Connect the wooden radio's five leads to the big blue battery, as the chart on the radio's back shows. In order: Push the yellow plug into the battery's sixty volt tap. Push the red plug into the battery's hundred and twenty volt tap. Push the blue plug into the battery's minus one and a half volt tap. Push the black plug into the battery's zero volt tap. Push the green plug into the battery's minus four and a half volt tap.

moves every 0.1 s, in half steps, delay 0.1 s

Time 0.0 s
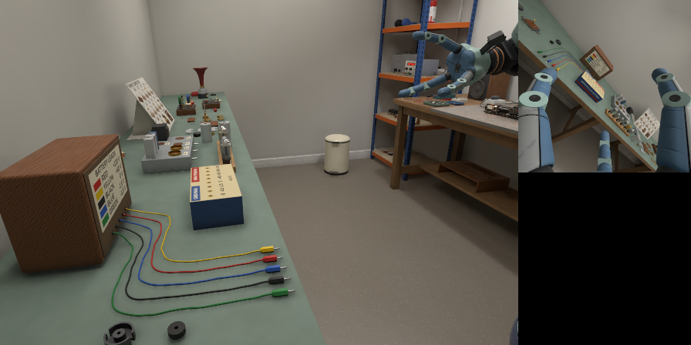C521 R589518441402513483480463591142t500418647i571541647m429541647e622471379

hold
B504500500
B516501500
B531502500
B545503500
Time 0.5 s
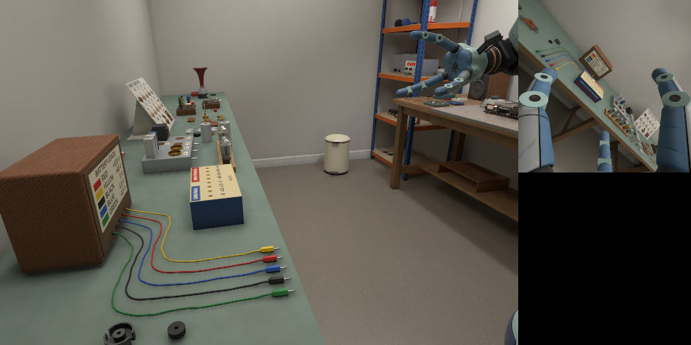C521 R587518443402512484480462590142t500418647i571541647m429541647e620471381

B554504500
B558505500
B556504500
B549503501
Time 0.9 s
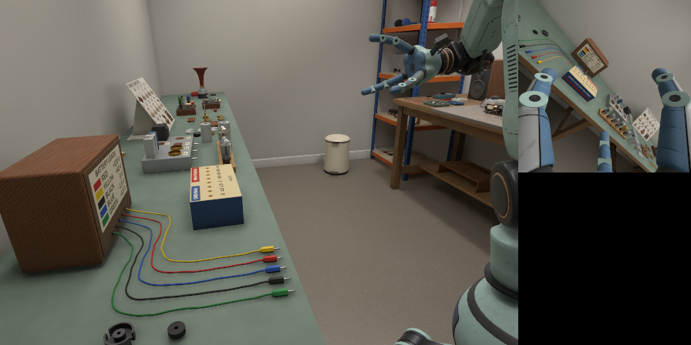C521 R568518459402513483480463591142t500418647i571541647m429541647e603471395

B538503501
B525502500
B511501500
hold
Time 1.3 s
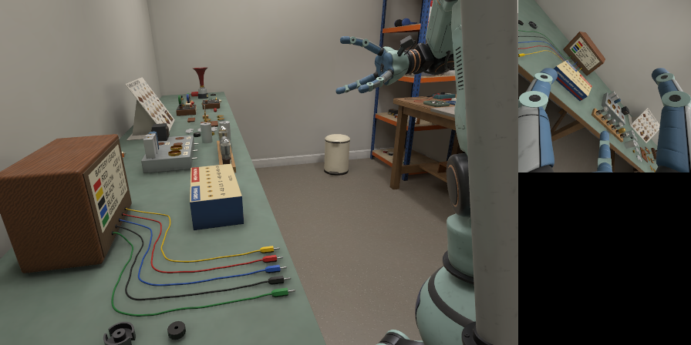C521 R556518469402513483480463591142t500418647i571541647m429541647e590471406

hold
hold
hold
hold
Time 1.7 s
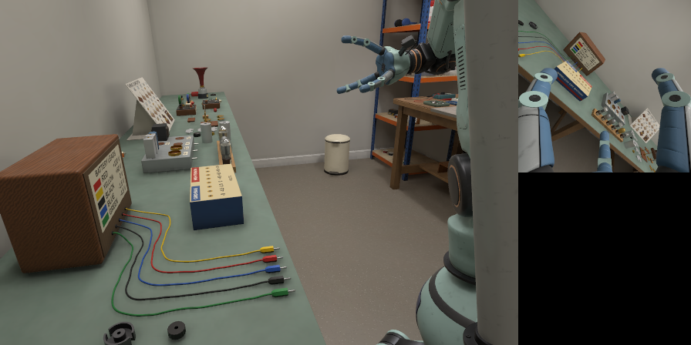C521 R557518469402513483480463591142t500418647i571541647m429541647e590471406

hold
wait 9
R494502495t500505500i495497500m505497500
R489506491501498496500t500512500i490494500m510494500
R479512481502496493500t500511500i490494500m510494500
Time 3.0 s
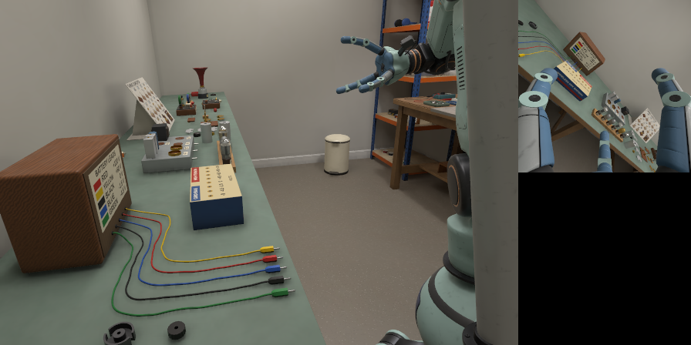C521 R556518468402513483480463591142t500420647i569540647m431540647e590471406

R472518471503494491500t500509499i491495499m509495499
R461524462504492486500t500506500i491495500m509495500
R450528453505490484500t500505500i490495500m510495500
R444532448504490480500t500506500i490494500m510494500
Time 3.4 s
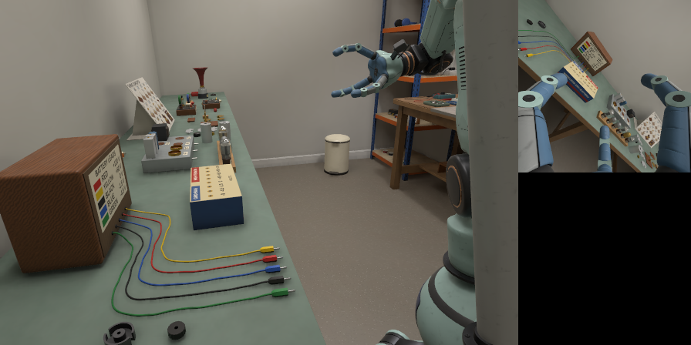C521 R550522462404520479473463589115t500433647i556532647m444532647e588470401

R443534445505488477500t500507500i490494500m510494500
R442536443505486477500t500508500i490494500m510494500
R440538441505488477500t500508500i490494498m510494498
R440538443505488477500t500508500i490494494m510494494
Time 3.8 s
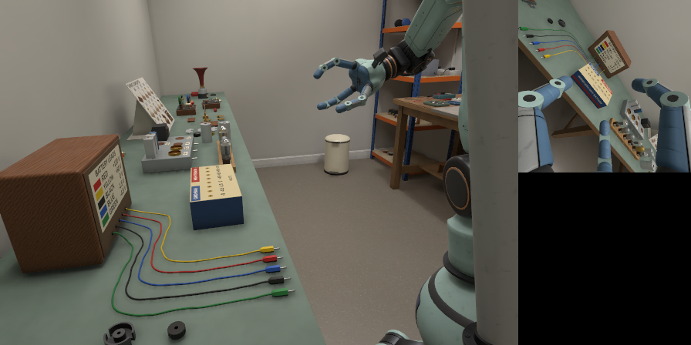C521 R537530450411535472459465584091t500441647i544525647m456525647e588469390

R442536443507486475500t500509500i490494490m510494490
R440538443507486475500t500509500i489494488m511494488
R440538441507486475500t500512495i490494492m510494492
R442538443506484473500t500512490i490495496m510495496
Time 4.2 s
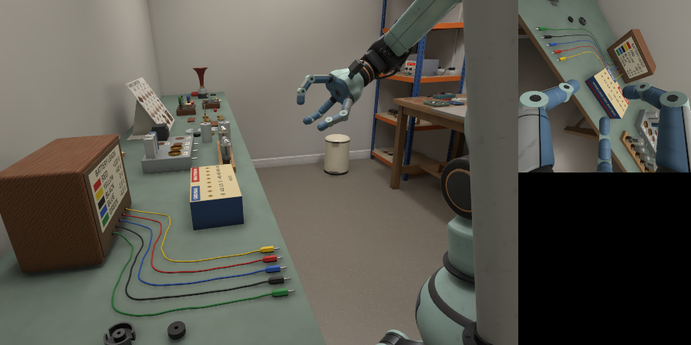C521 R524539438422552465445469578062t500452647i530517637m470517637e594469384

R445538446506484473500t500512488i492495499m508495499
R446538448508484472500t500511491i495497499m505497499
R448538447508484472500t500509495i497498499m504498499
R450536448506486473500t500507498i498499500m502499500
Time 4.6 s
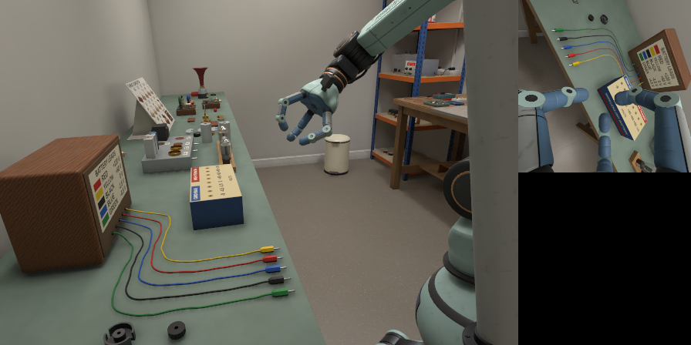C521 R513549426439569460431478569036t500468634i520512633m480512633e599468388

R453536452506486473500t500505499
R457536455506484473500t500504500
R459534456506484473500t500503500i499500500m501499500
R464532459506484473500t500504499i496498498m504498498
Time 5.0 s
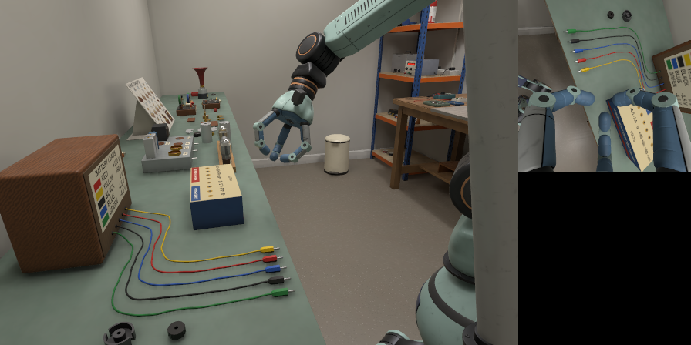C521 R503557415460581458420491559028t500476632i518511633m482511633e594469398

R467532460507484475500t500499500i499500500m500500499
R470532463509484474500t500501500i501500500m499501500
R470530465508484472500m498501501
R475528468506484473500
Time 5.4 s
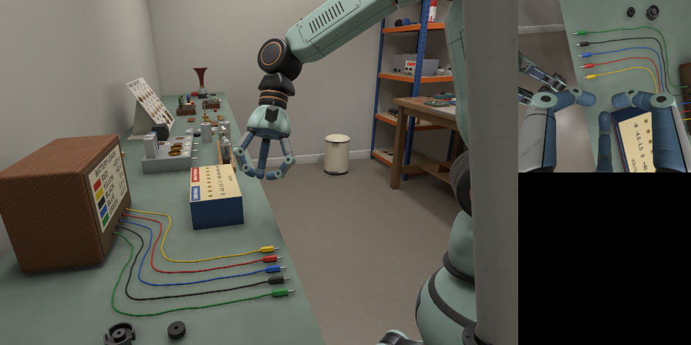C521 R496564406483590460413505549025t500478632i517510632m483510632e582472404

R478530469506484473500
R481528472506486473500
R483526474506486473500
R487526477507484475500
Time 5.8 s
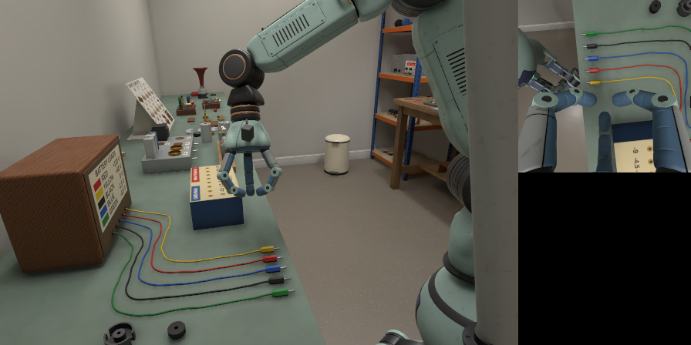C521 R492571400507593464411522539026t500479632i518510633m482510633e566477406

R489526478507484475500
R492524482506484473500
R497524482506484473500
R500522485506484473500
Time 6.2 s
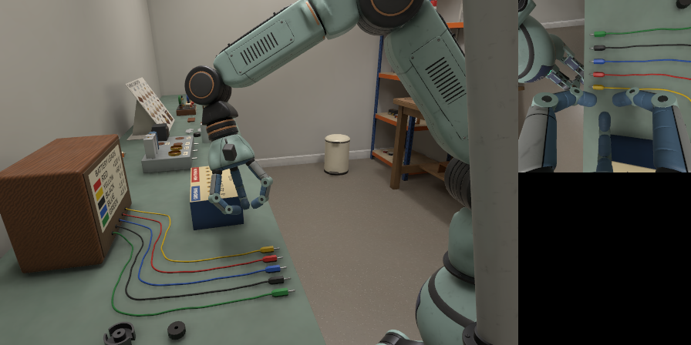C521 R490576395529591471412538530026t500479632i518510633m482510633e551485405

R500520487506484473500
R501518491507486477500
R505516494506488479500
R507512496503490484500
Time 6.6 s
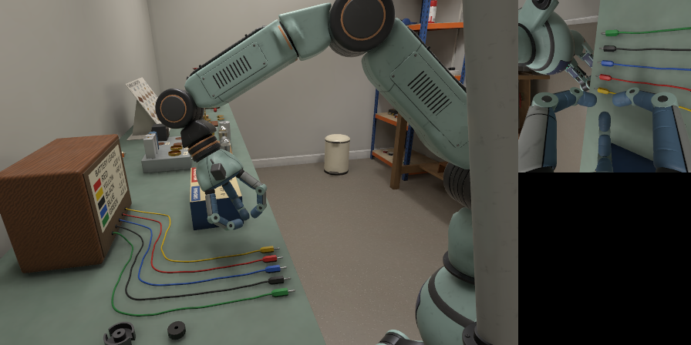C521 R490580393549585480418553523026t500479632i518510633m482510633e540493403

R505510496502492487500
R503506497501496491500
R502502499503498495500
hold
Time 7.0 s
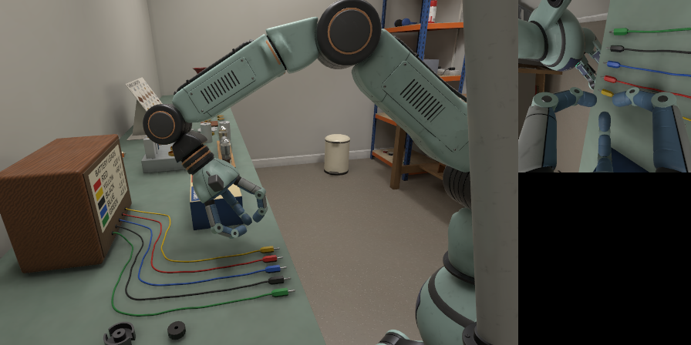C521 R492582392559579484423561519026t500479632i518510633m482510633e535497401

hold
hold
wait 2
R504508501
R509516503
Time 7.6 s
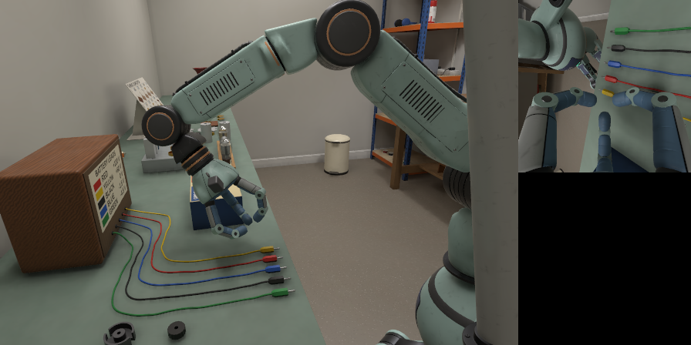C521 R492582392560579485423561519026t500479632i518510633m482510633e534498401

R518526505
R525536505
R529542506
R528542504500498500500
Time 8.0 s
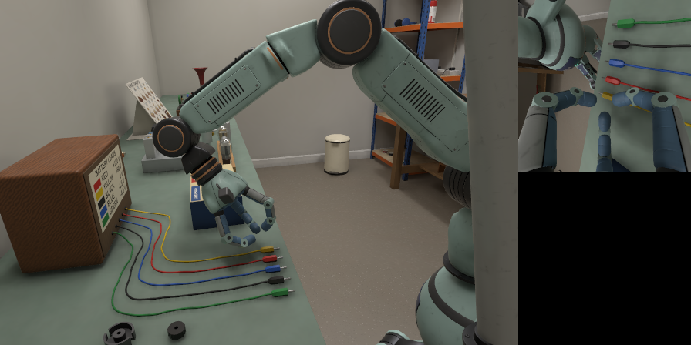C521 R496589393560579485424562519026t500479632i518510633m482510633e535497402

R520538502
R511532503500500500500
R505522503
R502514499
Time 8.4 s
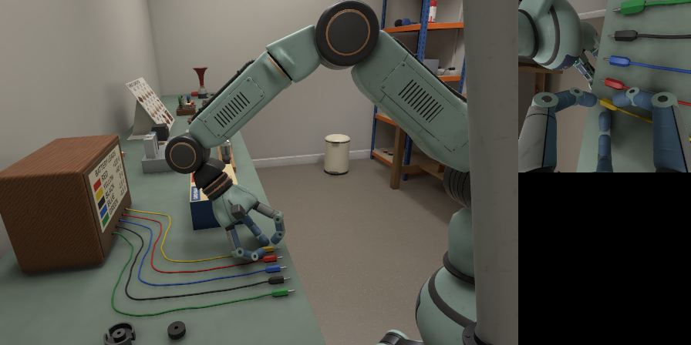C521 R500597394560579485424562519026t500479632i518510633m482510633e535498402

hold
R502508499
Ri500502501m500502501
Ri500503501m500503501
hold
Ri499504501m500504501
Rt500505500i495501501m504501501
Ri496500501m504500501
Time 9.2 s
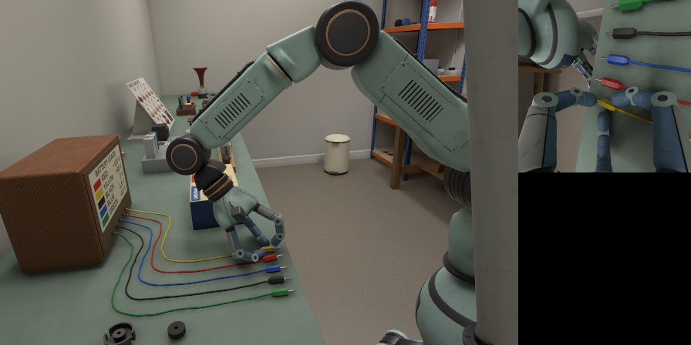C521 R500597394559579486423561519025t500479632i518508632m482508632e535498402

Rt500505500i495499500
Rt500504500i495499500m505499500
Rt500504500i495499500m505499500
Rt500504500i495499500m505500500
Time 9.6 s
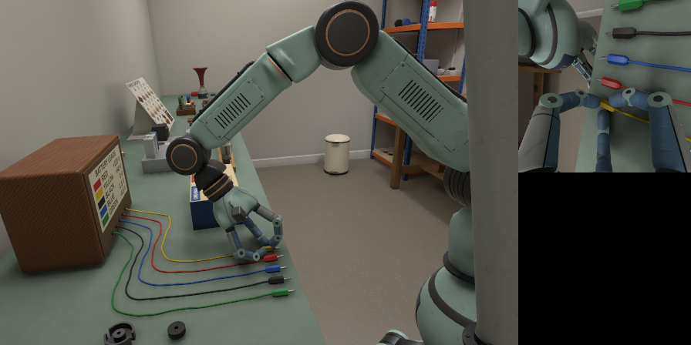C521 R500597394559579486423561519015t500485632i515506632m485506632e535498402

Rt500504500i495499500m505500500
Rt500504500i500502500m500502500
Rt500500499i497501499m503501499
Rt500502498i494499497m506499497
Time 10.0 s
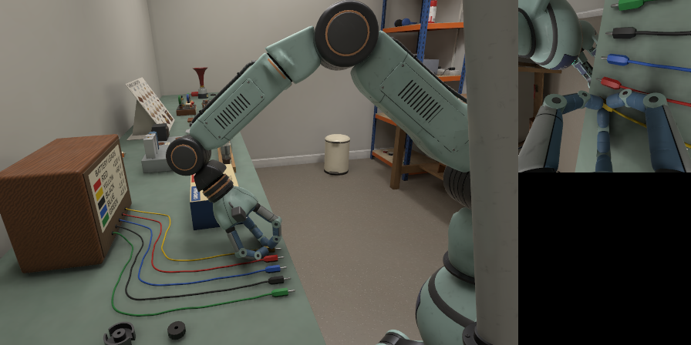C521 R500597394559579486423561519009t500489633i512505633m487505633e535498402

Ri494498497
R502498499t500502498i493498496m507498496
R502492499t500503499m508498496
R502484499i492498495m509498495
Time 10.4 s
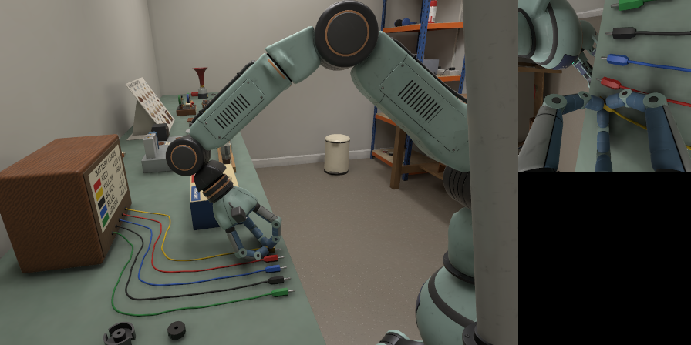C521 R500597394560579486423561519008t500490631i512504632m487505633e535498402

R500476500i491497494m510497494
R500472500t500502499i490497494m510497493
R500472500t500503498i490496493m511496492
R500476500i489496492m512496491
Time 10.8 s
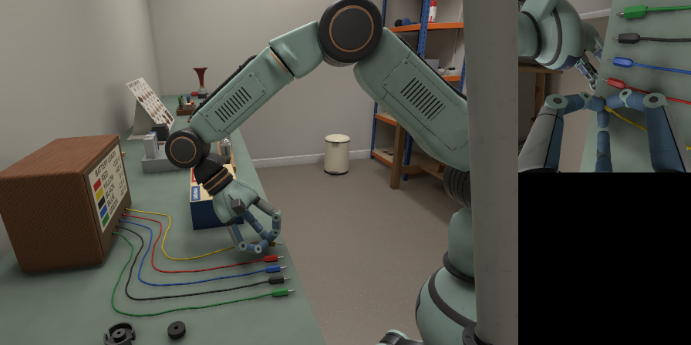C521 R500593394560579485423561519007t500491631i511505633m487505633e536496402

R500482500i488496492m513496491
R499488498t500503499i487496491
R499494498m513496490
R500498500t500502500
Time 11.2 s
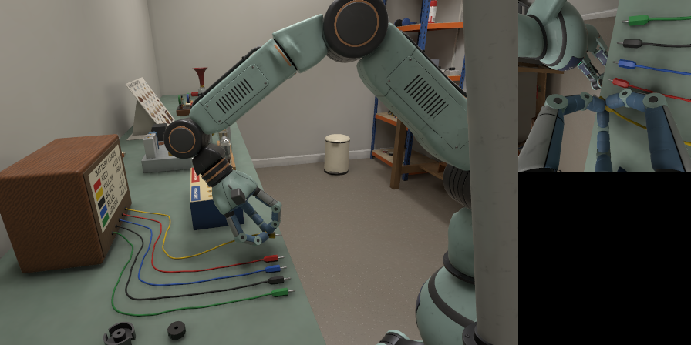C521 R500589394560579485423562519006t500493629i511505633m487505633e538495402

Rm514496490
hold
hold
R497492503499500503500
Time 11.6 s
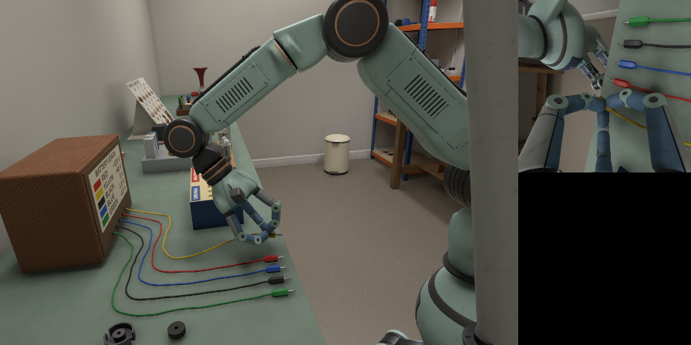C521 R500588394560579485424562519006t500493629i511505633m487505633e538494402

R495482506498498507500
R487466512498496513500
R477454520498496520500
R460446533498494526500t500501501i486496490m515496489
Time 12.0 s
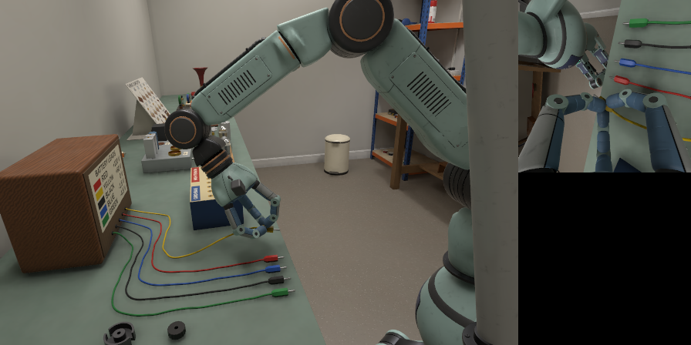C521 R498583396554583485419556517006t500493629i511505633m487505633e543491403

R447442544499494530500
R434444550499494530500
R427450554497492530500
R426458559497492530500
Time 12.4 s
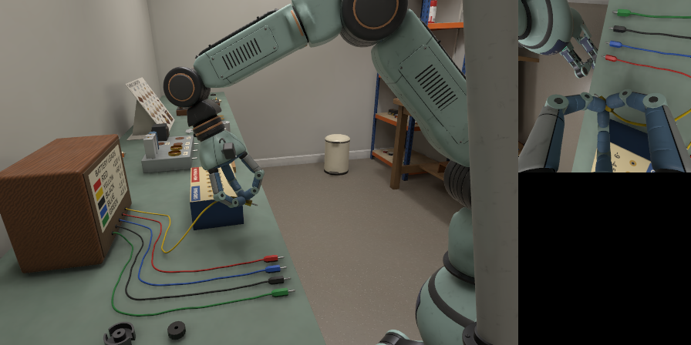C521 R487572404538591486409540513006t500493630i511505633m488505633e546488405

R427462561497494530500
R428466564497494532500
R429470568498494534500
R436476570498492534500
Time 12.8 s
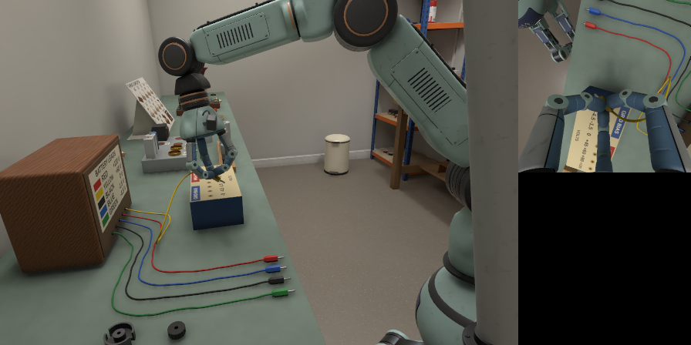C521 R470564418517597485402518507006t500493630i511505633m488505633e544491409

R445480572499492536500t500500501i486497490m515496489
R456486573497492539500
R470492570497492539500
R487498565497492537500t500500502
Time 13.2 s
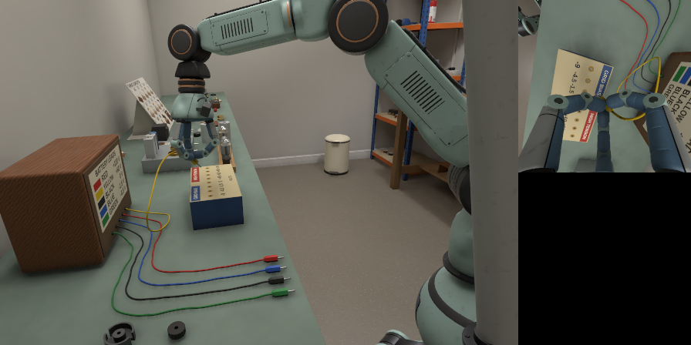C521 R458560434492598483400492501006t500493630i511505633m488505633e545492415

R500504561497492537500t500499502
R513512555497494537500
R524516549497494537500m515496488
R530520543497492537500
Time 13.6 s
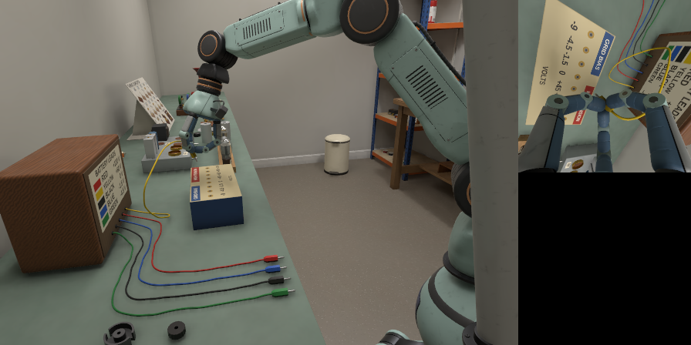C521 R456560447467592480406465495006t500492631i512505633m488505633e553488419

R532526540497492537500i485498489
R529528533498492534500
R523530526499494530500
R515526521500494525500
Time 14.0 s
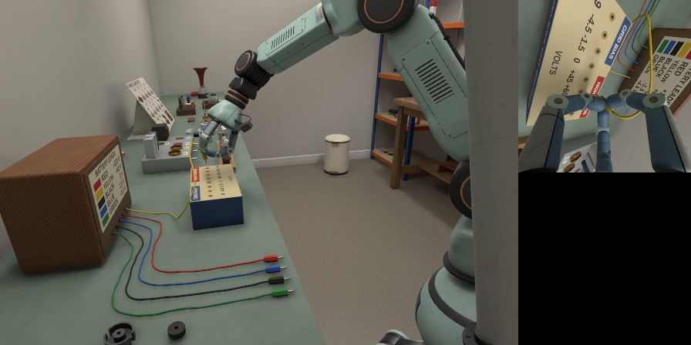C521 R462565455445579475420441491006t500492631i511505633m488505633e562484421

R507520515498496520500
R500514508498498513500
R499510504500498508500
hold
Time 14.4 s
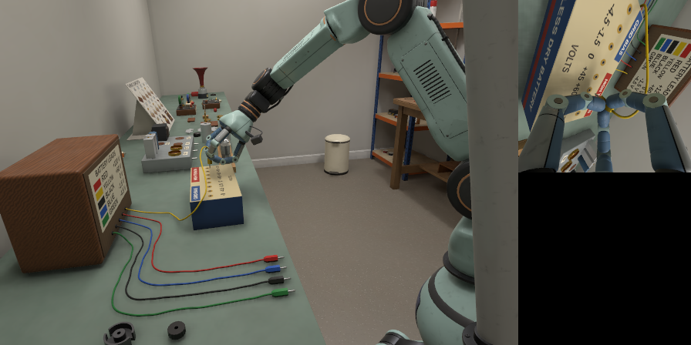C521 R464569459434570472430430490006t500492631i511505633m488505633e563485424

hold
hold
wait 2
R497512503
R495522504m516497488
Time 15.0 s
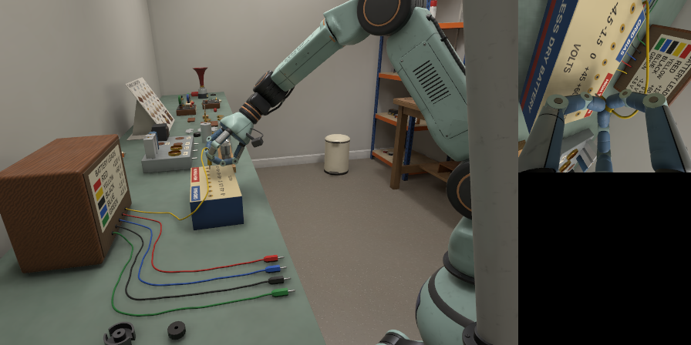C521 R464570459433569472431428489006t500492631i511505633m488505633e562485425

R495520504
R494510502
R496506501
R496504501
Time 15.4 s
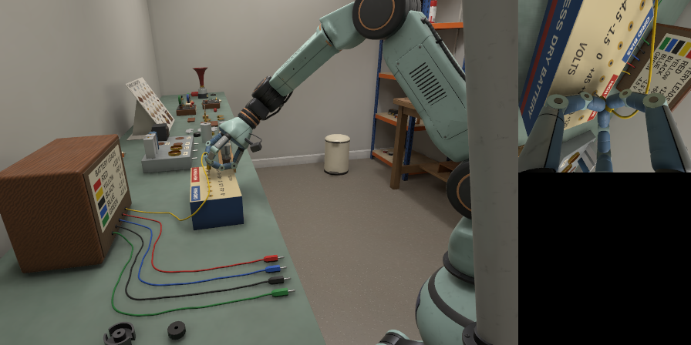C521 R463574460433569472431428489007t500492631i512505633m488505633e560487426

R496504501
R497504499
R499504498
R500504500
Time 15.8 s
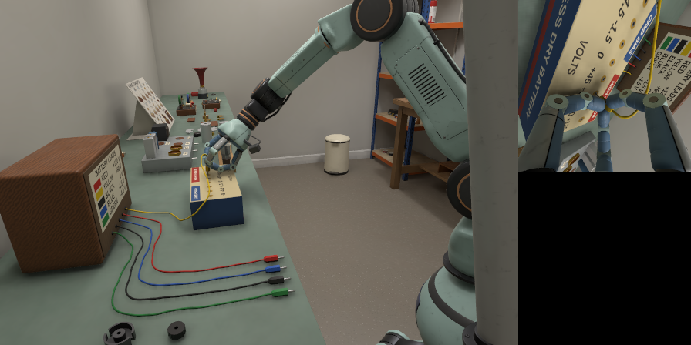C521 R462575460433569472431429489007t500492631i512505633m488505633e560487427

hold
hold
hold
hold
Rm515496488
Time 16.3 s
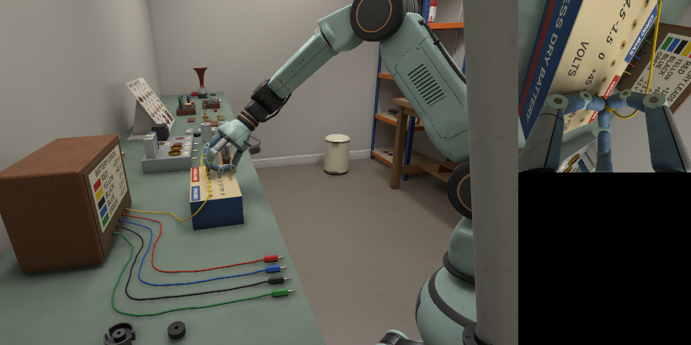C521 R462575460433569472431428489007t500491631i511505633m488506633e560487427

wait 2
R500502500
R500504500
R497504499501502496500
R497502499501504489500
R499502498503508482500
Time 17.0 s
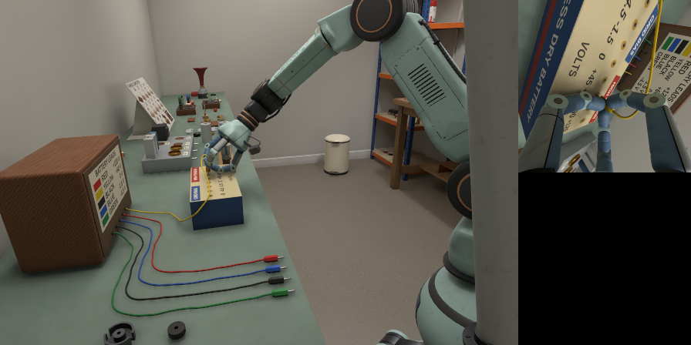C521 R462575460434570473430429490007t500492631i512505633m488506633e560487427

R499502498505512475500
R497500499507514469500
R497500499507514469500
R499502498507514469500t500505495i488495492m511494492
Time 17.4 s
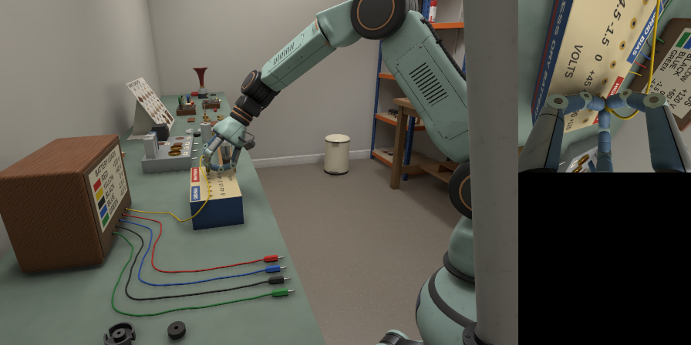C521 R462575459445581480418443493007t500492632i512505632m488506632e559487424

R499502498506514467500
R499502498506514467500
R499502498506516467500i487495492m512494492
R499502498506516467500t500503498
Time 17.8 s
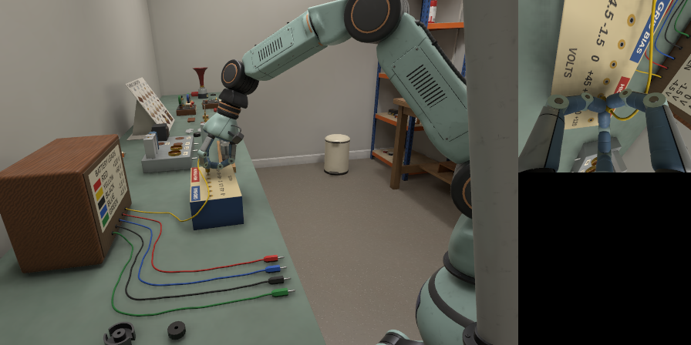C521 R462575459464593489407464500006t500494629i512504632m488506632e554488422

R499502498506514467500
R499502498507514469500
R499504498508514470500
R500504500505510475500
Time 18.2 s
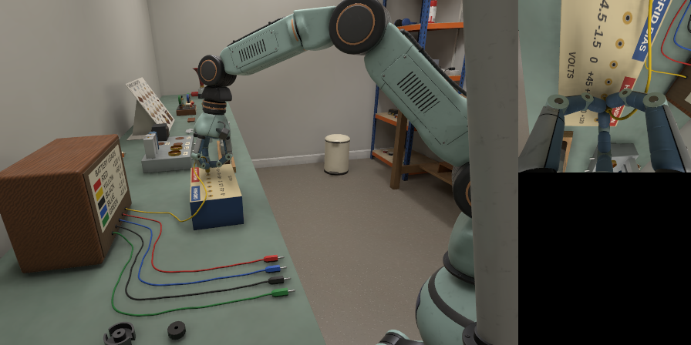C521 R462575459486599497401486510006t500493630i512504633m488506632e547494422

R500504500503506484500
hold
hold
R502504499499500498500
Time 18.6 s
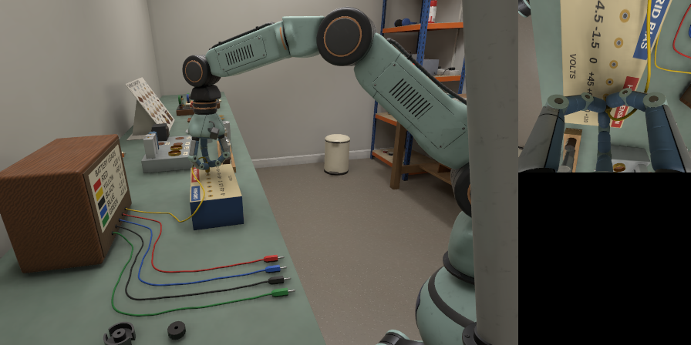C521 R462575459497600500401497516006t500493630i513504633m488506632e542498422

hold
hold
R503504501t500509494i479491484m519490485
R503504503t500516487i472487472m527485473
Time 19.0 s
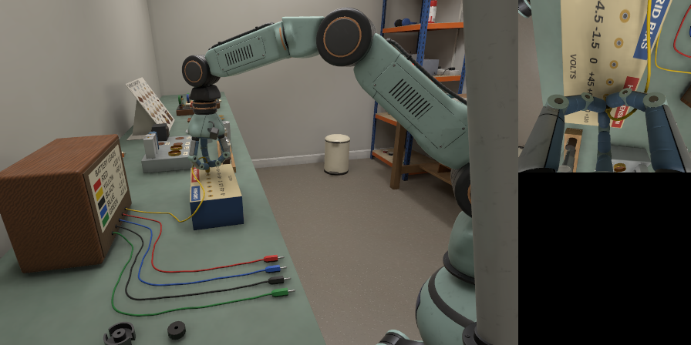C521 R462575459498600501401498516006t500493630i513504633m488506632e541498422

R503508503t500518485i470486468m529484469
R503512501t500518484i469485467m530484468
R503516501
R503518501m530483468
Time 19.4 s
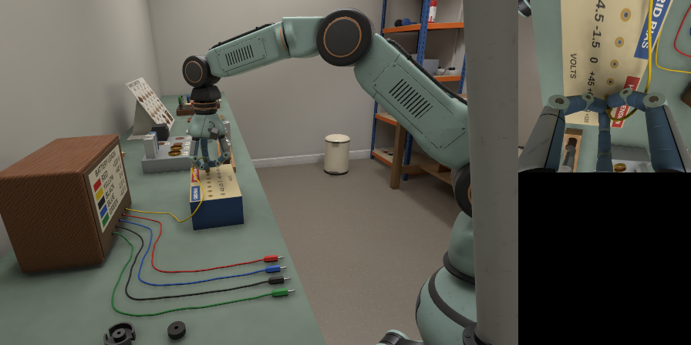C521 R463575460498600501401498516006t500494630i513505633m488507633e541498422

R503518501
R503522501
R503524501
R503526501
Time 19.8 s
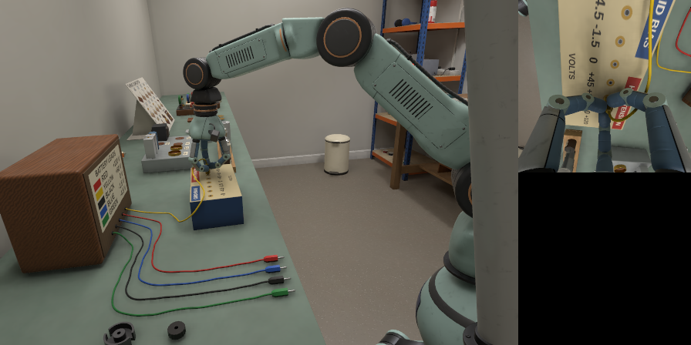C521 R462577460497600501401497516006t500494629i513505633m488507632e541498422

hold
R502516499
hold
hold
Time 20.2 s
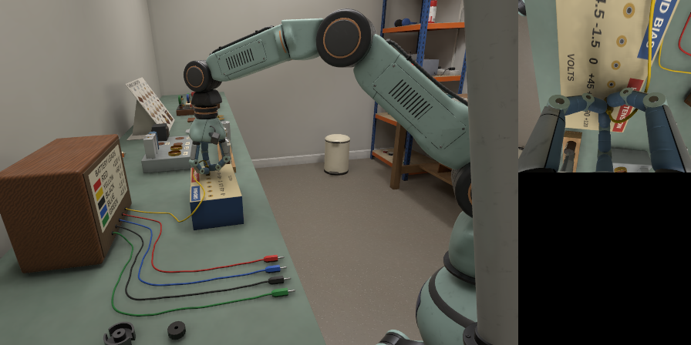C521 R463578460497600501401497516006t500495629i513505634m488507632e541499422

hold
R500510500t500515487i470486469m528484471
R500506500t500504496i481492484m517490486
R500502500t500491502i497501496m501499497
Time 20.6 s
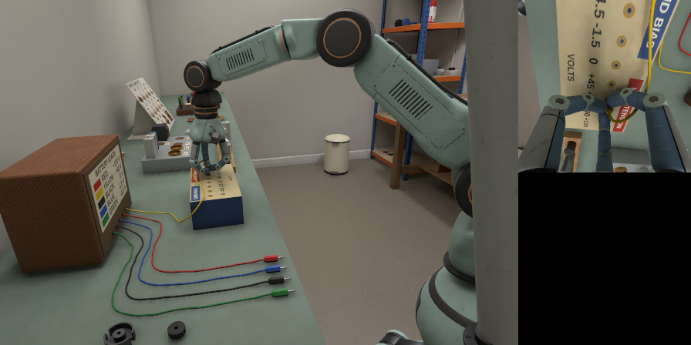C521 R463578460497600501401497516006t500495629i513505634m488507632e541499422

R500498500t500487504i503505499m495503500
R502488499t500486504i504506499m494505500
R501476496497498499500t500493502i504507500m494505501
R504458486498500492500m498502501
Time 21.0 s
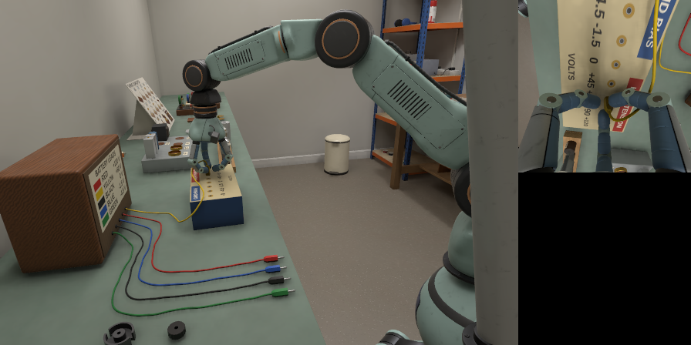C521 R463577460498600500401498516018t500483632i515508632m485508632e541499422

R508446472498502486500i501501500
R517450447495502476500i499499500m501499500
R524464423493502471500t500499500i501499500m499500500
R526482410495502470500
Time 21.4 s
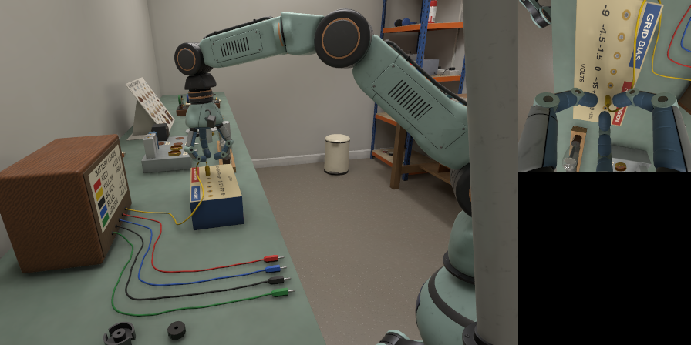C521 R465567453508600498402508517024t500480633i517511632m483510633e540499420

R531498404495504472500
R533510404495504476500
R533516406493502479500
R533522406494502481500
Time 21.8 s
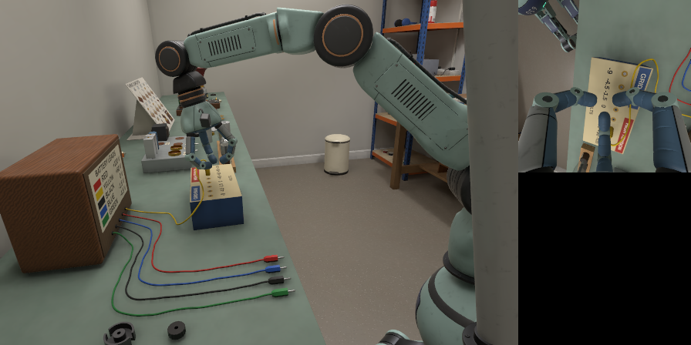C521 R472565433527596494406528518026t500479633i518510632m482510633e538497413

R533528406497502482500
R535532410497502482500
R536534413495502483500
R538538415495502483500
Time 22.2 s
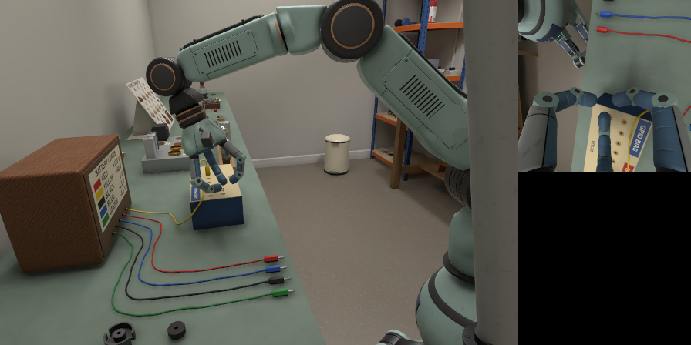C521 R479571413540591491411541519026t500479633i518510632m482510633e539495406

R539542419497502482500
R539546429497502482500
R535544443495502483500
R531540459495502485500
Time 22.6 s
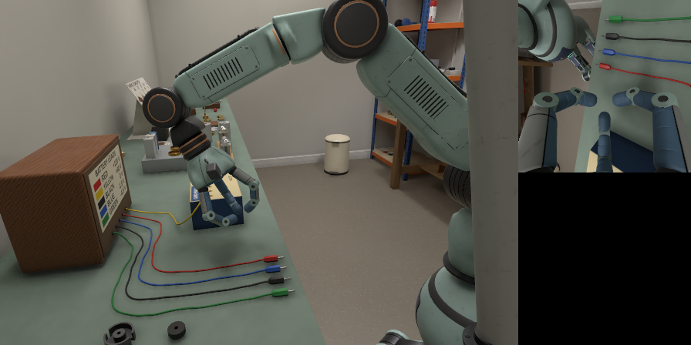C521 R488580395551585489417553518026t500479633i518510632m482510633e537495401

R527534473496502489500
R521526485498502492500
R511516495498502494500
R504508499
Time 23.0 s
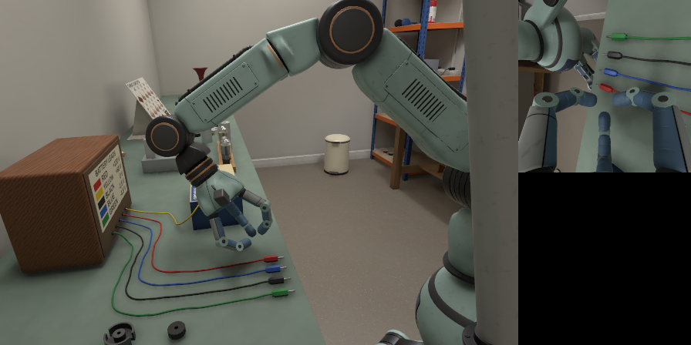C521 R494587388559580486422560518026t500479633i518510632m482510633e535497399

hold
hold
R500500500
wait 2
R504504499
R508508498
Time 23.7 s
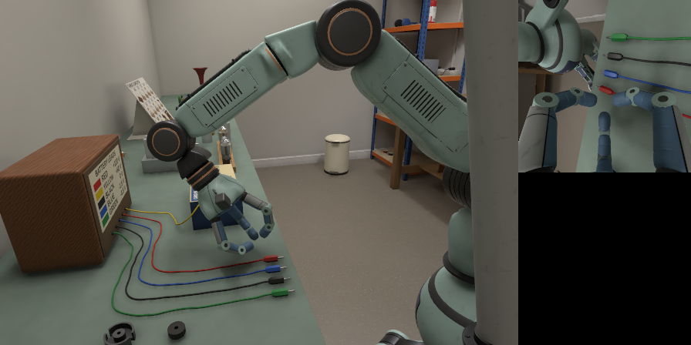C521 R495588388560579485423562518026t500479633i518510632m482510633e534498399

R516516497500504500500
R524522495502506499500
R525526494502506499500
R524526495500504500500
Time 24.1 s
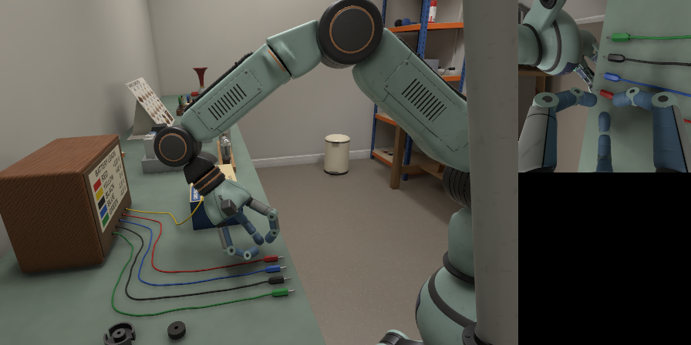C521 R498591387560579484424562520026t500479633i518510632m482510633e535497400

R516524497
R510520499
R504516499
R502510499
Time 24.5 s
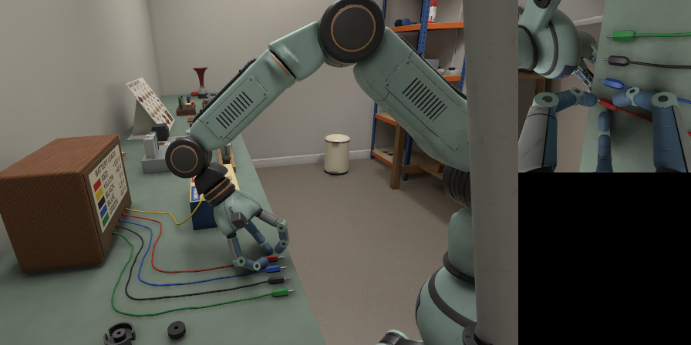C521 R502597386559579483424562522026t500479633i518510632m482510633e536496400

hold
Rt500505500i496499501m504500501
hold
Rt500505500i495499501m504500501
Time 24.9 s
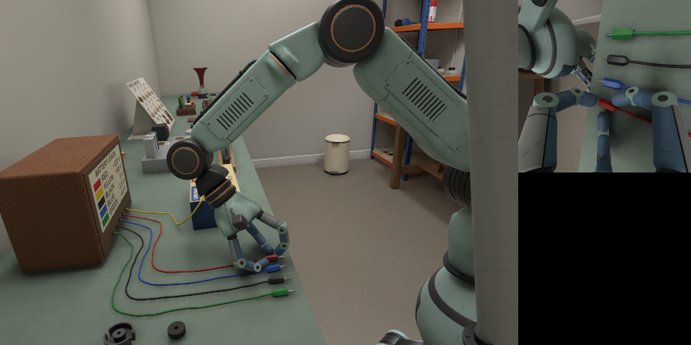C521 R502597386559579483424561522024t500481633i518509632m482508632e536496400

Rt500504500i495499500m505499500
Rt500504500i495499500m505499500
Rt500504500i495499500m505499500
Rt500504500i495499500m505499500
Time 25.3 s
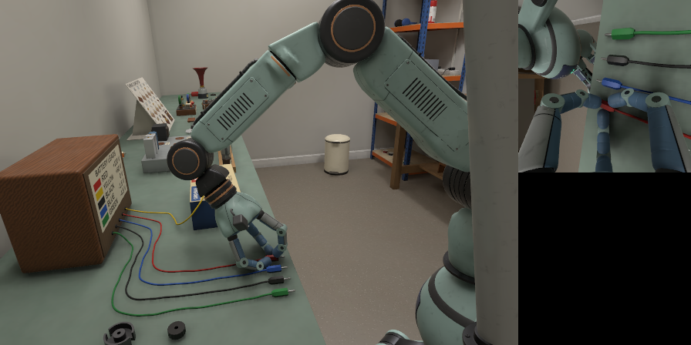C521 R502597386559579483424561522012t500487633i513506633m486505632e536496400

Rt500504500i499502500m501502500
Rt500501499i496500498m504500498
Rt500502498i494498496m506498496
Rt500502498
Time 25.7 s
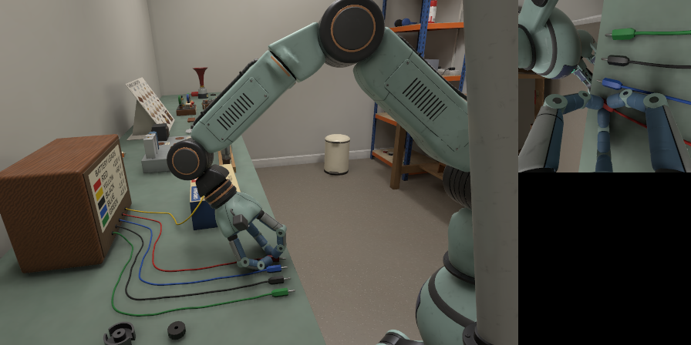C521 R502597386559579483424561522009t500489633i512506633m487506633e536497400

R500498500i494498496m507498496
R502492499t500503498i493498495m508498495
R500482500i492498495m509498494
R500476500i492497495m510497494
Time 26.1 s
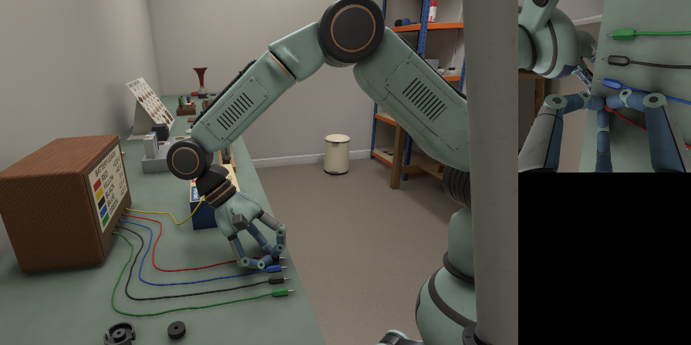C521 R502597386559579483424561522008t500491631i511505633m487505633e536496400

R500474500t500502499i491497494m511497493
R500474500i490496493m511497492
R500476500t500502499i489496492m512496491
R500480500t500503499i488496492m513496491
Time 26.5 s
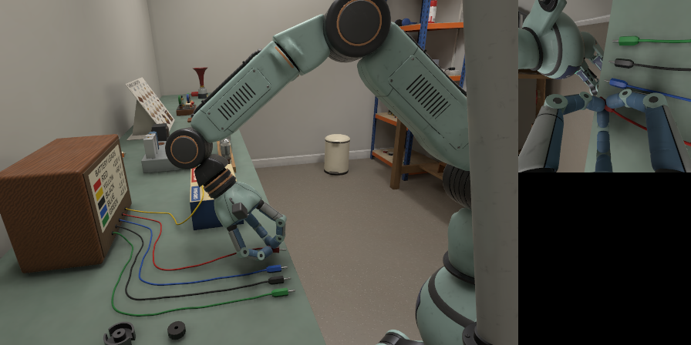C521 R502591386559579483424562522007t500491630i512505633m487505633e538494400

R500488500i488496491m513496490
R500494500m514496490
hold
Ri487496491
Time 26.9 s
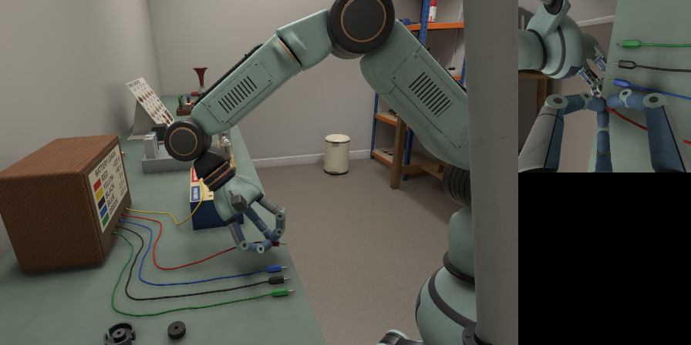C521 R502588386559579483424562522007t500492630i512505633m487505633e539493400

hold
hold
R499494503501500502500
R497488505500500506500
R497478509500498513500
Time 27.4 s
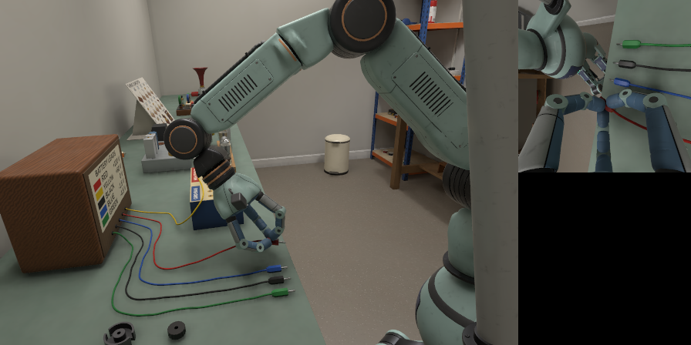C521 R502587386558579483424561522007t500492630i511505633m487505633e540493400

R493466519500496519500t500501500m515496489
R487456531500496525500
R482452543499494530500
R477452555498492534500
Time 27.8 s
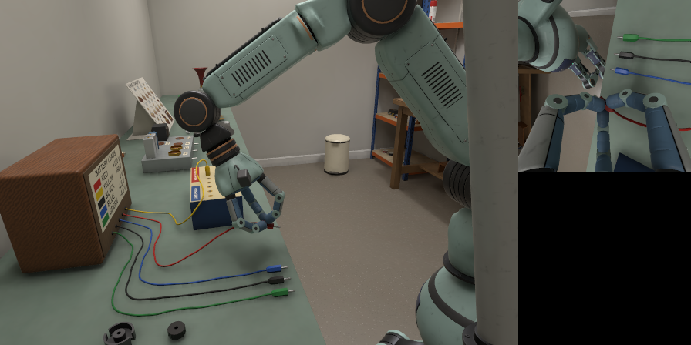C521 R499580392545588484414548519007t500492630i512505633m487505633e547487401

R473454567499494536500t500501501
R469460575501494535500
R465464582500492534500
R462470585500492534500i486497491m515497489
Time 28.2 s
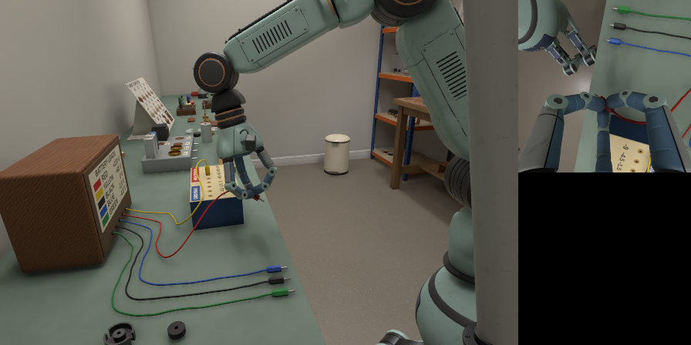C521 R491570409519597485403521513007t500492631i511505633m488505633e561480406

R461474590501494535500
R462480592501494535500
R462484592500494534500i486497490
R460490592500494534500
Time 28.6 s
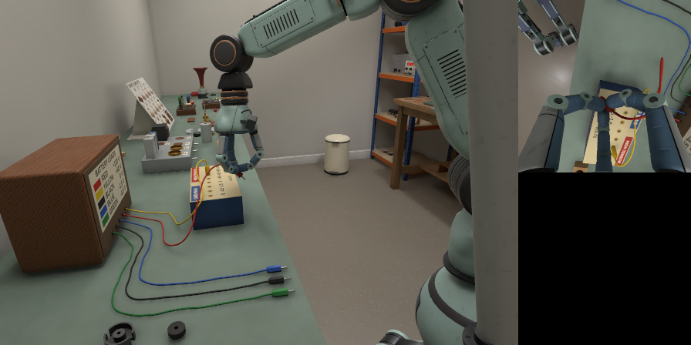C521 R483565427497599485400499509006t500492631i511505633m488505633e564478409

R459494590500494534500t500500501m515496488
R459496590501494535500
R461502590499494536500
R462506587499494536500
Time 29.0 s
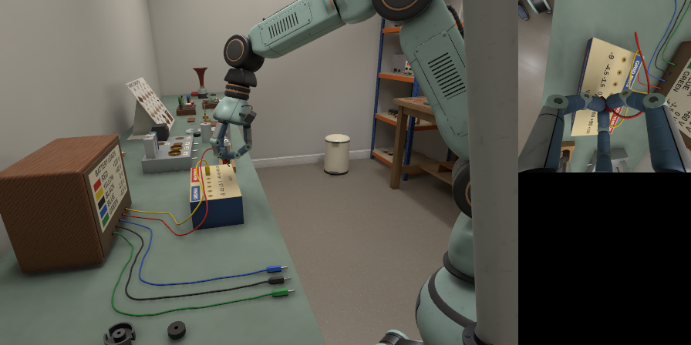C521 R474564447473595484404474504006t500492631i511505633m488505633e564480414

R465510582501494535500
R466514573501494535500
R470518566499494536500
R477520553498494534500
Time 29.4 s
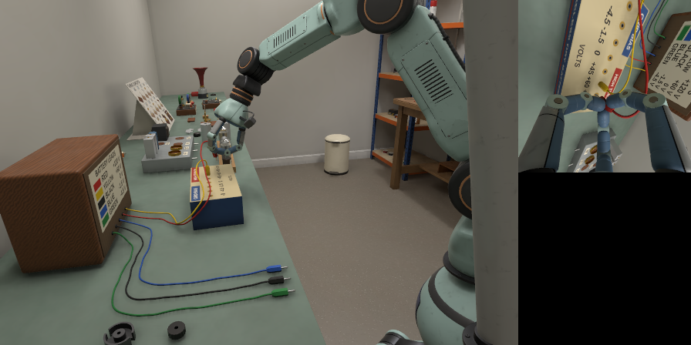C521 R466566464450585481414449500006t500492631i511505633m488505633e562484422

R483520541499496530500i486498490
R487518527501496523500
R491516518502496518500
R495512510500498515500
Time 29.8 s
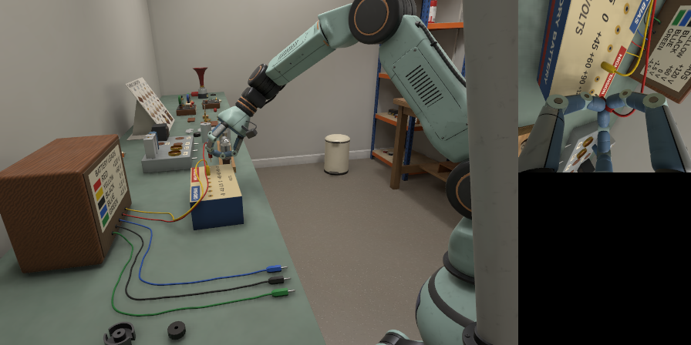C521 R462570472435573478426433497006t500492631i511505633m488505633e560488429

R498506507m516496487
R501502502499500504500t500499501
Ri485498489
Rm515496488
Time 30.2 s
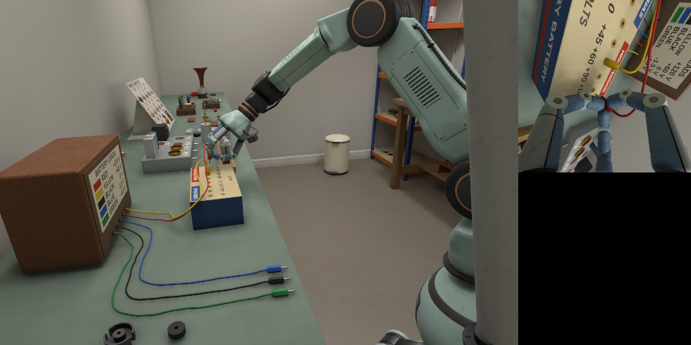C521 R462571473431569478430429497007t500491632i512505633m488506632e559489431

Rt500501500
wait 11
Rm515495488
hold
hold
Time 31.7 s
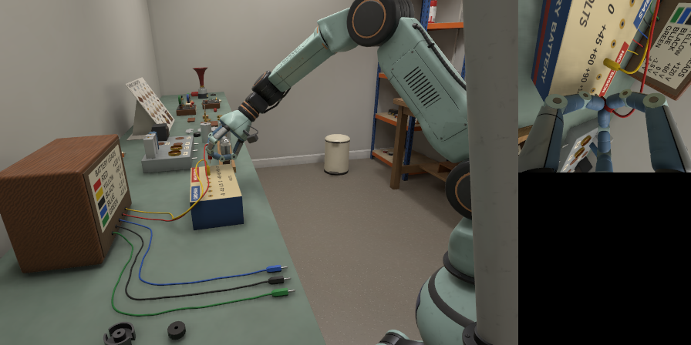C521 R462571473431569478430429497008t500490632i512505633m488505632e560489431

hold
hold
R494508500
R491516499
R491516499
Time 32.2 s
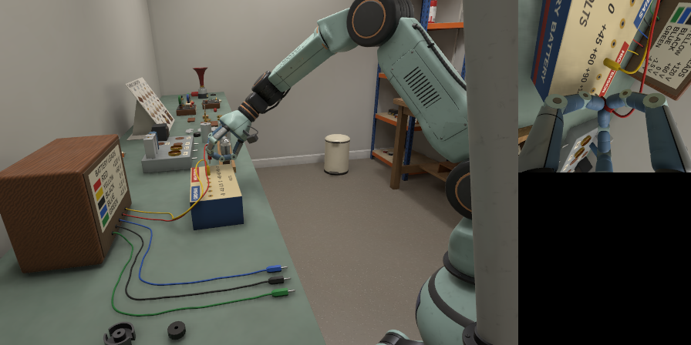C521 R461572473431569478430429497008t500490632i511505633m488505632e559490431

R494510502
R495506504
R496504501
R496504501
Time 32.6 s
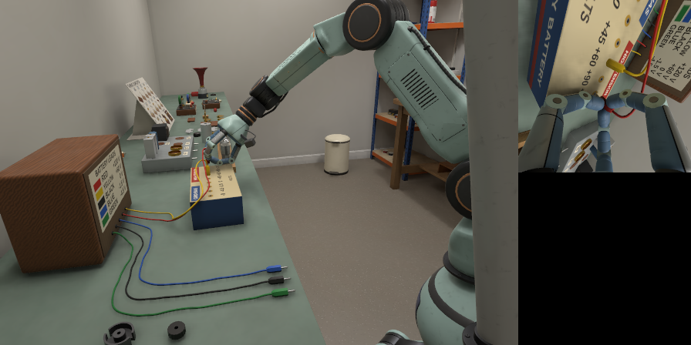C521 R460574473431569478430429497008t500490632i511505633m488505632e558491432

R498504501
R498504501
R500504500
hold
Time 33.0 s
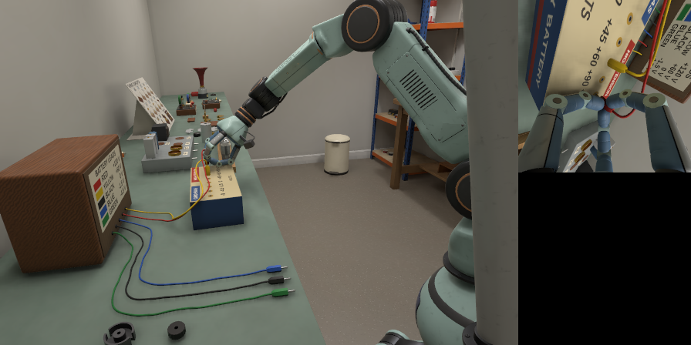C521 R459575473431569478430429497008t500490632i511505633m488505632e557492432

hold
R500502500
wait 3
R498504501499500498500
R497504499502500493500
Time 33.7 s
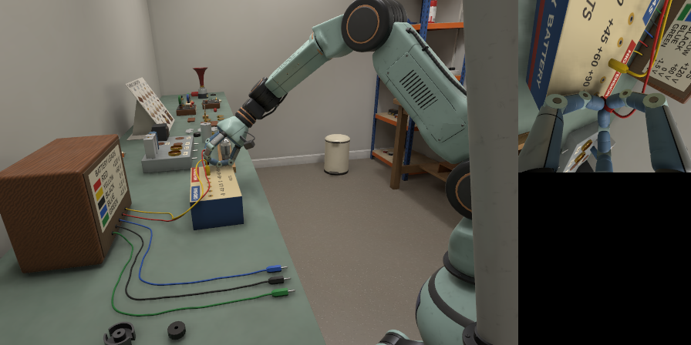C521 R459575473431569478430429497008t500490632i512505633m488505632e557492432

R499502498505498488500
R499502498507498481500
R497502499510498472500
R497500499512498465500i485499490
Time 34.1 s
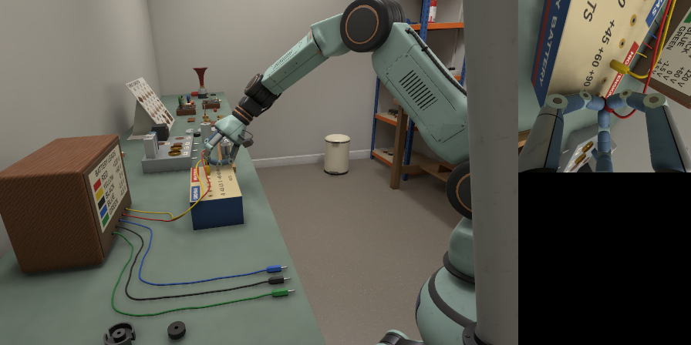C521 R459576473438575479424435494007t500491632i511505632m488506632e556492431

R500500500512498465500
R500502500514498464500t500505495i489495492m511495492
R500502500513498462500t500506495i488494492m512494492
R498502501513498462500
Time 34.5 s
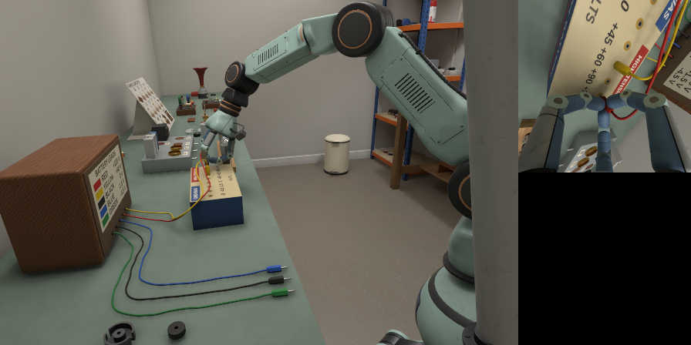C521 R460576473459590486410458487006t500493631i512505632m488506632e551495430

R498502501513498462500t500504498i487495492
R500502500512498465500
R500504500513498467500
R500504500511498474500m513494492
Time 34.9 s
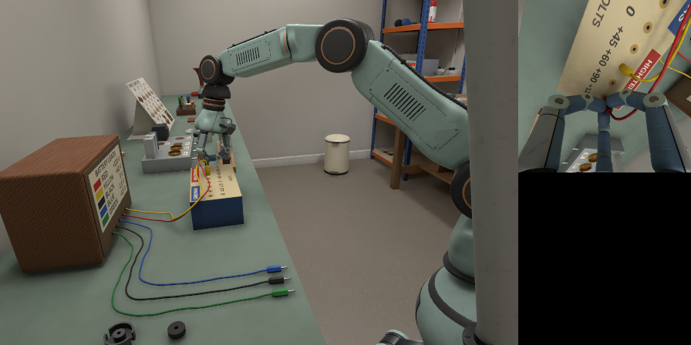C521 R460575474485599495403484483006t500494630i513504633m488506632e542502430

R500504500507500483500
hold
R503504501501500496500i486495491
hold
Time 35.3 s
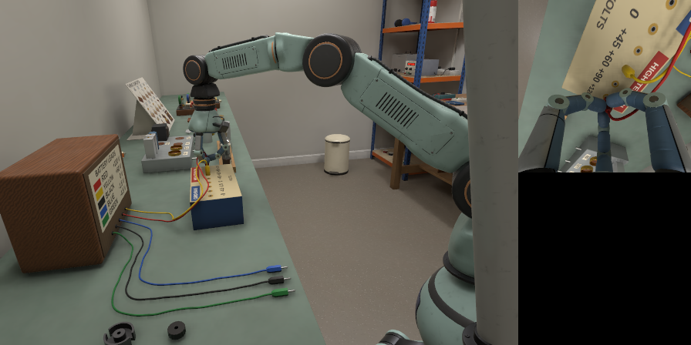C521 R460575474498600500402498482006t500494630i513504633m488506632e536508429

hold
hold
hold
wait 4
R501504504t500506496i483493488m516492489
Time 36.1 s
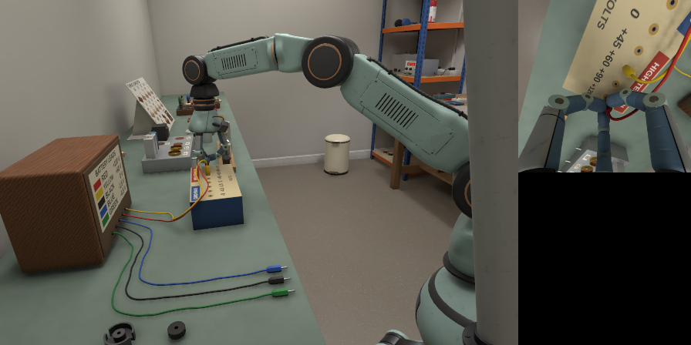C521 R460575474499600500402499482006t500494630i513504633m488506633e536509429

Rt500513490i475489478m524488479
R501508504t500518484i469486467m530484468
R503512501m530484467
R503516501i468485467
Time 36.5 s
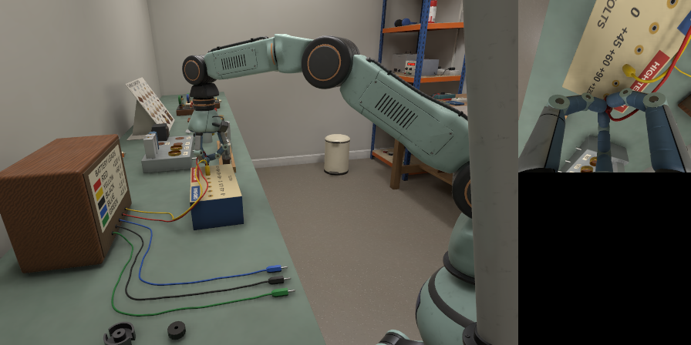C521 R460575474498600500402498482006t500494630i513505633m488506633e536509430

R503516501t500518484i468484466
R503518503
R503520503
R503524501
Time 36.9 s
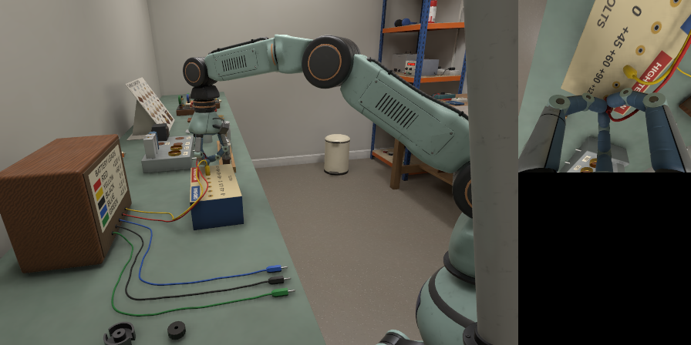C521 R460577474498600500402498482006t500495630i513505633m488506633e536509430

R503526501
R501522502
hold
hold
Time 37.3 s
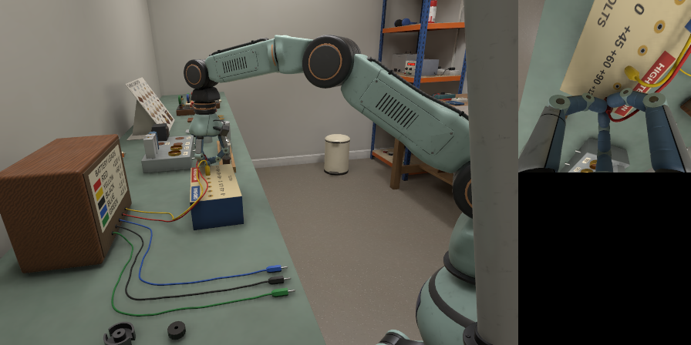C521 R460578474498600500402498482006t500495630i513505633m488506633e536509430

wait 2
R501514502t500515486i470485470m528485471
R500508500t500505494i481492484m517491485
R500504500t500491501i497501496m502500497
R500500500t500487503i504505499m496504500
R502488499t500486504i504506500m495505501
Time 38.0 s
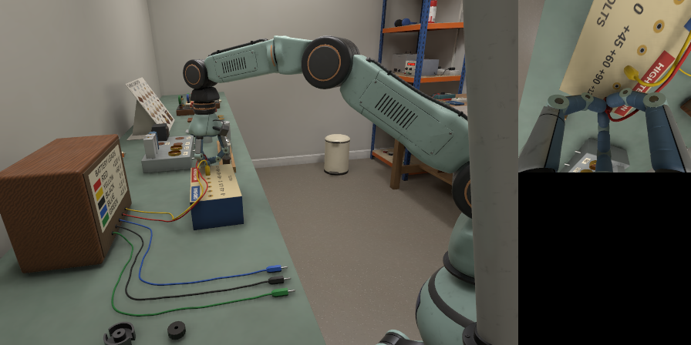C521 R460578474498600500402498482007t500493629i513504632m488505632e536509430

R501476497t500493502i504506501m495505501
R504460486498504494500
R509448468498508488500i501501500m499500500
R514452443500512479500t500501500i500499500m501499500
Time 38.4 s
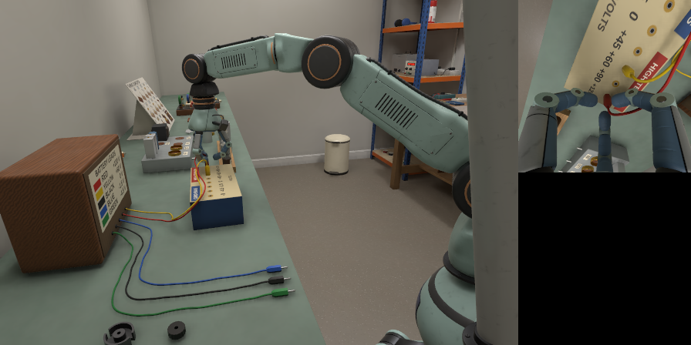C521 R461573473500600499401500483024t500480633i517510632m483510633e536509429

R522466424500514473500t500499500i501500500m499500500
R525480413498514473500
R527490406497514478500
R528498403498512480500
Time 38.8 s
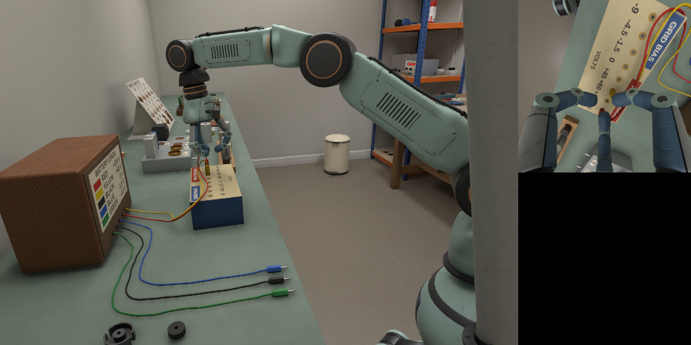C521 R465565458517599498402517493025t500480633i518510632m482510633e534507422

R528506403498512482500
R528512403499510484500
R529514405499510484500
R529516405497510484500
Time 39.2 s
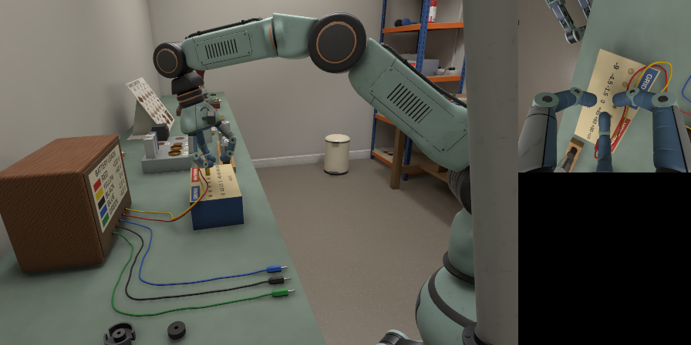C521 R471566436530595496405530502026t500479633i518511633m482510633e536500414

R528520408498508486500
R530522409498508486500
R533526410498508486500
R533530410498508486500
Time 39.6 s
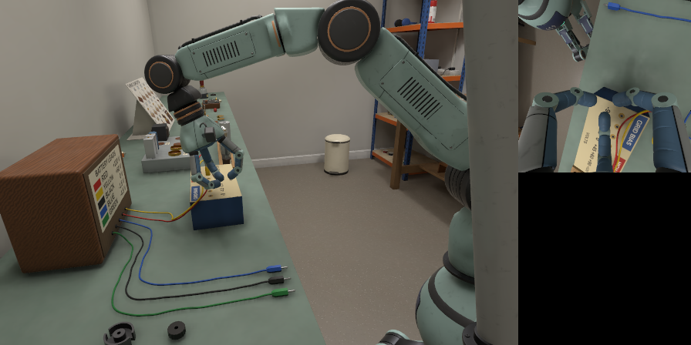C521 R478570416540592493409540508026t500479633i518511633m482510633e538496407

R533530410498510486500
R534534414498510486500
R536538420500510485500
R534538429500510485500
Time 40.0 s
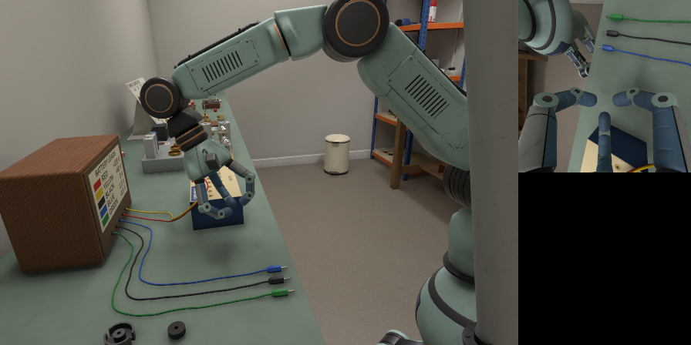C521 R485576396548587490414549513026t500479633i518511633m482510633e538494401

R531538440498510486500
R530536455498508486500
R525532471498506488500
R518522484498506492500
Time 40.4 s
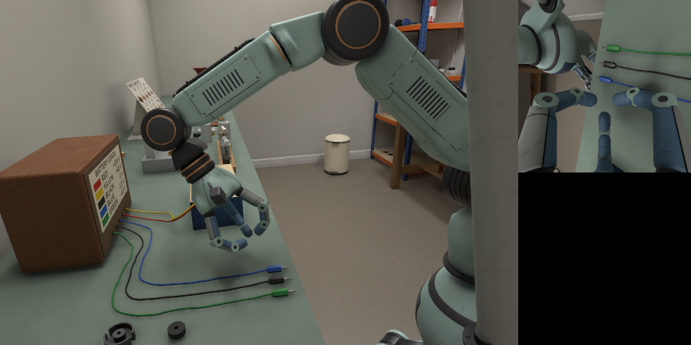C521 R493585382557581486421558519026t500479633i518511633m482510633e536496397

R512514492499504496500
R506508498499502498500
hold
hold
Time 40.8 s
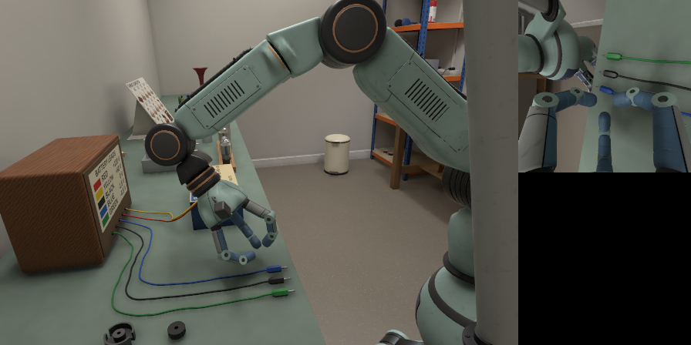C521 R496588380559579484424562521026t500479633i518511633m482510633e535497397

hold
hold
R504504499
R510508497
R515516495
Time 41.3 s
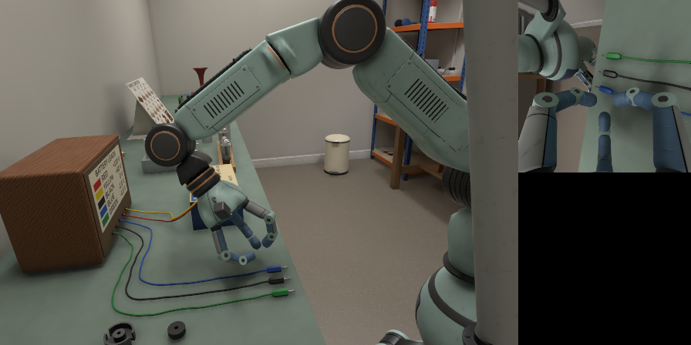C521 R496589380559579483424562521026t500479633i518511633m482510633e535497397

R521522493
R525524492
R524524495
R518524497
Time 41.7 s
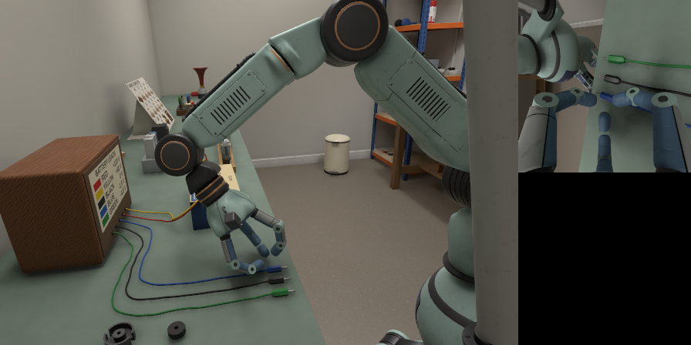C521 R500593379560579483424562521026t500479633i518511633m482510633e536496397

R510522497
R504516499
R500510500
hold
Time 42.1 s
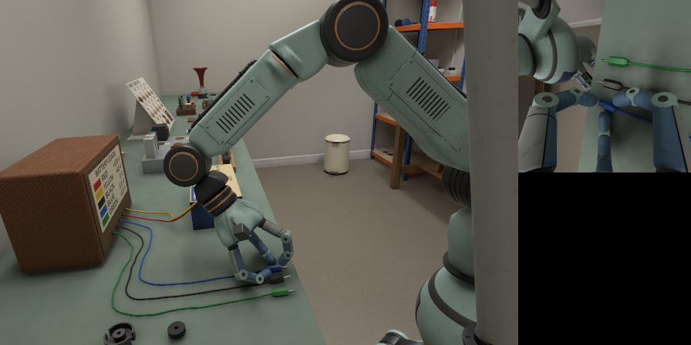C521 R503597378559579484424562521025t500479633i518510632m482509632e536496396

R502506499t500505500i496499501m504500501
Rm504500501
Rt500505500i495499500m504500501
Rt500504500i495499500m505499500
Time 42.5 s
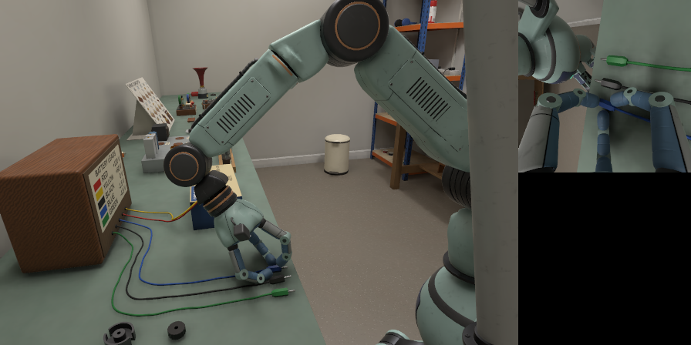C521 R502597378559579484424561521019t500484633i516508633m484507632e536496396

Rt500504500i495499500m505499500
Rt500504500i495499500m505499500
Rt500504500i495499500m505499500
Rt500504500i499501500m500502500
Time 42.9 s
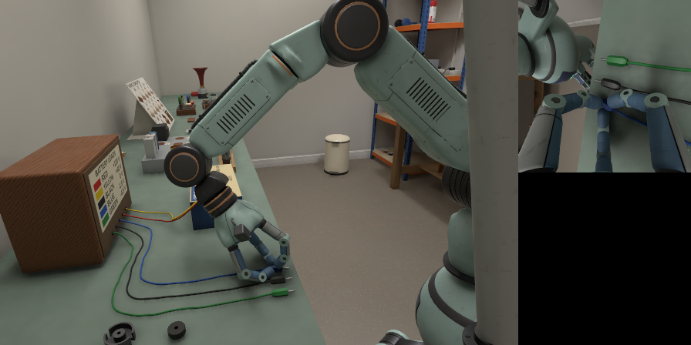C521 R503597378559579484424561521010t500489633i512506633m487505633e536496396

Rt500501499i497500498m503500498
Rt500503497i494498496m506498496
hold
R502498499m507498496
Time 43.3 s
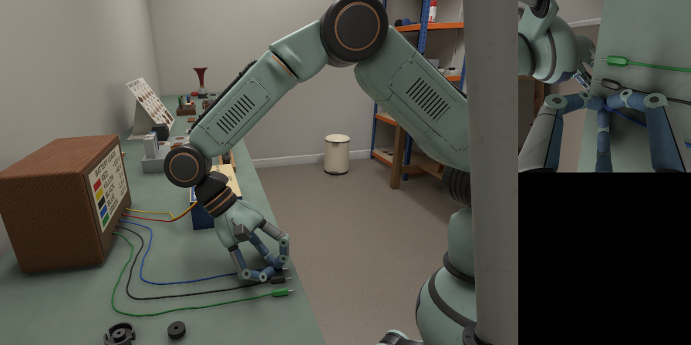C521 R503597378559579484424561521008t500490631i512505633m487505633e535496396

R502492499i493498495m508498495
R500482500i492498495m509498495
R500476500t500502500i491497495m510497494
R500474500i491497494m511497493
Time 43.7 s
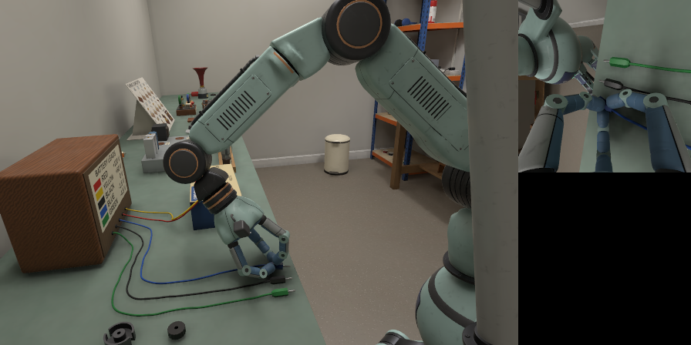C521 R503595378559579484424561521007t500491630i512505632m487505633e536495396

R500474500t500502499i490496493
R500476500t500503498i489496492m512496491
R500480500i488496492m513496491
R500488500i488496491m514496490
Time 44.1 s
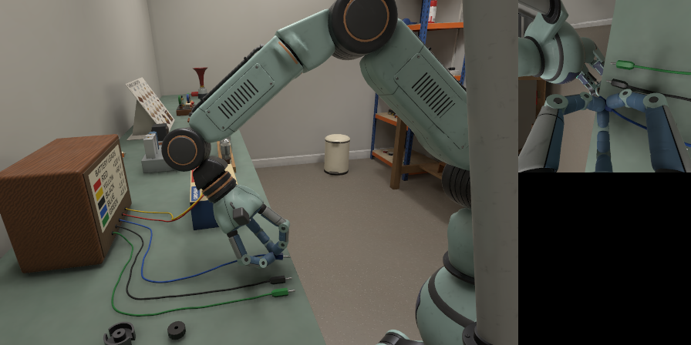C521 R503589378559579483424562521006t500492630i512505633m487505633e539493397

R498494501i487496491
Rt500502500
hold
hold
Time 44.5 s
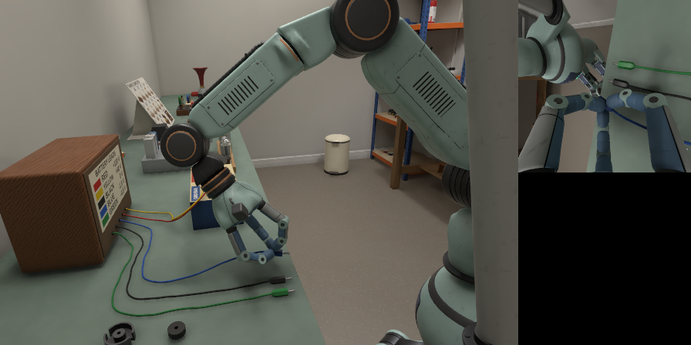C521 R503588378559579483424562521006t500493630i512505633m487505633e539493397

R501492502501500502500
R497484505500498506500m515496489
R489470512500496513500t500501500
R479456519499496517500
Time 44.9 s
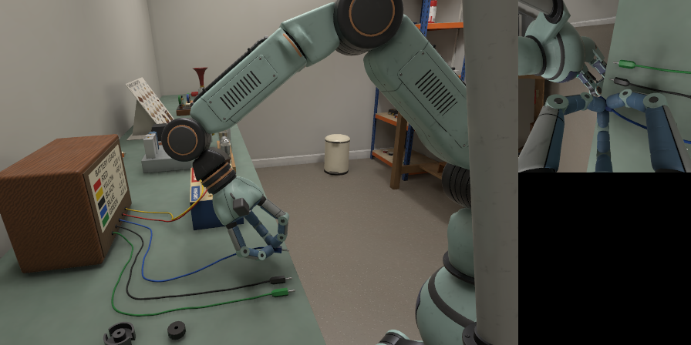C521 R502586379557581484422559520006t500493630i512505633m487505633e541491397

R461448529497496524500
R445444540496494528500
R435444547497492530500
R430450551499492530500t500501501i486497490
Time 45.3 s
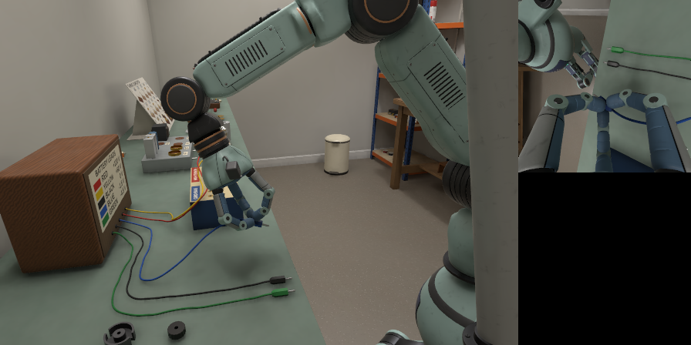C521 R492575386542590484411544516006t500493630i512505633m487505633e547487399

R427458554499492530500
R426462557499492530500
R429466560497492530500m515496489
R430470566497492532500t500500501
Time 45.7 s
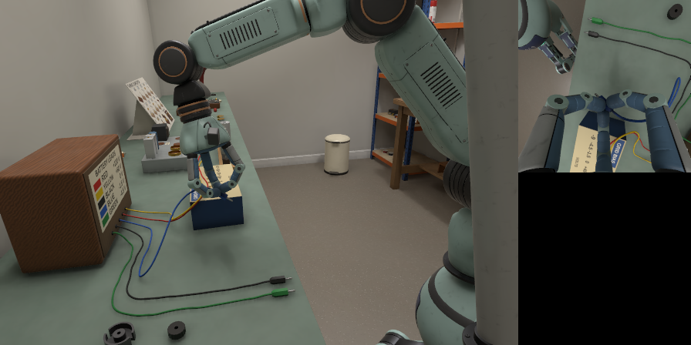C521 R476565398522596485403523509006t500493631i511505633m488505633e547487402

R437476568498492534500m515496488
R446480569498492534500
R458484568497492537500
R472490565497492537500
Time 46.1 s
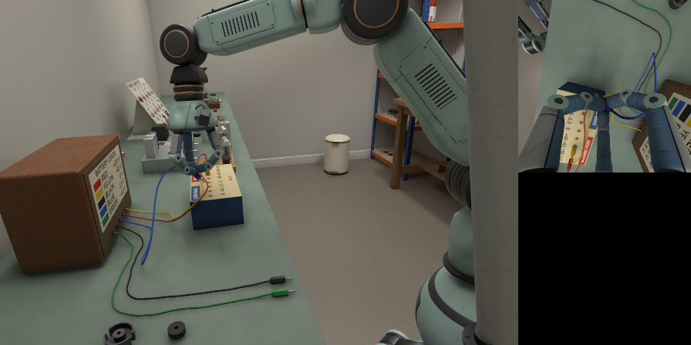C521 R462560413498599483400499503006t500493631i511505633m488505633e548488407

R488498562497492537500
R501504558497492537500
R514510552498492534500m516496488
R525516547498492534500
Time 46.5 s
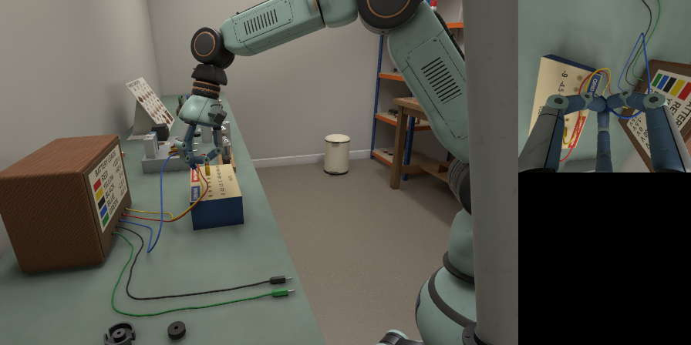C521 R460560427473594479404472497006t500493631i511505633m488505633e556483411

R532522540496492535500
R535526537496492535500
R529528533497492532500t500499502
R522528524498494528500
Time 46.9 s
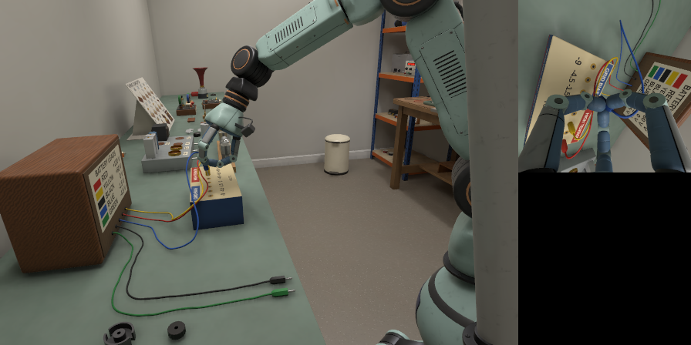C521 R466565435451584475415448492006t500493631i511505633m488505633e566479413

R514526517499494523500m516496487
R506520513500496519500t500501500
R501514510500498513500i485498490
R500508506500498506500m515496488
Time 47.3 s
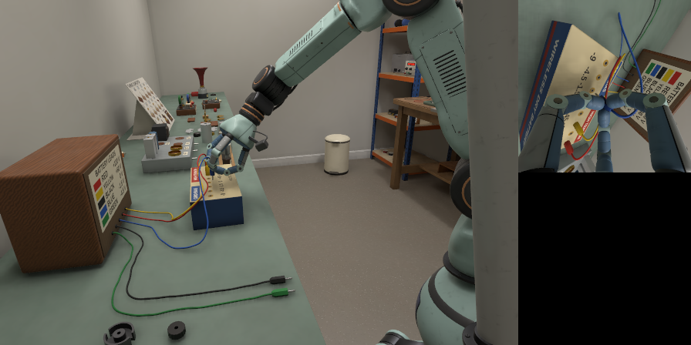C521 R468570439439574472425435490007t500491633i512505633m488506633e569478414

R500506500501498504500
R499502498
R500500500500500500500
hold
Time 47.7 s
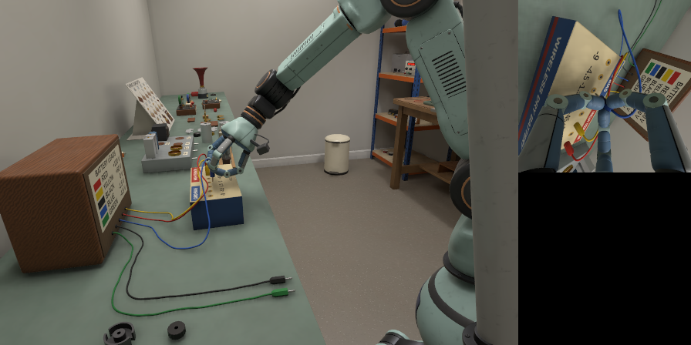C521 R468571439437573472427433489007t500491633i512505633m488506633e569478415

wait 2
Rm515495488
R496504499
R491512499
R491516499
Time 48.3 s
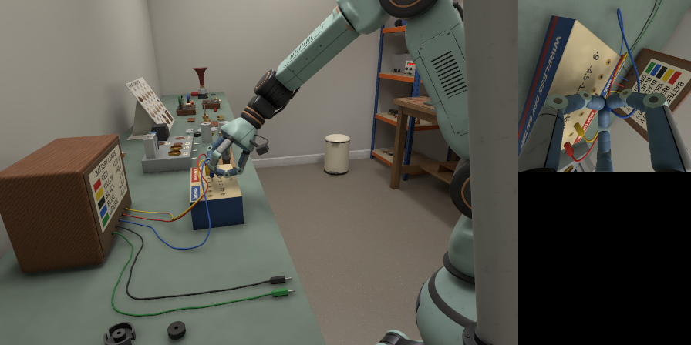C521 R467571439438573472427433489007t500491633i512505633m488506633e568479415

R492512500
R494506500i485499490
R496506499
R498506501
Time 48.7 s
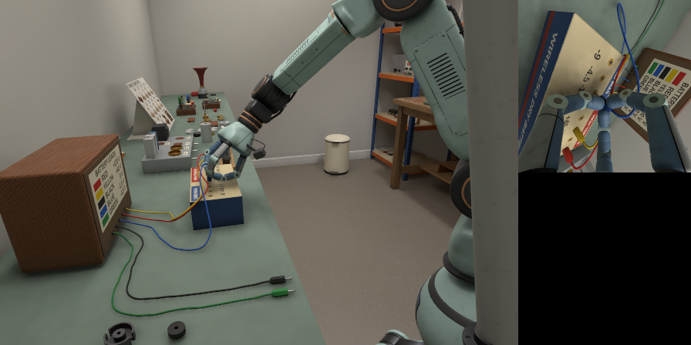C521 R466574439438573472427433489007t500491633i512505633m488506633e566480416

R498504501
R498504501
R500504500
R500504500
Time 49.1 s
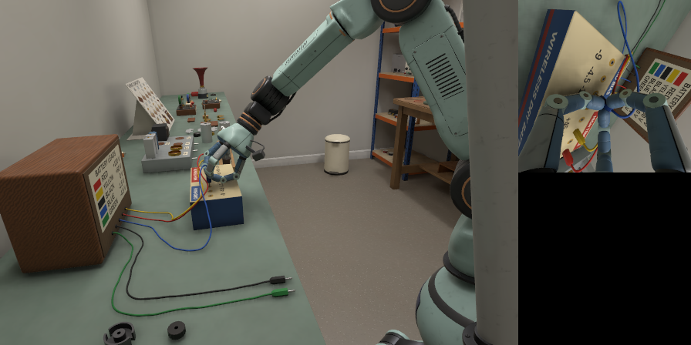C521 R465575439438573472427433489008t500491632i512505633m488506633e565480417

hold
hold
Rt500502499
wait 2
R500502500
R499504498
R499504498501502496500
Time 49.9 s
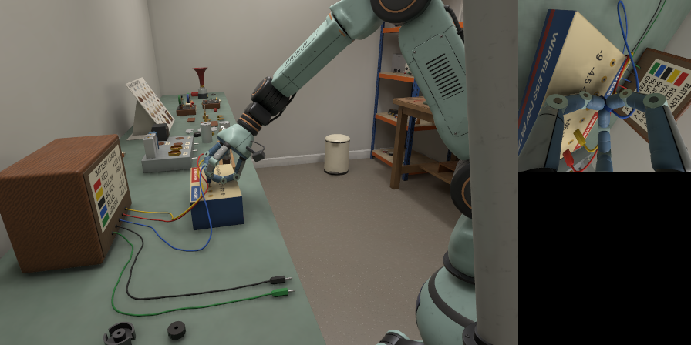C521 R465575439438573472427433489008t500491632i512505633m488506633e565480417

R499502498501504491500m514494488
R499500498503508484500
R499500498505512477500
R499500498506514473500
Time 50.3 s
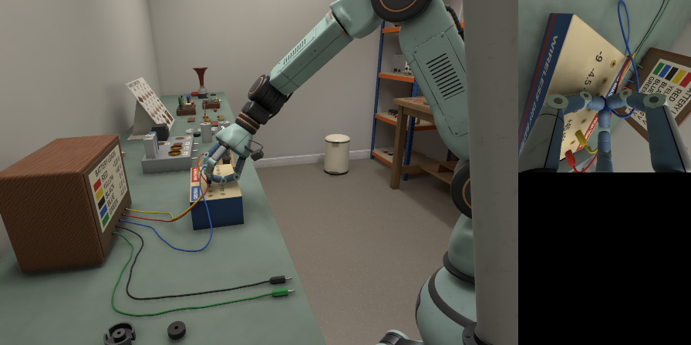C521 R466575439442577475422438491007t500491632i512505632m488506632e565480416

R499500498508514470500
R499498498507514469500
R499498498507516469500m515495489
R499498498508516470500
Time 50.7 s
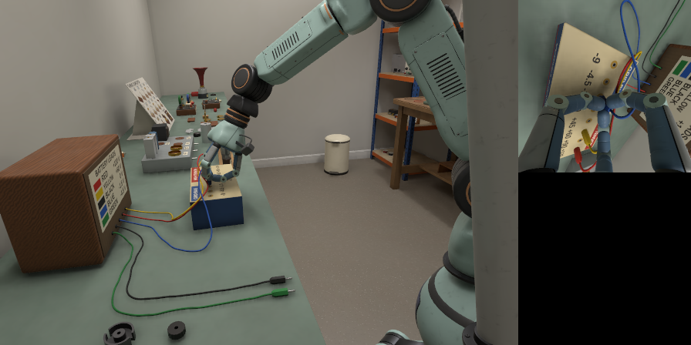C521 R466576439458589484410457497007t500492632i511505632m488505632e563481414

R499500498508516470500t500506495i488494492m513494492
R499500498508516470500
R499500498508514470500
R499500498508514470500i487495492
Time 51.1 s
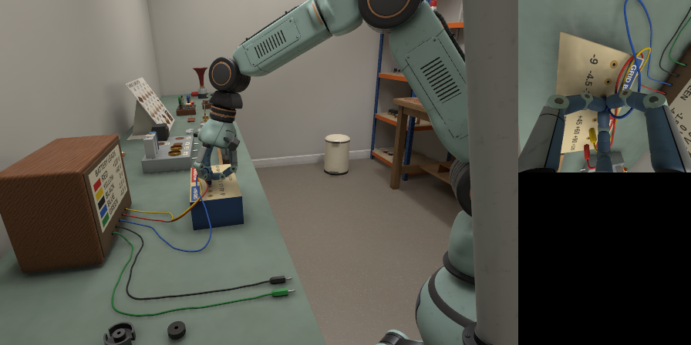C521 R466575439477597494403478506006t500493631i512505632m488505632e557484413

R500502500506514473500
R501502497504510480500
R502504499503506489500
hold
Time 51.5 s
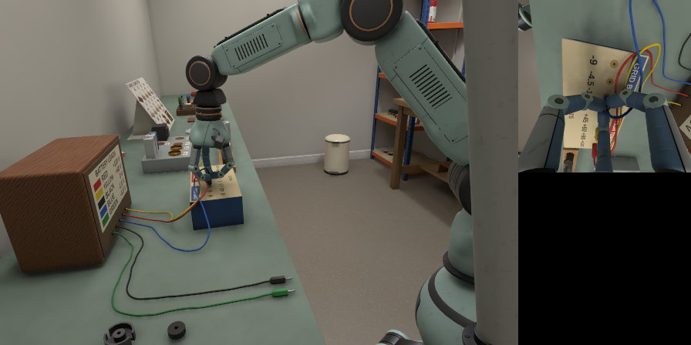C521 R466575439496600500401496515006t500493631i512505632m488505633e549488413

R502504499499500498500
R502504499499500498500
hold
hold
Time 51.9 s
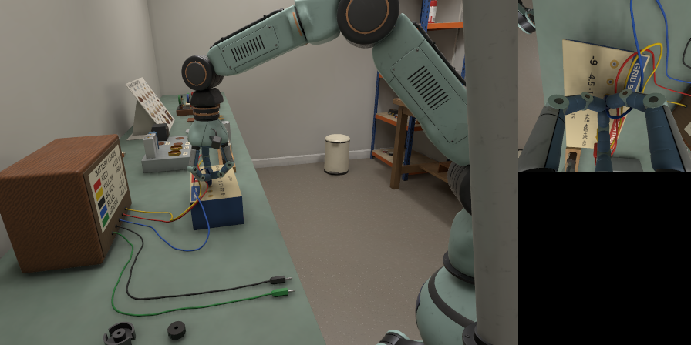C521 R466575439498600501401498517006t500493631i512505632m488505633e548489413

Rt500510492i480490484m520490484
R503504501t500517484i472486472m528486471
R503508501t500519482i470485468m530484467
R503512501
R502516499
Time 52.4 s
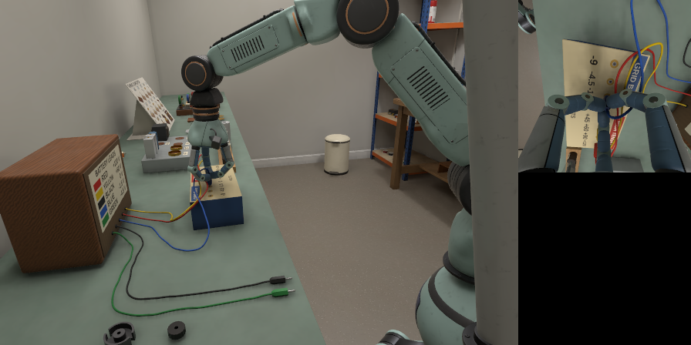C521 R466575439498600501401498517006t500493631i512505632m488506633e548489413

R502518499
R503520501
R503522501
R502522499
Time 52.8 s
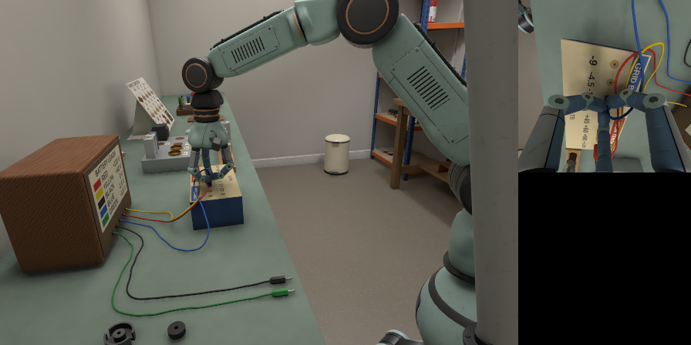C521 R466576439498600501401498517006t500494630i512505632m488506633e548489413

R503522501
hold
hold
hold
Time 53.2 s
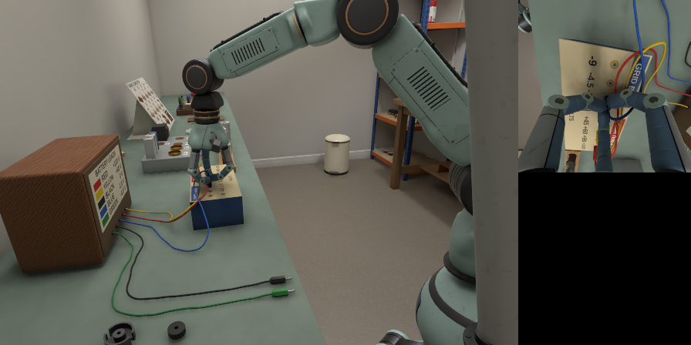C521 R466577439497600501401497517006t500494630i512505632m488506633e547490413

hold
R504522499
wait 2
R502514499t500516486i472485472m528485471
R502508499t500506494i483491486m517491485
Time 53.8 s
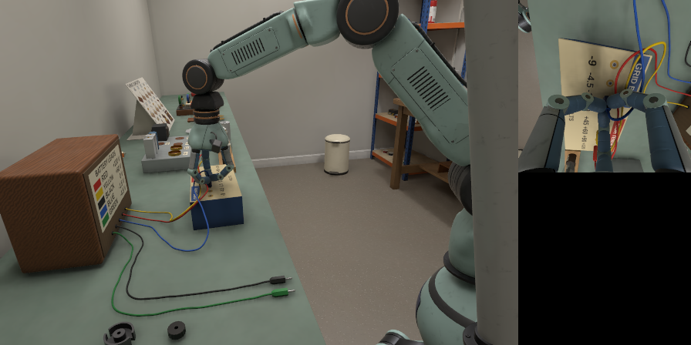C521 R466577439497600501401497517006t500494630i512506632m488506633e548490413

R500504500t500492501i498500498m502500497
R500498500t500487503i505504500m496504500
R501490497t500486503i506506501m495505500
R501478496t500493502i506506502m495505501
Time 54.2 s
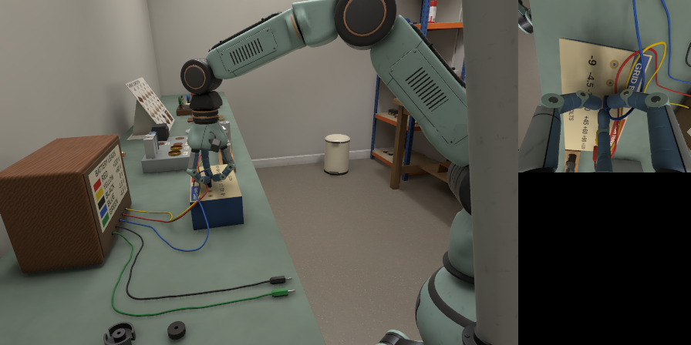C521 R466576439499600501401498517015t500484632i514507632m486507632e547490413

R503460489498500494500t500499500i502502500m498502500
R509448476496500487500
R515452453495502476500i499499500
R521464433493504471500t500498500i501500500m499500500
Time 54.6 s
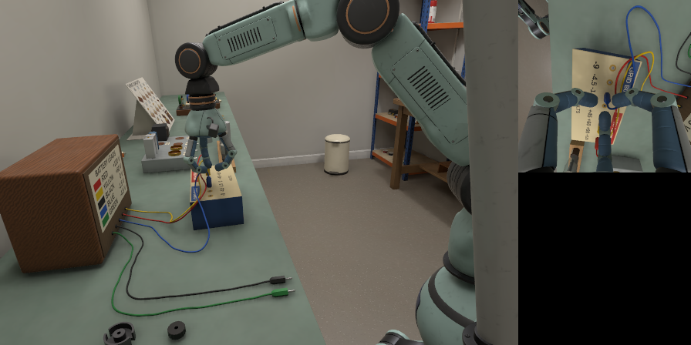C521 R468567435505600499402505517023t500481632i517510632m483510632e547489412

R525484419493504471500t500498500
R529498411494504473500i501501500
R532510408495504476500
R532518408495504478500
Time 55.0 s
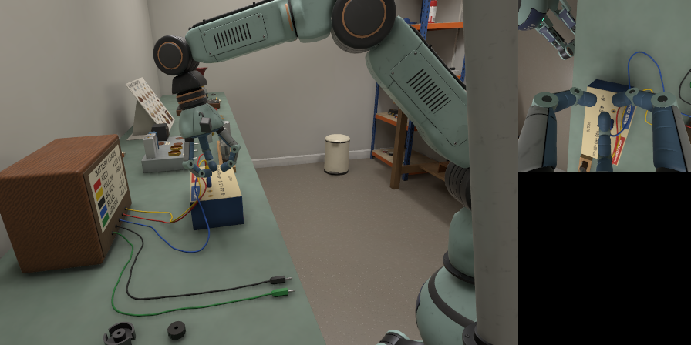C521 R474564417525597494405526519025t500479633i518510632m482510632e543491407

R533526410496504480500
R533530412494502481500
R533534416495502483500
R533538418495504483500
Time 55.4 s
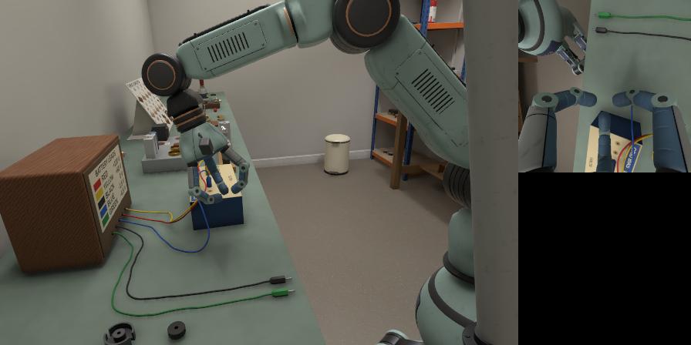C521 R481570397539592490411540520026t500479633i518511632m482510632e542491402

R536544420495504483500
R539546425497502482500
R537546436497502482500
R534546447495502483500
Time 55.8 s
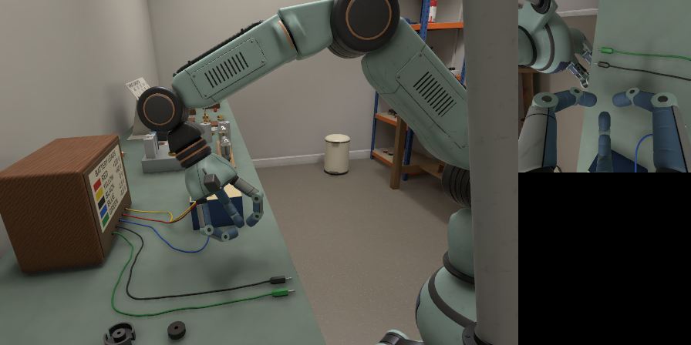C521 R489579380550586488417552521026t500479633i518511632m482510632e539492396

R530540463496504487500
R526534477496502489500
R519524486497502490500
R508514493
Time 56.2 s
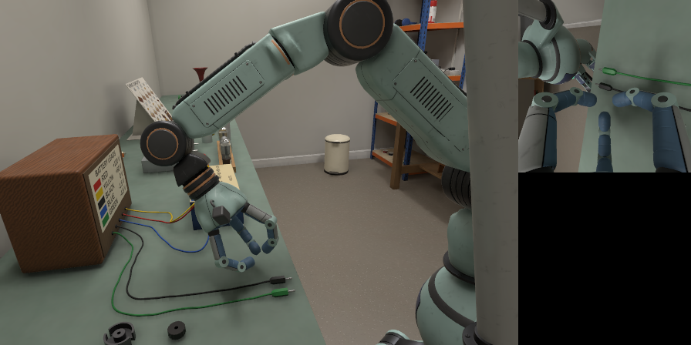C521 R496587372558580484423560521026t500479633i518511632m482510632e536495394

R504506499
hold
hold
R500500500
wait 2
R504504499
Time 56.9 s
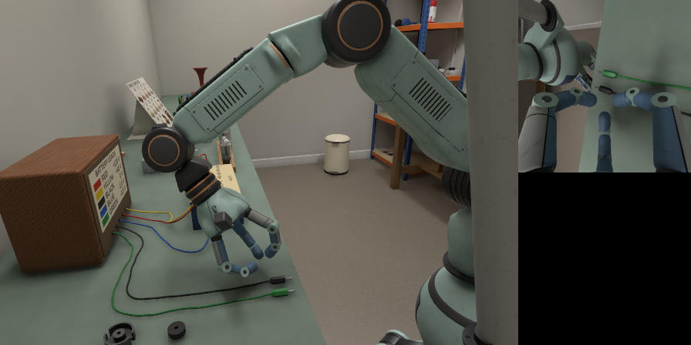C521 R497588372559579484424561521026t500479633i518511632m482510632e535496393

R510508497
R516516497499500498500
R522522495
R525526494500502500500
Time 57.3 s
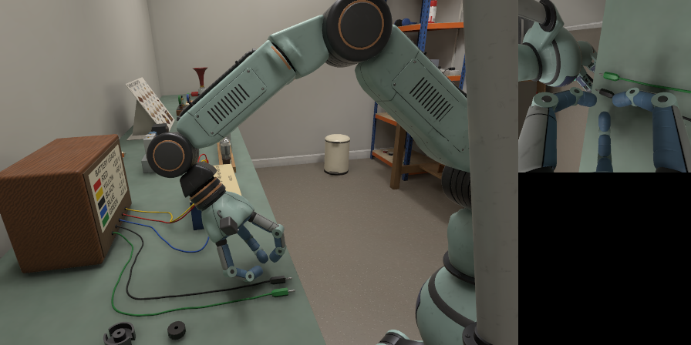C521 R499591371560578484424562521026t500479633i518511632m482510632e535496393

R524524495
R518522497
R510520497
R504516499
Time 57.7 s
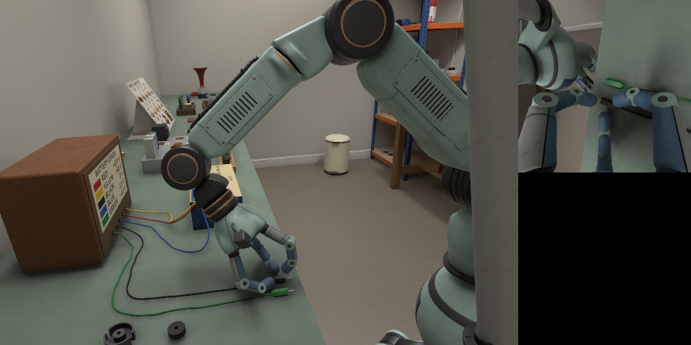C521 R504596370559579483424562522026t500479633i518511632m482510632e536495393

R502510499
R502508499
Rt500505500i496499501m504499501
hold
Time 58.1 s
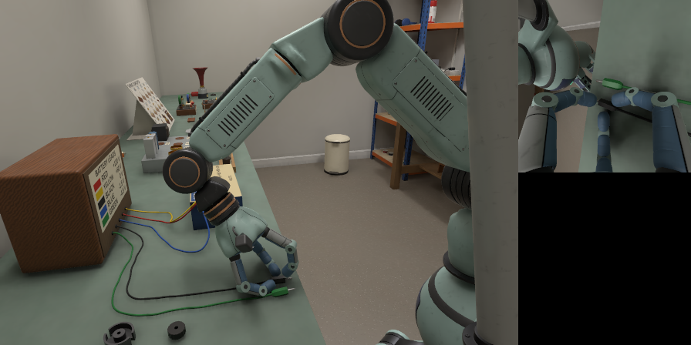C521 R504597370559579483424561522024t500479632i518509632m482508632e536495393

Rt500505500
Rt500504500i495499500m505499500
Rt500504500i495499500m505499500
Rt500504500i495499500m505499500
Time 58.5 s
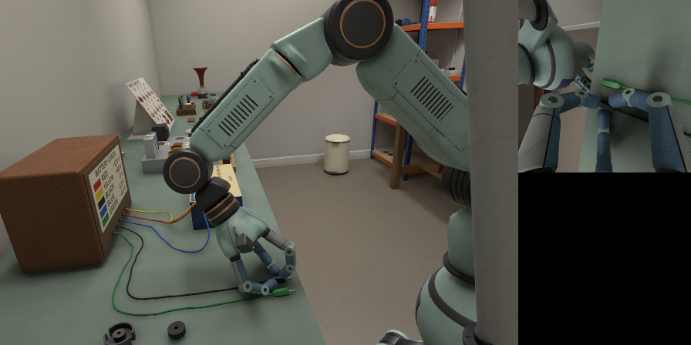C521 R504597370559579483424561522014t500486633i514506632m486506632e536495393

Rt500504500i498500500m501502500
Rt500504500i500502500
Rt500499500i498501500m502501500
Rt500502498i494498497m506498497
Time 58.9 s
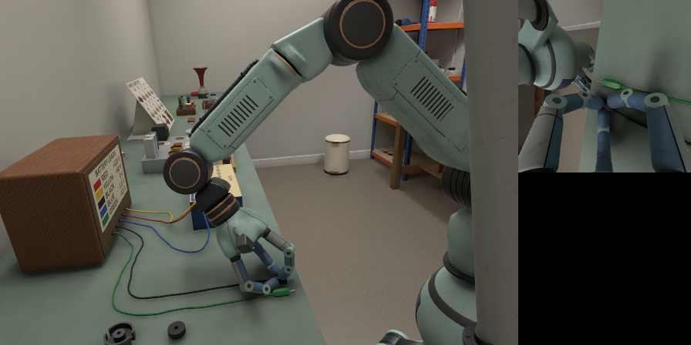C521 R504597370559579483424561522009t500490632i512506633m488506633e536495393

R500504500
R502498499t500503498i493498496m507498496
R502492499m508498496
R500482500t500502499i492498495m509498494
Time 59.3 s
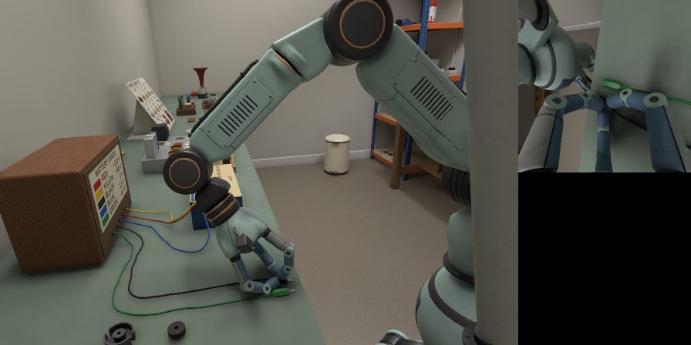C521 R504597370559579483424562522007t500491631i512505632m488505633e536495393

R500476500t500502499i491497494m510497493
R500474500i490497494m511497493
R500474500t500503499i489497493m511496492
R498476501i489496493m512496492
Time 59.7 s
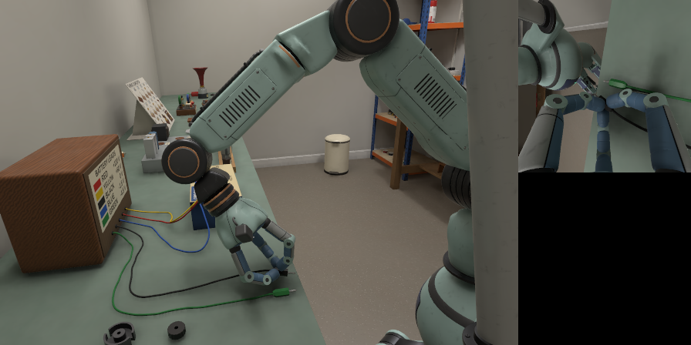C521 R504592370559579483424562522007t500492630i512505632m488505633e538494393

R500480500i488496492m513496491
R500488500t500503498i487496491m514496490
R500494500
Rt500503499
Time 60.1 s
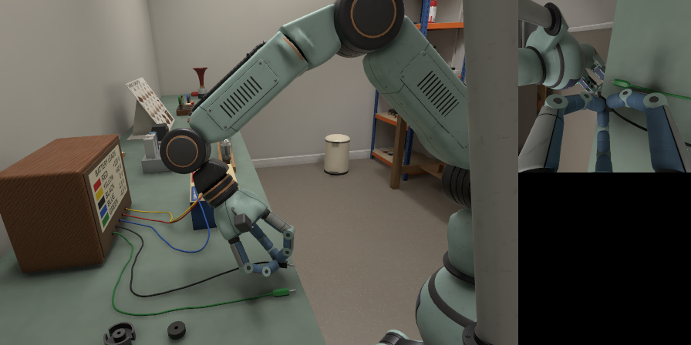C521 R504588370559579483424562522006t500492630i512505633m488505633e540492394

hold
Rt500502500
hold
Rm514496489
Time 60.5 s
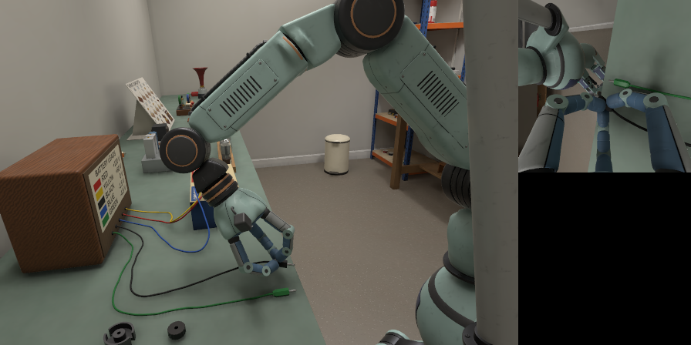C521 R504588370559579483424562522006t500493630i512505633m488505633e540492394

R499494503499498503500t500501500
R495486506497496505500i486496490
R492472513495494510500
R484460522493490517500
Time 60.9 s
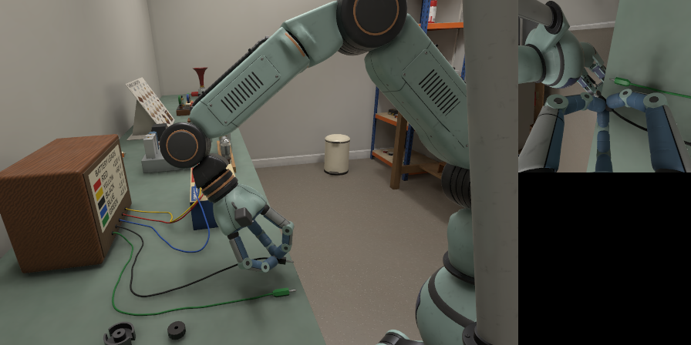C521 R503586371558580483422560519006t500493630i512505633m488505633e541491394

R468452533492486521500
R453446544491484524500
R440446555489482526500
R433452561488482529500t500501501i486497490m515496488
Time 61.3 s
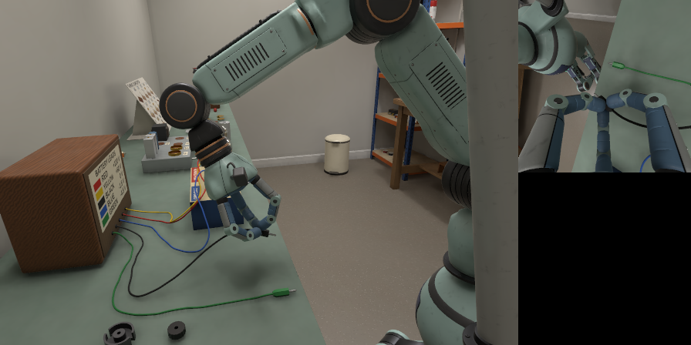C521 R495575379545587483412547507006t500493630i512505633m488505633e546487397

R432458565489482526500
R431462568489484526500
R430466570489484526500
R432472571490482528500
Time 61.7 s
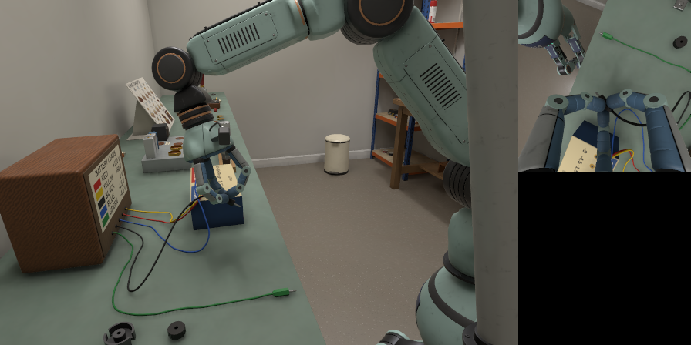C521 R480566394529593480404528492006t500492630i512505633m488505633e546487402

R435476573490482528500
R440478575490482528500
R447482577488482529500t500500501m515497488
R455486577489482531500
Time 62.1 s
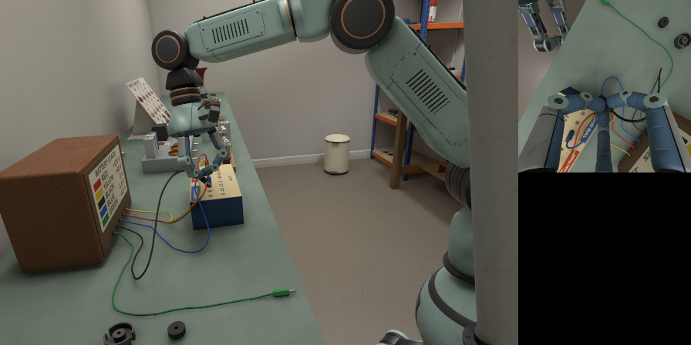C521 R466561410513596475403507477006t500492630i512505633m488505633e543491408

R464492574489482531500
R473496569489482531500
R486500563489482531500
R495504558491482530500
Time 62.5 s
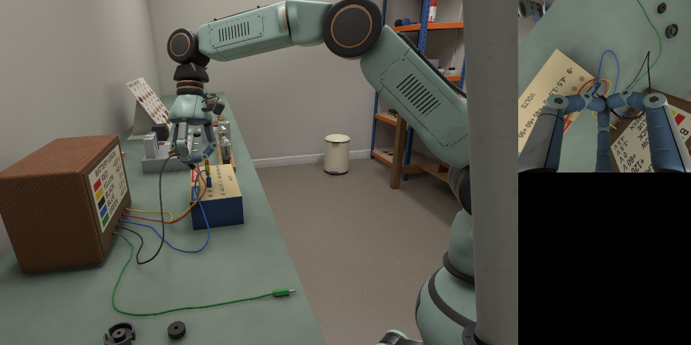C521 R458560426495594466408482464006t500492631i512505633m488505633e542494415

R505506555490482528500i485497489
R514512552488480529500t500499502
R521516546488480529500
R523518541489482531500m516497488
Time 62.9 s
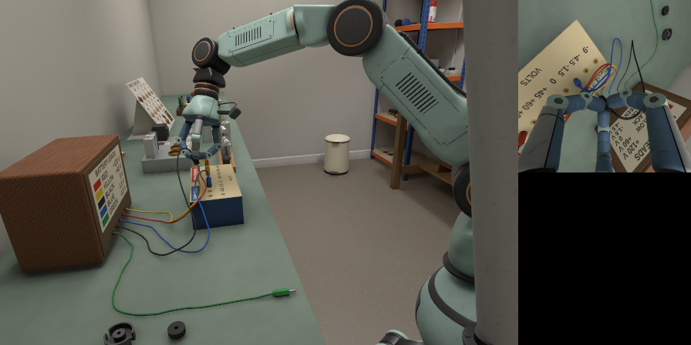C521 R460562437481588456421460454006t500492631i512505633m488505633e547494422

R526522536489482531500t500500501
R525524532488482529500
R522526529489484526500
R516524524491484524500i485498489
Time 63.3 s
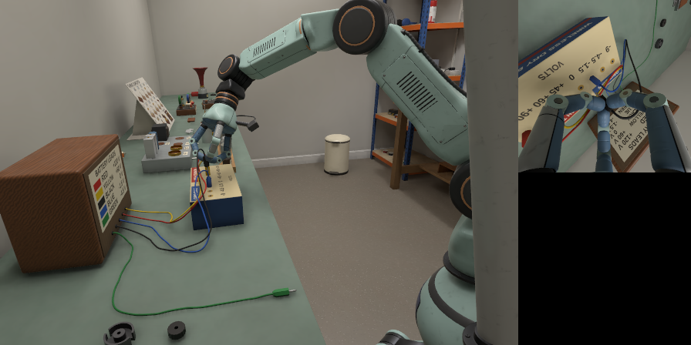C521 R465566444469578445439440449007t500492631i512505633m488505633e551493427

R510522518493486519500
R502518512494490514500
R498512507495494510500
R499508504498496507500
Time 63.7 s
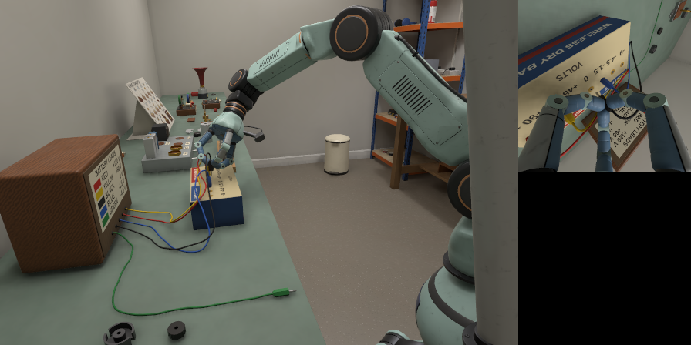C521 R466570448464570438453429447007t500492631i512505633m488505633e551496432

R501504502
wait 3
R500500500
hold
hold
R497508499
R497516497
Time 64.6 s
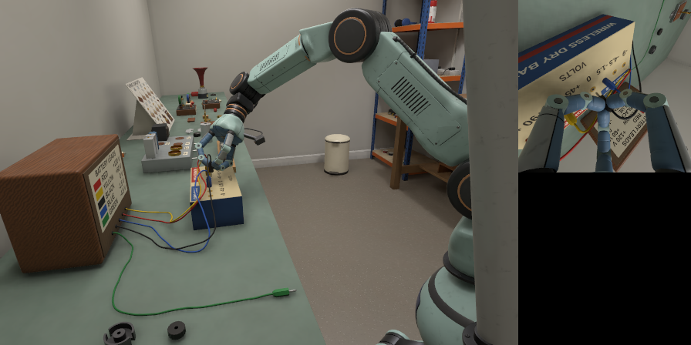C521 R466571448463569438455428447007t500492631i512505633m488505633e551497433

R495514497
R495508497
R495506497
R497506497
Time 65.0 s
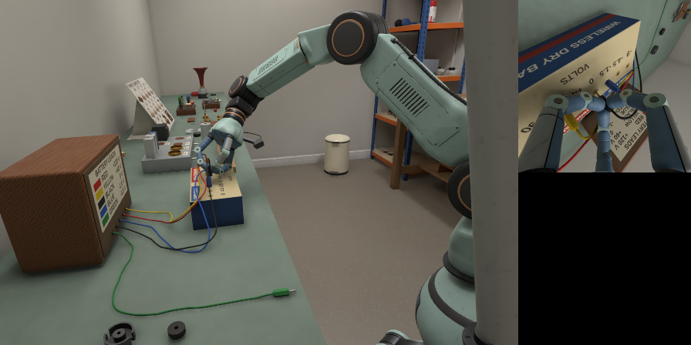C521 R465574447463569438455428447007t500492631i512505633m488505633e550498433

R497504499t500506496i487494492m513494491
R497504499
R498504501
R500504500i487494491
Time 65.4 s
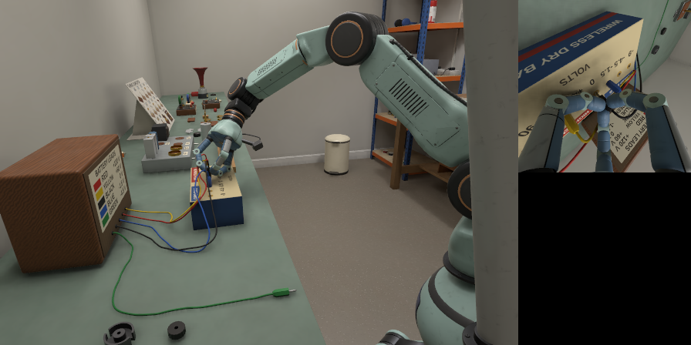C521 R465575447463569438455428447006t500493630i512505633m488505633e549498434

hold
Rm514494490
R500502500
hold
hold
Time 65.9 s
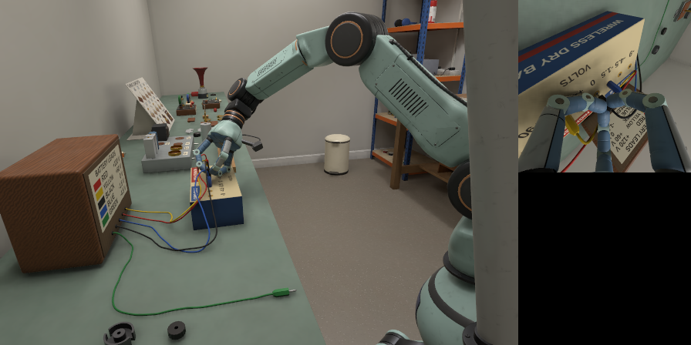C521 R465575447463569438455428447005t500495629i512505634m488505634e549499434

R500504500
R499504498
R499504498503498497500
R499502498507496496500
R499502498517494493500
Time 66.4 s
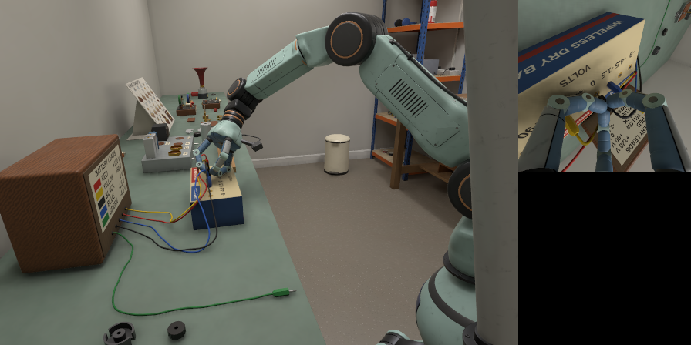C521 R465575447464570438455429446005t500495629i512505634m488505634e549499433

R497502499524494490500
R497502499528492489500
R499502498529490487500
R500502500531490486500
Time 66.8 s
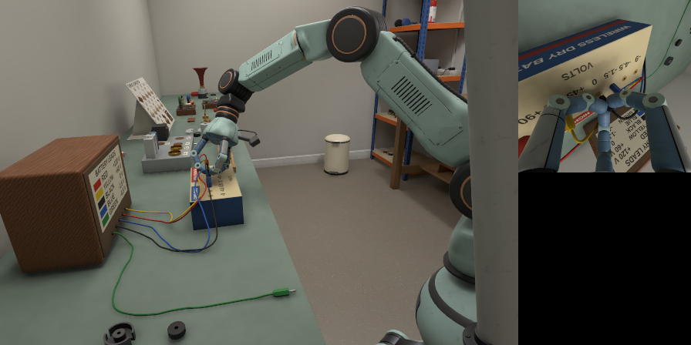C521 R465575447475584452454446430005t500495629i512505634m488506634e548496429

R498502501531490486500i486494490
R498502501531490486500
R498502501532492488500
R500504500534492487500
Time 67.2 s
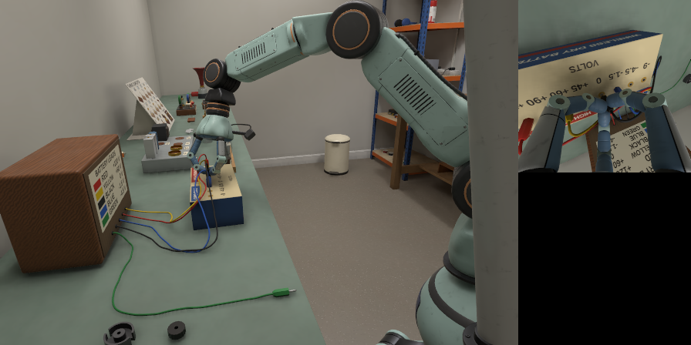C521 R464575447485594468455465418005t500495629i512505634m488506634e547495425

R500504500533490485500
R498504501529490487500
R498504501526492488500t500504498
R500504500520494492500
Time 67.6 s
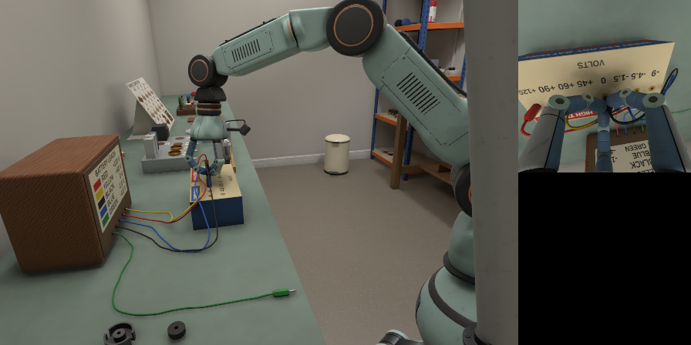C521 R464575447495599489458488410005t500494630i512504634m488505634e545494420

R500504500515496493500
hold
R499504503504500499500
hold
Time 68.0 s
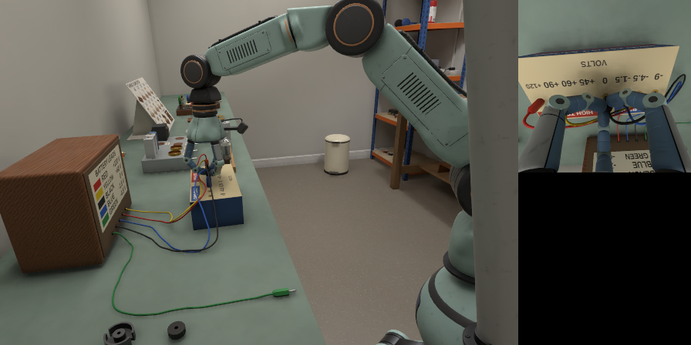C521 R464575447499600497460497408006t500494630i512504634m488505634e544494417

hold
hold
R500504506t500510493i478490482m521489482
R500506506t500517485i471486469m529485469
R500510506t500519483i469485465m531484465
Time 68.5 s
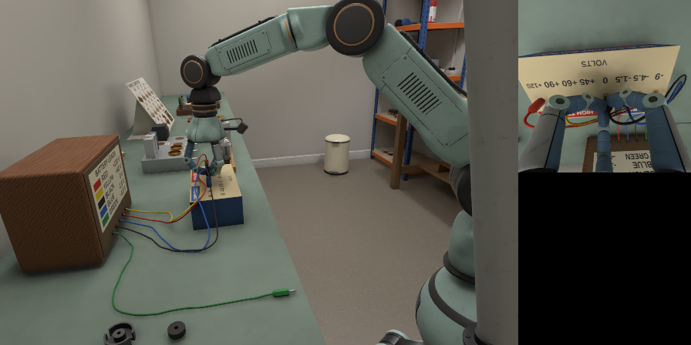C521 R464575447499600498460497408006t500494630i513504634m488505634e544494417

R499514504i468484465
R499514504m532483465
R499516504
R499520504
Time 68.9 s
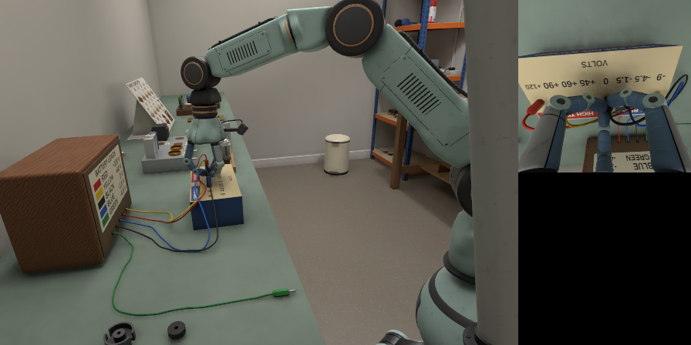C521 R464576447499600498460497408005t500495630i513505634m488506634e544494417

R499522504
R499524504
R499526504
R499520504
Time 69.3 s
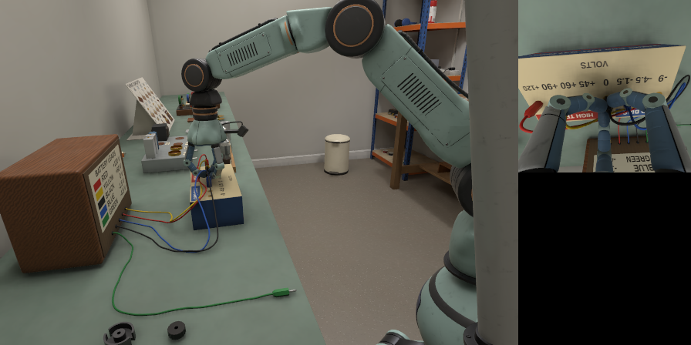C521 R464577448498600498460497408005t500495630i513505634m488506634e544494418

hold
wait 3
R501512502t500516486i470485469m530484469
R500506500t500505494i481491483m518490483
R500504500t500491501i497501496m502500496
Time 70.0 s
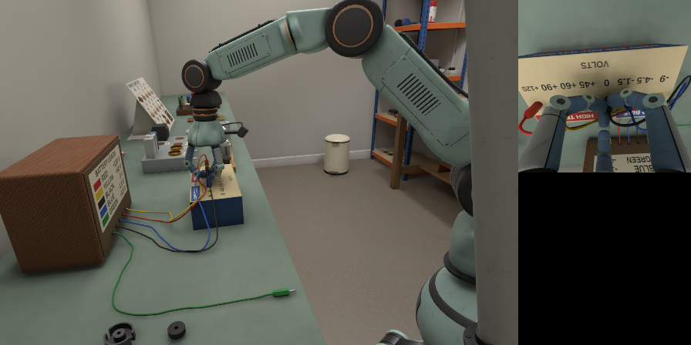C521 R464577448498600497460497408005t500495630i513505634m488506634e544494418

R500498500t500486503i504505499m496504499
R500488500t500485504m495505500
R501474497t500492502i505506500m495505500
R504462486503508495500t500498500i502502500m498502500
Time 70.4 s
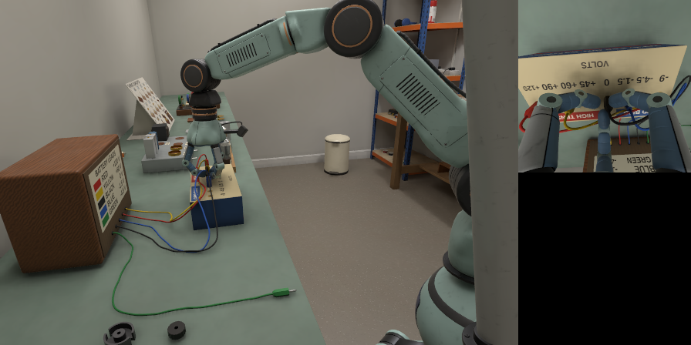C521 R464576448499600498460498408018t500482632i515508633m485508632e544494417

R507452475507516489500t500501500
R510458463510522486500i499499500
R512468452512526484500t500499500i501500500m499500500
R516478436512528484500
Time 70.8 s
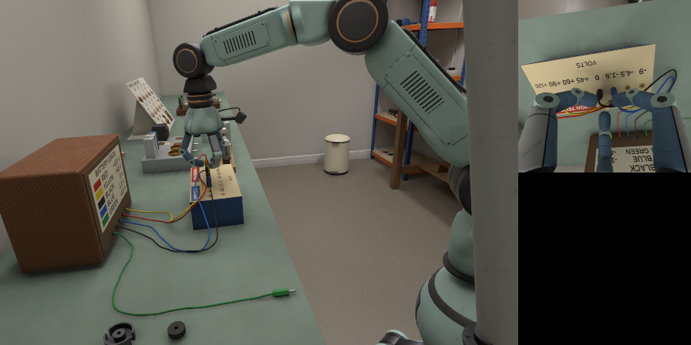C521 R466567443505600503451505413023t500481633i517510632m483510632e544492414

R520486424512528484500
R525496413511528482500
R525502406511528482500
R526508402512526484500
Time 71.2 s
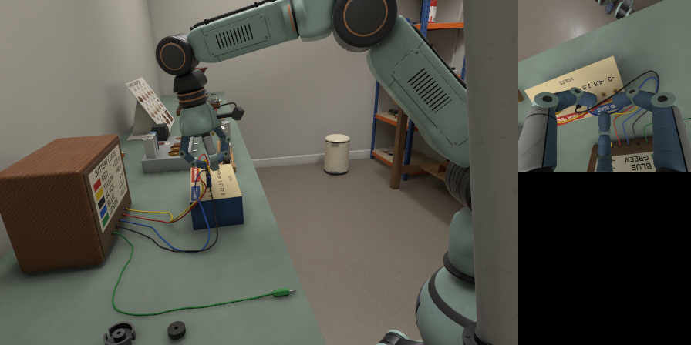C521 R470564427519598509435519426025t500479633i518510633m482510632e544490407

R528514403510524484500
R529518405508524487500
R529520405508522487500
R529524405508522487500
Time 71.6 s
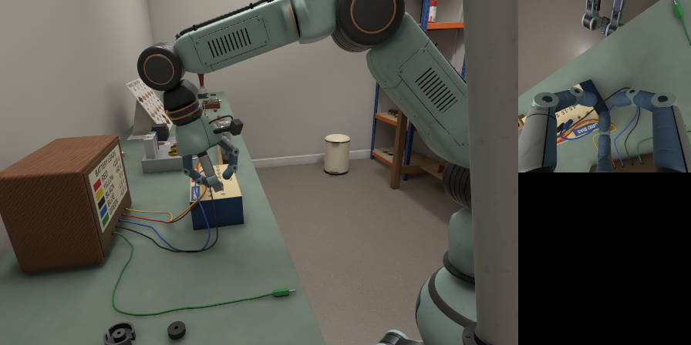C521 R476566406531594513425533442025t500479633i518510633m482510632e542490399

R531528404507522487500
R532532408507522487500
R535534411508522487500
R536538413508522485500
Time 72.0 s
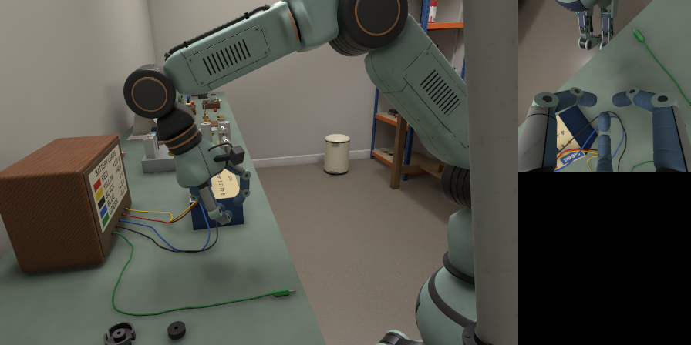C521 R483572385542590513421543457025t500479633i518510633m482510632e540492391

R537542417508524485500
R537544432508524487500
R537544444508522487500
R531538465507520487500
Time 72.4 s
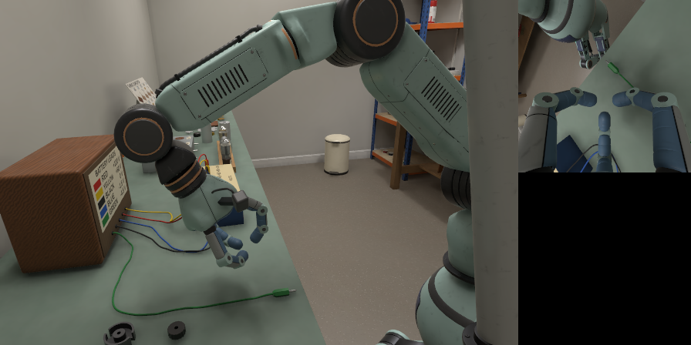C521 R491581367553584512420554475025t500479633i518510633m482510632e536496384

R522530483505516490500
R515520493505510494500
R508512498503506497500
R504506499
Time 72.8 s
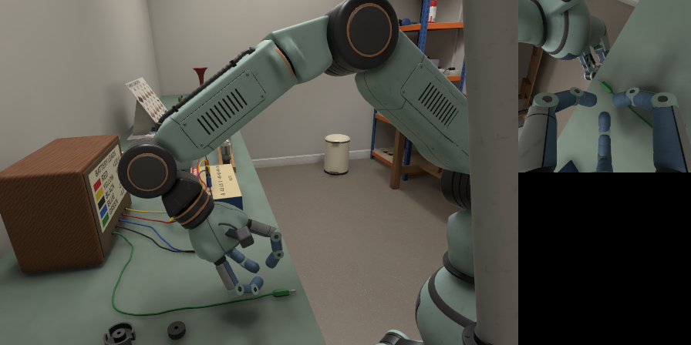C521 R497587362560579509422561487025t500479633i518510633m482510632e533498382

hold
hold
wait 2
R504504501
R509508501
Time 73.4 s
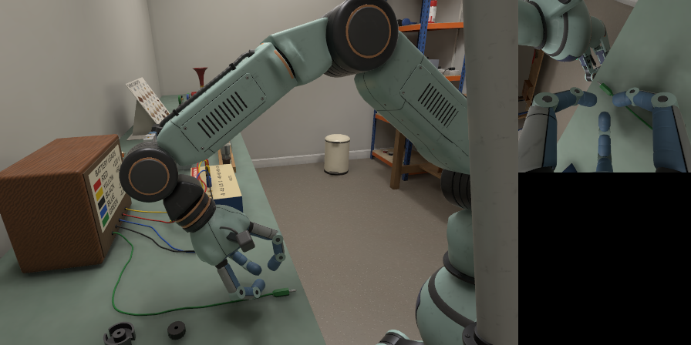C521 R498588362561579509422561488025t500479633i518510633m482510632e533499382

R516516503
R523522505
R525526505
R522526504
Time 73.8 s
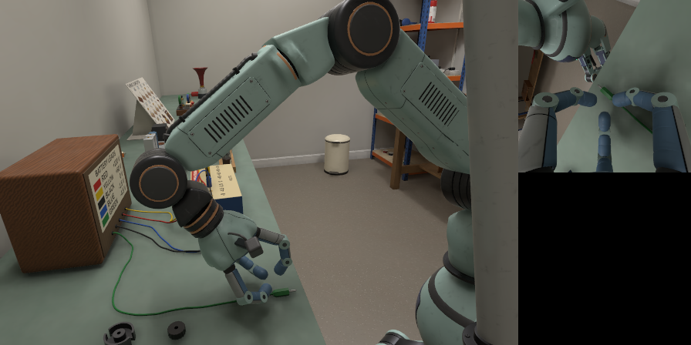C521 R501591362561579509422562488025t500479633i518510633m482510632e534498382

R516524503
R509520501
R504516501
R502510499
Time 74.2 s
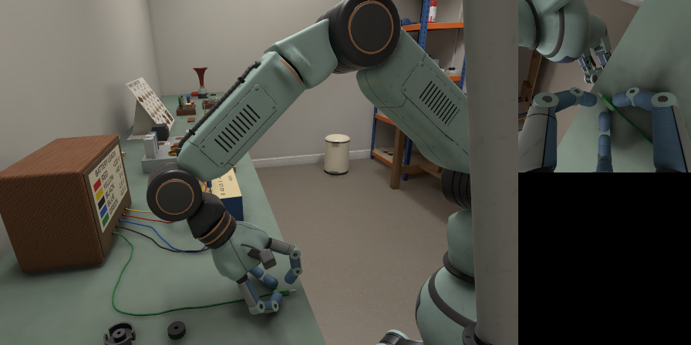C521 R505597363561579509422562488025t500479633i518510633m482510632e534498383

hold
Rt500505500i496499501m504500501
hold
Rt500505500i496499501m504500501
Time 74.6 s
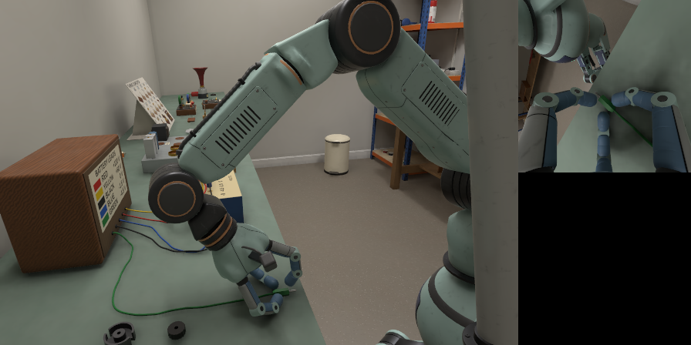C521 R504597363560579509422561488023t500480633i518509632m482508632e534498382

Rt500504500i495499500m505499501
Rt500504500i495499500m505499500
Rt500504500i495498500m505499500
Rt500504500i495498500m505499500
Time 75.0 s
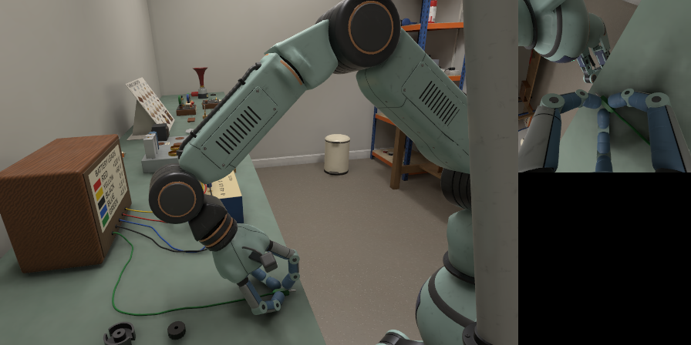C521 R505597363560579509422561488012t500487633i513506633m487506633e534498382

Rt500504500i499501500m501502500
Rt500501499i496500498m503500498
Rt500503497i494498495m506498495
Rm506498496
R500498500i493497496m507498496
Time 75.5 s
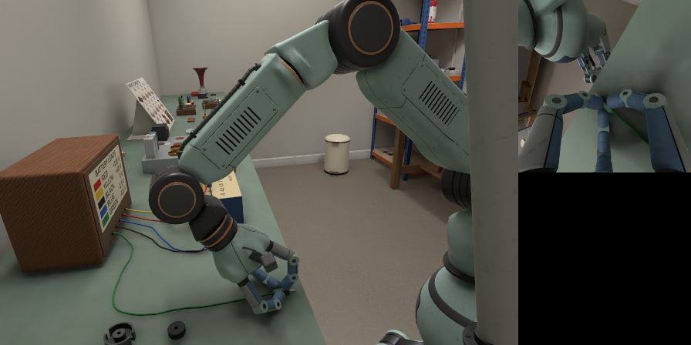C521 R505597363560579509422561488008t500490632i512505633m488505633e534498382

R500492500i492497495m508498495
R500482500m509497495
R500476500t500502500i490497494m510497494
R500474500t500503499i489497493m511497493
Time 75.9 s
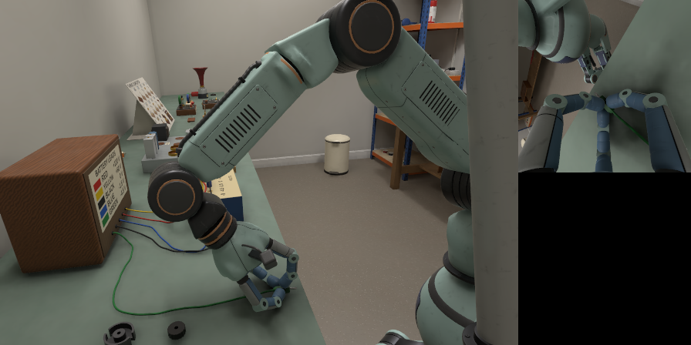C521 R505596363561579509422561488007t500491631i512505633m488505633e534497383

R500474500i489496492
R500476500i488496491m512496491
R500480500t500503499i487495491m513496491
R500488500i487495490m513496490
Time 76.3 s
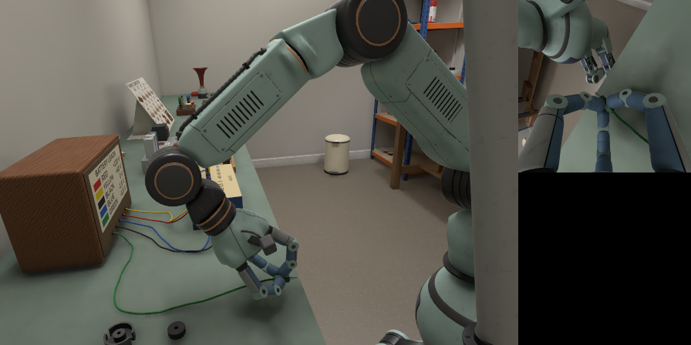C521 R505590363561579509422561488007t500492630i512505633m488505633e537495383

R500494500i486495490m514496490
hold
hold
Ri486496490
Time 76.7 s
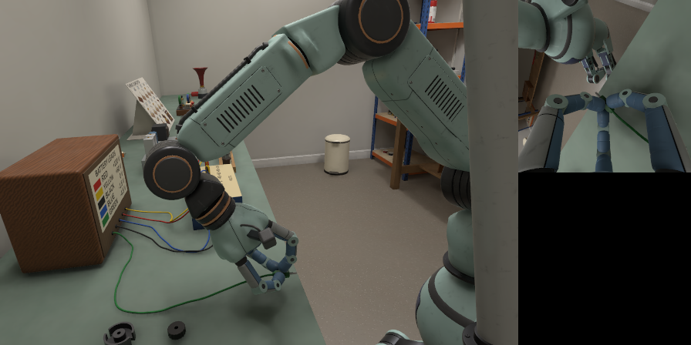C521 R505588363561579509422561488006t500492630i512505633m488505633e537494383

hold
hold
R501494502501502502500
R499488504502502506500
R499478511502504512500
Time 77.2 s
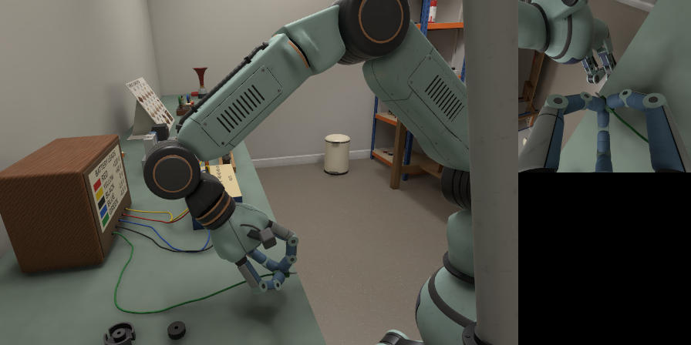C521 R505588363560579509422561489006t500492630i512505633m488505633e538494384

R497468518502508518500t500502500i486496489
R497460530504512526500
R497458543505514530500
R498458553506514532500
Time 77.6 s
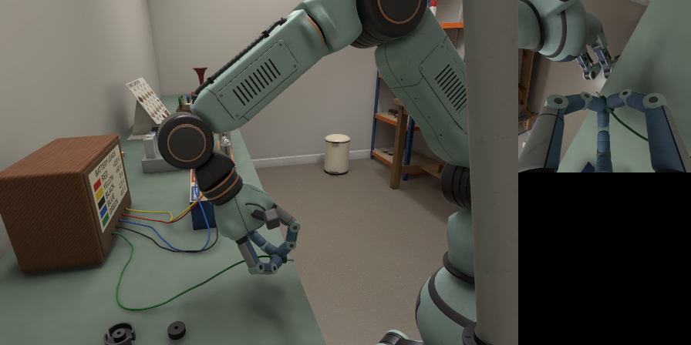C521 R504582367550587507414550494006t500492630i511505633m488505633e546487388

R496462562506514532500
R496466568506516534500t500501500i485496489m515497489
R495470571506516534500
R494476575506514534500
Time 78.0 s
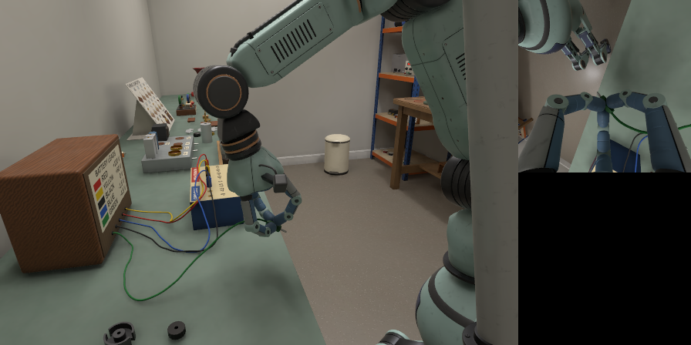C521 R502574380528596507404528507006t500492630i511505633m488505633e562477396

R494480575506514532500t500500501i485497489
R492484576506514532500
R490488574506514534500
R487492573506516534500
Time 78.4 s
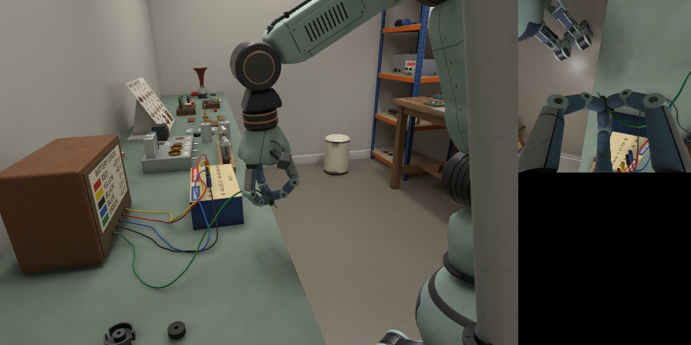C521 R500569397504600509402503518006t500492630i511505633m488505633e577472401

R487494571506516534500t500499502
R485496566506514534500
R482498562506516534500m516497488
R479502555508516533500t500500501
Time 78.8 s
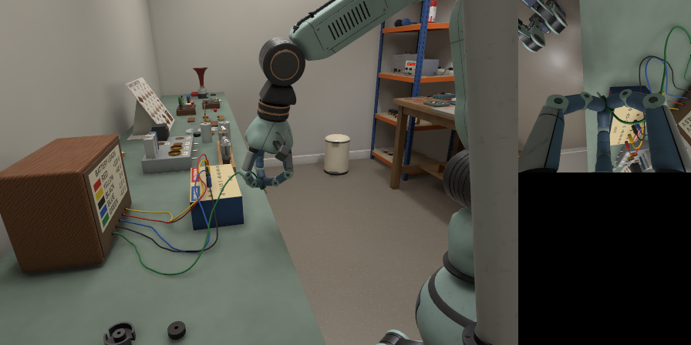C521 R497568412481597514407477528006t500492631i511505633m488505633e588470402

R478504549508516533500
R474506546506514534500
R473506542506514534500
R470508532506516532500
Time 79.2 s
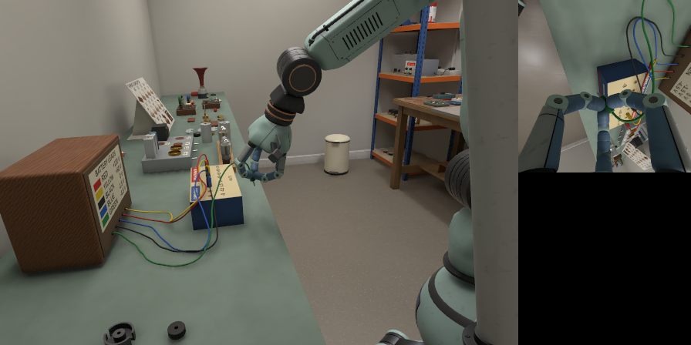C521 R492568424459589522419454537006t500492631i511505633m488505633e592470401

R470508524505514530500i484497488
R468508518504512526500
R466508513505510522500
R456508507504508520500
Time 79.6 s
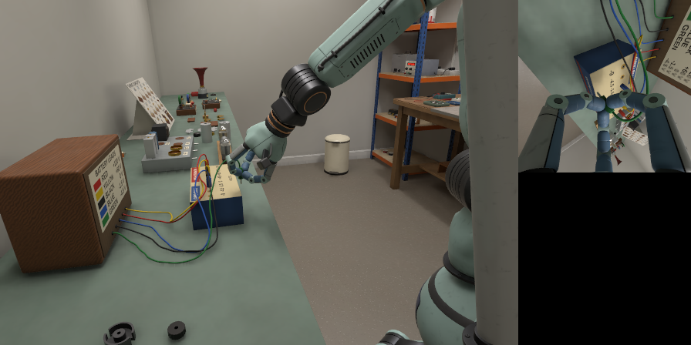C521 R485570430444577530435437542006t500492631i511505633m488505633e590470402

R449508503503506516500
R446504500501504510500
R449502497
R465500494
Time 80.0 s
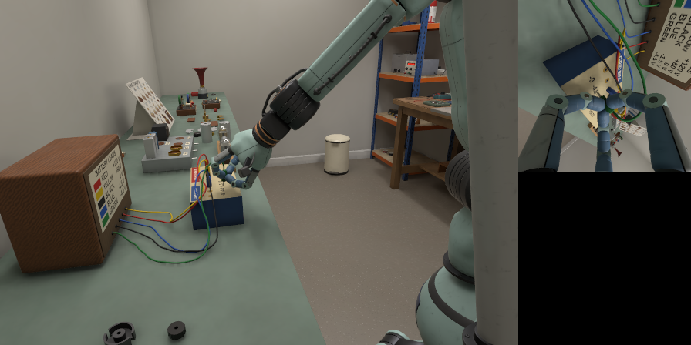C521 R474571431437570534445429544006t500492631i511505633m488505633e580472403

R478500496
R489498499
R496498499
hold
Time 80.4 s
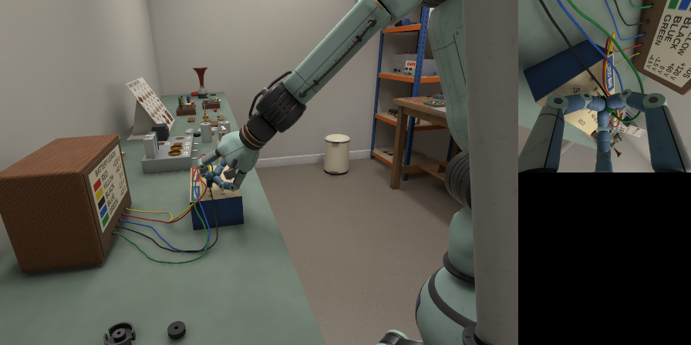C521 R468571431437570534445429544006t500492631i511505633m488505633e576473404

hold
hold
R499504498
R497510499
R496510501
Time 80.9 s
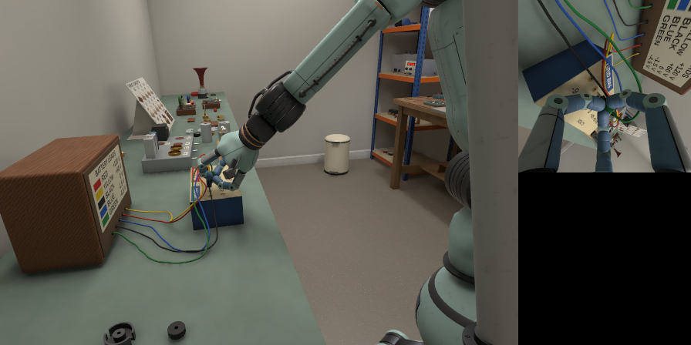C521 R468572431437570534445429544006t500492631i511505633m488505633e576473404

R497508503
R497506505
R497504505
R499504503t500506496i487494491m513495491
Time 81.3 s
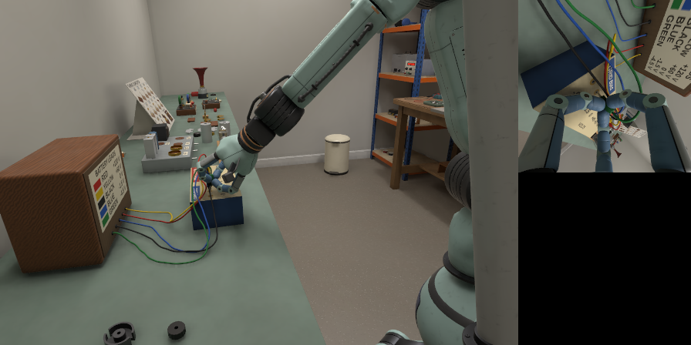C521 R467574431437570534445429544006t500492631i511505633m488505633e574474404

R499504503
R501504502
R500504500m513494491
hold
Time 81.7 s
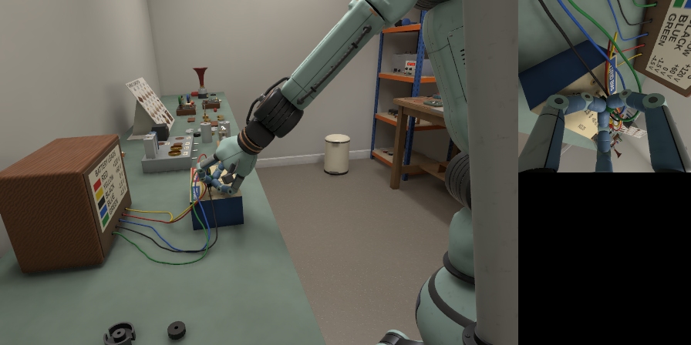C521 R467574432437570534445429544005t500494630i511505634m488505633e573474404

hold
hold
hold
hold
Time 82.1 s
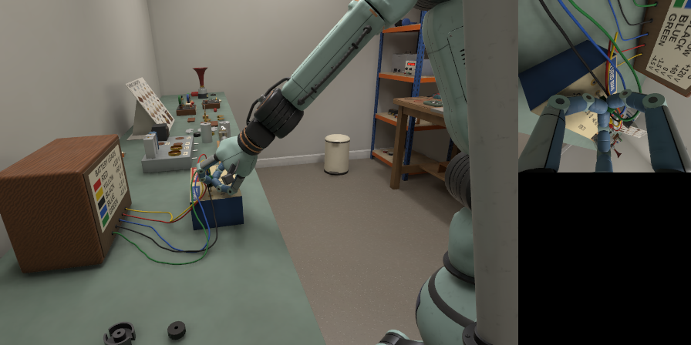C521 R467574432437569535445429544004t500495628i511505634m488505634e573474404

hold
hold
hold
hold
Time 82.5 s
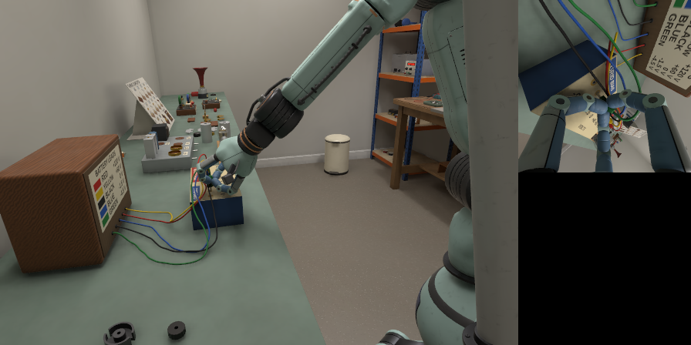C521 R467574432437569535445429544004t500496628i511505634m488505634e573474404

hold
R499504498
R499504496
R499504496499500496500
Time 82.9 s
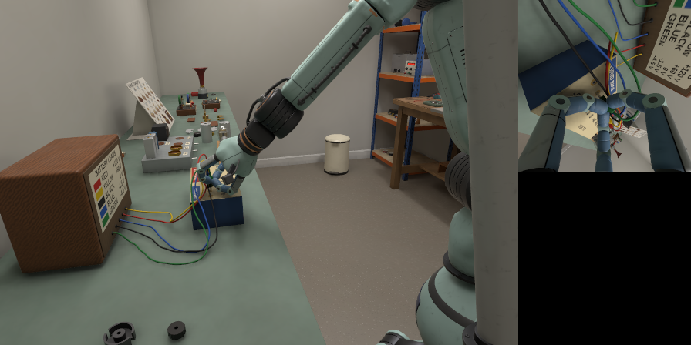C521 R467574432437569535445428544004t500496628i511505634m488505634e573474404

R497504499496502493500
R498502501493504490500
R498502501491504484500
R498502501488504481500
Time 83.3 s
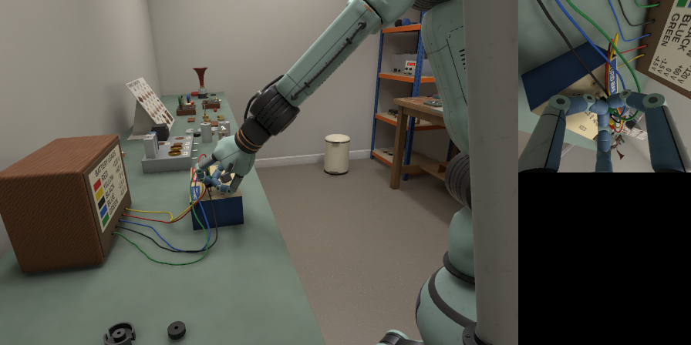C521 R467575431440573534443432547004t500496627i511505634m488505634e572474404

R497502499485506478500
R497502499483506472500
R497502499480506469500
R497500499480506471500
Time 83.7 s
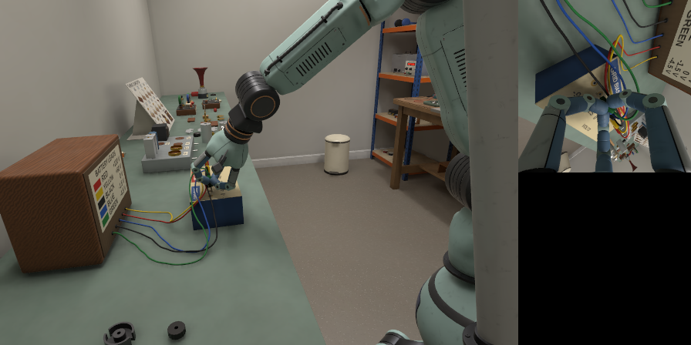C521 R467575431455585527435448556003t500496627i511505634m488504634e569476405

R497498499480506471500
R497498499480508471500
R496498499480508471500
R496500501480506471500
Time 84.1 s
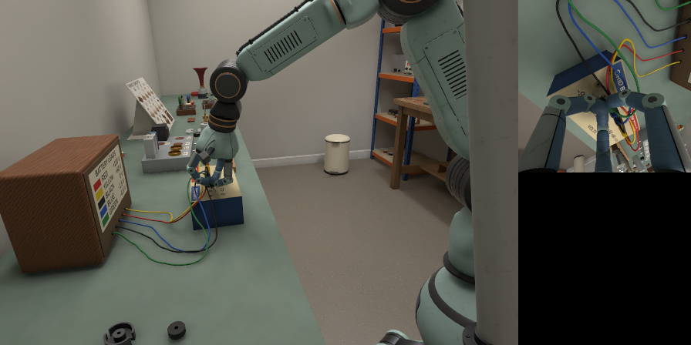C521 R467575431477596515429473565002t500497627i511504634m488503633e560480407

R498500501482506474500
R498500501488506481500
R498500501491504486500
R500500500
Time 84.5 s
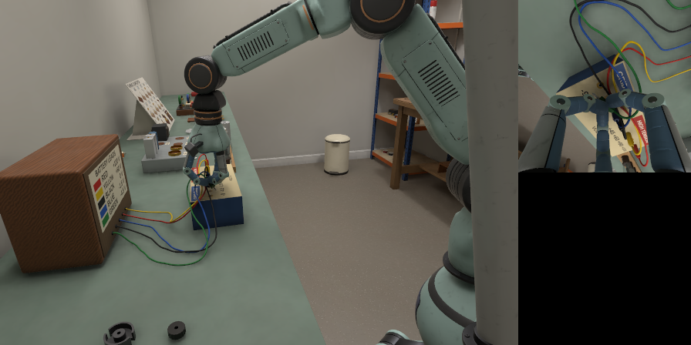C521 R467575430496600503430495571002t500497627i511504634m488503633e551486409

hold
hold
hold
hold
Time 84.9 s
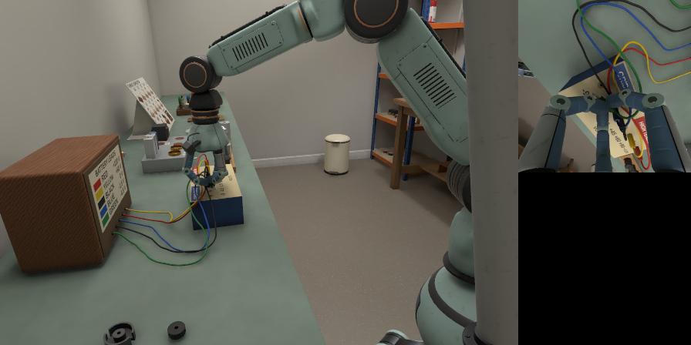C521 R467575430499600501430498571002t500497627i511504634m488503633e550487410

R499500504t500506497i479490482m521492482
R498502507t500512491i472486470m528487470
R500506506t500513490i470486466m530487466
R501510502t500508495m530490468
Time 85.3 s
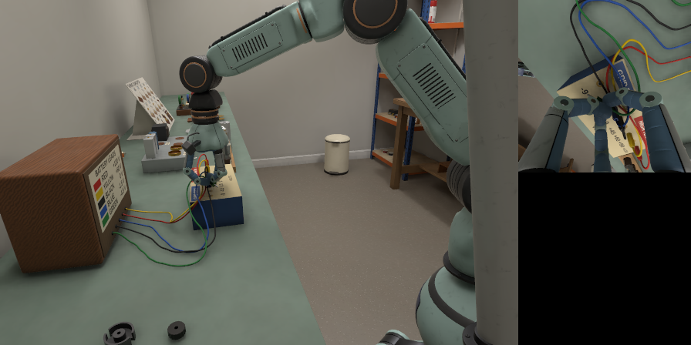C521 R467575431499600501430498571003t500505620i511496631m489496631e549487410

R500512500t500502502i470495471m530496472
R498510501t500499504
R500510500
R500512500t500504500i467494469m533495469
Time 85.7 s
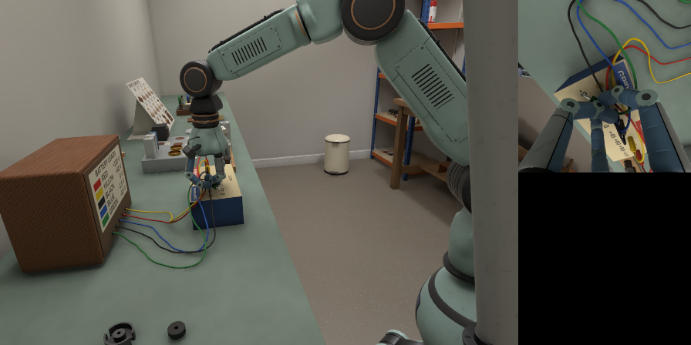C521 R467577431499600501430498571008t500510619i511493630m489492630e549488411

R500512500
R500510500t500505499i466494468m534495468
R500506500t500505498i465495466m535495467
hold
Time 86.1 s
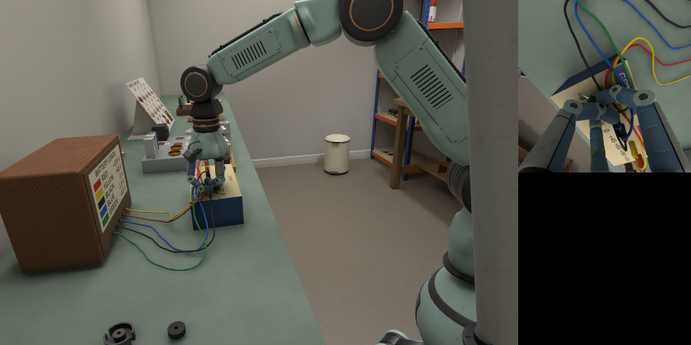C521 R467580431499600501430498571013t500514619i510490631m489489631e548488411

Rt500502500i464496466m536497466
Ri464496465
Rt500501500m536500465
Rm537501465
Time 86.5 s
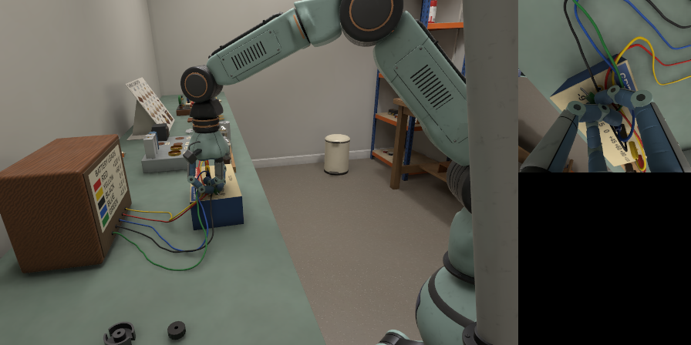C521 R467580431499600501430498571018t500517618i509489631m489484631e548488411

Rt500501500
hold
Ri465496464
hold
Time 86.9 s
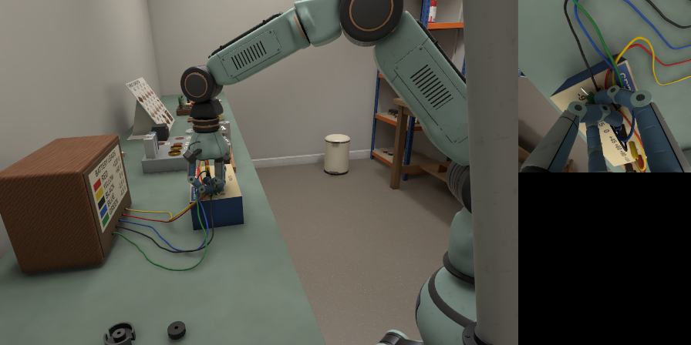C521 R467580431499600501430498571019t500518618i509489632m490483631e548488411

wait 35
Ri465495464m536501464
Rt500494504i470497471m532503471
Rt500478511i486505488m517509487
Rt500466514i505517499m497519499
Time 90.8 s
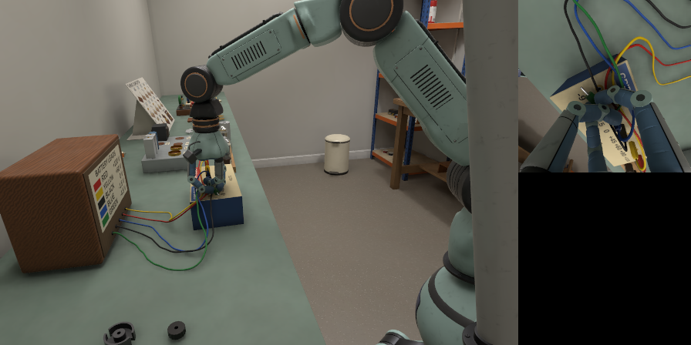C521 R467580431499600501430498571017t500515620i509489632m490483631e548488411

Rt500469511i510520500m490524501
Rt500475510i510516501m489520501
Rt500480507i505509501m494514501
Rt500484507m499506501
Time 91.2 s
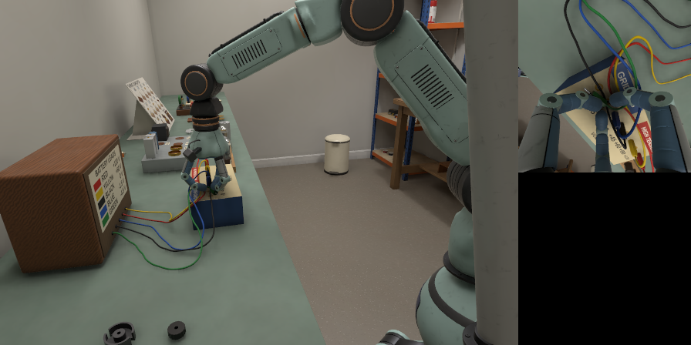C521 R467579432498600501430498571020t500486628i518508632m481507632e548488411

Rt500486506i500501500
R501506497t500488506
R500504500t500490507
R500500500
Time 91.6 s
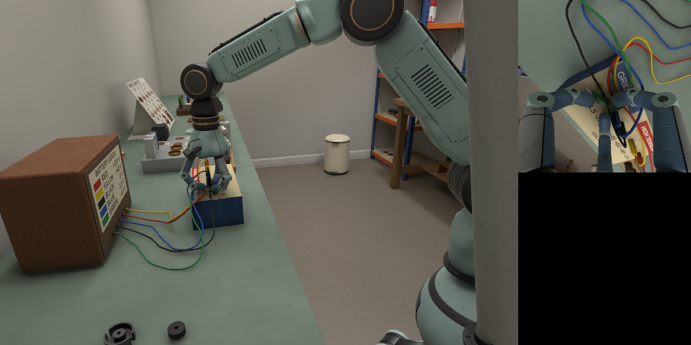C521 R467578432499600501430498571029t500475631i518510632m481511633e548488411

R502496499t500495506
Rt500497505
R500502500t500500503
Rt500502502
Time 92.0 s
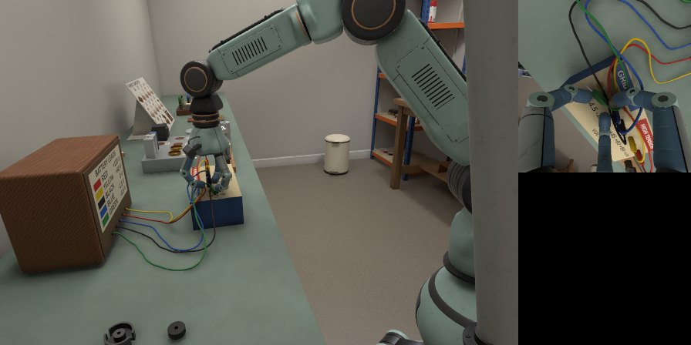C521 R467577431499600501430498571031t500472635i518510632m481511633e549488411

Rt500503501
Rt500503501
Rt500503500
hold
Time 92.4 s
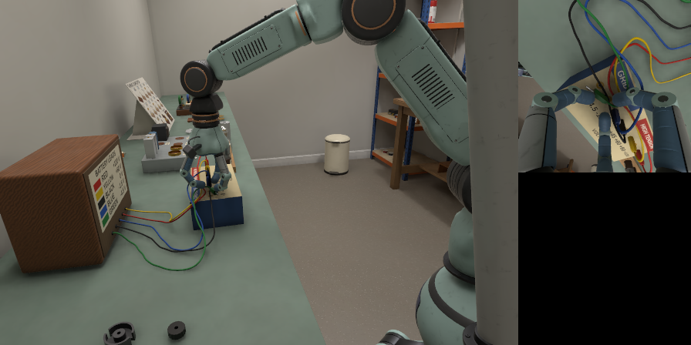C521 R467577431499600501430498571028t500477635i518510632m481511633e549488411

Rt500501500
Rt500501499
hold
hold
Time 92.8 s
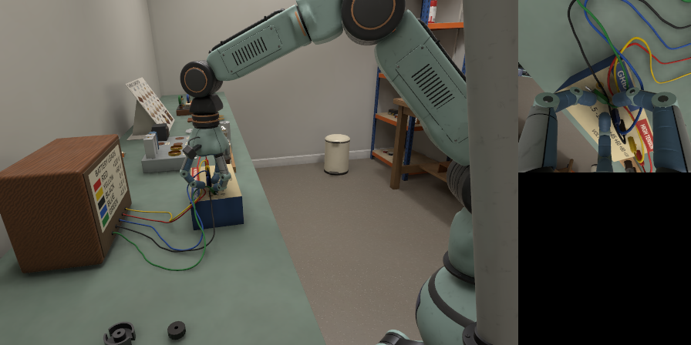C521 R467577432499600501430498571026t500479634i518510632m481511633e549488411

hold
hold
hold
Rt500500499
hold
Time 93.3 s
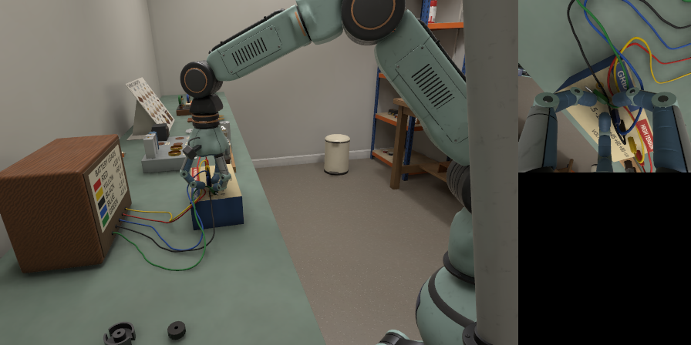C521 R467578432499600501430498571026t500479633i518510632m481511633e549488411

hold
hold
hold
R502500499500490500500
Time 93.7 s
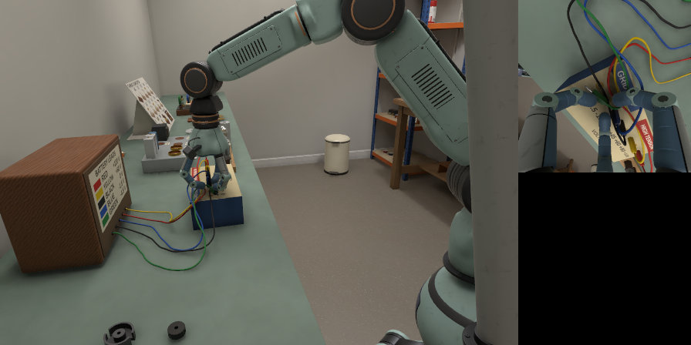C521 R467578432499600501430498571026t500479632i518510632m481511633e549488411

R506500498500478500500
R508500498499474498500
R508500498499474498500
R506500498499474498500
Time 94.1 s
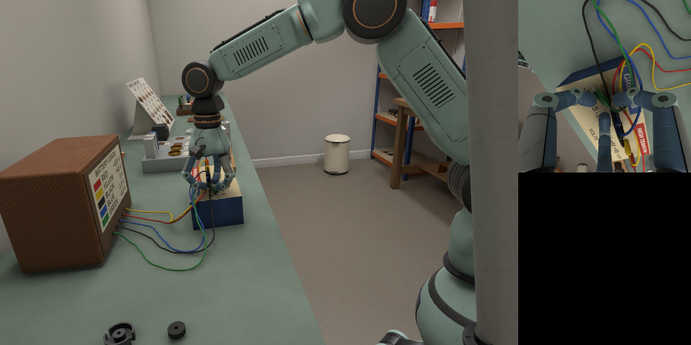C521 R468578431499600501420499560026t500479632i518510632m481511633e549487410

R506500498499476498500
R504506499500486500500
R502512499
R505510503
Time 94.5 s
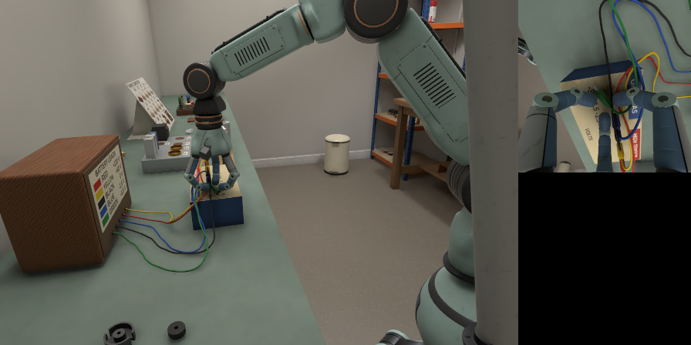C521 R469578431500600500412499548026t500479632i518510632m481511633e550487410

R508506504
R508502506
R510502505
R509504503
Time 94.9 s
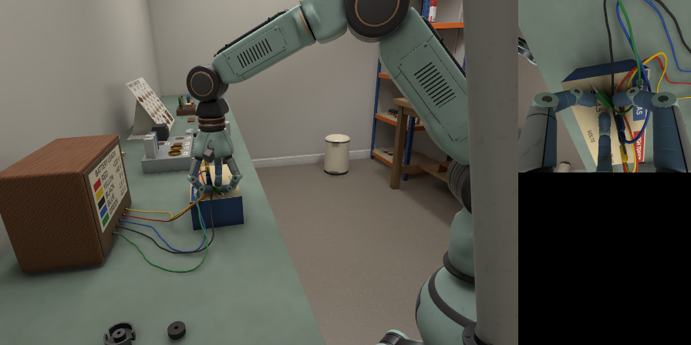C521 R471580432500600500412499548026t500479632i518510632m481511633e550487411

R509506501
hold
hold
hold
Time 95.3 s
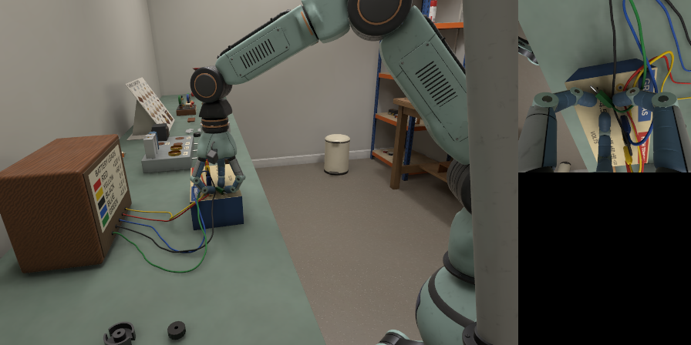C521 R473580432500600500413499548026t500479632i518510632m481511633e551486411

hold
hold
R500494500
R499486498500498500500i499500500
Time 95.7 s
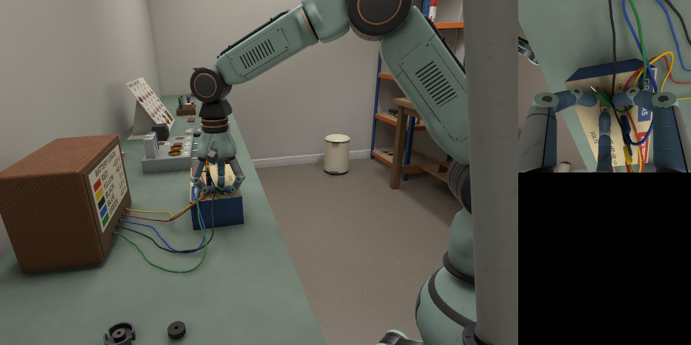C521 R473580432500600500413500548026t500479632i518510632m481511633e551486411

R501488496500490500500
R505494494500482500500
R506498494500478500500
R505500494500478500500
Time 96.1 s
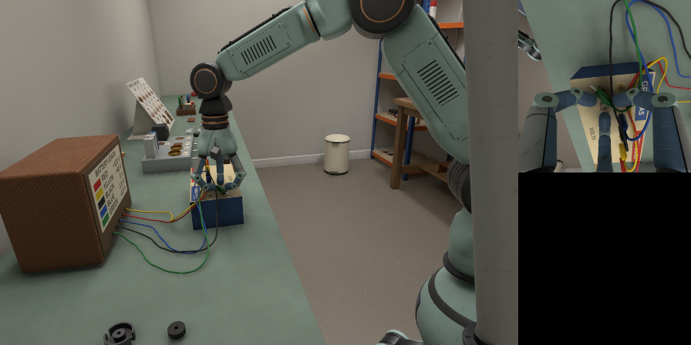C521 R473578431500600500408499538026t500479632i518511632m481511633e553485410

R503500497i501500500
R501500497500496500500
hold
R500500500
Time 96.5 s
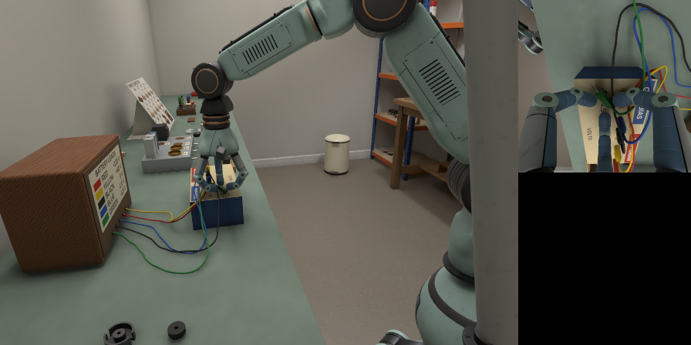C521 R473578430499600500405499533026t500479632i518511632m481511633e553485410

hold
hold
R500504500
R500510500
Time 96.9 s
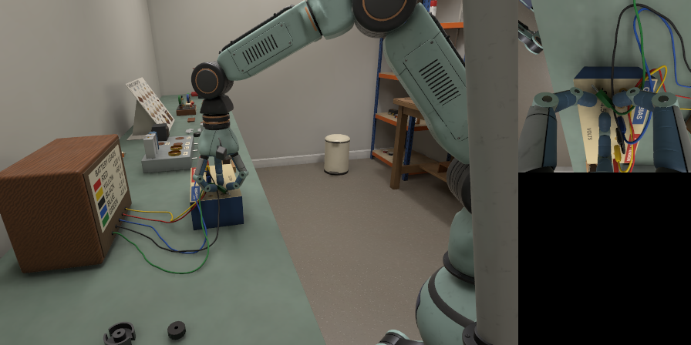C521 R473578430499600500405499533026t500479632i518511632m481511633e553485410

R500510500
R500508500t500493500i505503500m495503500
Ri506503500m494503500
hold
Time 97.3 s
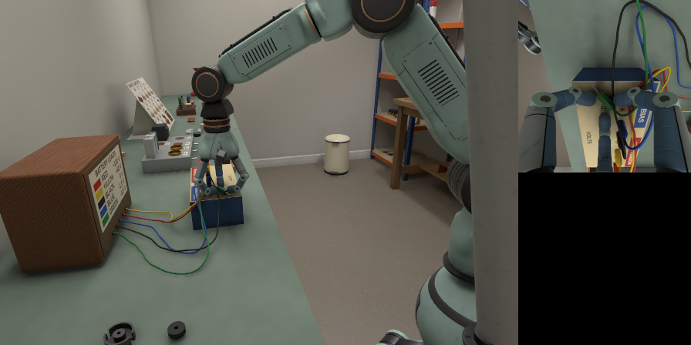C521 R474580430500600500405500533032t500476632i520512632m479512633e553485410

Rm498501500
hold
hold
hold
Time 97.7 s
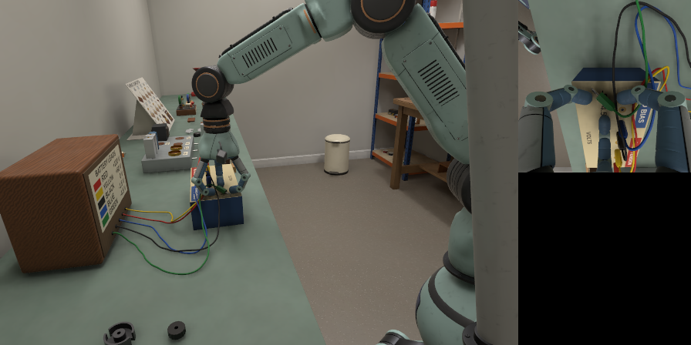C521 R474580430500600500405499533039t500472632i524514632m476514633e553485410

R500492500
R500484500500498500500t500506500i496498500m504498500
R502486499500486500500
R505496496500476500500t500505500i496498500m504498500
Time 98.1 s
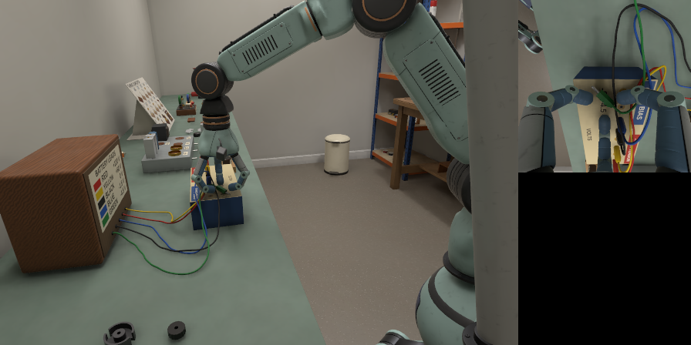C521 R474578430499600500405499531035t500475632i523513632m478513633e553485410

R507500496500470500500t500499500i499500500m501499500
R507500496500472500500t500504498i493496496m508495496
R504500499500482500500t500501500i498499500m502499500
Rt500505497i492495495m508495495
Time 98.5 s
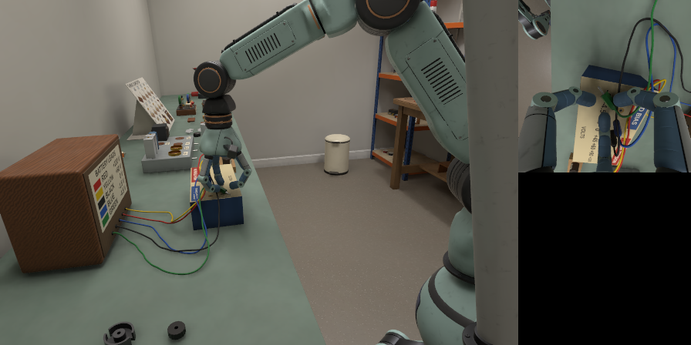C521 R475578429499600500401499511024t500479631i517510631m483510631e554484410

R500502500t500498501i501501502m499501501
Rt500499501i502501502m498501502
Rt500498502
hold
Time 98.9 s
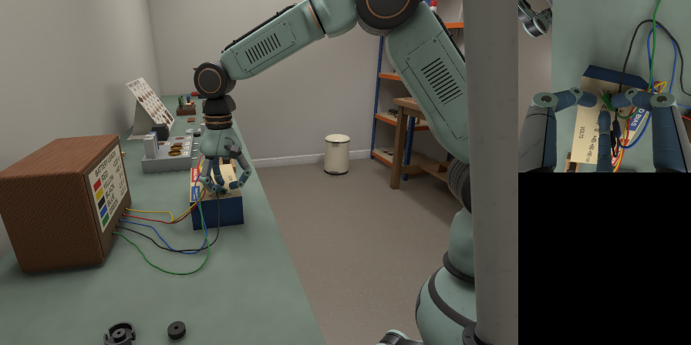C521 R475578429499600500400499510024t500479632i517510632m483509632e554484410

hold
R498504501500490500500
R496510501500480500500
R496512501500486500500
R498510501
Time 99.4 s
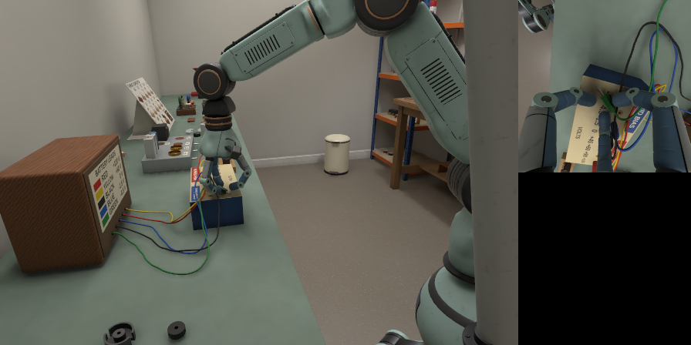C521 R475579430500600500400500502025t500479632i518510632m483510633e554484410

R500506500
hold
Rt500506500i496498501m504498500
hold
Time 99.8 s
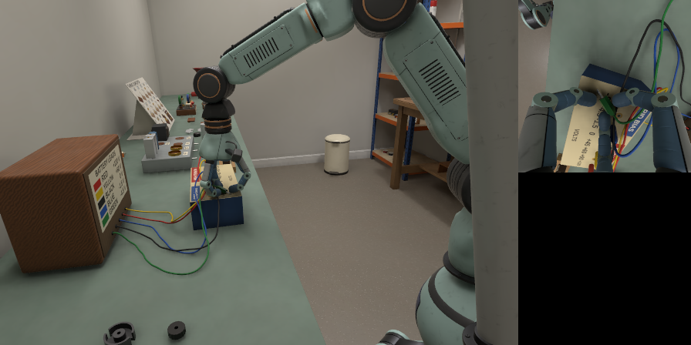C521 R474580430499600500400499501025t500479632i518510632m483510633e553485410

Rt500505500i496498500m504498500
Rt500504500i496497500m504497500
Rt500499500i500499500m504497500
Rt500501498i497498498m503499498
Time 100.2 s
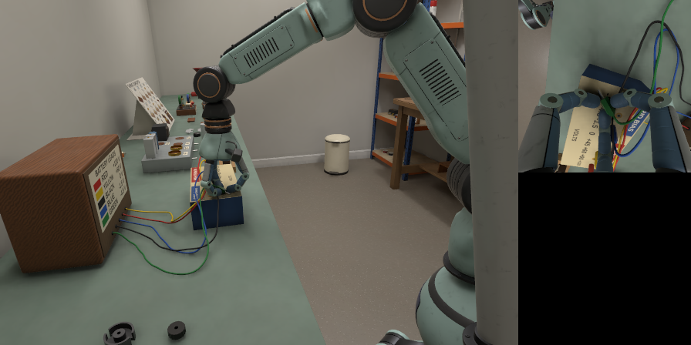C521 R474580430499600500400499501016t500485633i515509633m486508633e553485410

Rt500505497i493495495m507497495
Rt500508495i489493492m510495492
Rt500508496i488493493m510495493
R500494500
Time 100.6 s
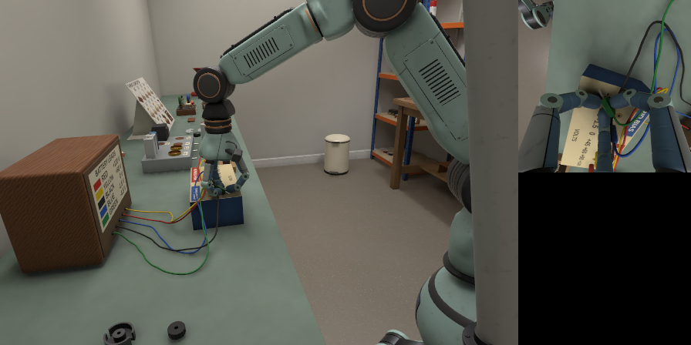C521 R474580430499600500400499501012t500486631i514509632m489505631e553485410

R500488500
R500484500i489492493
R500482500t500507496
R500482500
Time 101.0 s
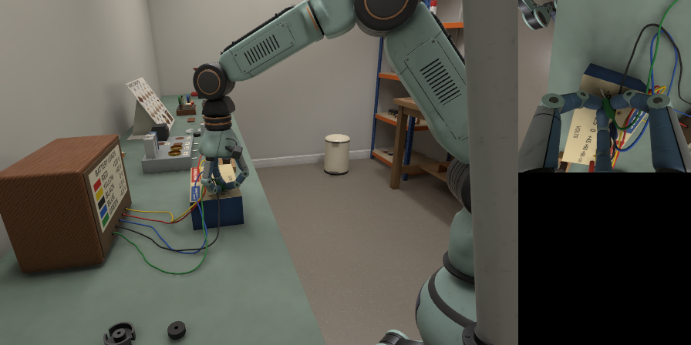C521 R474578430499600500400499501009t500487631i513510632m491502629e554484410

R500482500
R500484500
R500486500
R500492500
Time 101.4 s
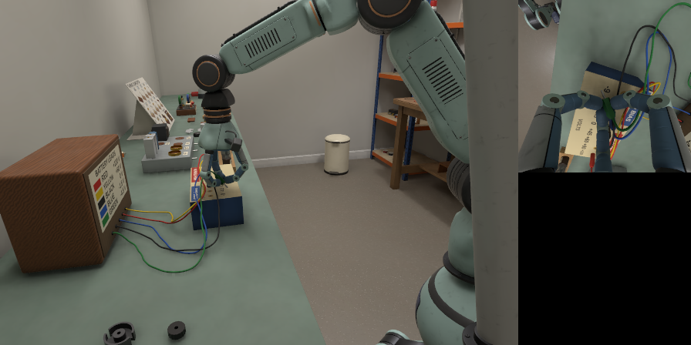C521 R474574430499600500400499501008t500488631i513510632m492501629e555483409

hold
hold
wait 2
R503498491500496500500
R510498480500492500500
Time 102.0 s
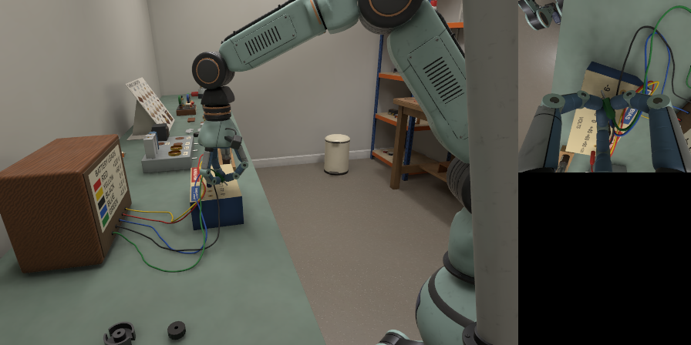C521 R475573430500600500400500501008t500488631i513510632m492501629e555483409

R520498462500488500500
R528500447500484500500
R535506432500478500500
R539512425499474498500
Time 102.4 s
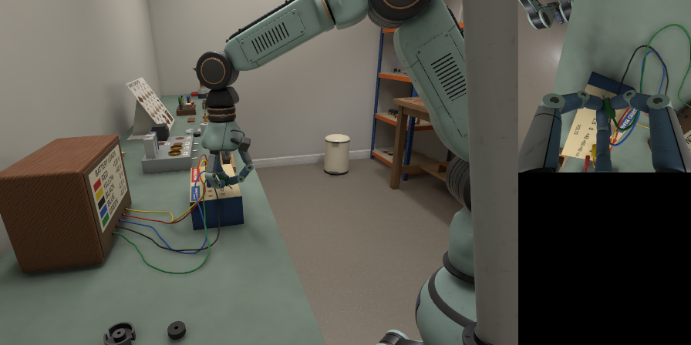C521 R478573422499600500400499492008t500488631i513510632m492501629e559480407

R539520423499474498500
R537528424500474500500
R537536425500474500500
R535542432500474500500
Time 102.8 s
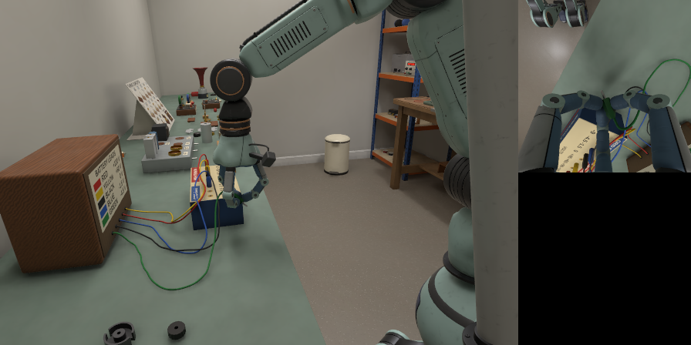C521 R486577405500600501404500472008t500488631i513510632m492501629e565477403

R530550440498472501500
R524554450497474499500
R518552465499480498500
R513548475500488500500
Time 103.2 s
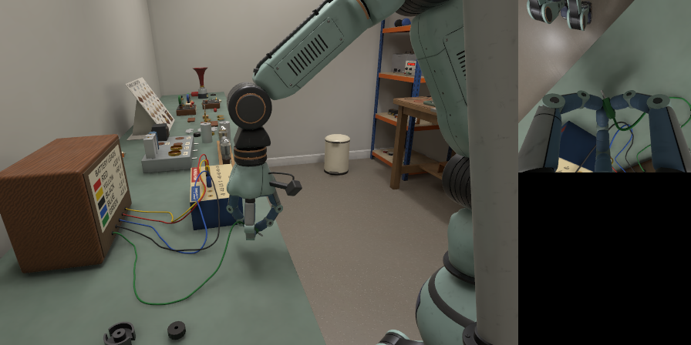C521 R493588392500600500411500454008t500488631i513510632m492501629e565477400

R508542485500494500500
R504534492
R501522497
R500516500t500505497i492493494m506499497
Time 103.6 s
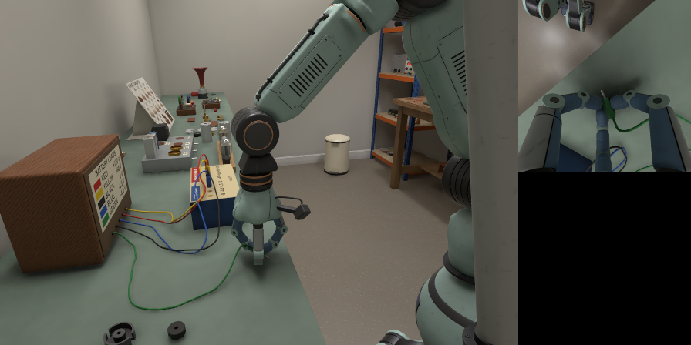C521 R495598388500600501414500448008t500488631i513510632m492501629e560479399

Rt500501499i497497498m502500499
Rt500498501i501500500m499500500
R502504499t500496501i503500500m497502500
Rt500494501i504501500m496503500
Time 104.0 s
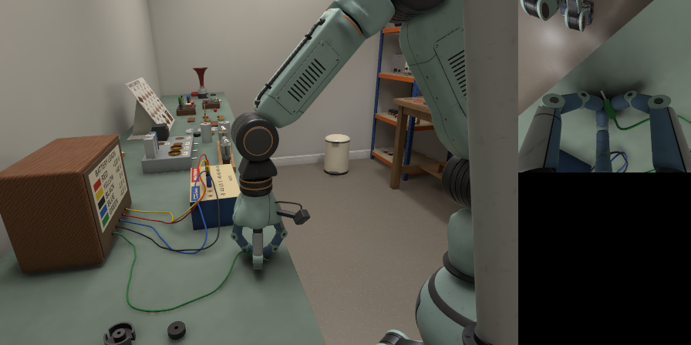C521 R495599388500600500414500448010t500488630i513512633m491501629e560479399

Rt500488502i509502500m489509502
Rt500492501
Ri505501500m493506503
Ri502500500
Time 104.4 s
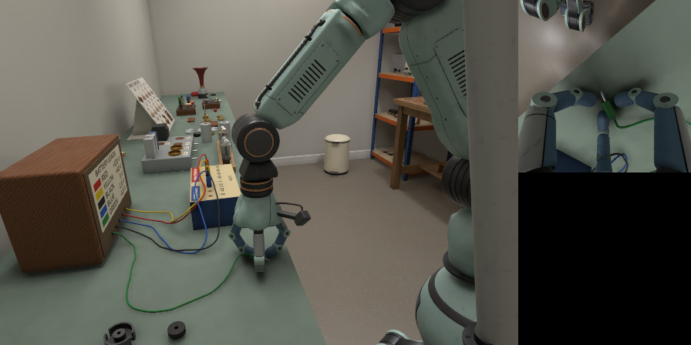C521 R495599388500600500414500448028t500477632i520513633m482508631e560479399

Rm499502501
R500498500i498498500
R500490500
R497482499499500498500
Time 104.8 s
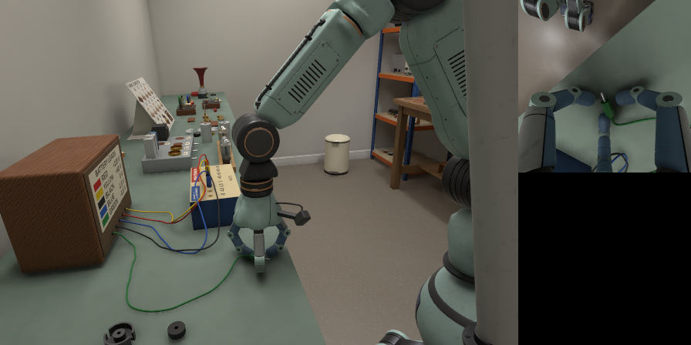C521 R495599388500600500414500448032t500477632i522513633m480511632e560479399

R496480499501508491500
R491480499504518480500
R489482499506522473500
R489486499508524472500
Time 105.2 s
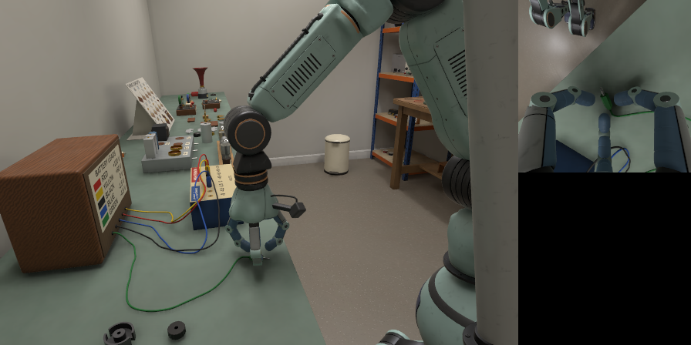C521 R494595388507600501411507454031t500477632i520512633m479512632e558480398

R491490499508524472500t500502499i497498498m503498498
R489490499508524472500t500502500i498499500m502499500
R487490500506524473500t500502499i496498498m504498498
R487492500506524471500t500505498i493496496m507496497
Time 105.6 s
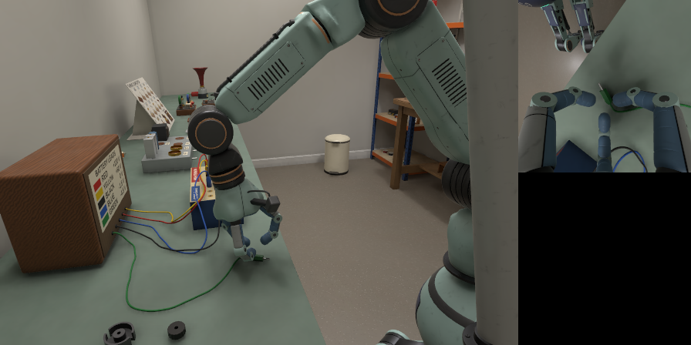C521 R493592388529596504408528472027t500478632i518510632m481511631e548486396

R485494498508524470500t500501500i498499500m501500500
R483494499508524472500t500503500i496498499m504498499
R483494499506524473500t500498502i504502503m497502503
R485494498507520475500i504502502
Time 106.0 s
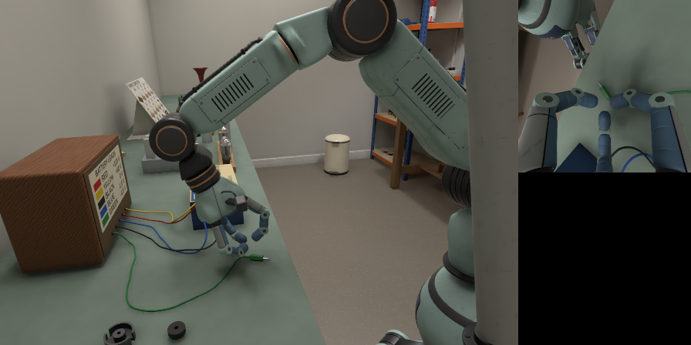C521 R490590388549587501413549491019t500481631i514508630m485509630e537495395

R487496498505516482500
R491498499503510489500
R498500501502504493500
hold
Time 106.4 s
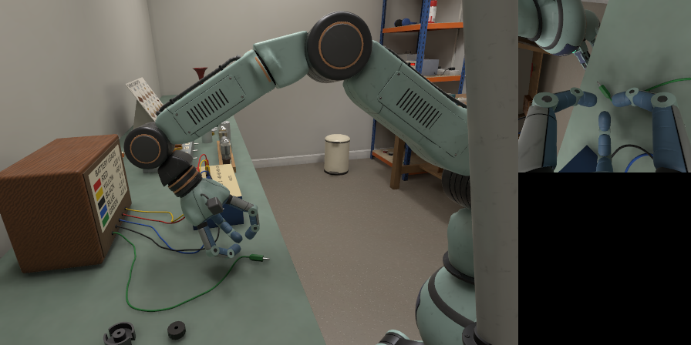C521 R487588387561580497420561503025t500479632i518510632m483510633e529503395

R500500500
hold
hold
R504506501500506500500
R513514502500510500500
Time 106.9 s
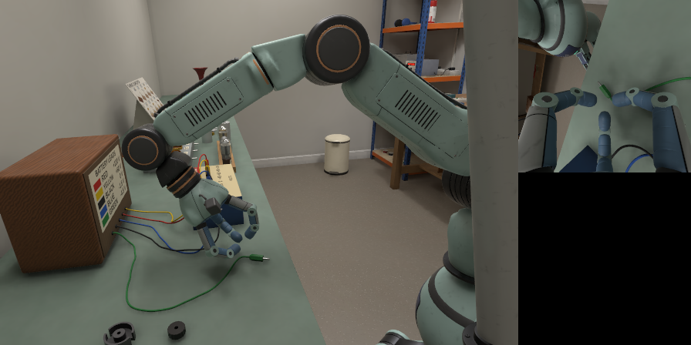C521 R488589387562579497421562504025t500479632i518510632m482510633e529504395

R522522504498518501500
R528528504498526501500
R525530505500522500500
R518528503500512500500
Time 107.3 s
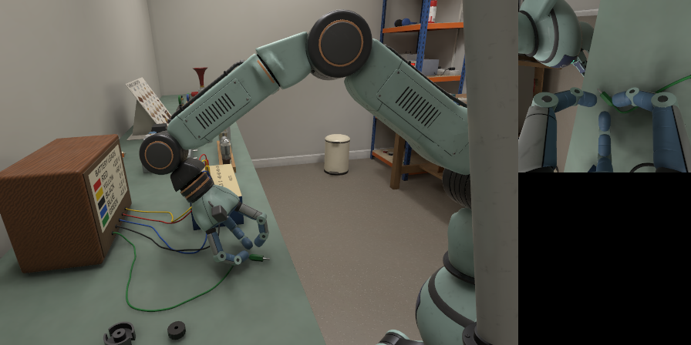C521 R493594388560579488423562515025t500479632i518510632m482510633e530502398

R509522501
R503514501500502500500
Rm499501500
Rt500506500i496499500m504499500
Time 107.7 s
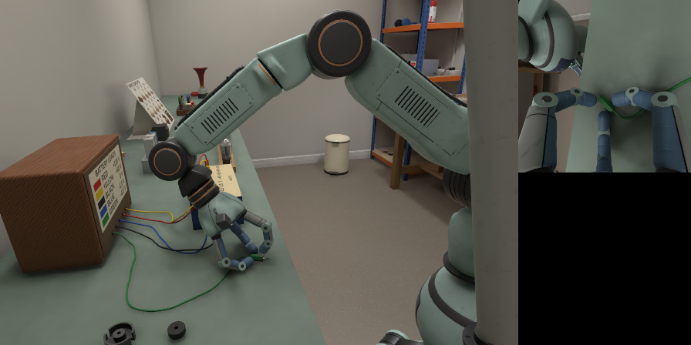C521 R494597388560579486423561518024t500479633i518509632m483509632e531502399

Rm504499501
Ri495499500
Rt500504500i495499501m504499501
Rt500504500m505499500
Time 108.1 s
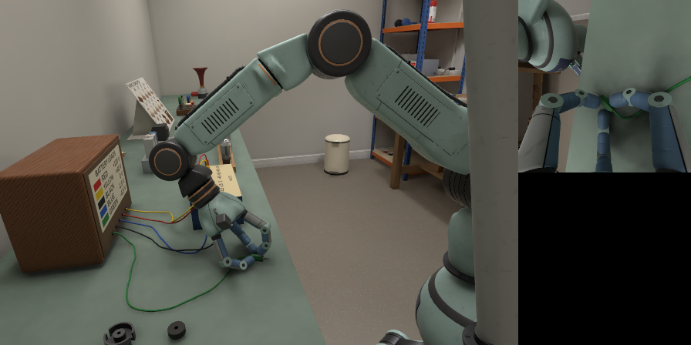C521 R494597388559579486423561518015t500485632i515507632m486506632e531501399

Rt500504500i495499500m505499500
Rt500504500i495499500m505499500
Rt500504500i499501500m500502500
Rt500501499i496499498m504500498
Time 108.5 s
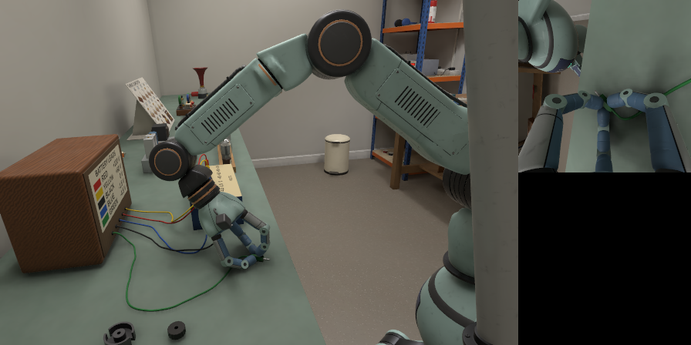C521 R494597388560579485423561518008t500490633i512506634m488505633e531502399

Rt500503497i494498495m506498495
Rt500502498
R502498499i493497495m507498495
R502492499t500502499i492497495m508498495
R502484499t500502499m509497495
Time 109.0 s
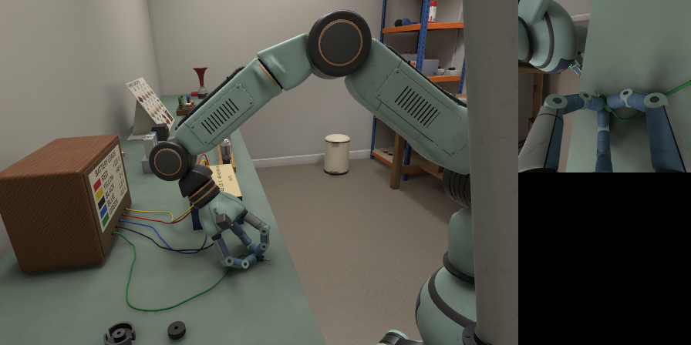C521 R494597388560579485423561518007t500491631i512505633m488505633e531501399

R500476500i491497494m510497494
R500472500t500502499i490497493m511497493
R500472500i489496493m511496492
R500478500t500503499i488496492m512496491
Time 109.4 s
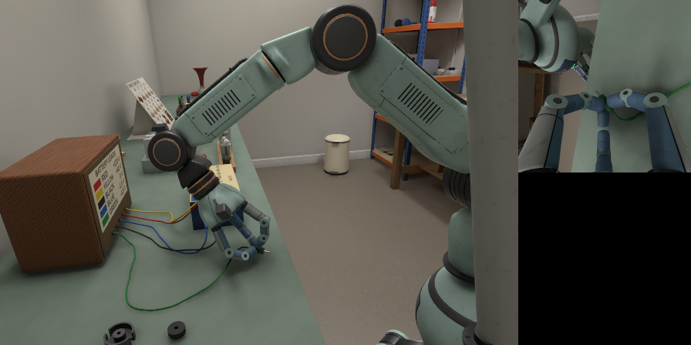C521 R494592388560579486423562518007t500492630i512505633m489504633e533500399

R500482500i487496491m513496491
R500486500
Rm513495490
R500498500
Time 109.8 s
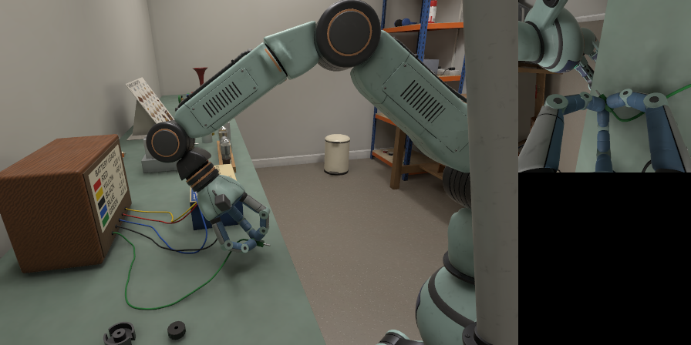C521 R494588388560579486423562518006t500492630i512505633m488504633e534498399

Rm514496490
hold
hold
R499496503501500504500
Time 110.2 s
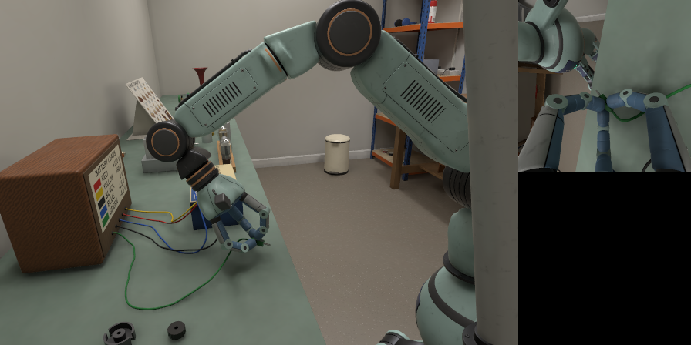C521 R495588388560579486423562518006t500492630i512505633m489504633e534498399

R499490503502502508500
R497480505504504513500
R496472508507504517500
R493464513510504524500i486496490
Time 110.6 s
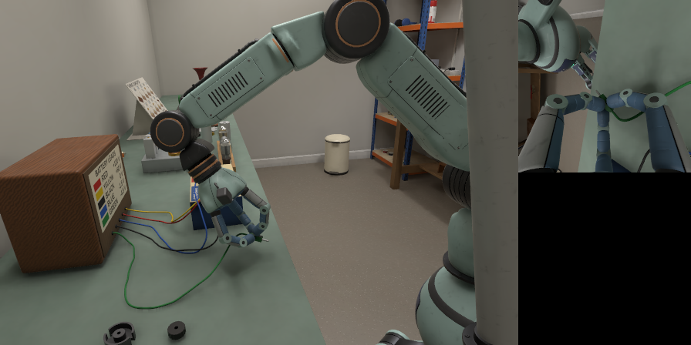C521 R494585389554583487419555521006t500492630i512505633m489504633e537495399

R491460518511506530500
R489458524514508531500
R486458529514508531500
R483462533513508534500t500502500i486497490m514496489
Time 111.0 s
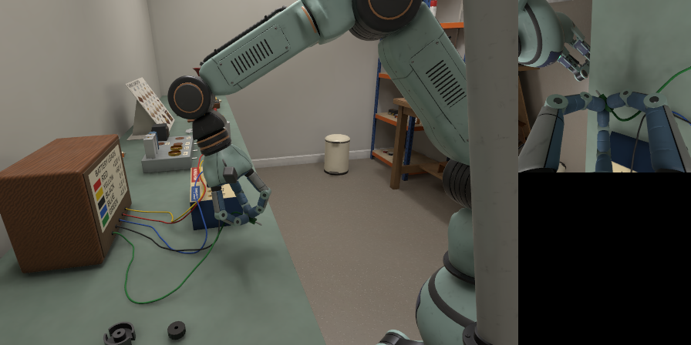C521 R491577393534594493411535529006t500492630i512505633m488504633e549486400

R482464535513508534500
R480468536515508533500
R478472538515508533500
R477476541515508533500
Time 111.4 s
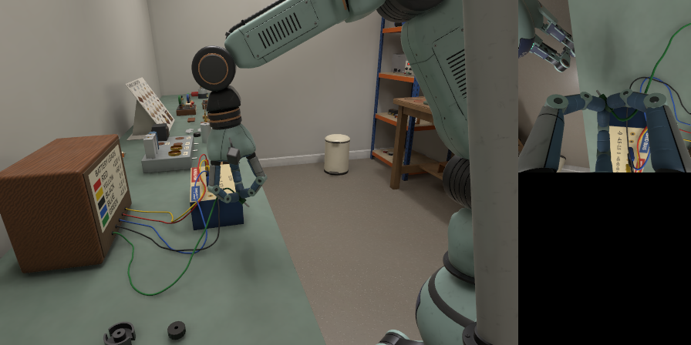C521 R486570401509600502407508537006t500492631i512505633m488505633e561479401

R478480543515508533500
R478484543515508533500
R476486543513508534500
R475488541513508534500t500501501m515497489
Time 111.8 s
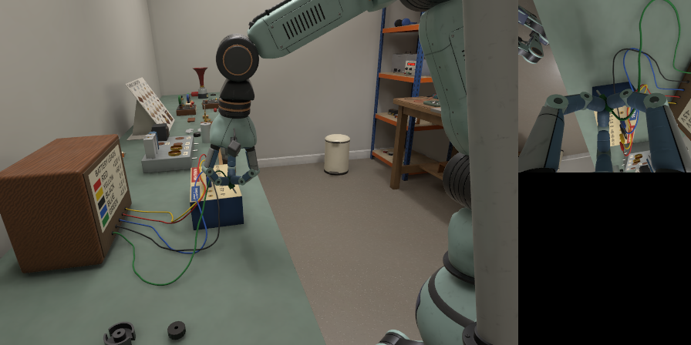C521 R480566411485598512411481542006t500492631i512505633m488505633e571475402

R477494541515508533500
R479498540515508533500
R478502538515508533500t500506495i487494491m513494491
R480506536515508533500
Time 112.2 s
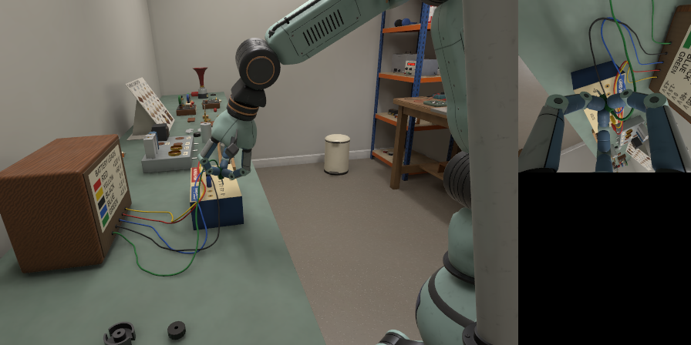C521 R475564420462590524422455544007t500491632i512506633m489505633e577473402

R481510533515508533500
R486514528511506530500t500504498
R486518523510506524500
R490520520508504518500
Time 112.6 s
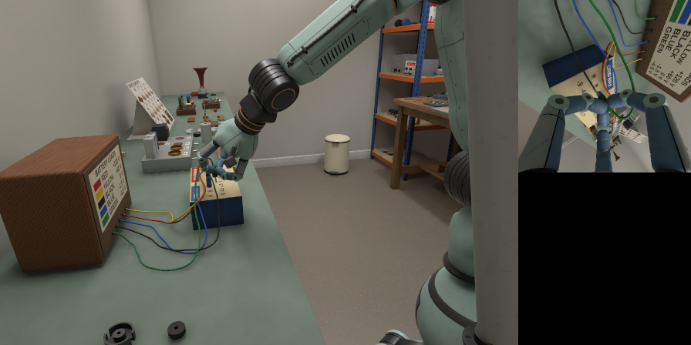C521 R470566427445576534436435542004t500495628i512505633m488504634e579472403

R490520516506502513500
R495518510
R495514506501502504500
R499508503
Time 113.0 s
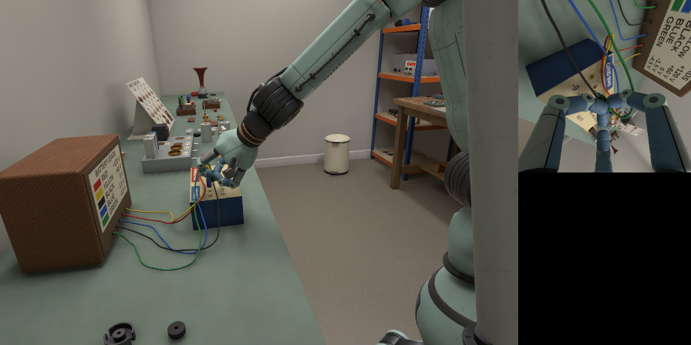C521 R468570430440571537442429541004t500496627i512505633m488504634e576473403

hold
hold
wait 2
R495500504502498499500
R490502509
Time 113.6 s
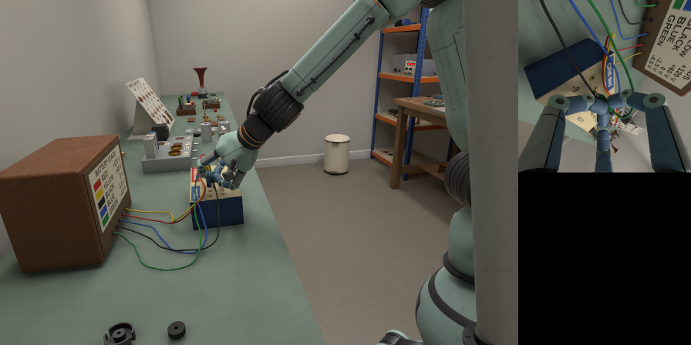C521 R468571430439570538443429541004t500496627i512505633m488504634e575473403

R489502512502498499500
R489502512503498501500
R492504509503498501500
R496506508
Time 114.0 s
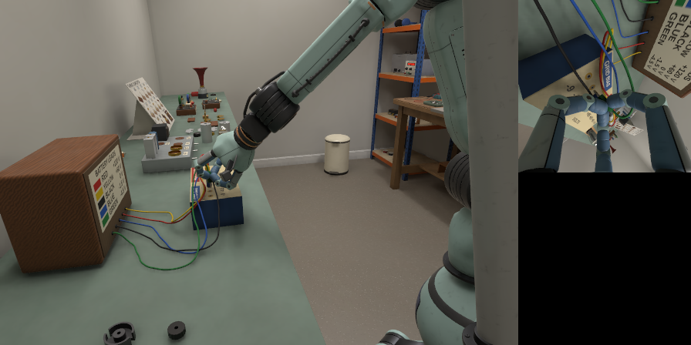C521 R466571433439569538442428539004t500496627i512505633m488504634e573474404

R497504505
hold
hold
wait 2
R499504498
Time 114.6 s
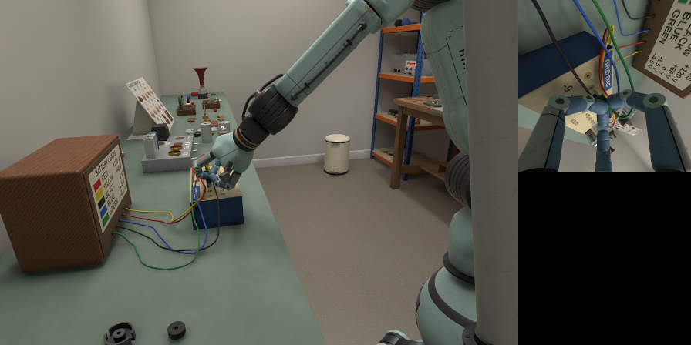C521 R466572434438569538442428538004t500496627i512505633m488504634e572474404

R501508497
R500508500
R499506503
R499506503
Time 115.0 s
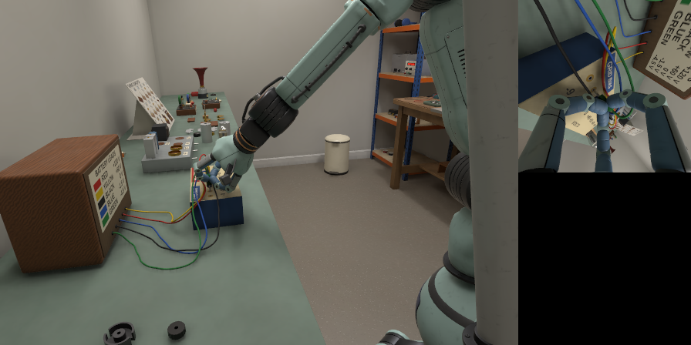C521 R466574434438569538442428538004t500496627i512505633m488504634e571475404

R499504504
R499504504
R499504503
R498504501
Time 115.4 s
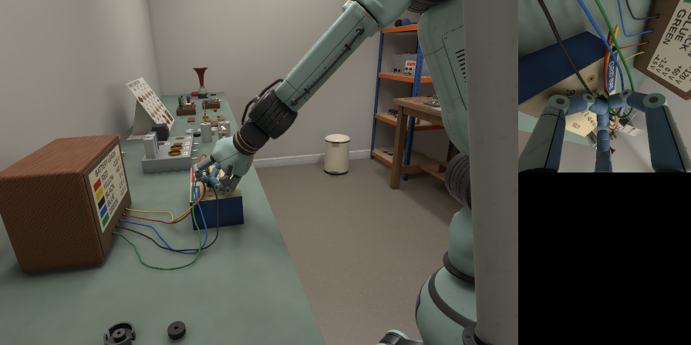C521 R465575434438569538442428538003t500496627i512505633m488503634e571475404

R500506500
hold
hold
hold
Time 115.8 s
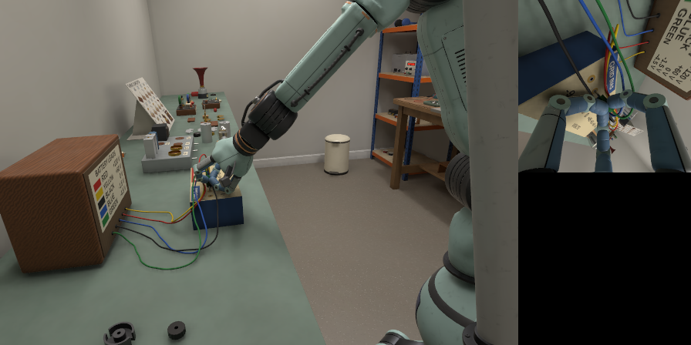C521 R465575434438569538442428538003t500497627i511506633m488503634e570475404

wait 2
R501504497497502497500
R501506496496502493500
R503506495495502489500
R502506493493502490500
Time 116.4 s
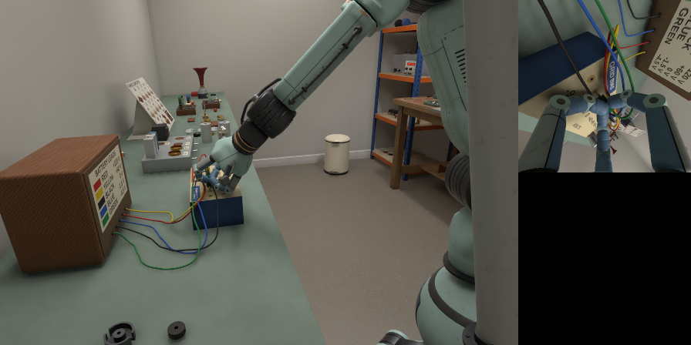C521 R465575434440571538441429540003t500497627i511506633m488504634e570475404

R502506493494502494500
hold
hold
hold
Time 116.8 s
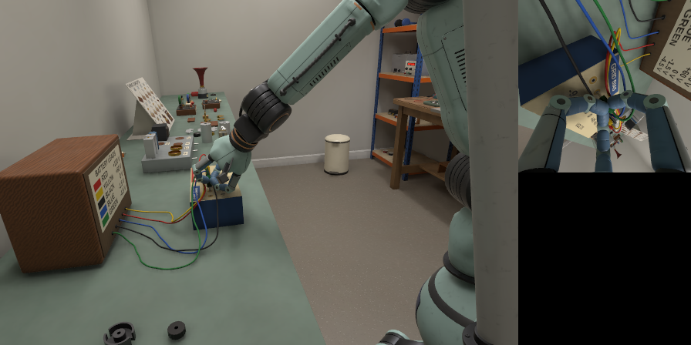C521 R466575434444575536439434543003t500497627i511507633m488504634e570475404

hold
R501506496
R500506494
R500506494497500497500
R501506496493502492500
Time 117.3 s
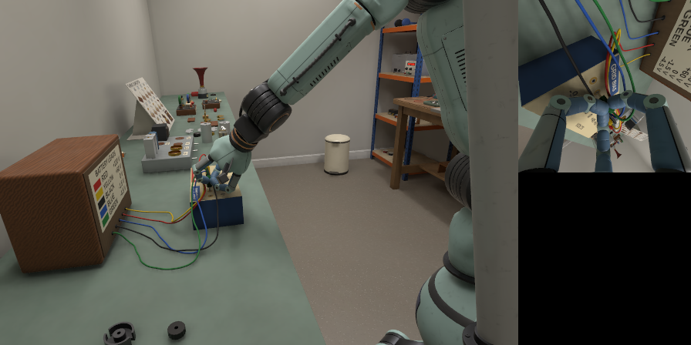C521 R466575433444575536439434543003t500497627i511507633m488504634e570475404

R499504498489504485500
R499504498485506479500
R499504498482508474500
R501504497478510471500
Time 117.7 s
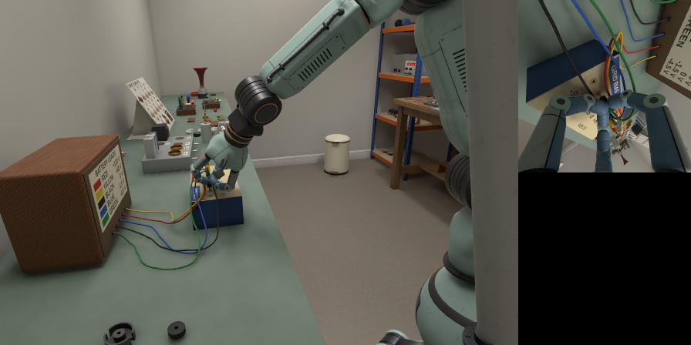C521 R466575433453582532434443549003t500497627i511506633m488504634e568476405

R501506496476510472500
R501506496476508472500
R501506496476508470500m515494490
R501506496476508470500
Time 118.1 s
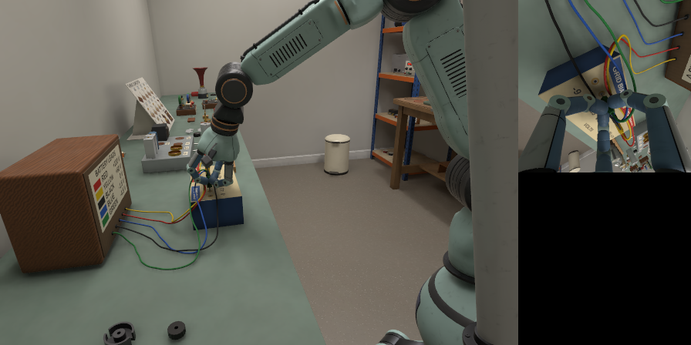C521 R467575432472594520429466562004t500496627i512506633m488505634e562479406

R501506496478508471500m515494489
R501506496479508473500t500502500
R501508496483506480500
R501508496489504487500
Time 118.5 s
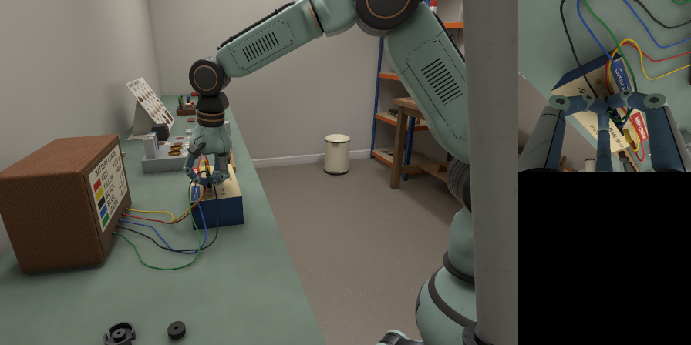C521 R467575432492600506429490570005t500495629i512506633m488505635e553485409

R503506495495502491500
hold
R501504497497500499500
hold
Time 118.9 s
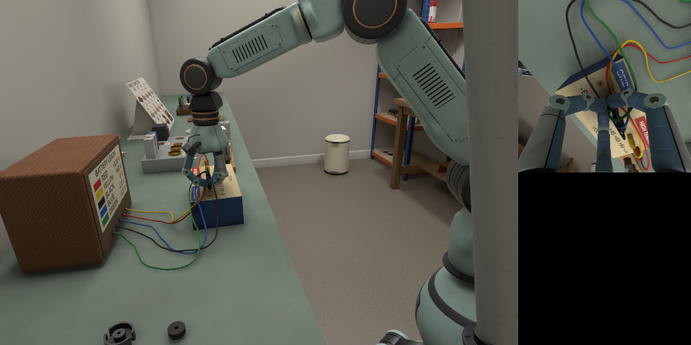C521 R467576431499600502430498571006t500495629i512506633m488505635e549487410

hold
hold
Rt500506496i482491487m519491485
R501506496t500507495i482491486m520491484
R501508496i481490485
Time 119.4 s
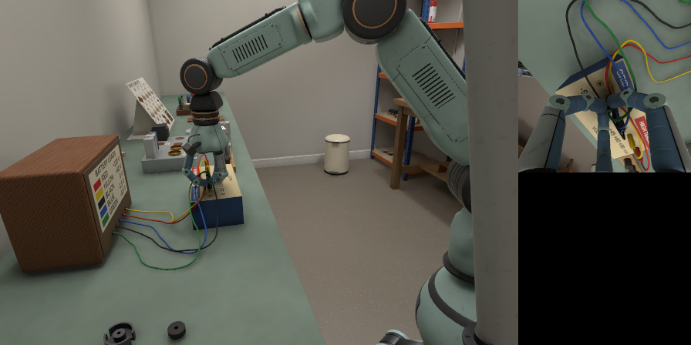C521 R467576432498600501430498571005t500495629i512506634m488505635e549487410

R501512497
R501514497
R501516496
hold
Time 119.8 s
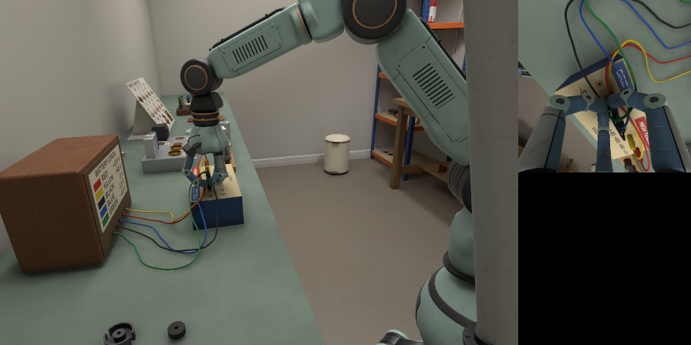C521 R467576432498600502430498571005t500495629i512506633m488505634e549487410

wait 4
Rt500512490i475486476m527487474
R501516496t500517485i470484467m531484465
R501520496i469483466m532484464
R501524496t500517485
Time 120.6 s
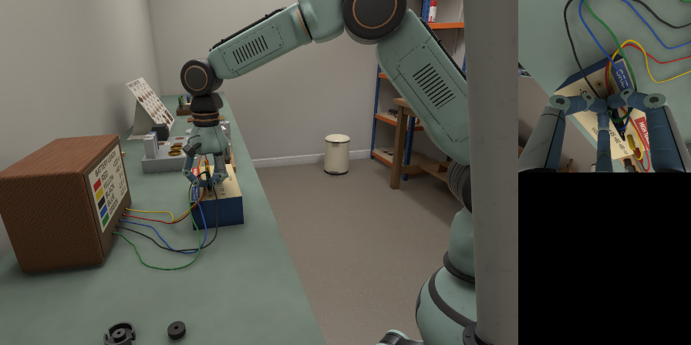C521 R467576432498600502430497571005t500495629i512506633m487505634e549488410

R503530495
R503534495m532483464
hold
hold
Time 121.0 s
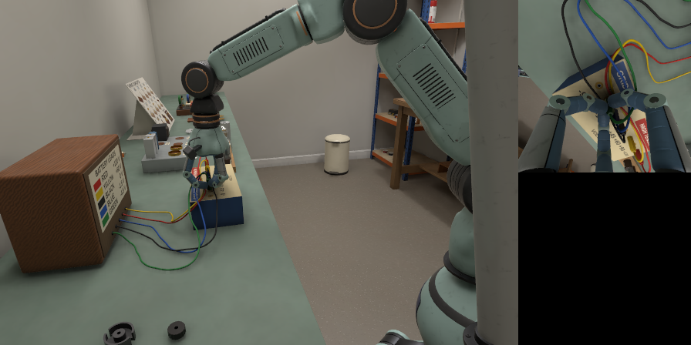C521 R467578432497600502430497571006t500496628i513506633m487506634e549488410

hold
Rt500514489i473486470m529488469
R499504503m529488470
Rt500493507i500502502m506501502
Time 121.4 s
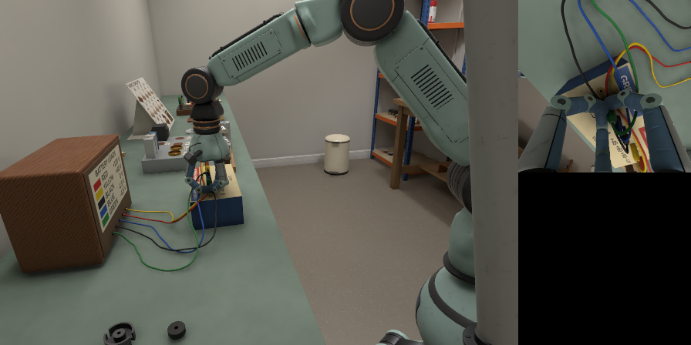C521 R468580431499600501430498571000t500498626i509503631m491501631e548488411

Rm506501501
Rm507501500
Rm508501499
Rt500491503i502504499m496506499
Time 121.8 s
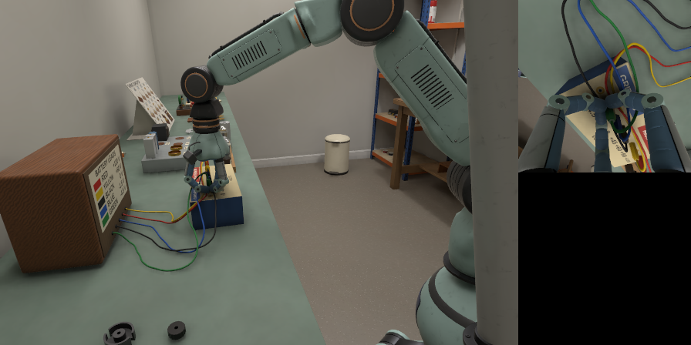C521 R467580431499600501430498571002t500494630i510504633m490500633e548488411

R500506500t500488503i506507499m491509498
R500504500i507507499m490511498
R500500500t500493501i507507500m491511500
Rt500494501m494509501
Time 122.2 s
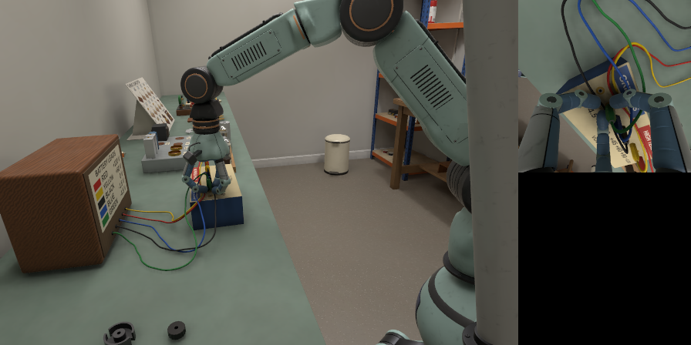C521 R467580431499600501430499571018t500484632i515509631m484507630e548488411

R499500498i503503501m497506502
R499496498500502500500t500500501i502501500m497503500
R499482503500512500500t500508497i493495496m507495496
R495468506500522500500t500515492i484489489m517488489
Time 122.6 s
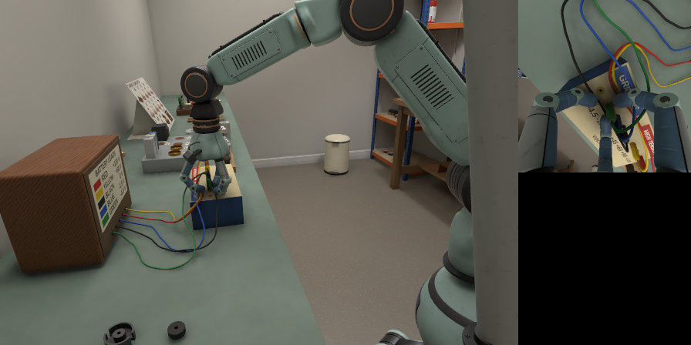C521 R467579431499600501431499573028t500481632i518512631m479514631e548488411

R493476511500526500500t500519487i477486482m524485482
R492490513500526500500t500513492i484490488m517489488
R495498510500516500500t500508497i488493493m512493494
Rt500505499i492496496m508496497
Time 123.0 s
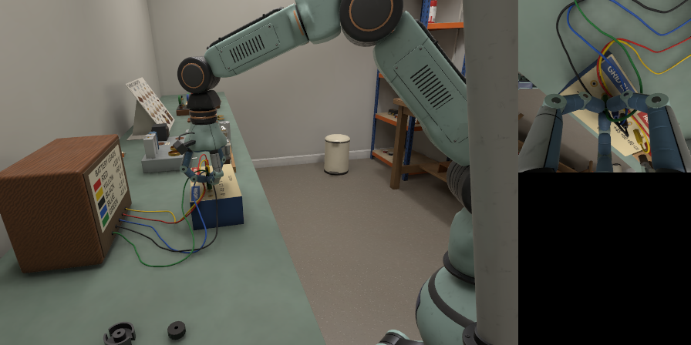C521 R466575432499600501446499584007t500491628i511506628m488507628e548488411

Rt500503500i496498498m504498499
Rt500500502i500501501m499501501
Rt500498503i503503503m496503503
R499504504
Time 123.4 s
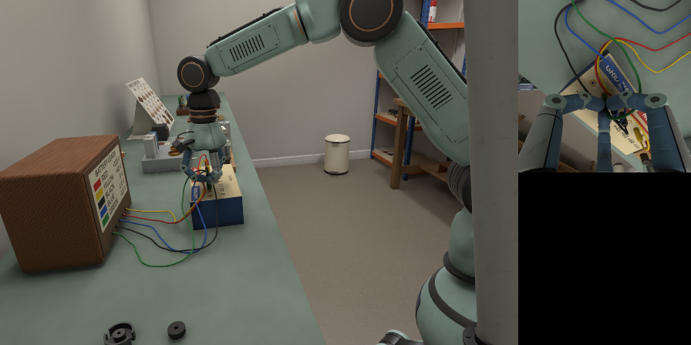C521 R466575433499600501446498584008t500490631i511505630m488506630e548488411

Rm498502502
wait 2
Rt500503499i497498498m503498498
Rt500504498i496498497m504497497
Ri495497497m505497497
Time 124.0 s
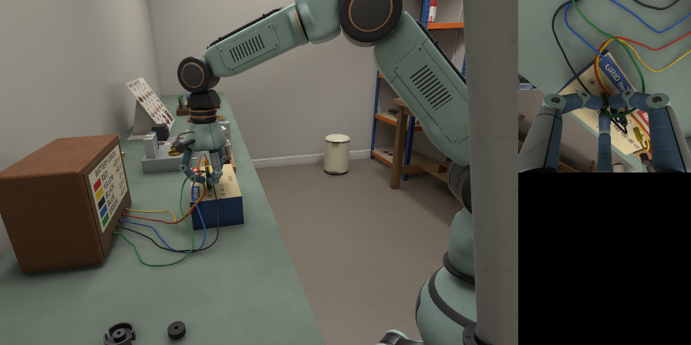C521 R466575433499600501446498584012t500489632i513507632m486509632e548489411

R500502500t500504498
Rt500505498i496498498m503498499
R500502500t500505497i495497497m504498498
R502504499t500506497m504497498
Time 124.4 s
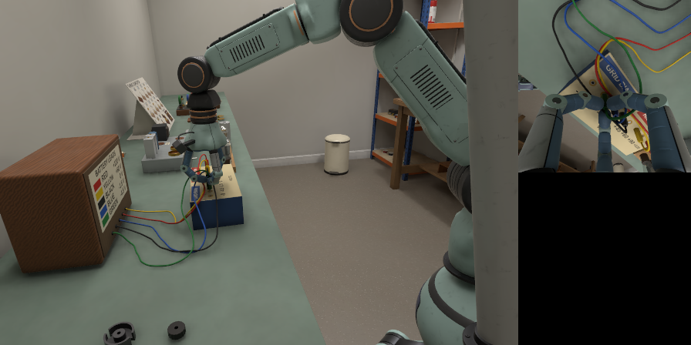C521 R466575433499600501446498584007t500490632i510506631m489506630e548488411

R500508500t500506496i494496496m505497497
R500514500t500507496i493495495
R500518500i492495495m506496496
R500520500t500508496
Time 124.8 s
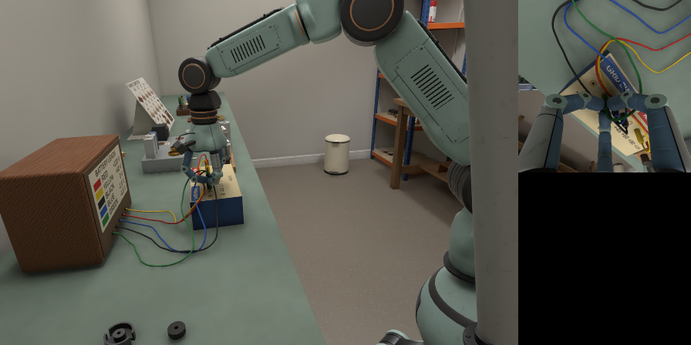C521 R466576433498600501446498584007t500491631i510507630m490507630e548488411

R500524500i491494494m507495495
R500526500
Rt500509495i490493494m509494495
R499518503i489493493m510494494
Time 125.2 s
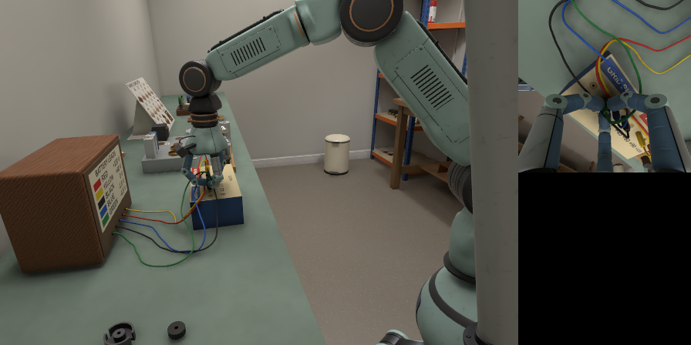C521 R466577432498600501446498584007t500491631i510507630m489507629e548489411

Rt500510494
Ri488492492m511494494
Rt500511493i487492491m512493493
hold
Rt500512492i486491490m513493491
hold
Rt500513491i485491488m514492490
R500516500
R502516499t500514490i484490487m515491489
R501516497
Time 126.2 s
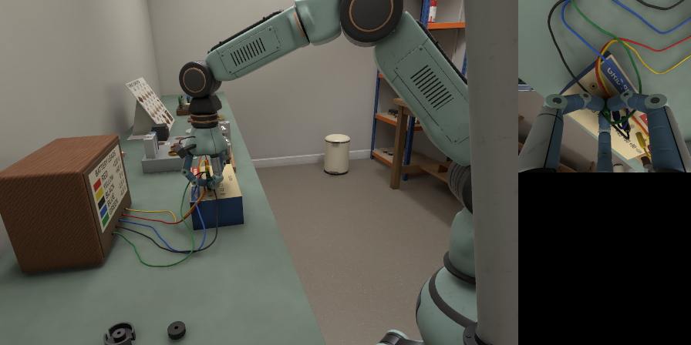C521 R466578432498600501446498584007t500491631i510507630m489507629e548489411

R503518497t500515490i483489486m516490488
R503520497
R502520499t500515489i482488485m517490487
Rt500515489i481488484m518489486
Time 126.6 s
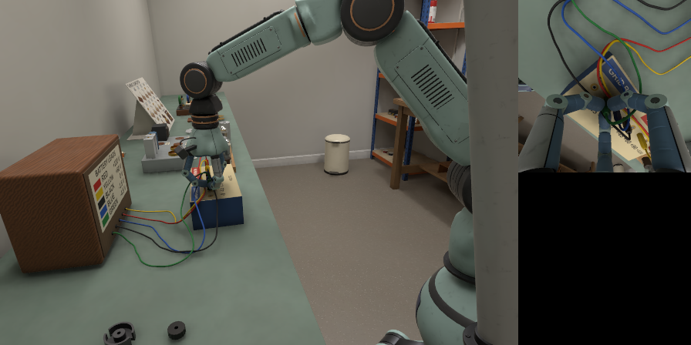C521 R467578432498600502446498584007t500492631i511507630m489507629e548488411

R500518500
Rt500516488i480487482m519488484
Ri479487481m519488483
Rt500517487i479487480m520488482
R502510499499500498500
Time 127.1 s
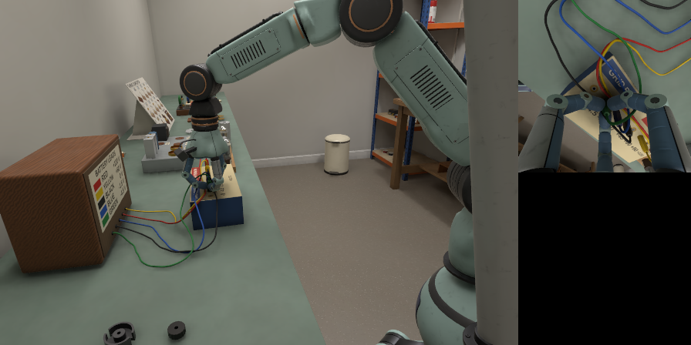C521 R467579432499600501446498584007t500492631i511507630m489507630e548489411

Rt500518486i478486479m521487481
Ri477486478m521487480
R502512499
R502514499t500519485i476485477m522486479
R500518500t500519484i476485476m523486478
Ri475485475
Rt500520483i475484474m524485477
hold
Rt500520482i474484473m525485475
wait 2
R500512500t500517485i477485477m522486479
R500508500t500503494i490493490m510493491
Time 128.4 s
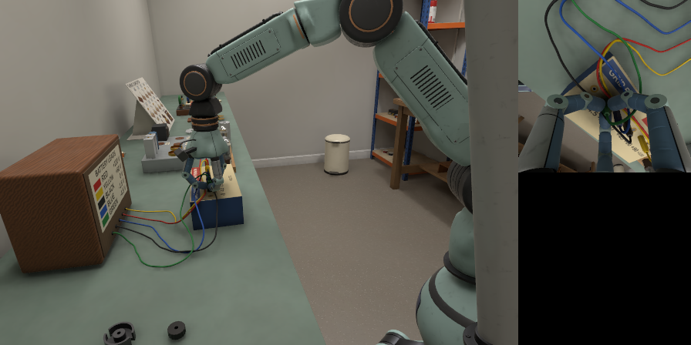C521 R467579432498600501446498584007t500492631i511507630m489507629e548489411

R500504500t500486501i507503500m493503501
R502502499t500480503i514508502m486507503
R501500497t500478505i516510504m484510505
R499498498t500489502i515508503m489506503
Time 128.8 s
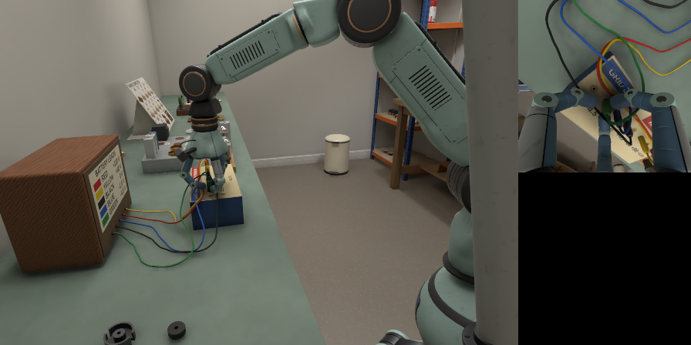C521 R467579432499600501446499584028t500477632i518511631m481511631e547489411

Rt500497500i511506502m496502501
R500498500t500501499
R502494499m501500500
R502492499t500501500i501500501
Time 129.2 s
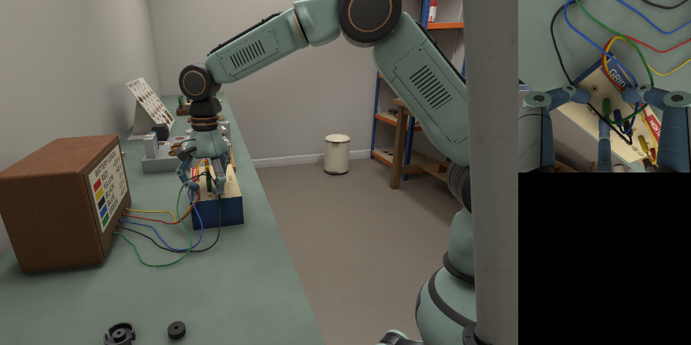C521 R467579432499600501446499584047t500470633i530517633m474515633e548489411

R503490501i499499501
R503490501i498499500
R504488501i496498500
R504490501i496498499
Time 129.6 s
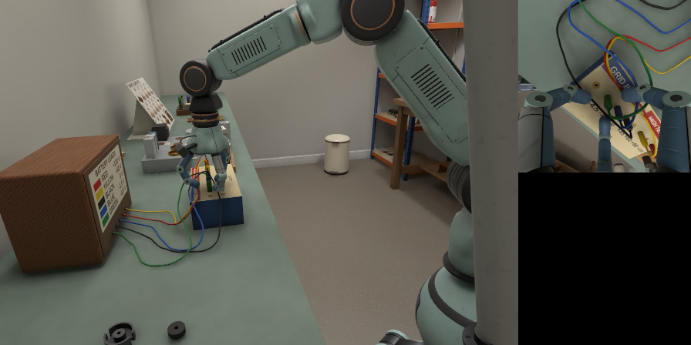C521 R467577432499600501446499584045t500471633i529517634m475515633e549488411

R503494501i496498499
hold
hold
hold
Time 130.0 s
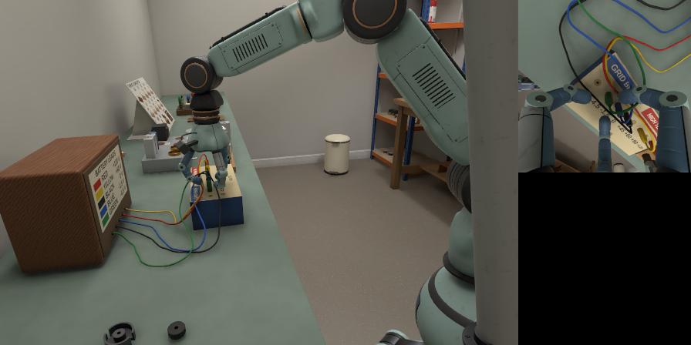C521 R468575432499600501446499584042t500471633i525514633m475515633e549487411

hold
R500492500
R500480500
R500460500
R501446502503496501500t500496500i504503502m496502502
R502442506507486508500t500495501
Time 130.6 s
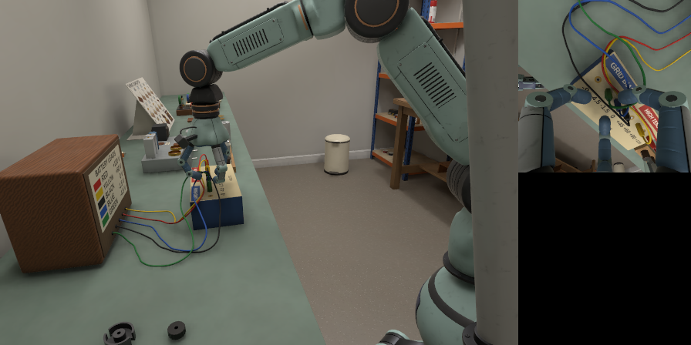C521 R468571432499600501446499584042t500471633i525514633m475515633e550487410

R504448507513478515500m496502502
R505456509514474517500
R504462513514472517500t500499501
R505466517516472518500t500500501
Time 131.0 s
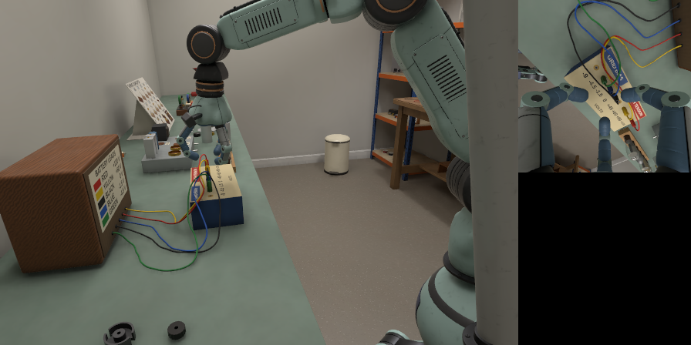C521 R468559434489599508435487575051t500466634i529517635m471517635e558481408

R507468521516474518500
R508468525514474519500
R507470529514472517500
R510474531513474515500
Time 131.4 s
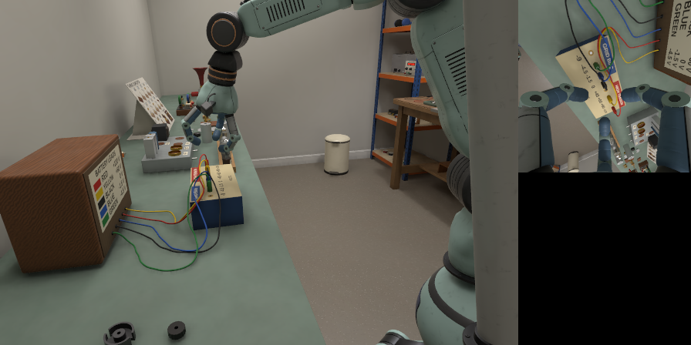C521 R469552438474595515424470558051t500466635i529517635m471517635e568476407

R510478531513478515500
R507482529511482513500
R506484525509486510500
R505490517506492505500
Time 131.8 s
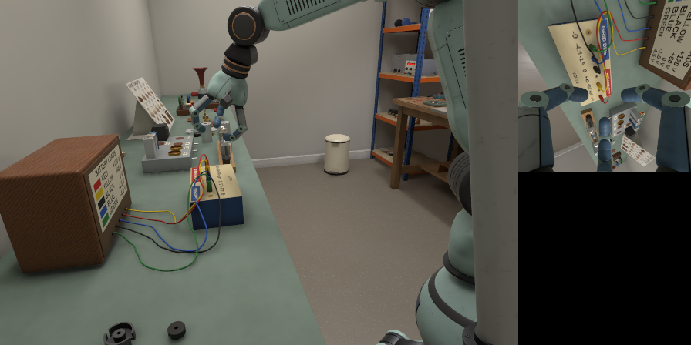C521 R470547445461590518419457540051t500466635i529517635m471517635e576474406

R503494510503494503500
hold
R501500502
hold
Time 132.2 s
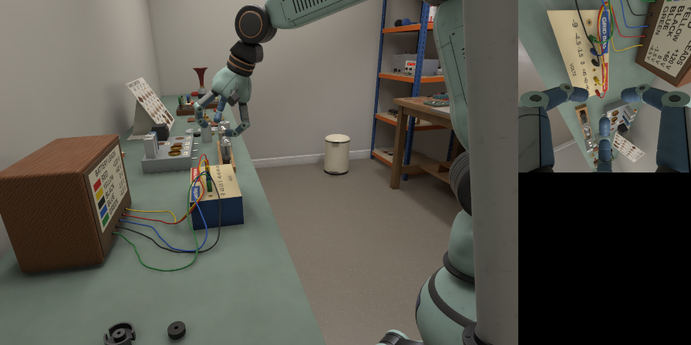C521 R471545448457588519419453535051t500466635i529517635m471517635e578473406

hold
hold
hold
hold
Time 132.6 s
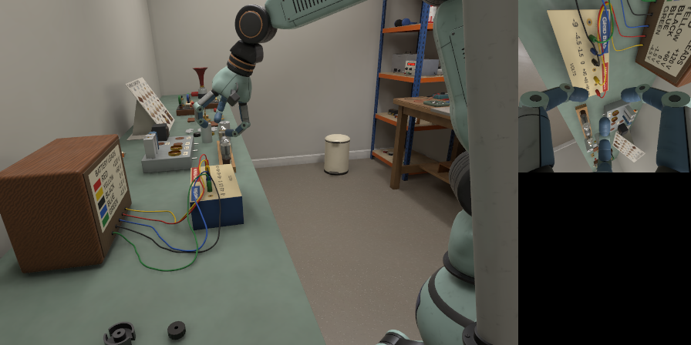C521 R471545448457588519419453535051t500466635i529517635m471517635e578473406

hold
hold
hold
hold
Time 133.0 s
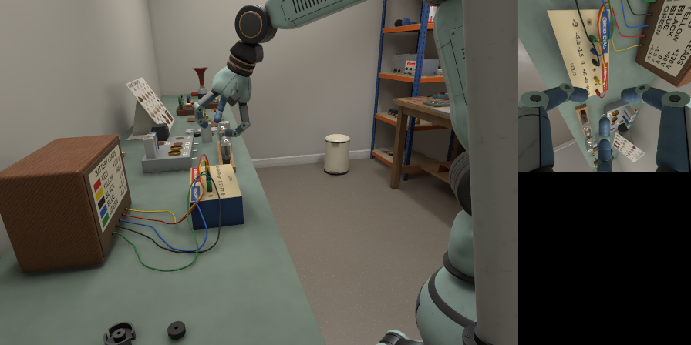C521 R471545448457588519419453535051t500466635i529517635m471517635e578473406

done
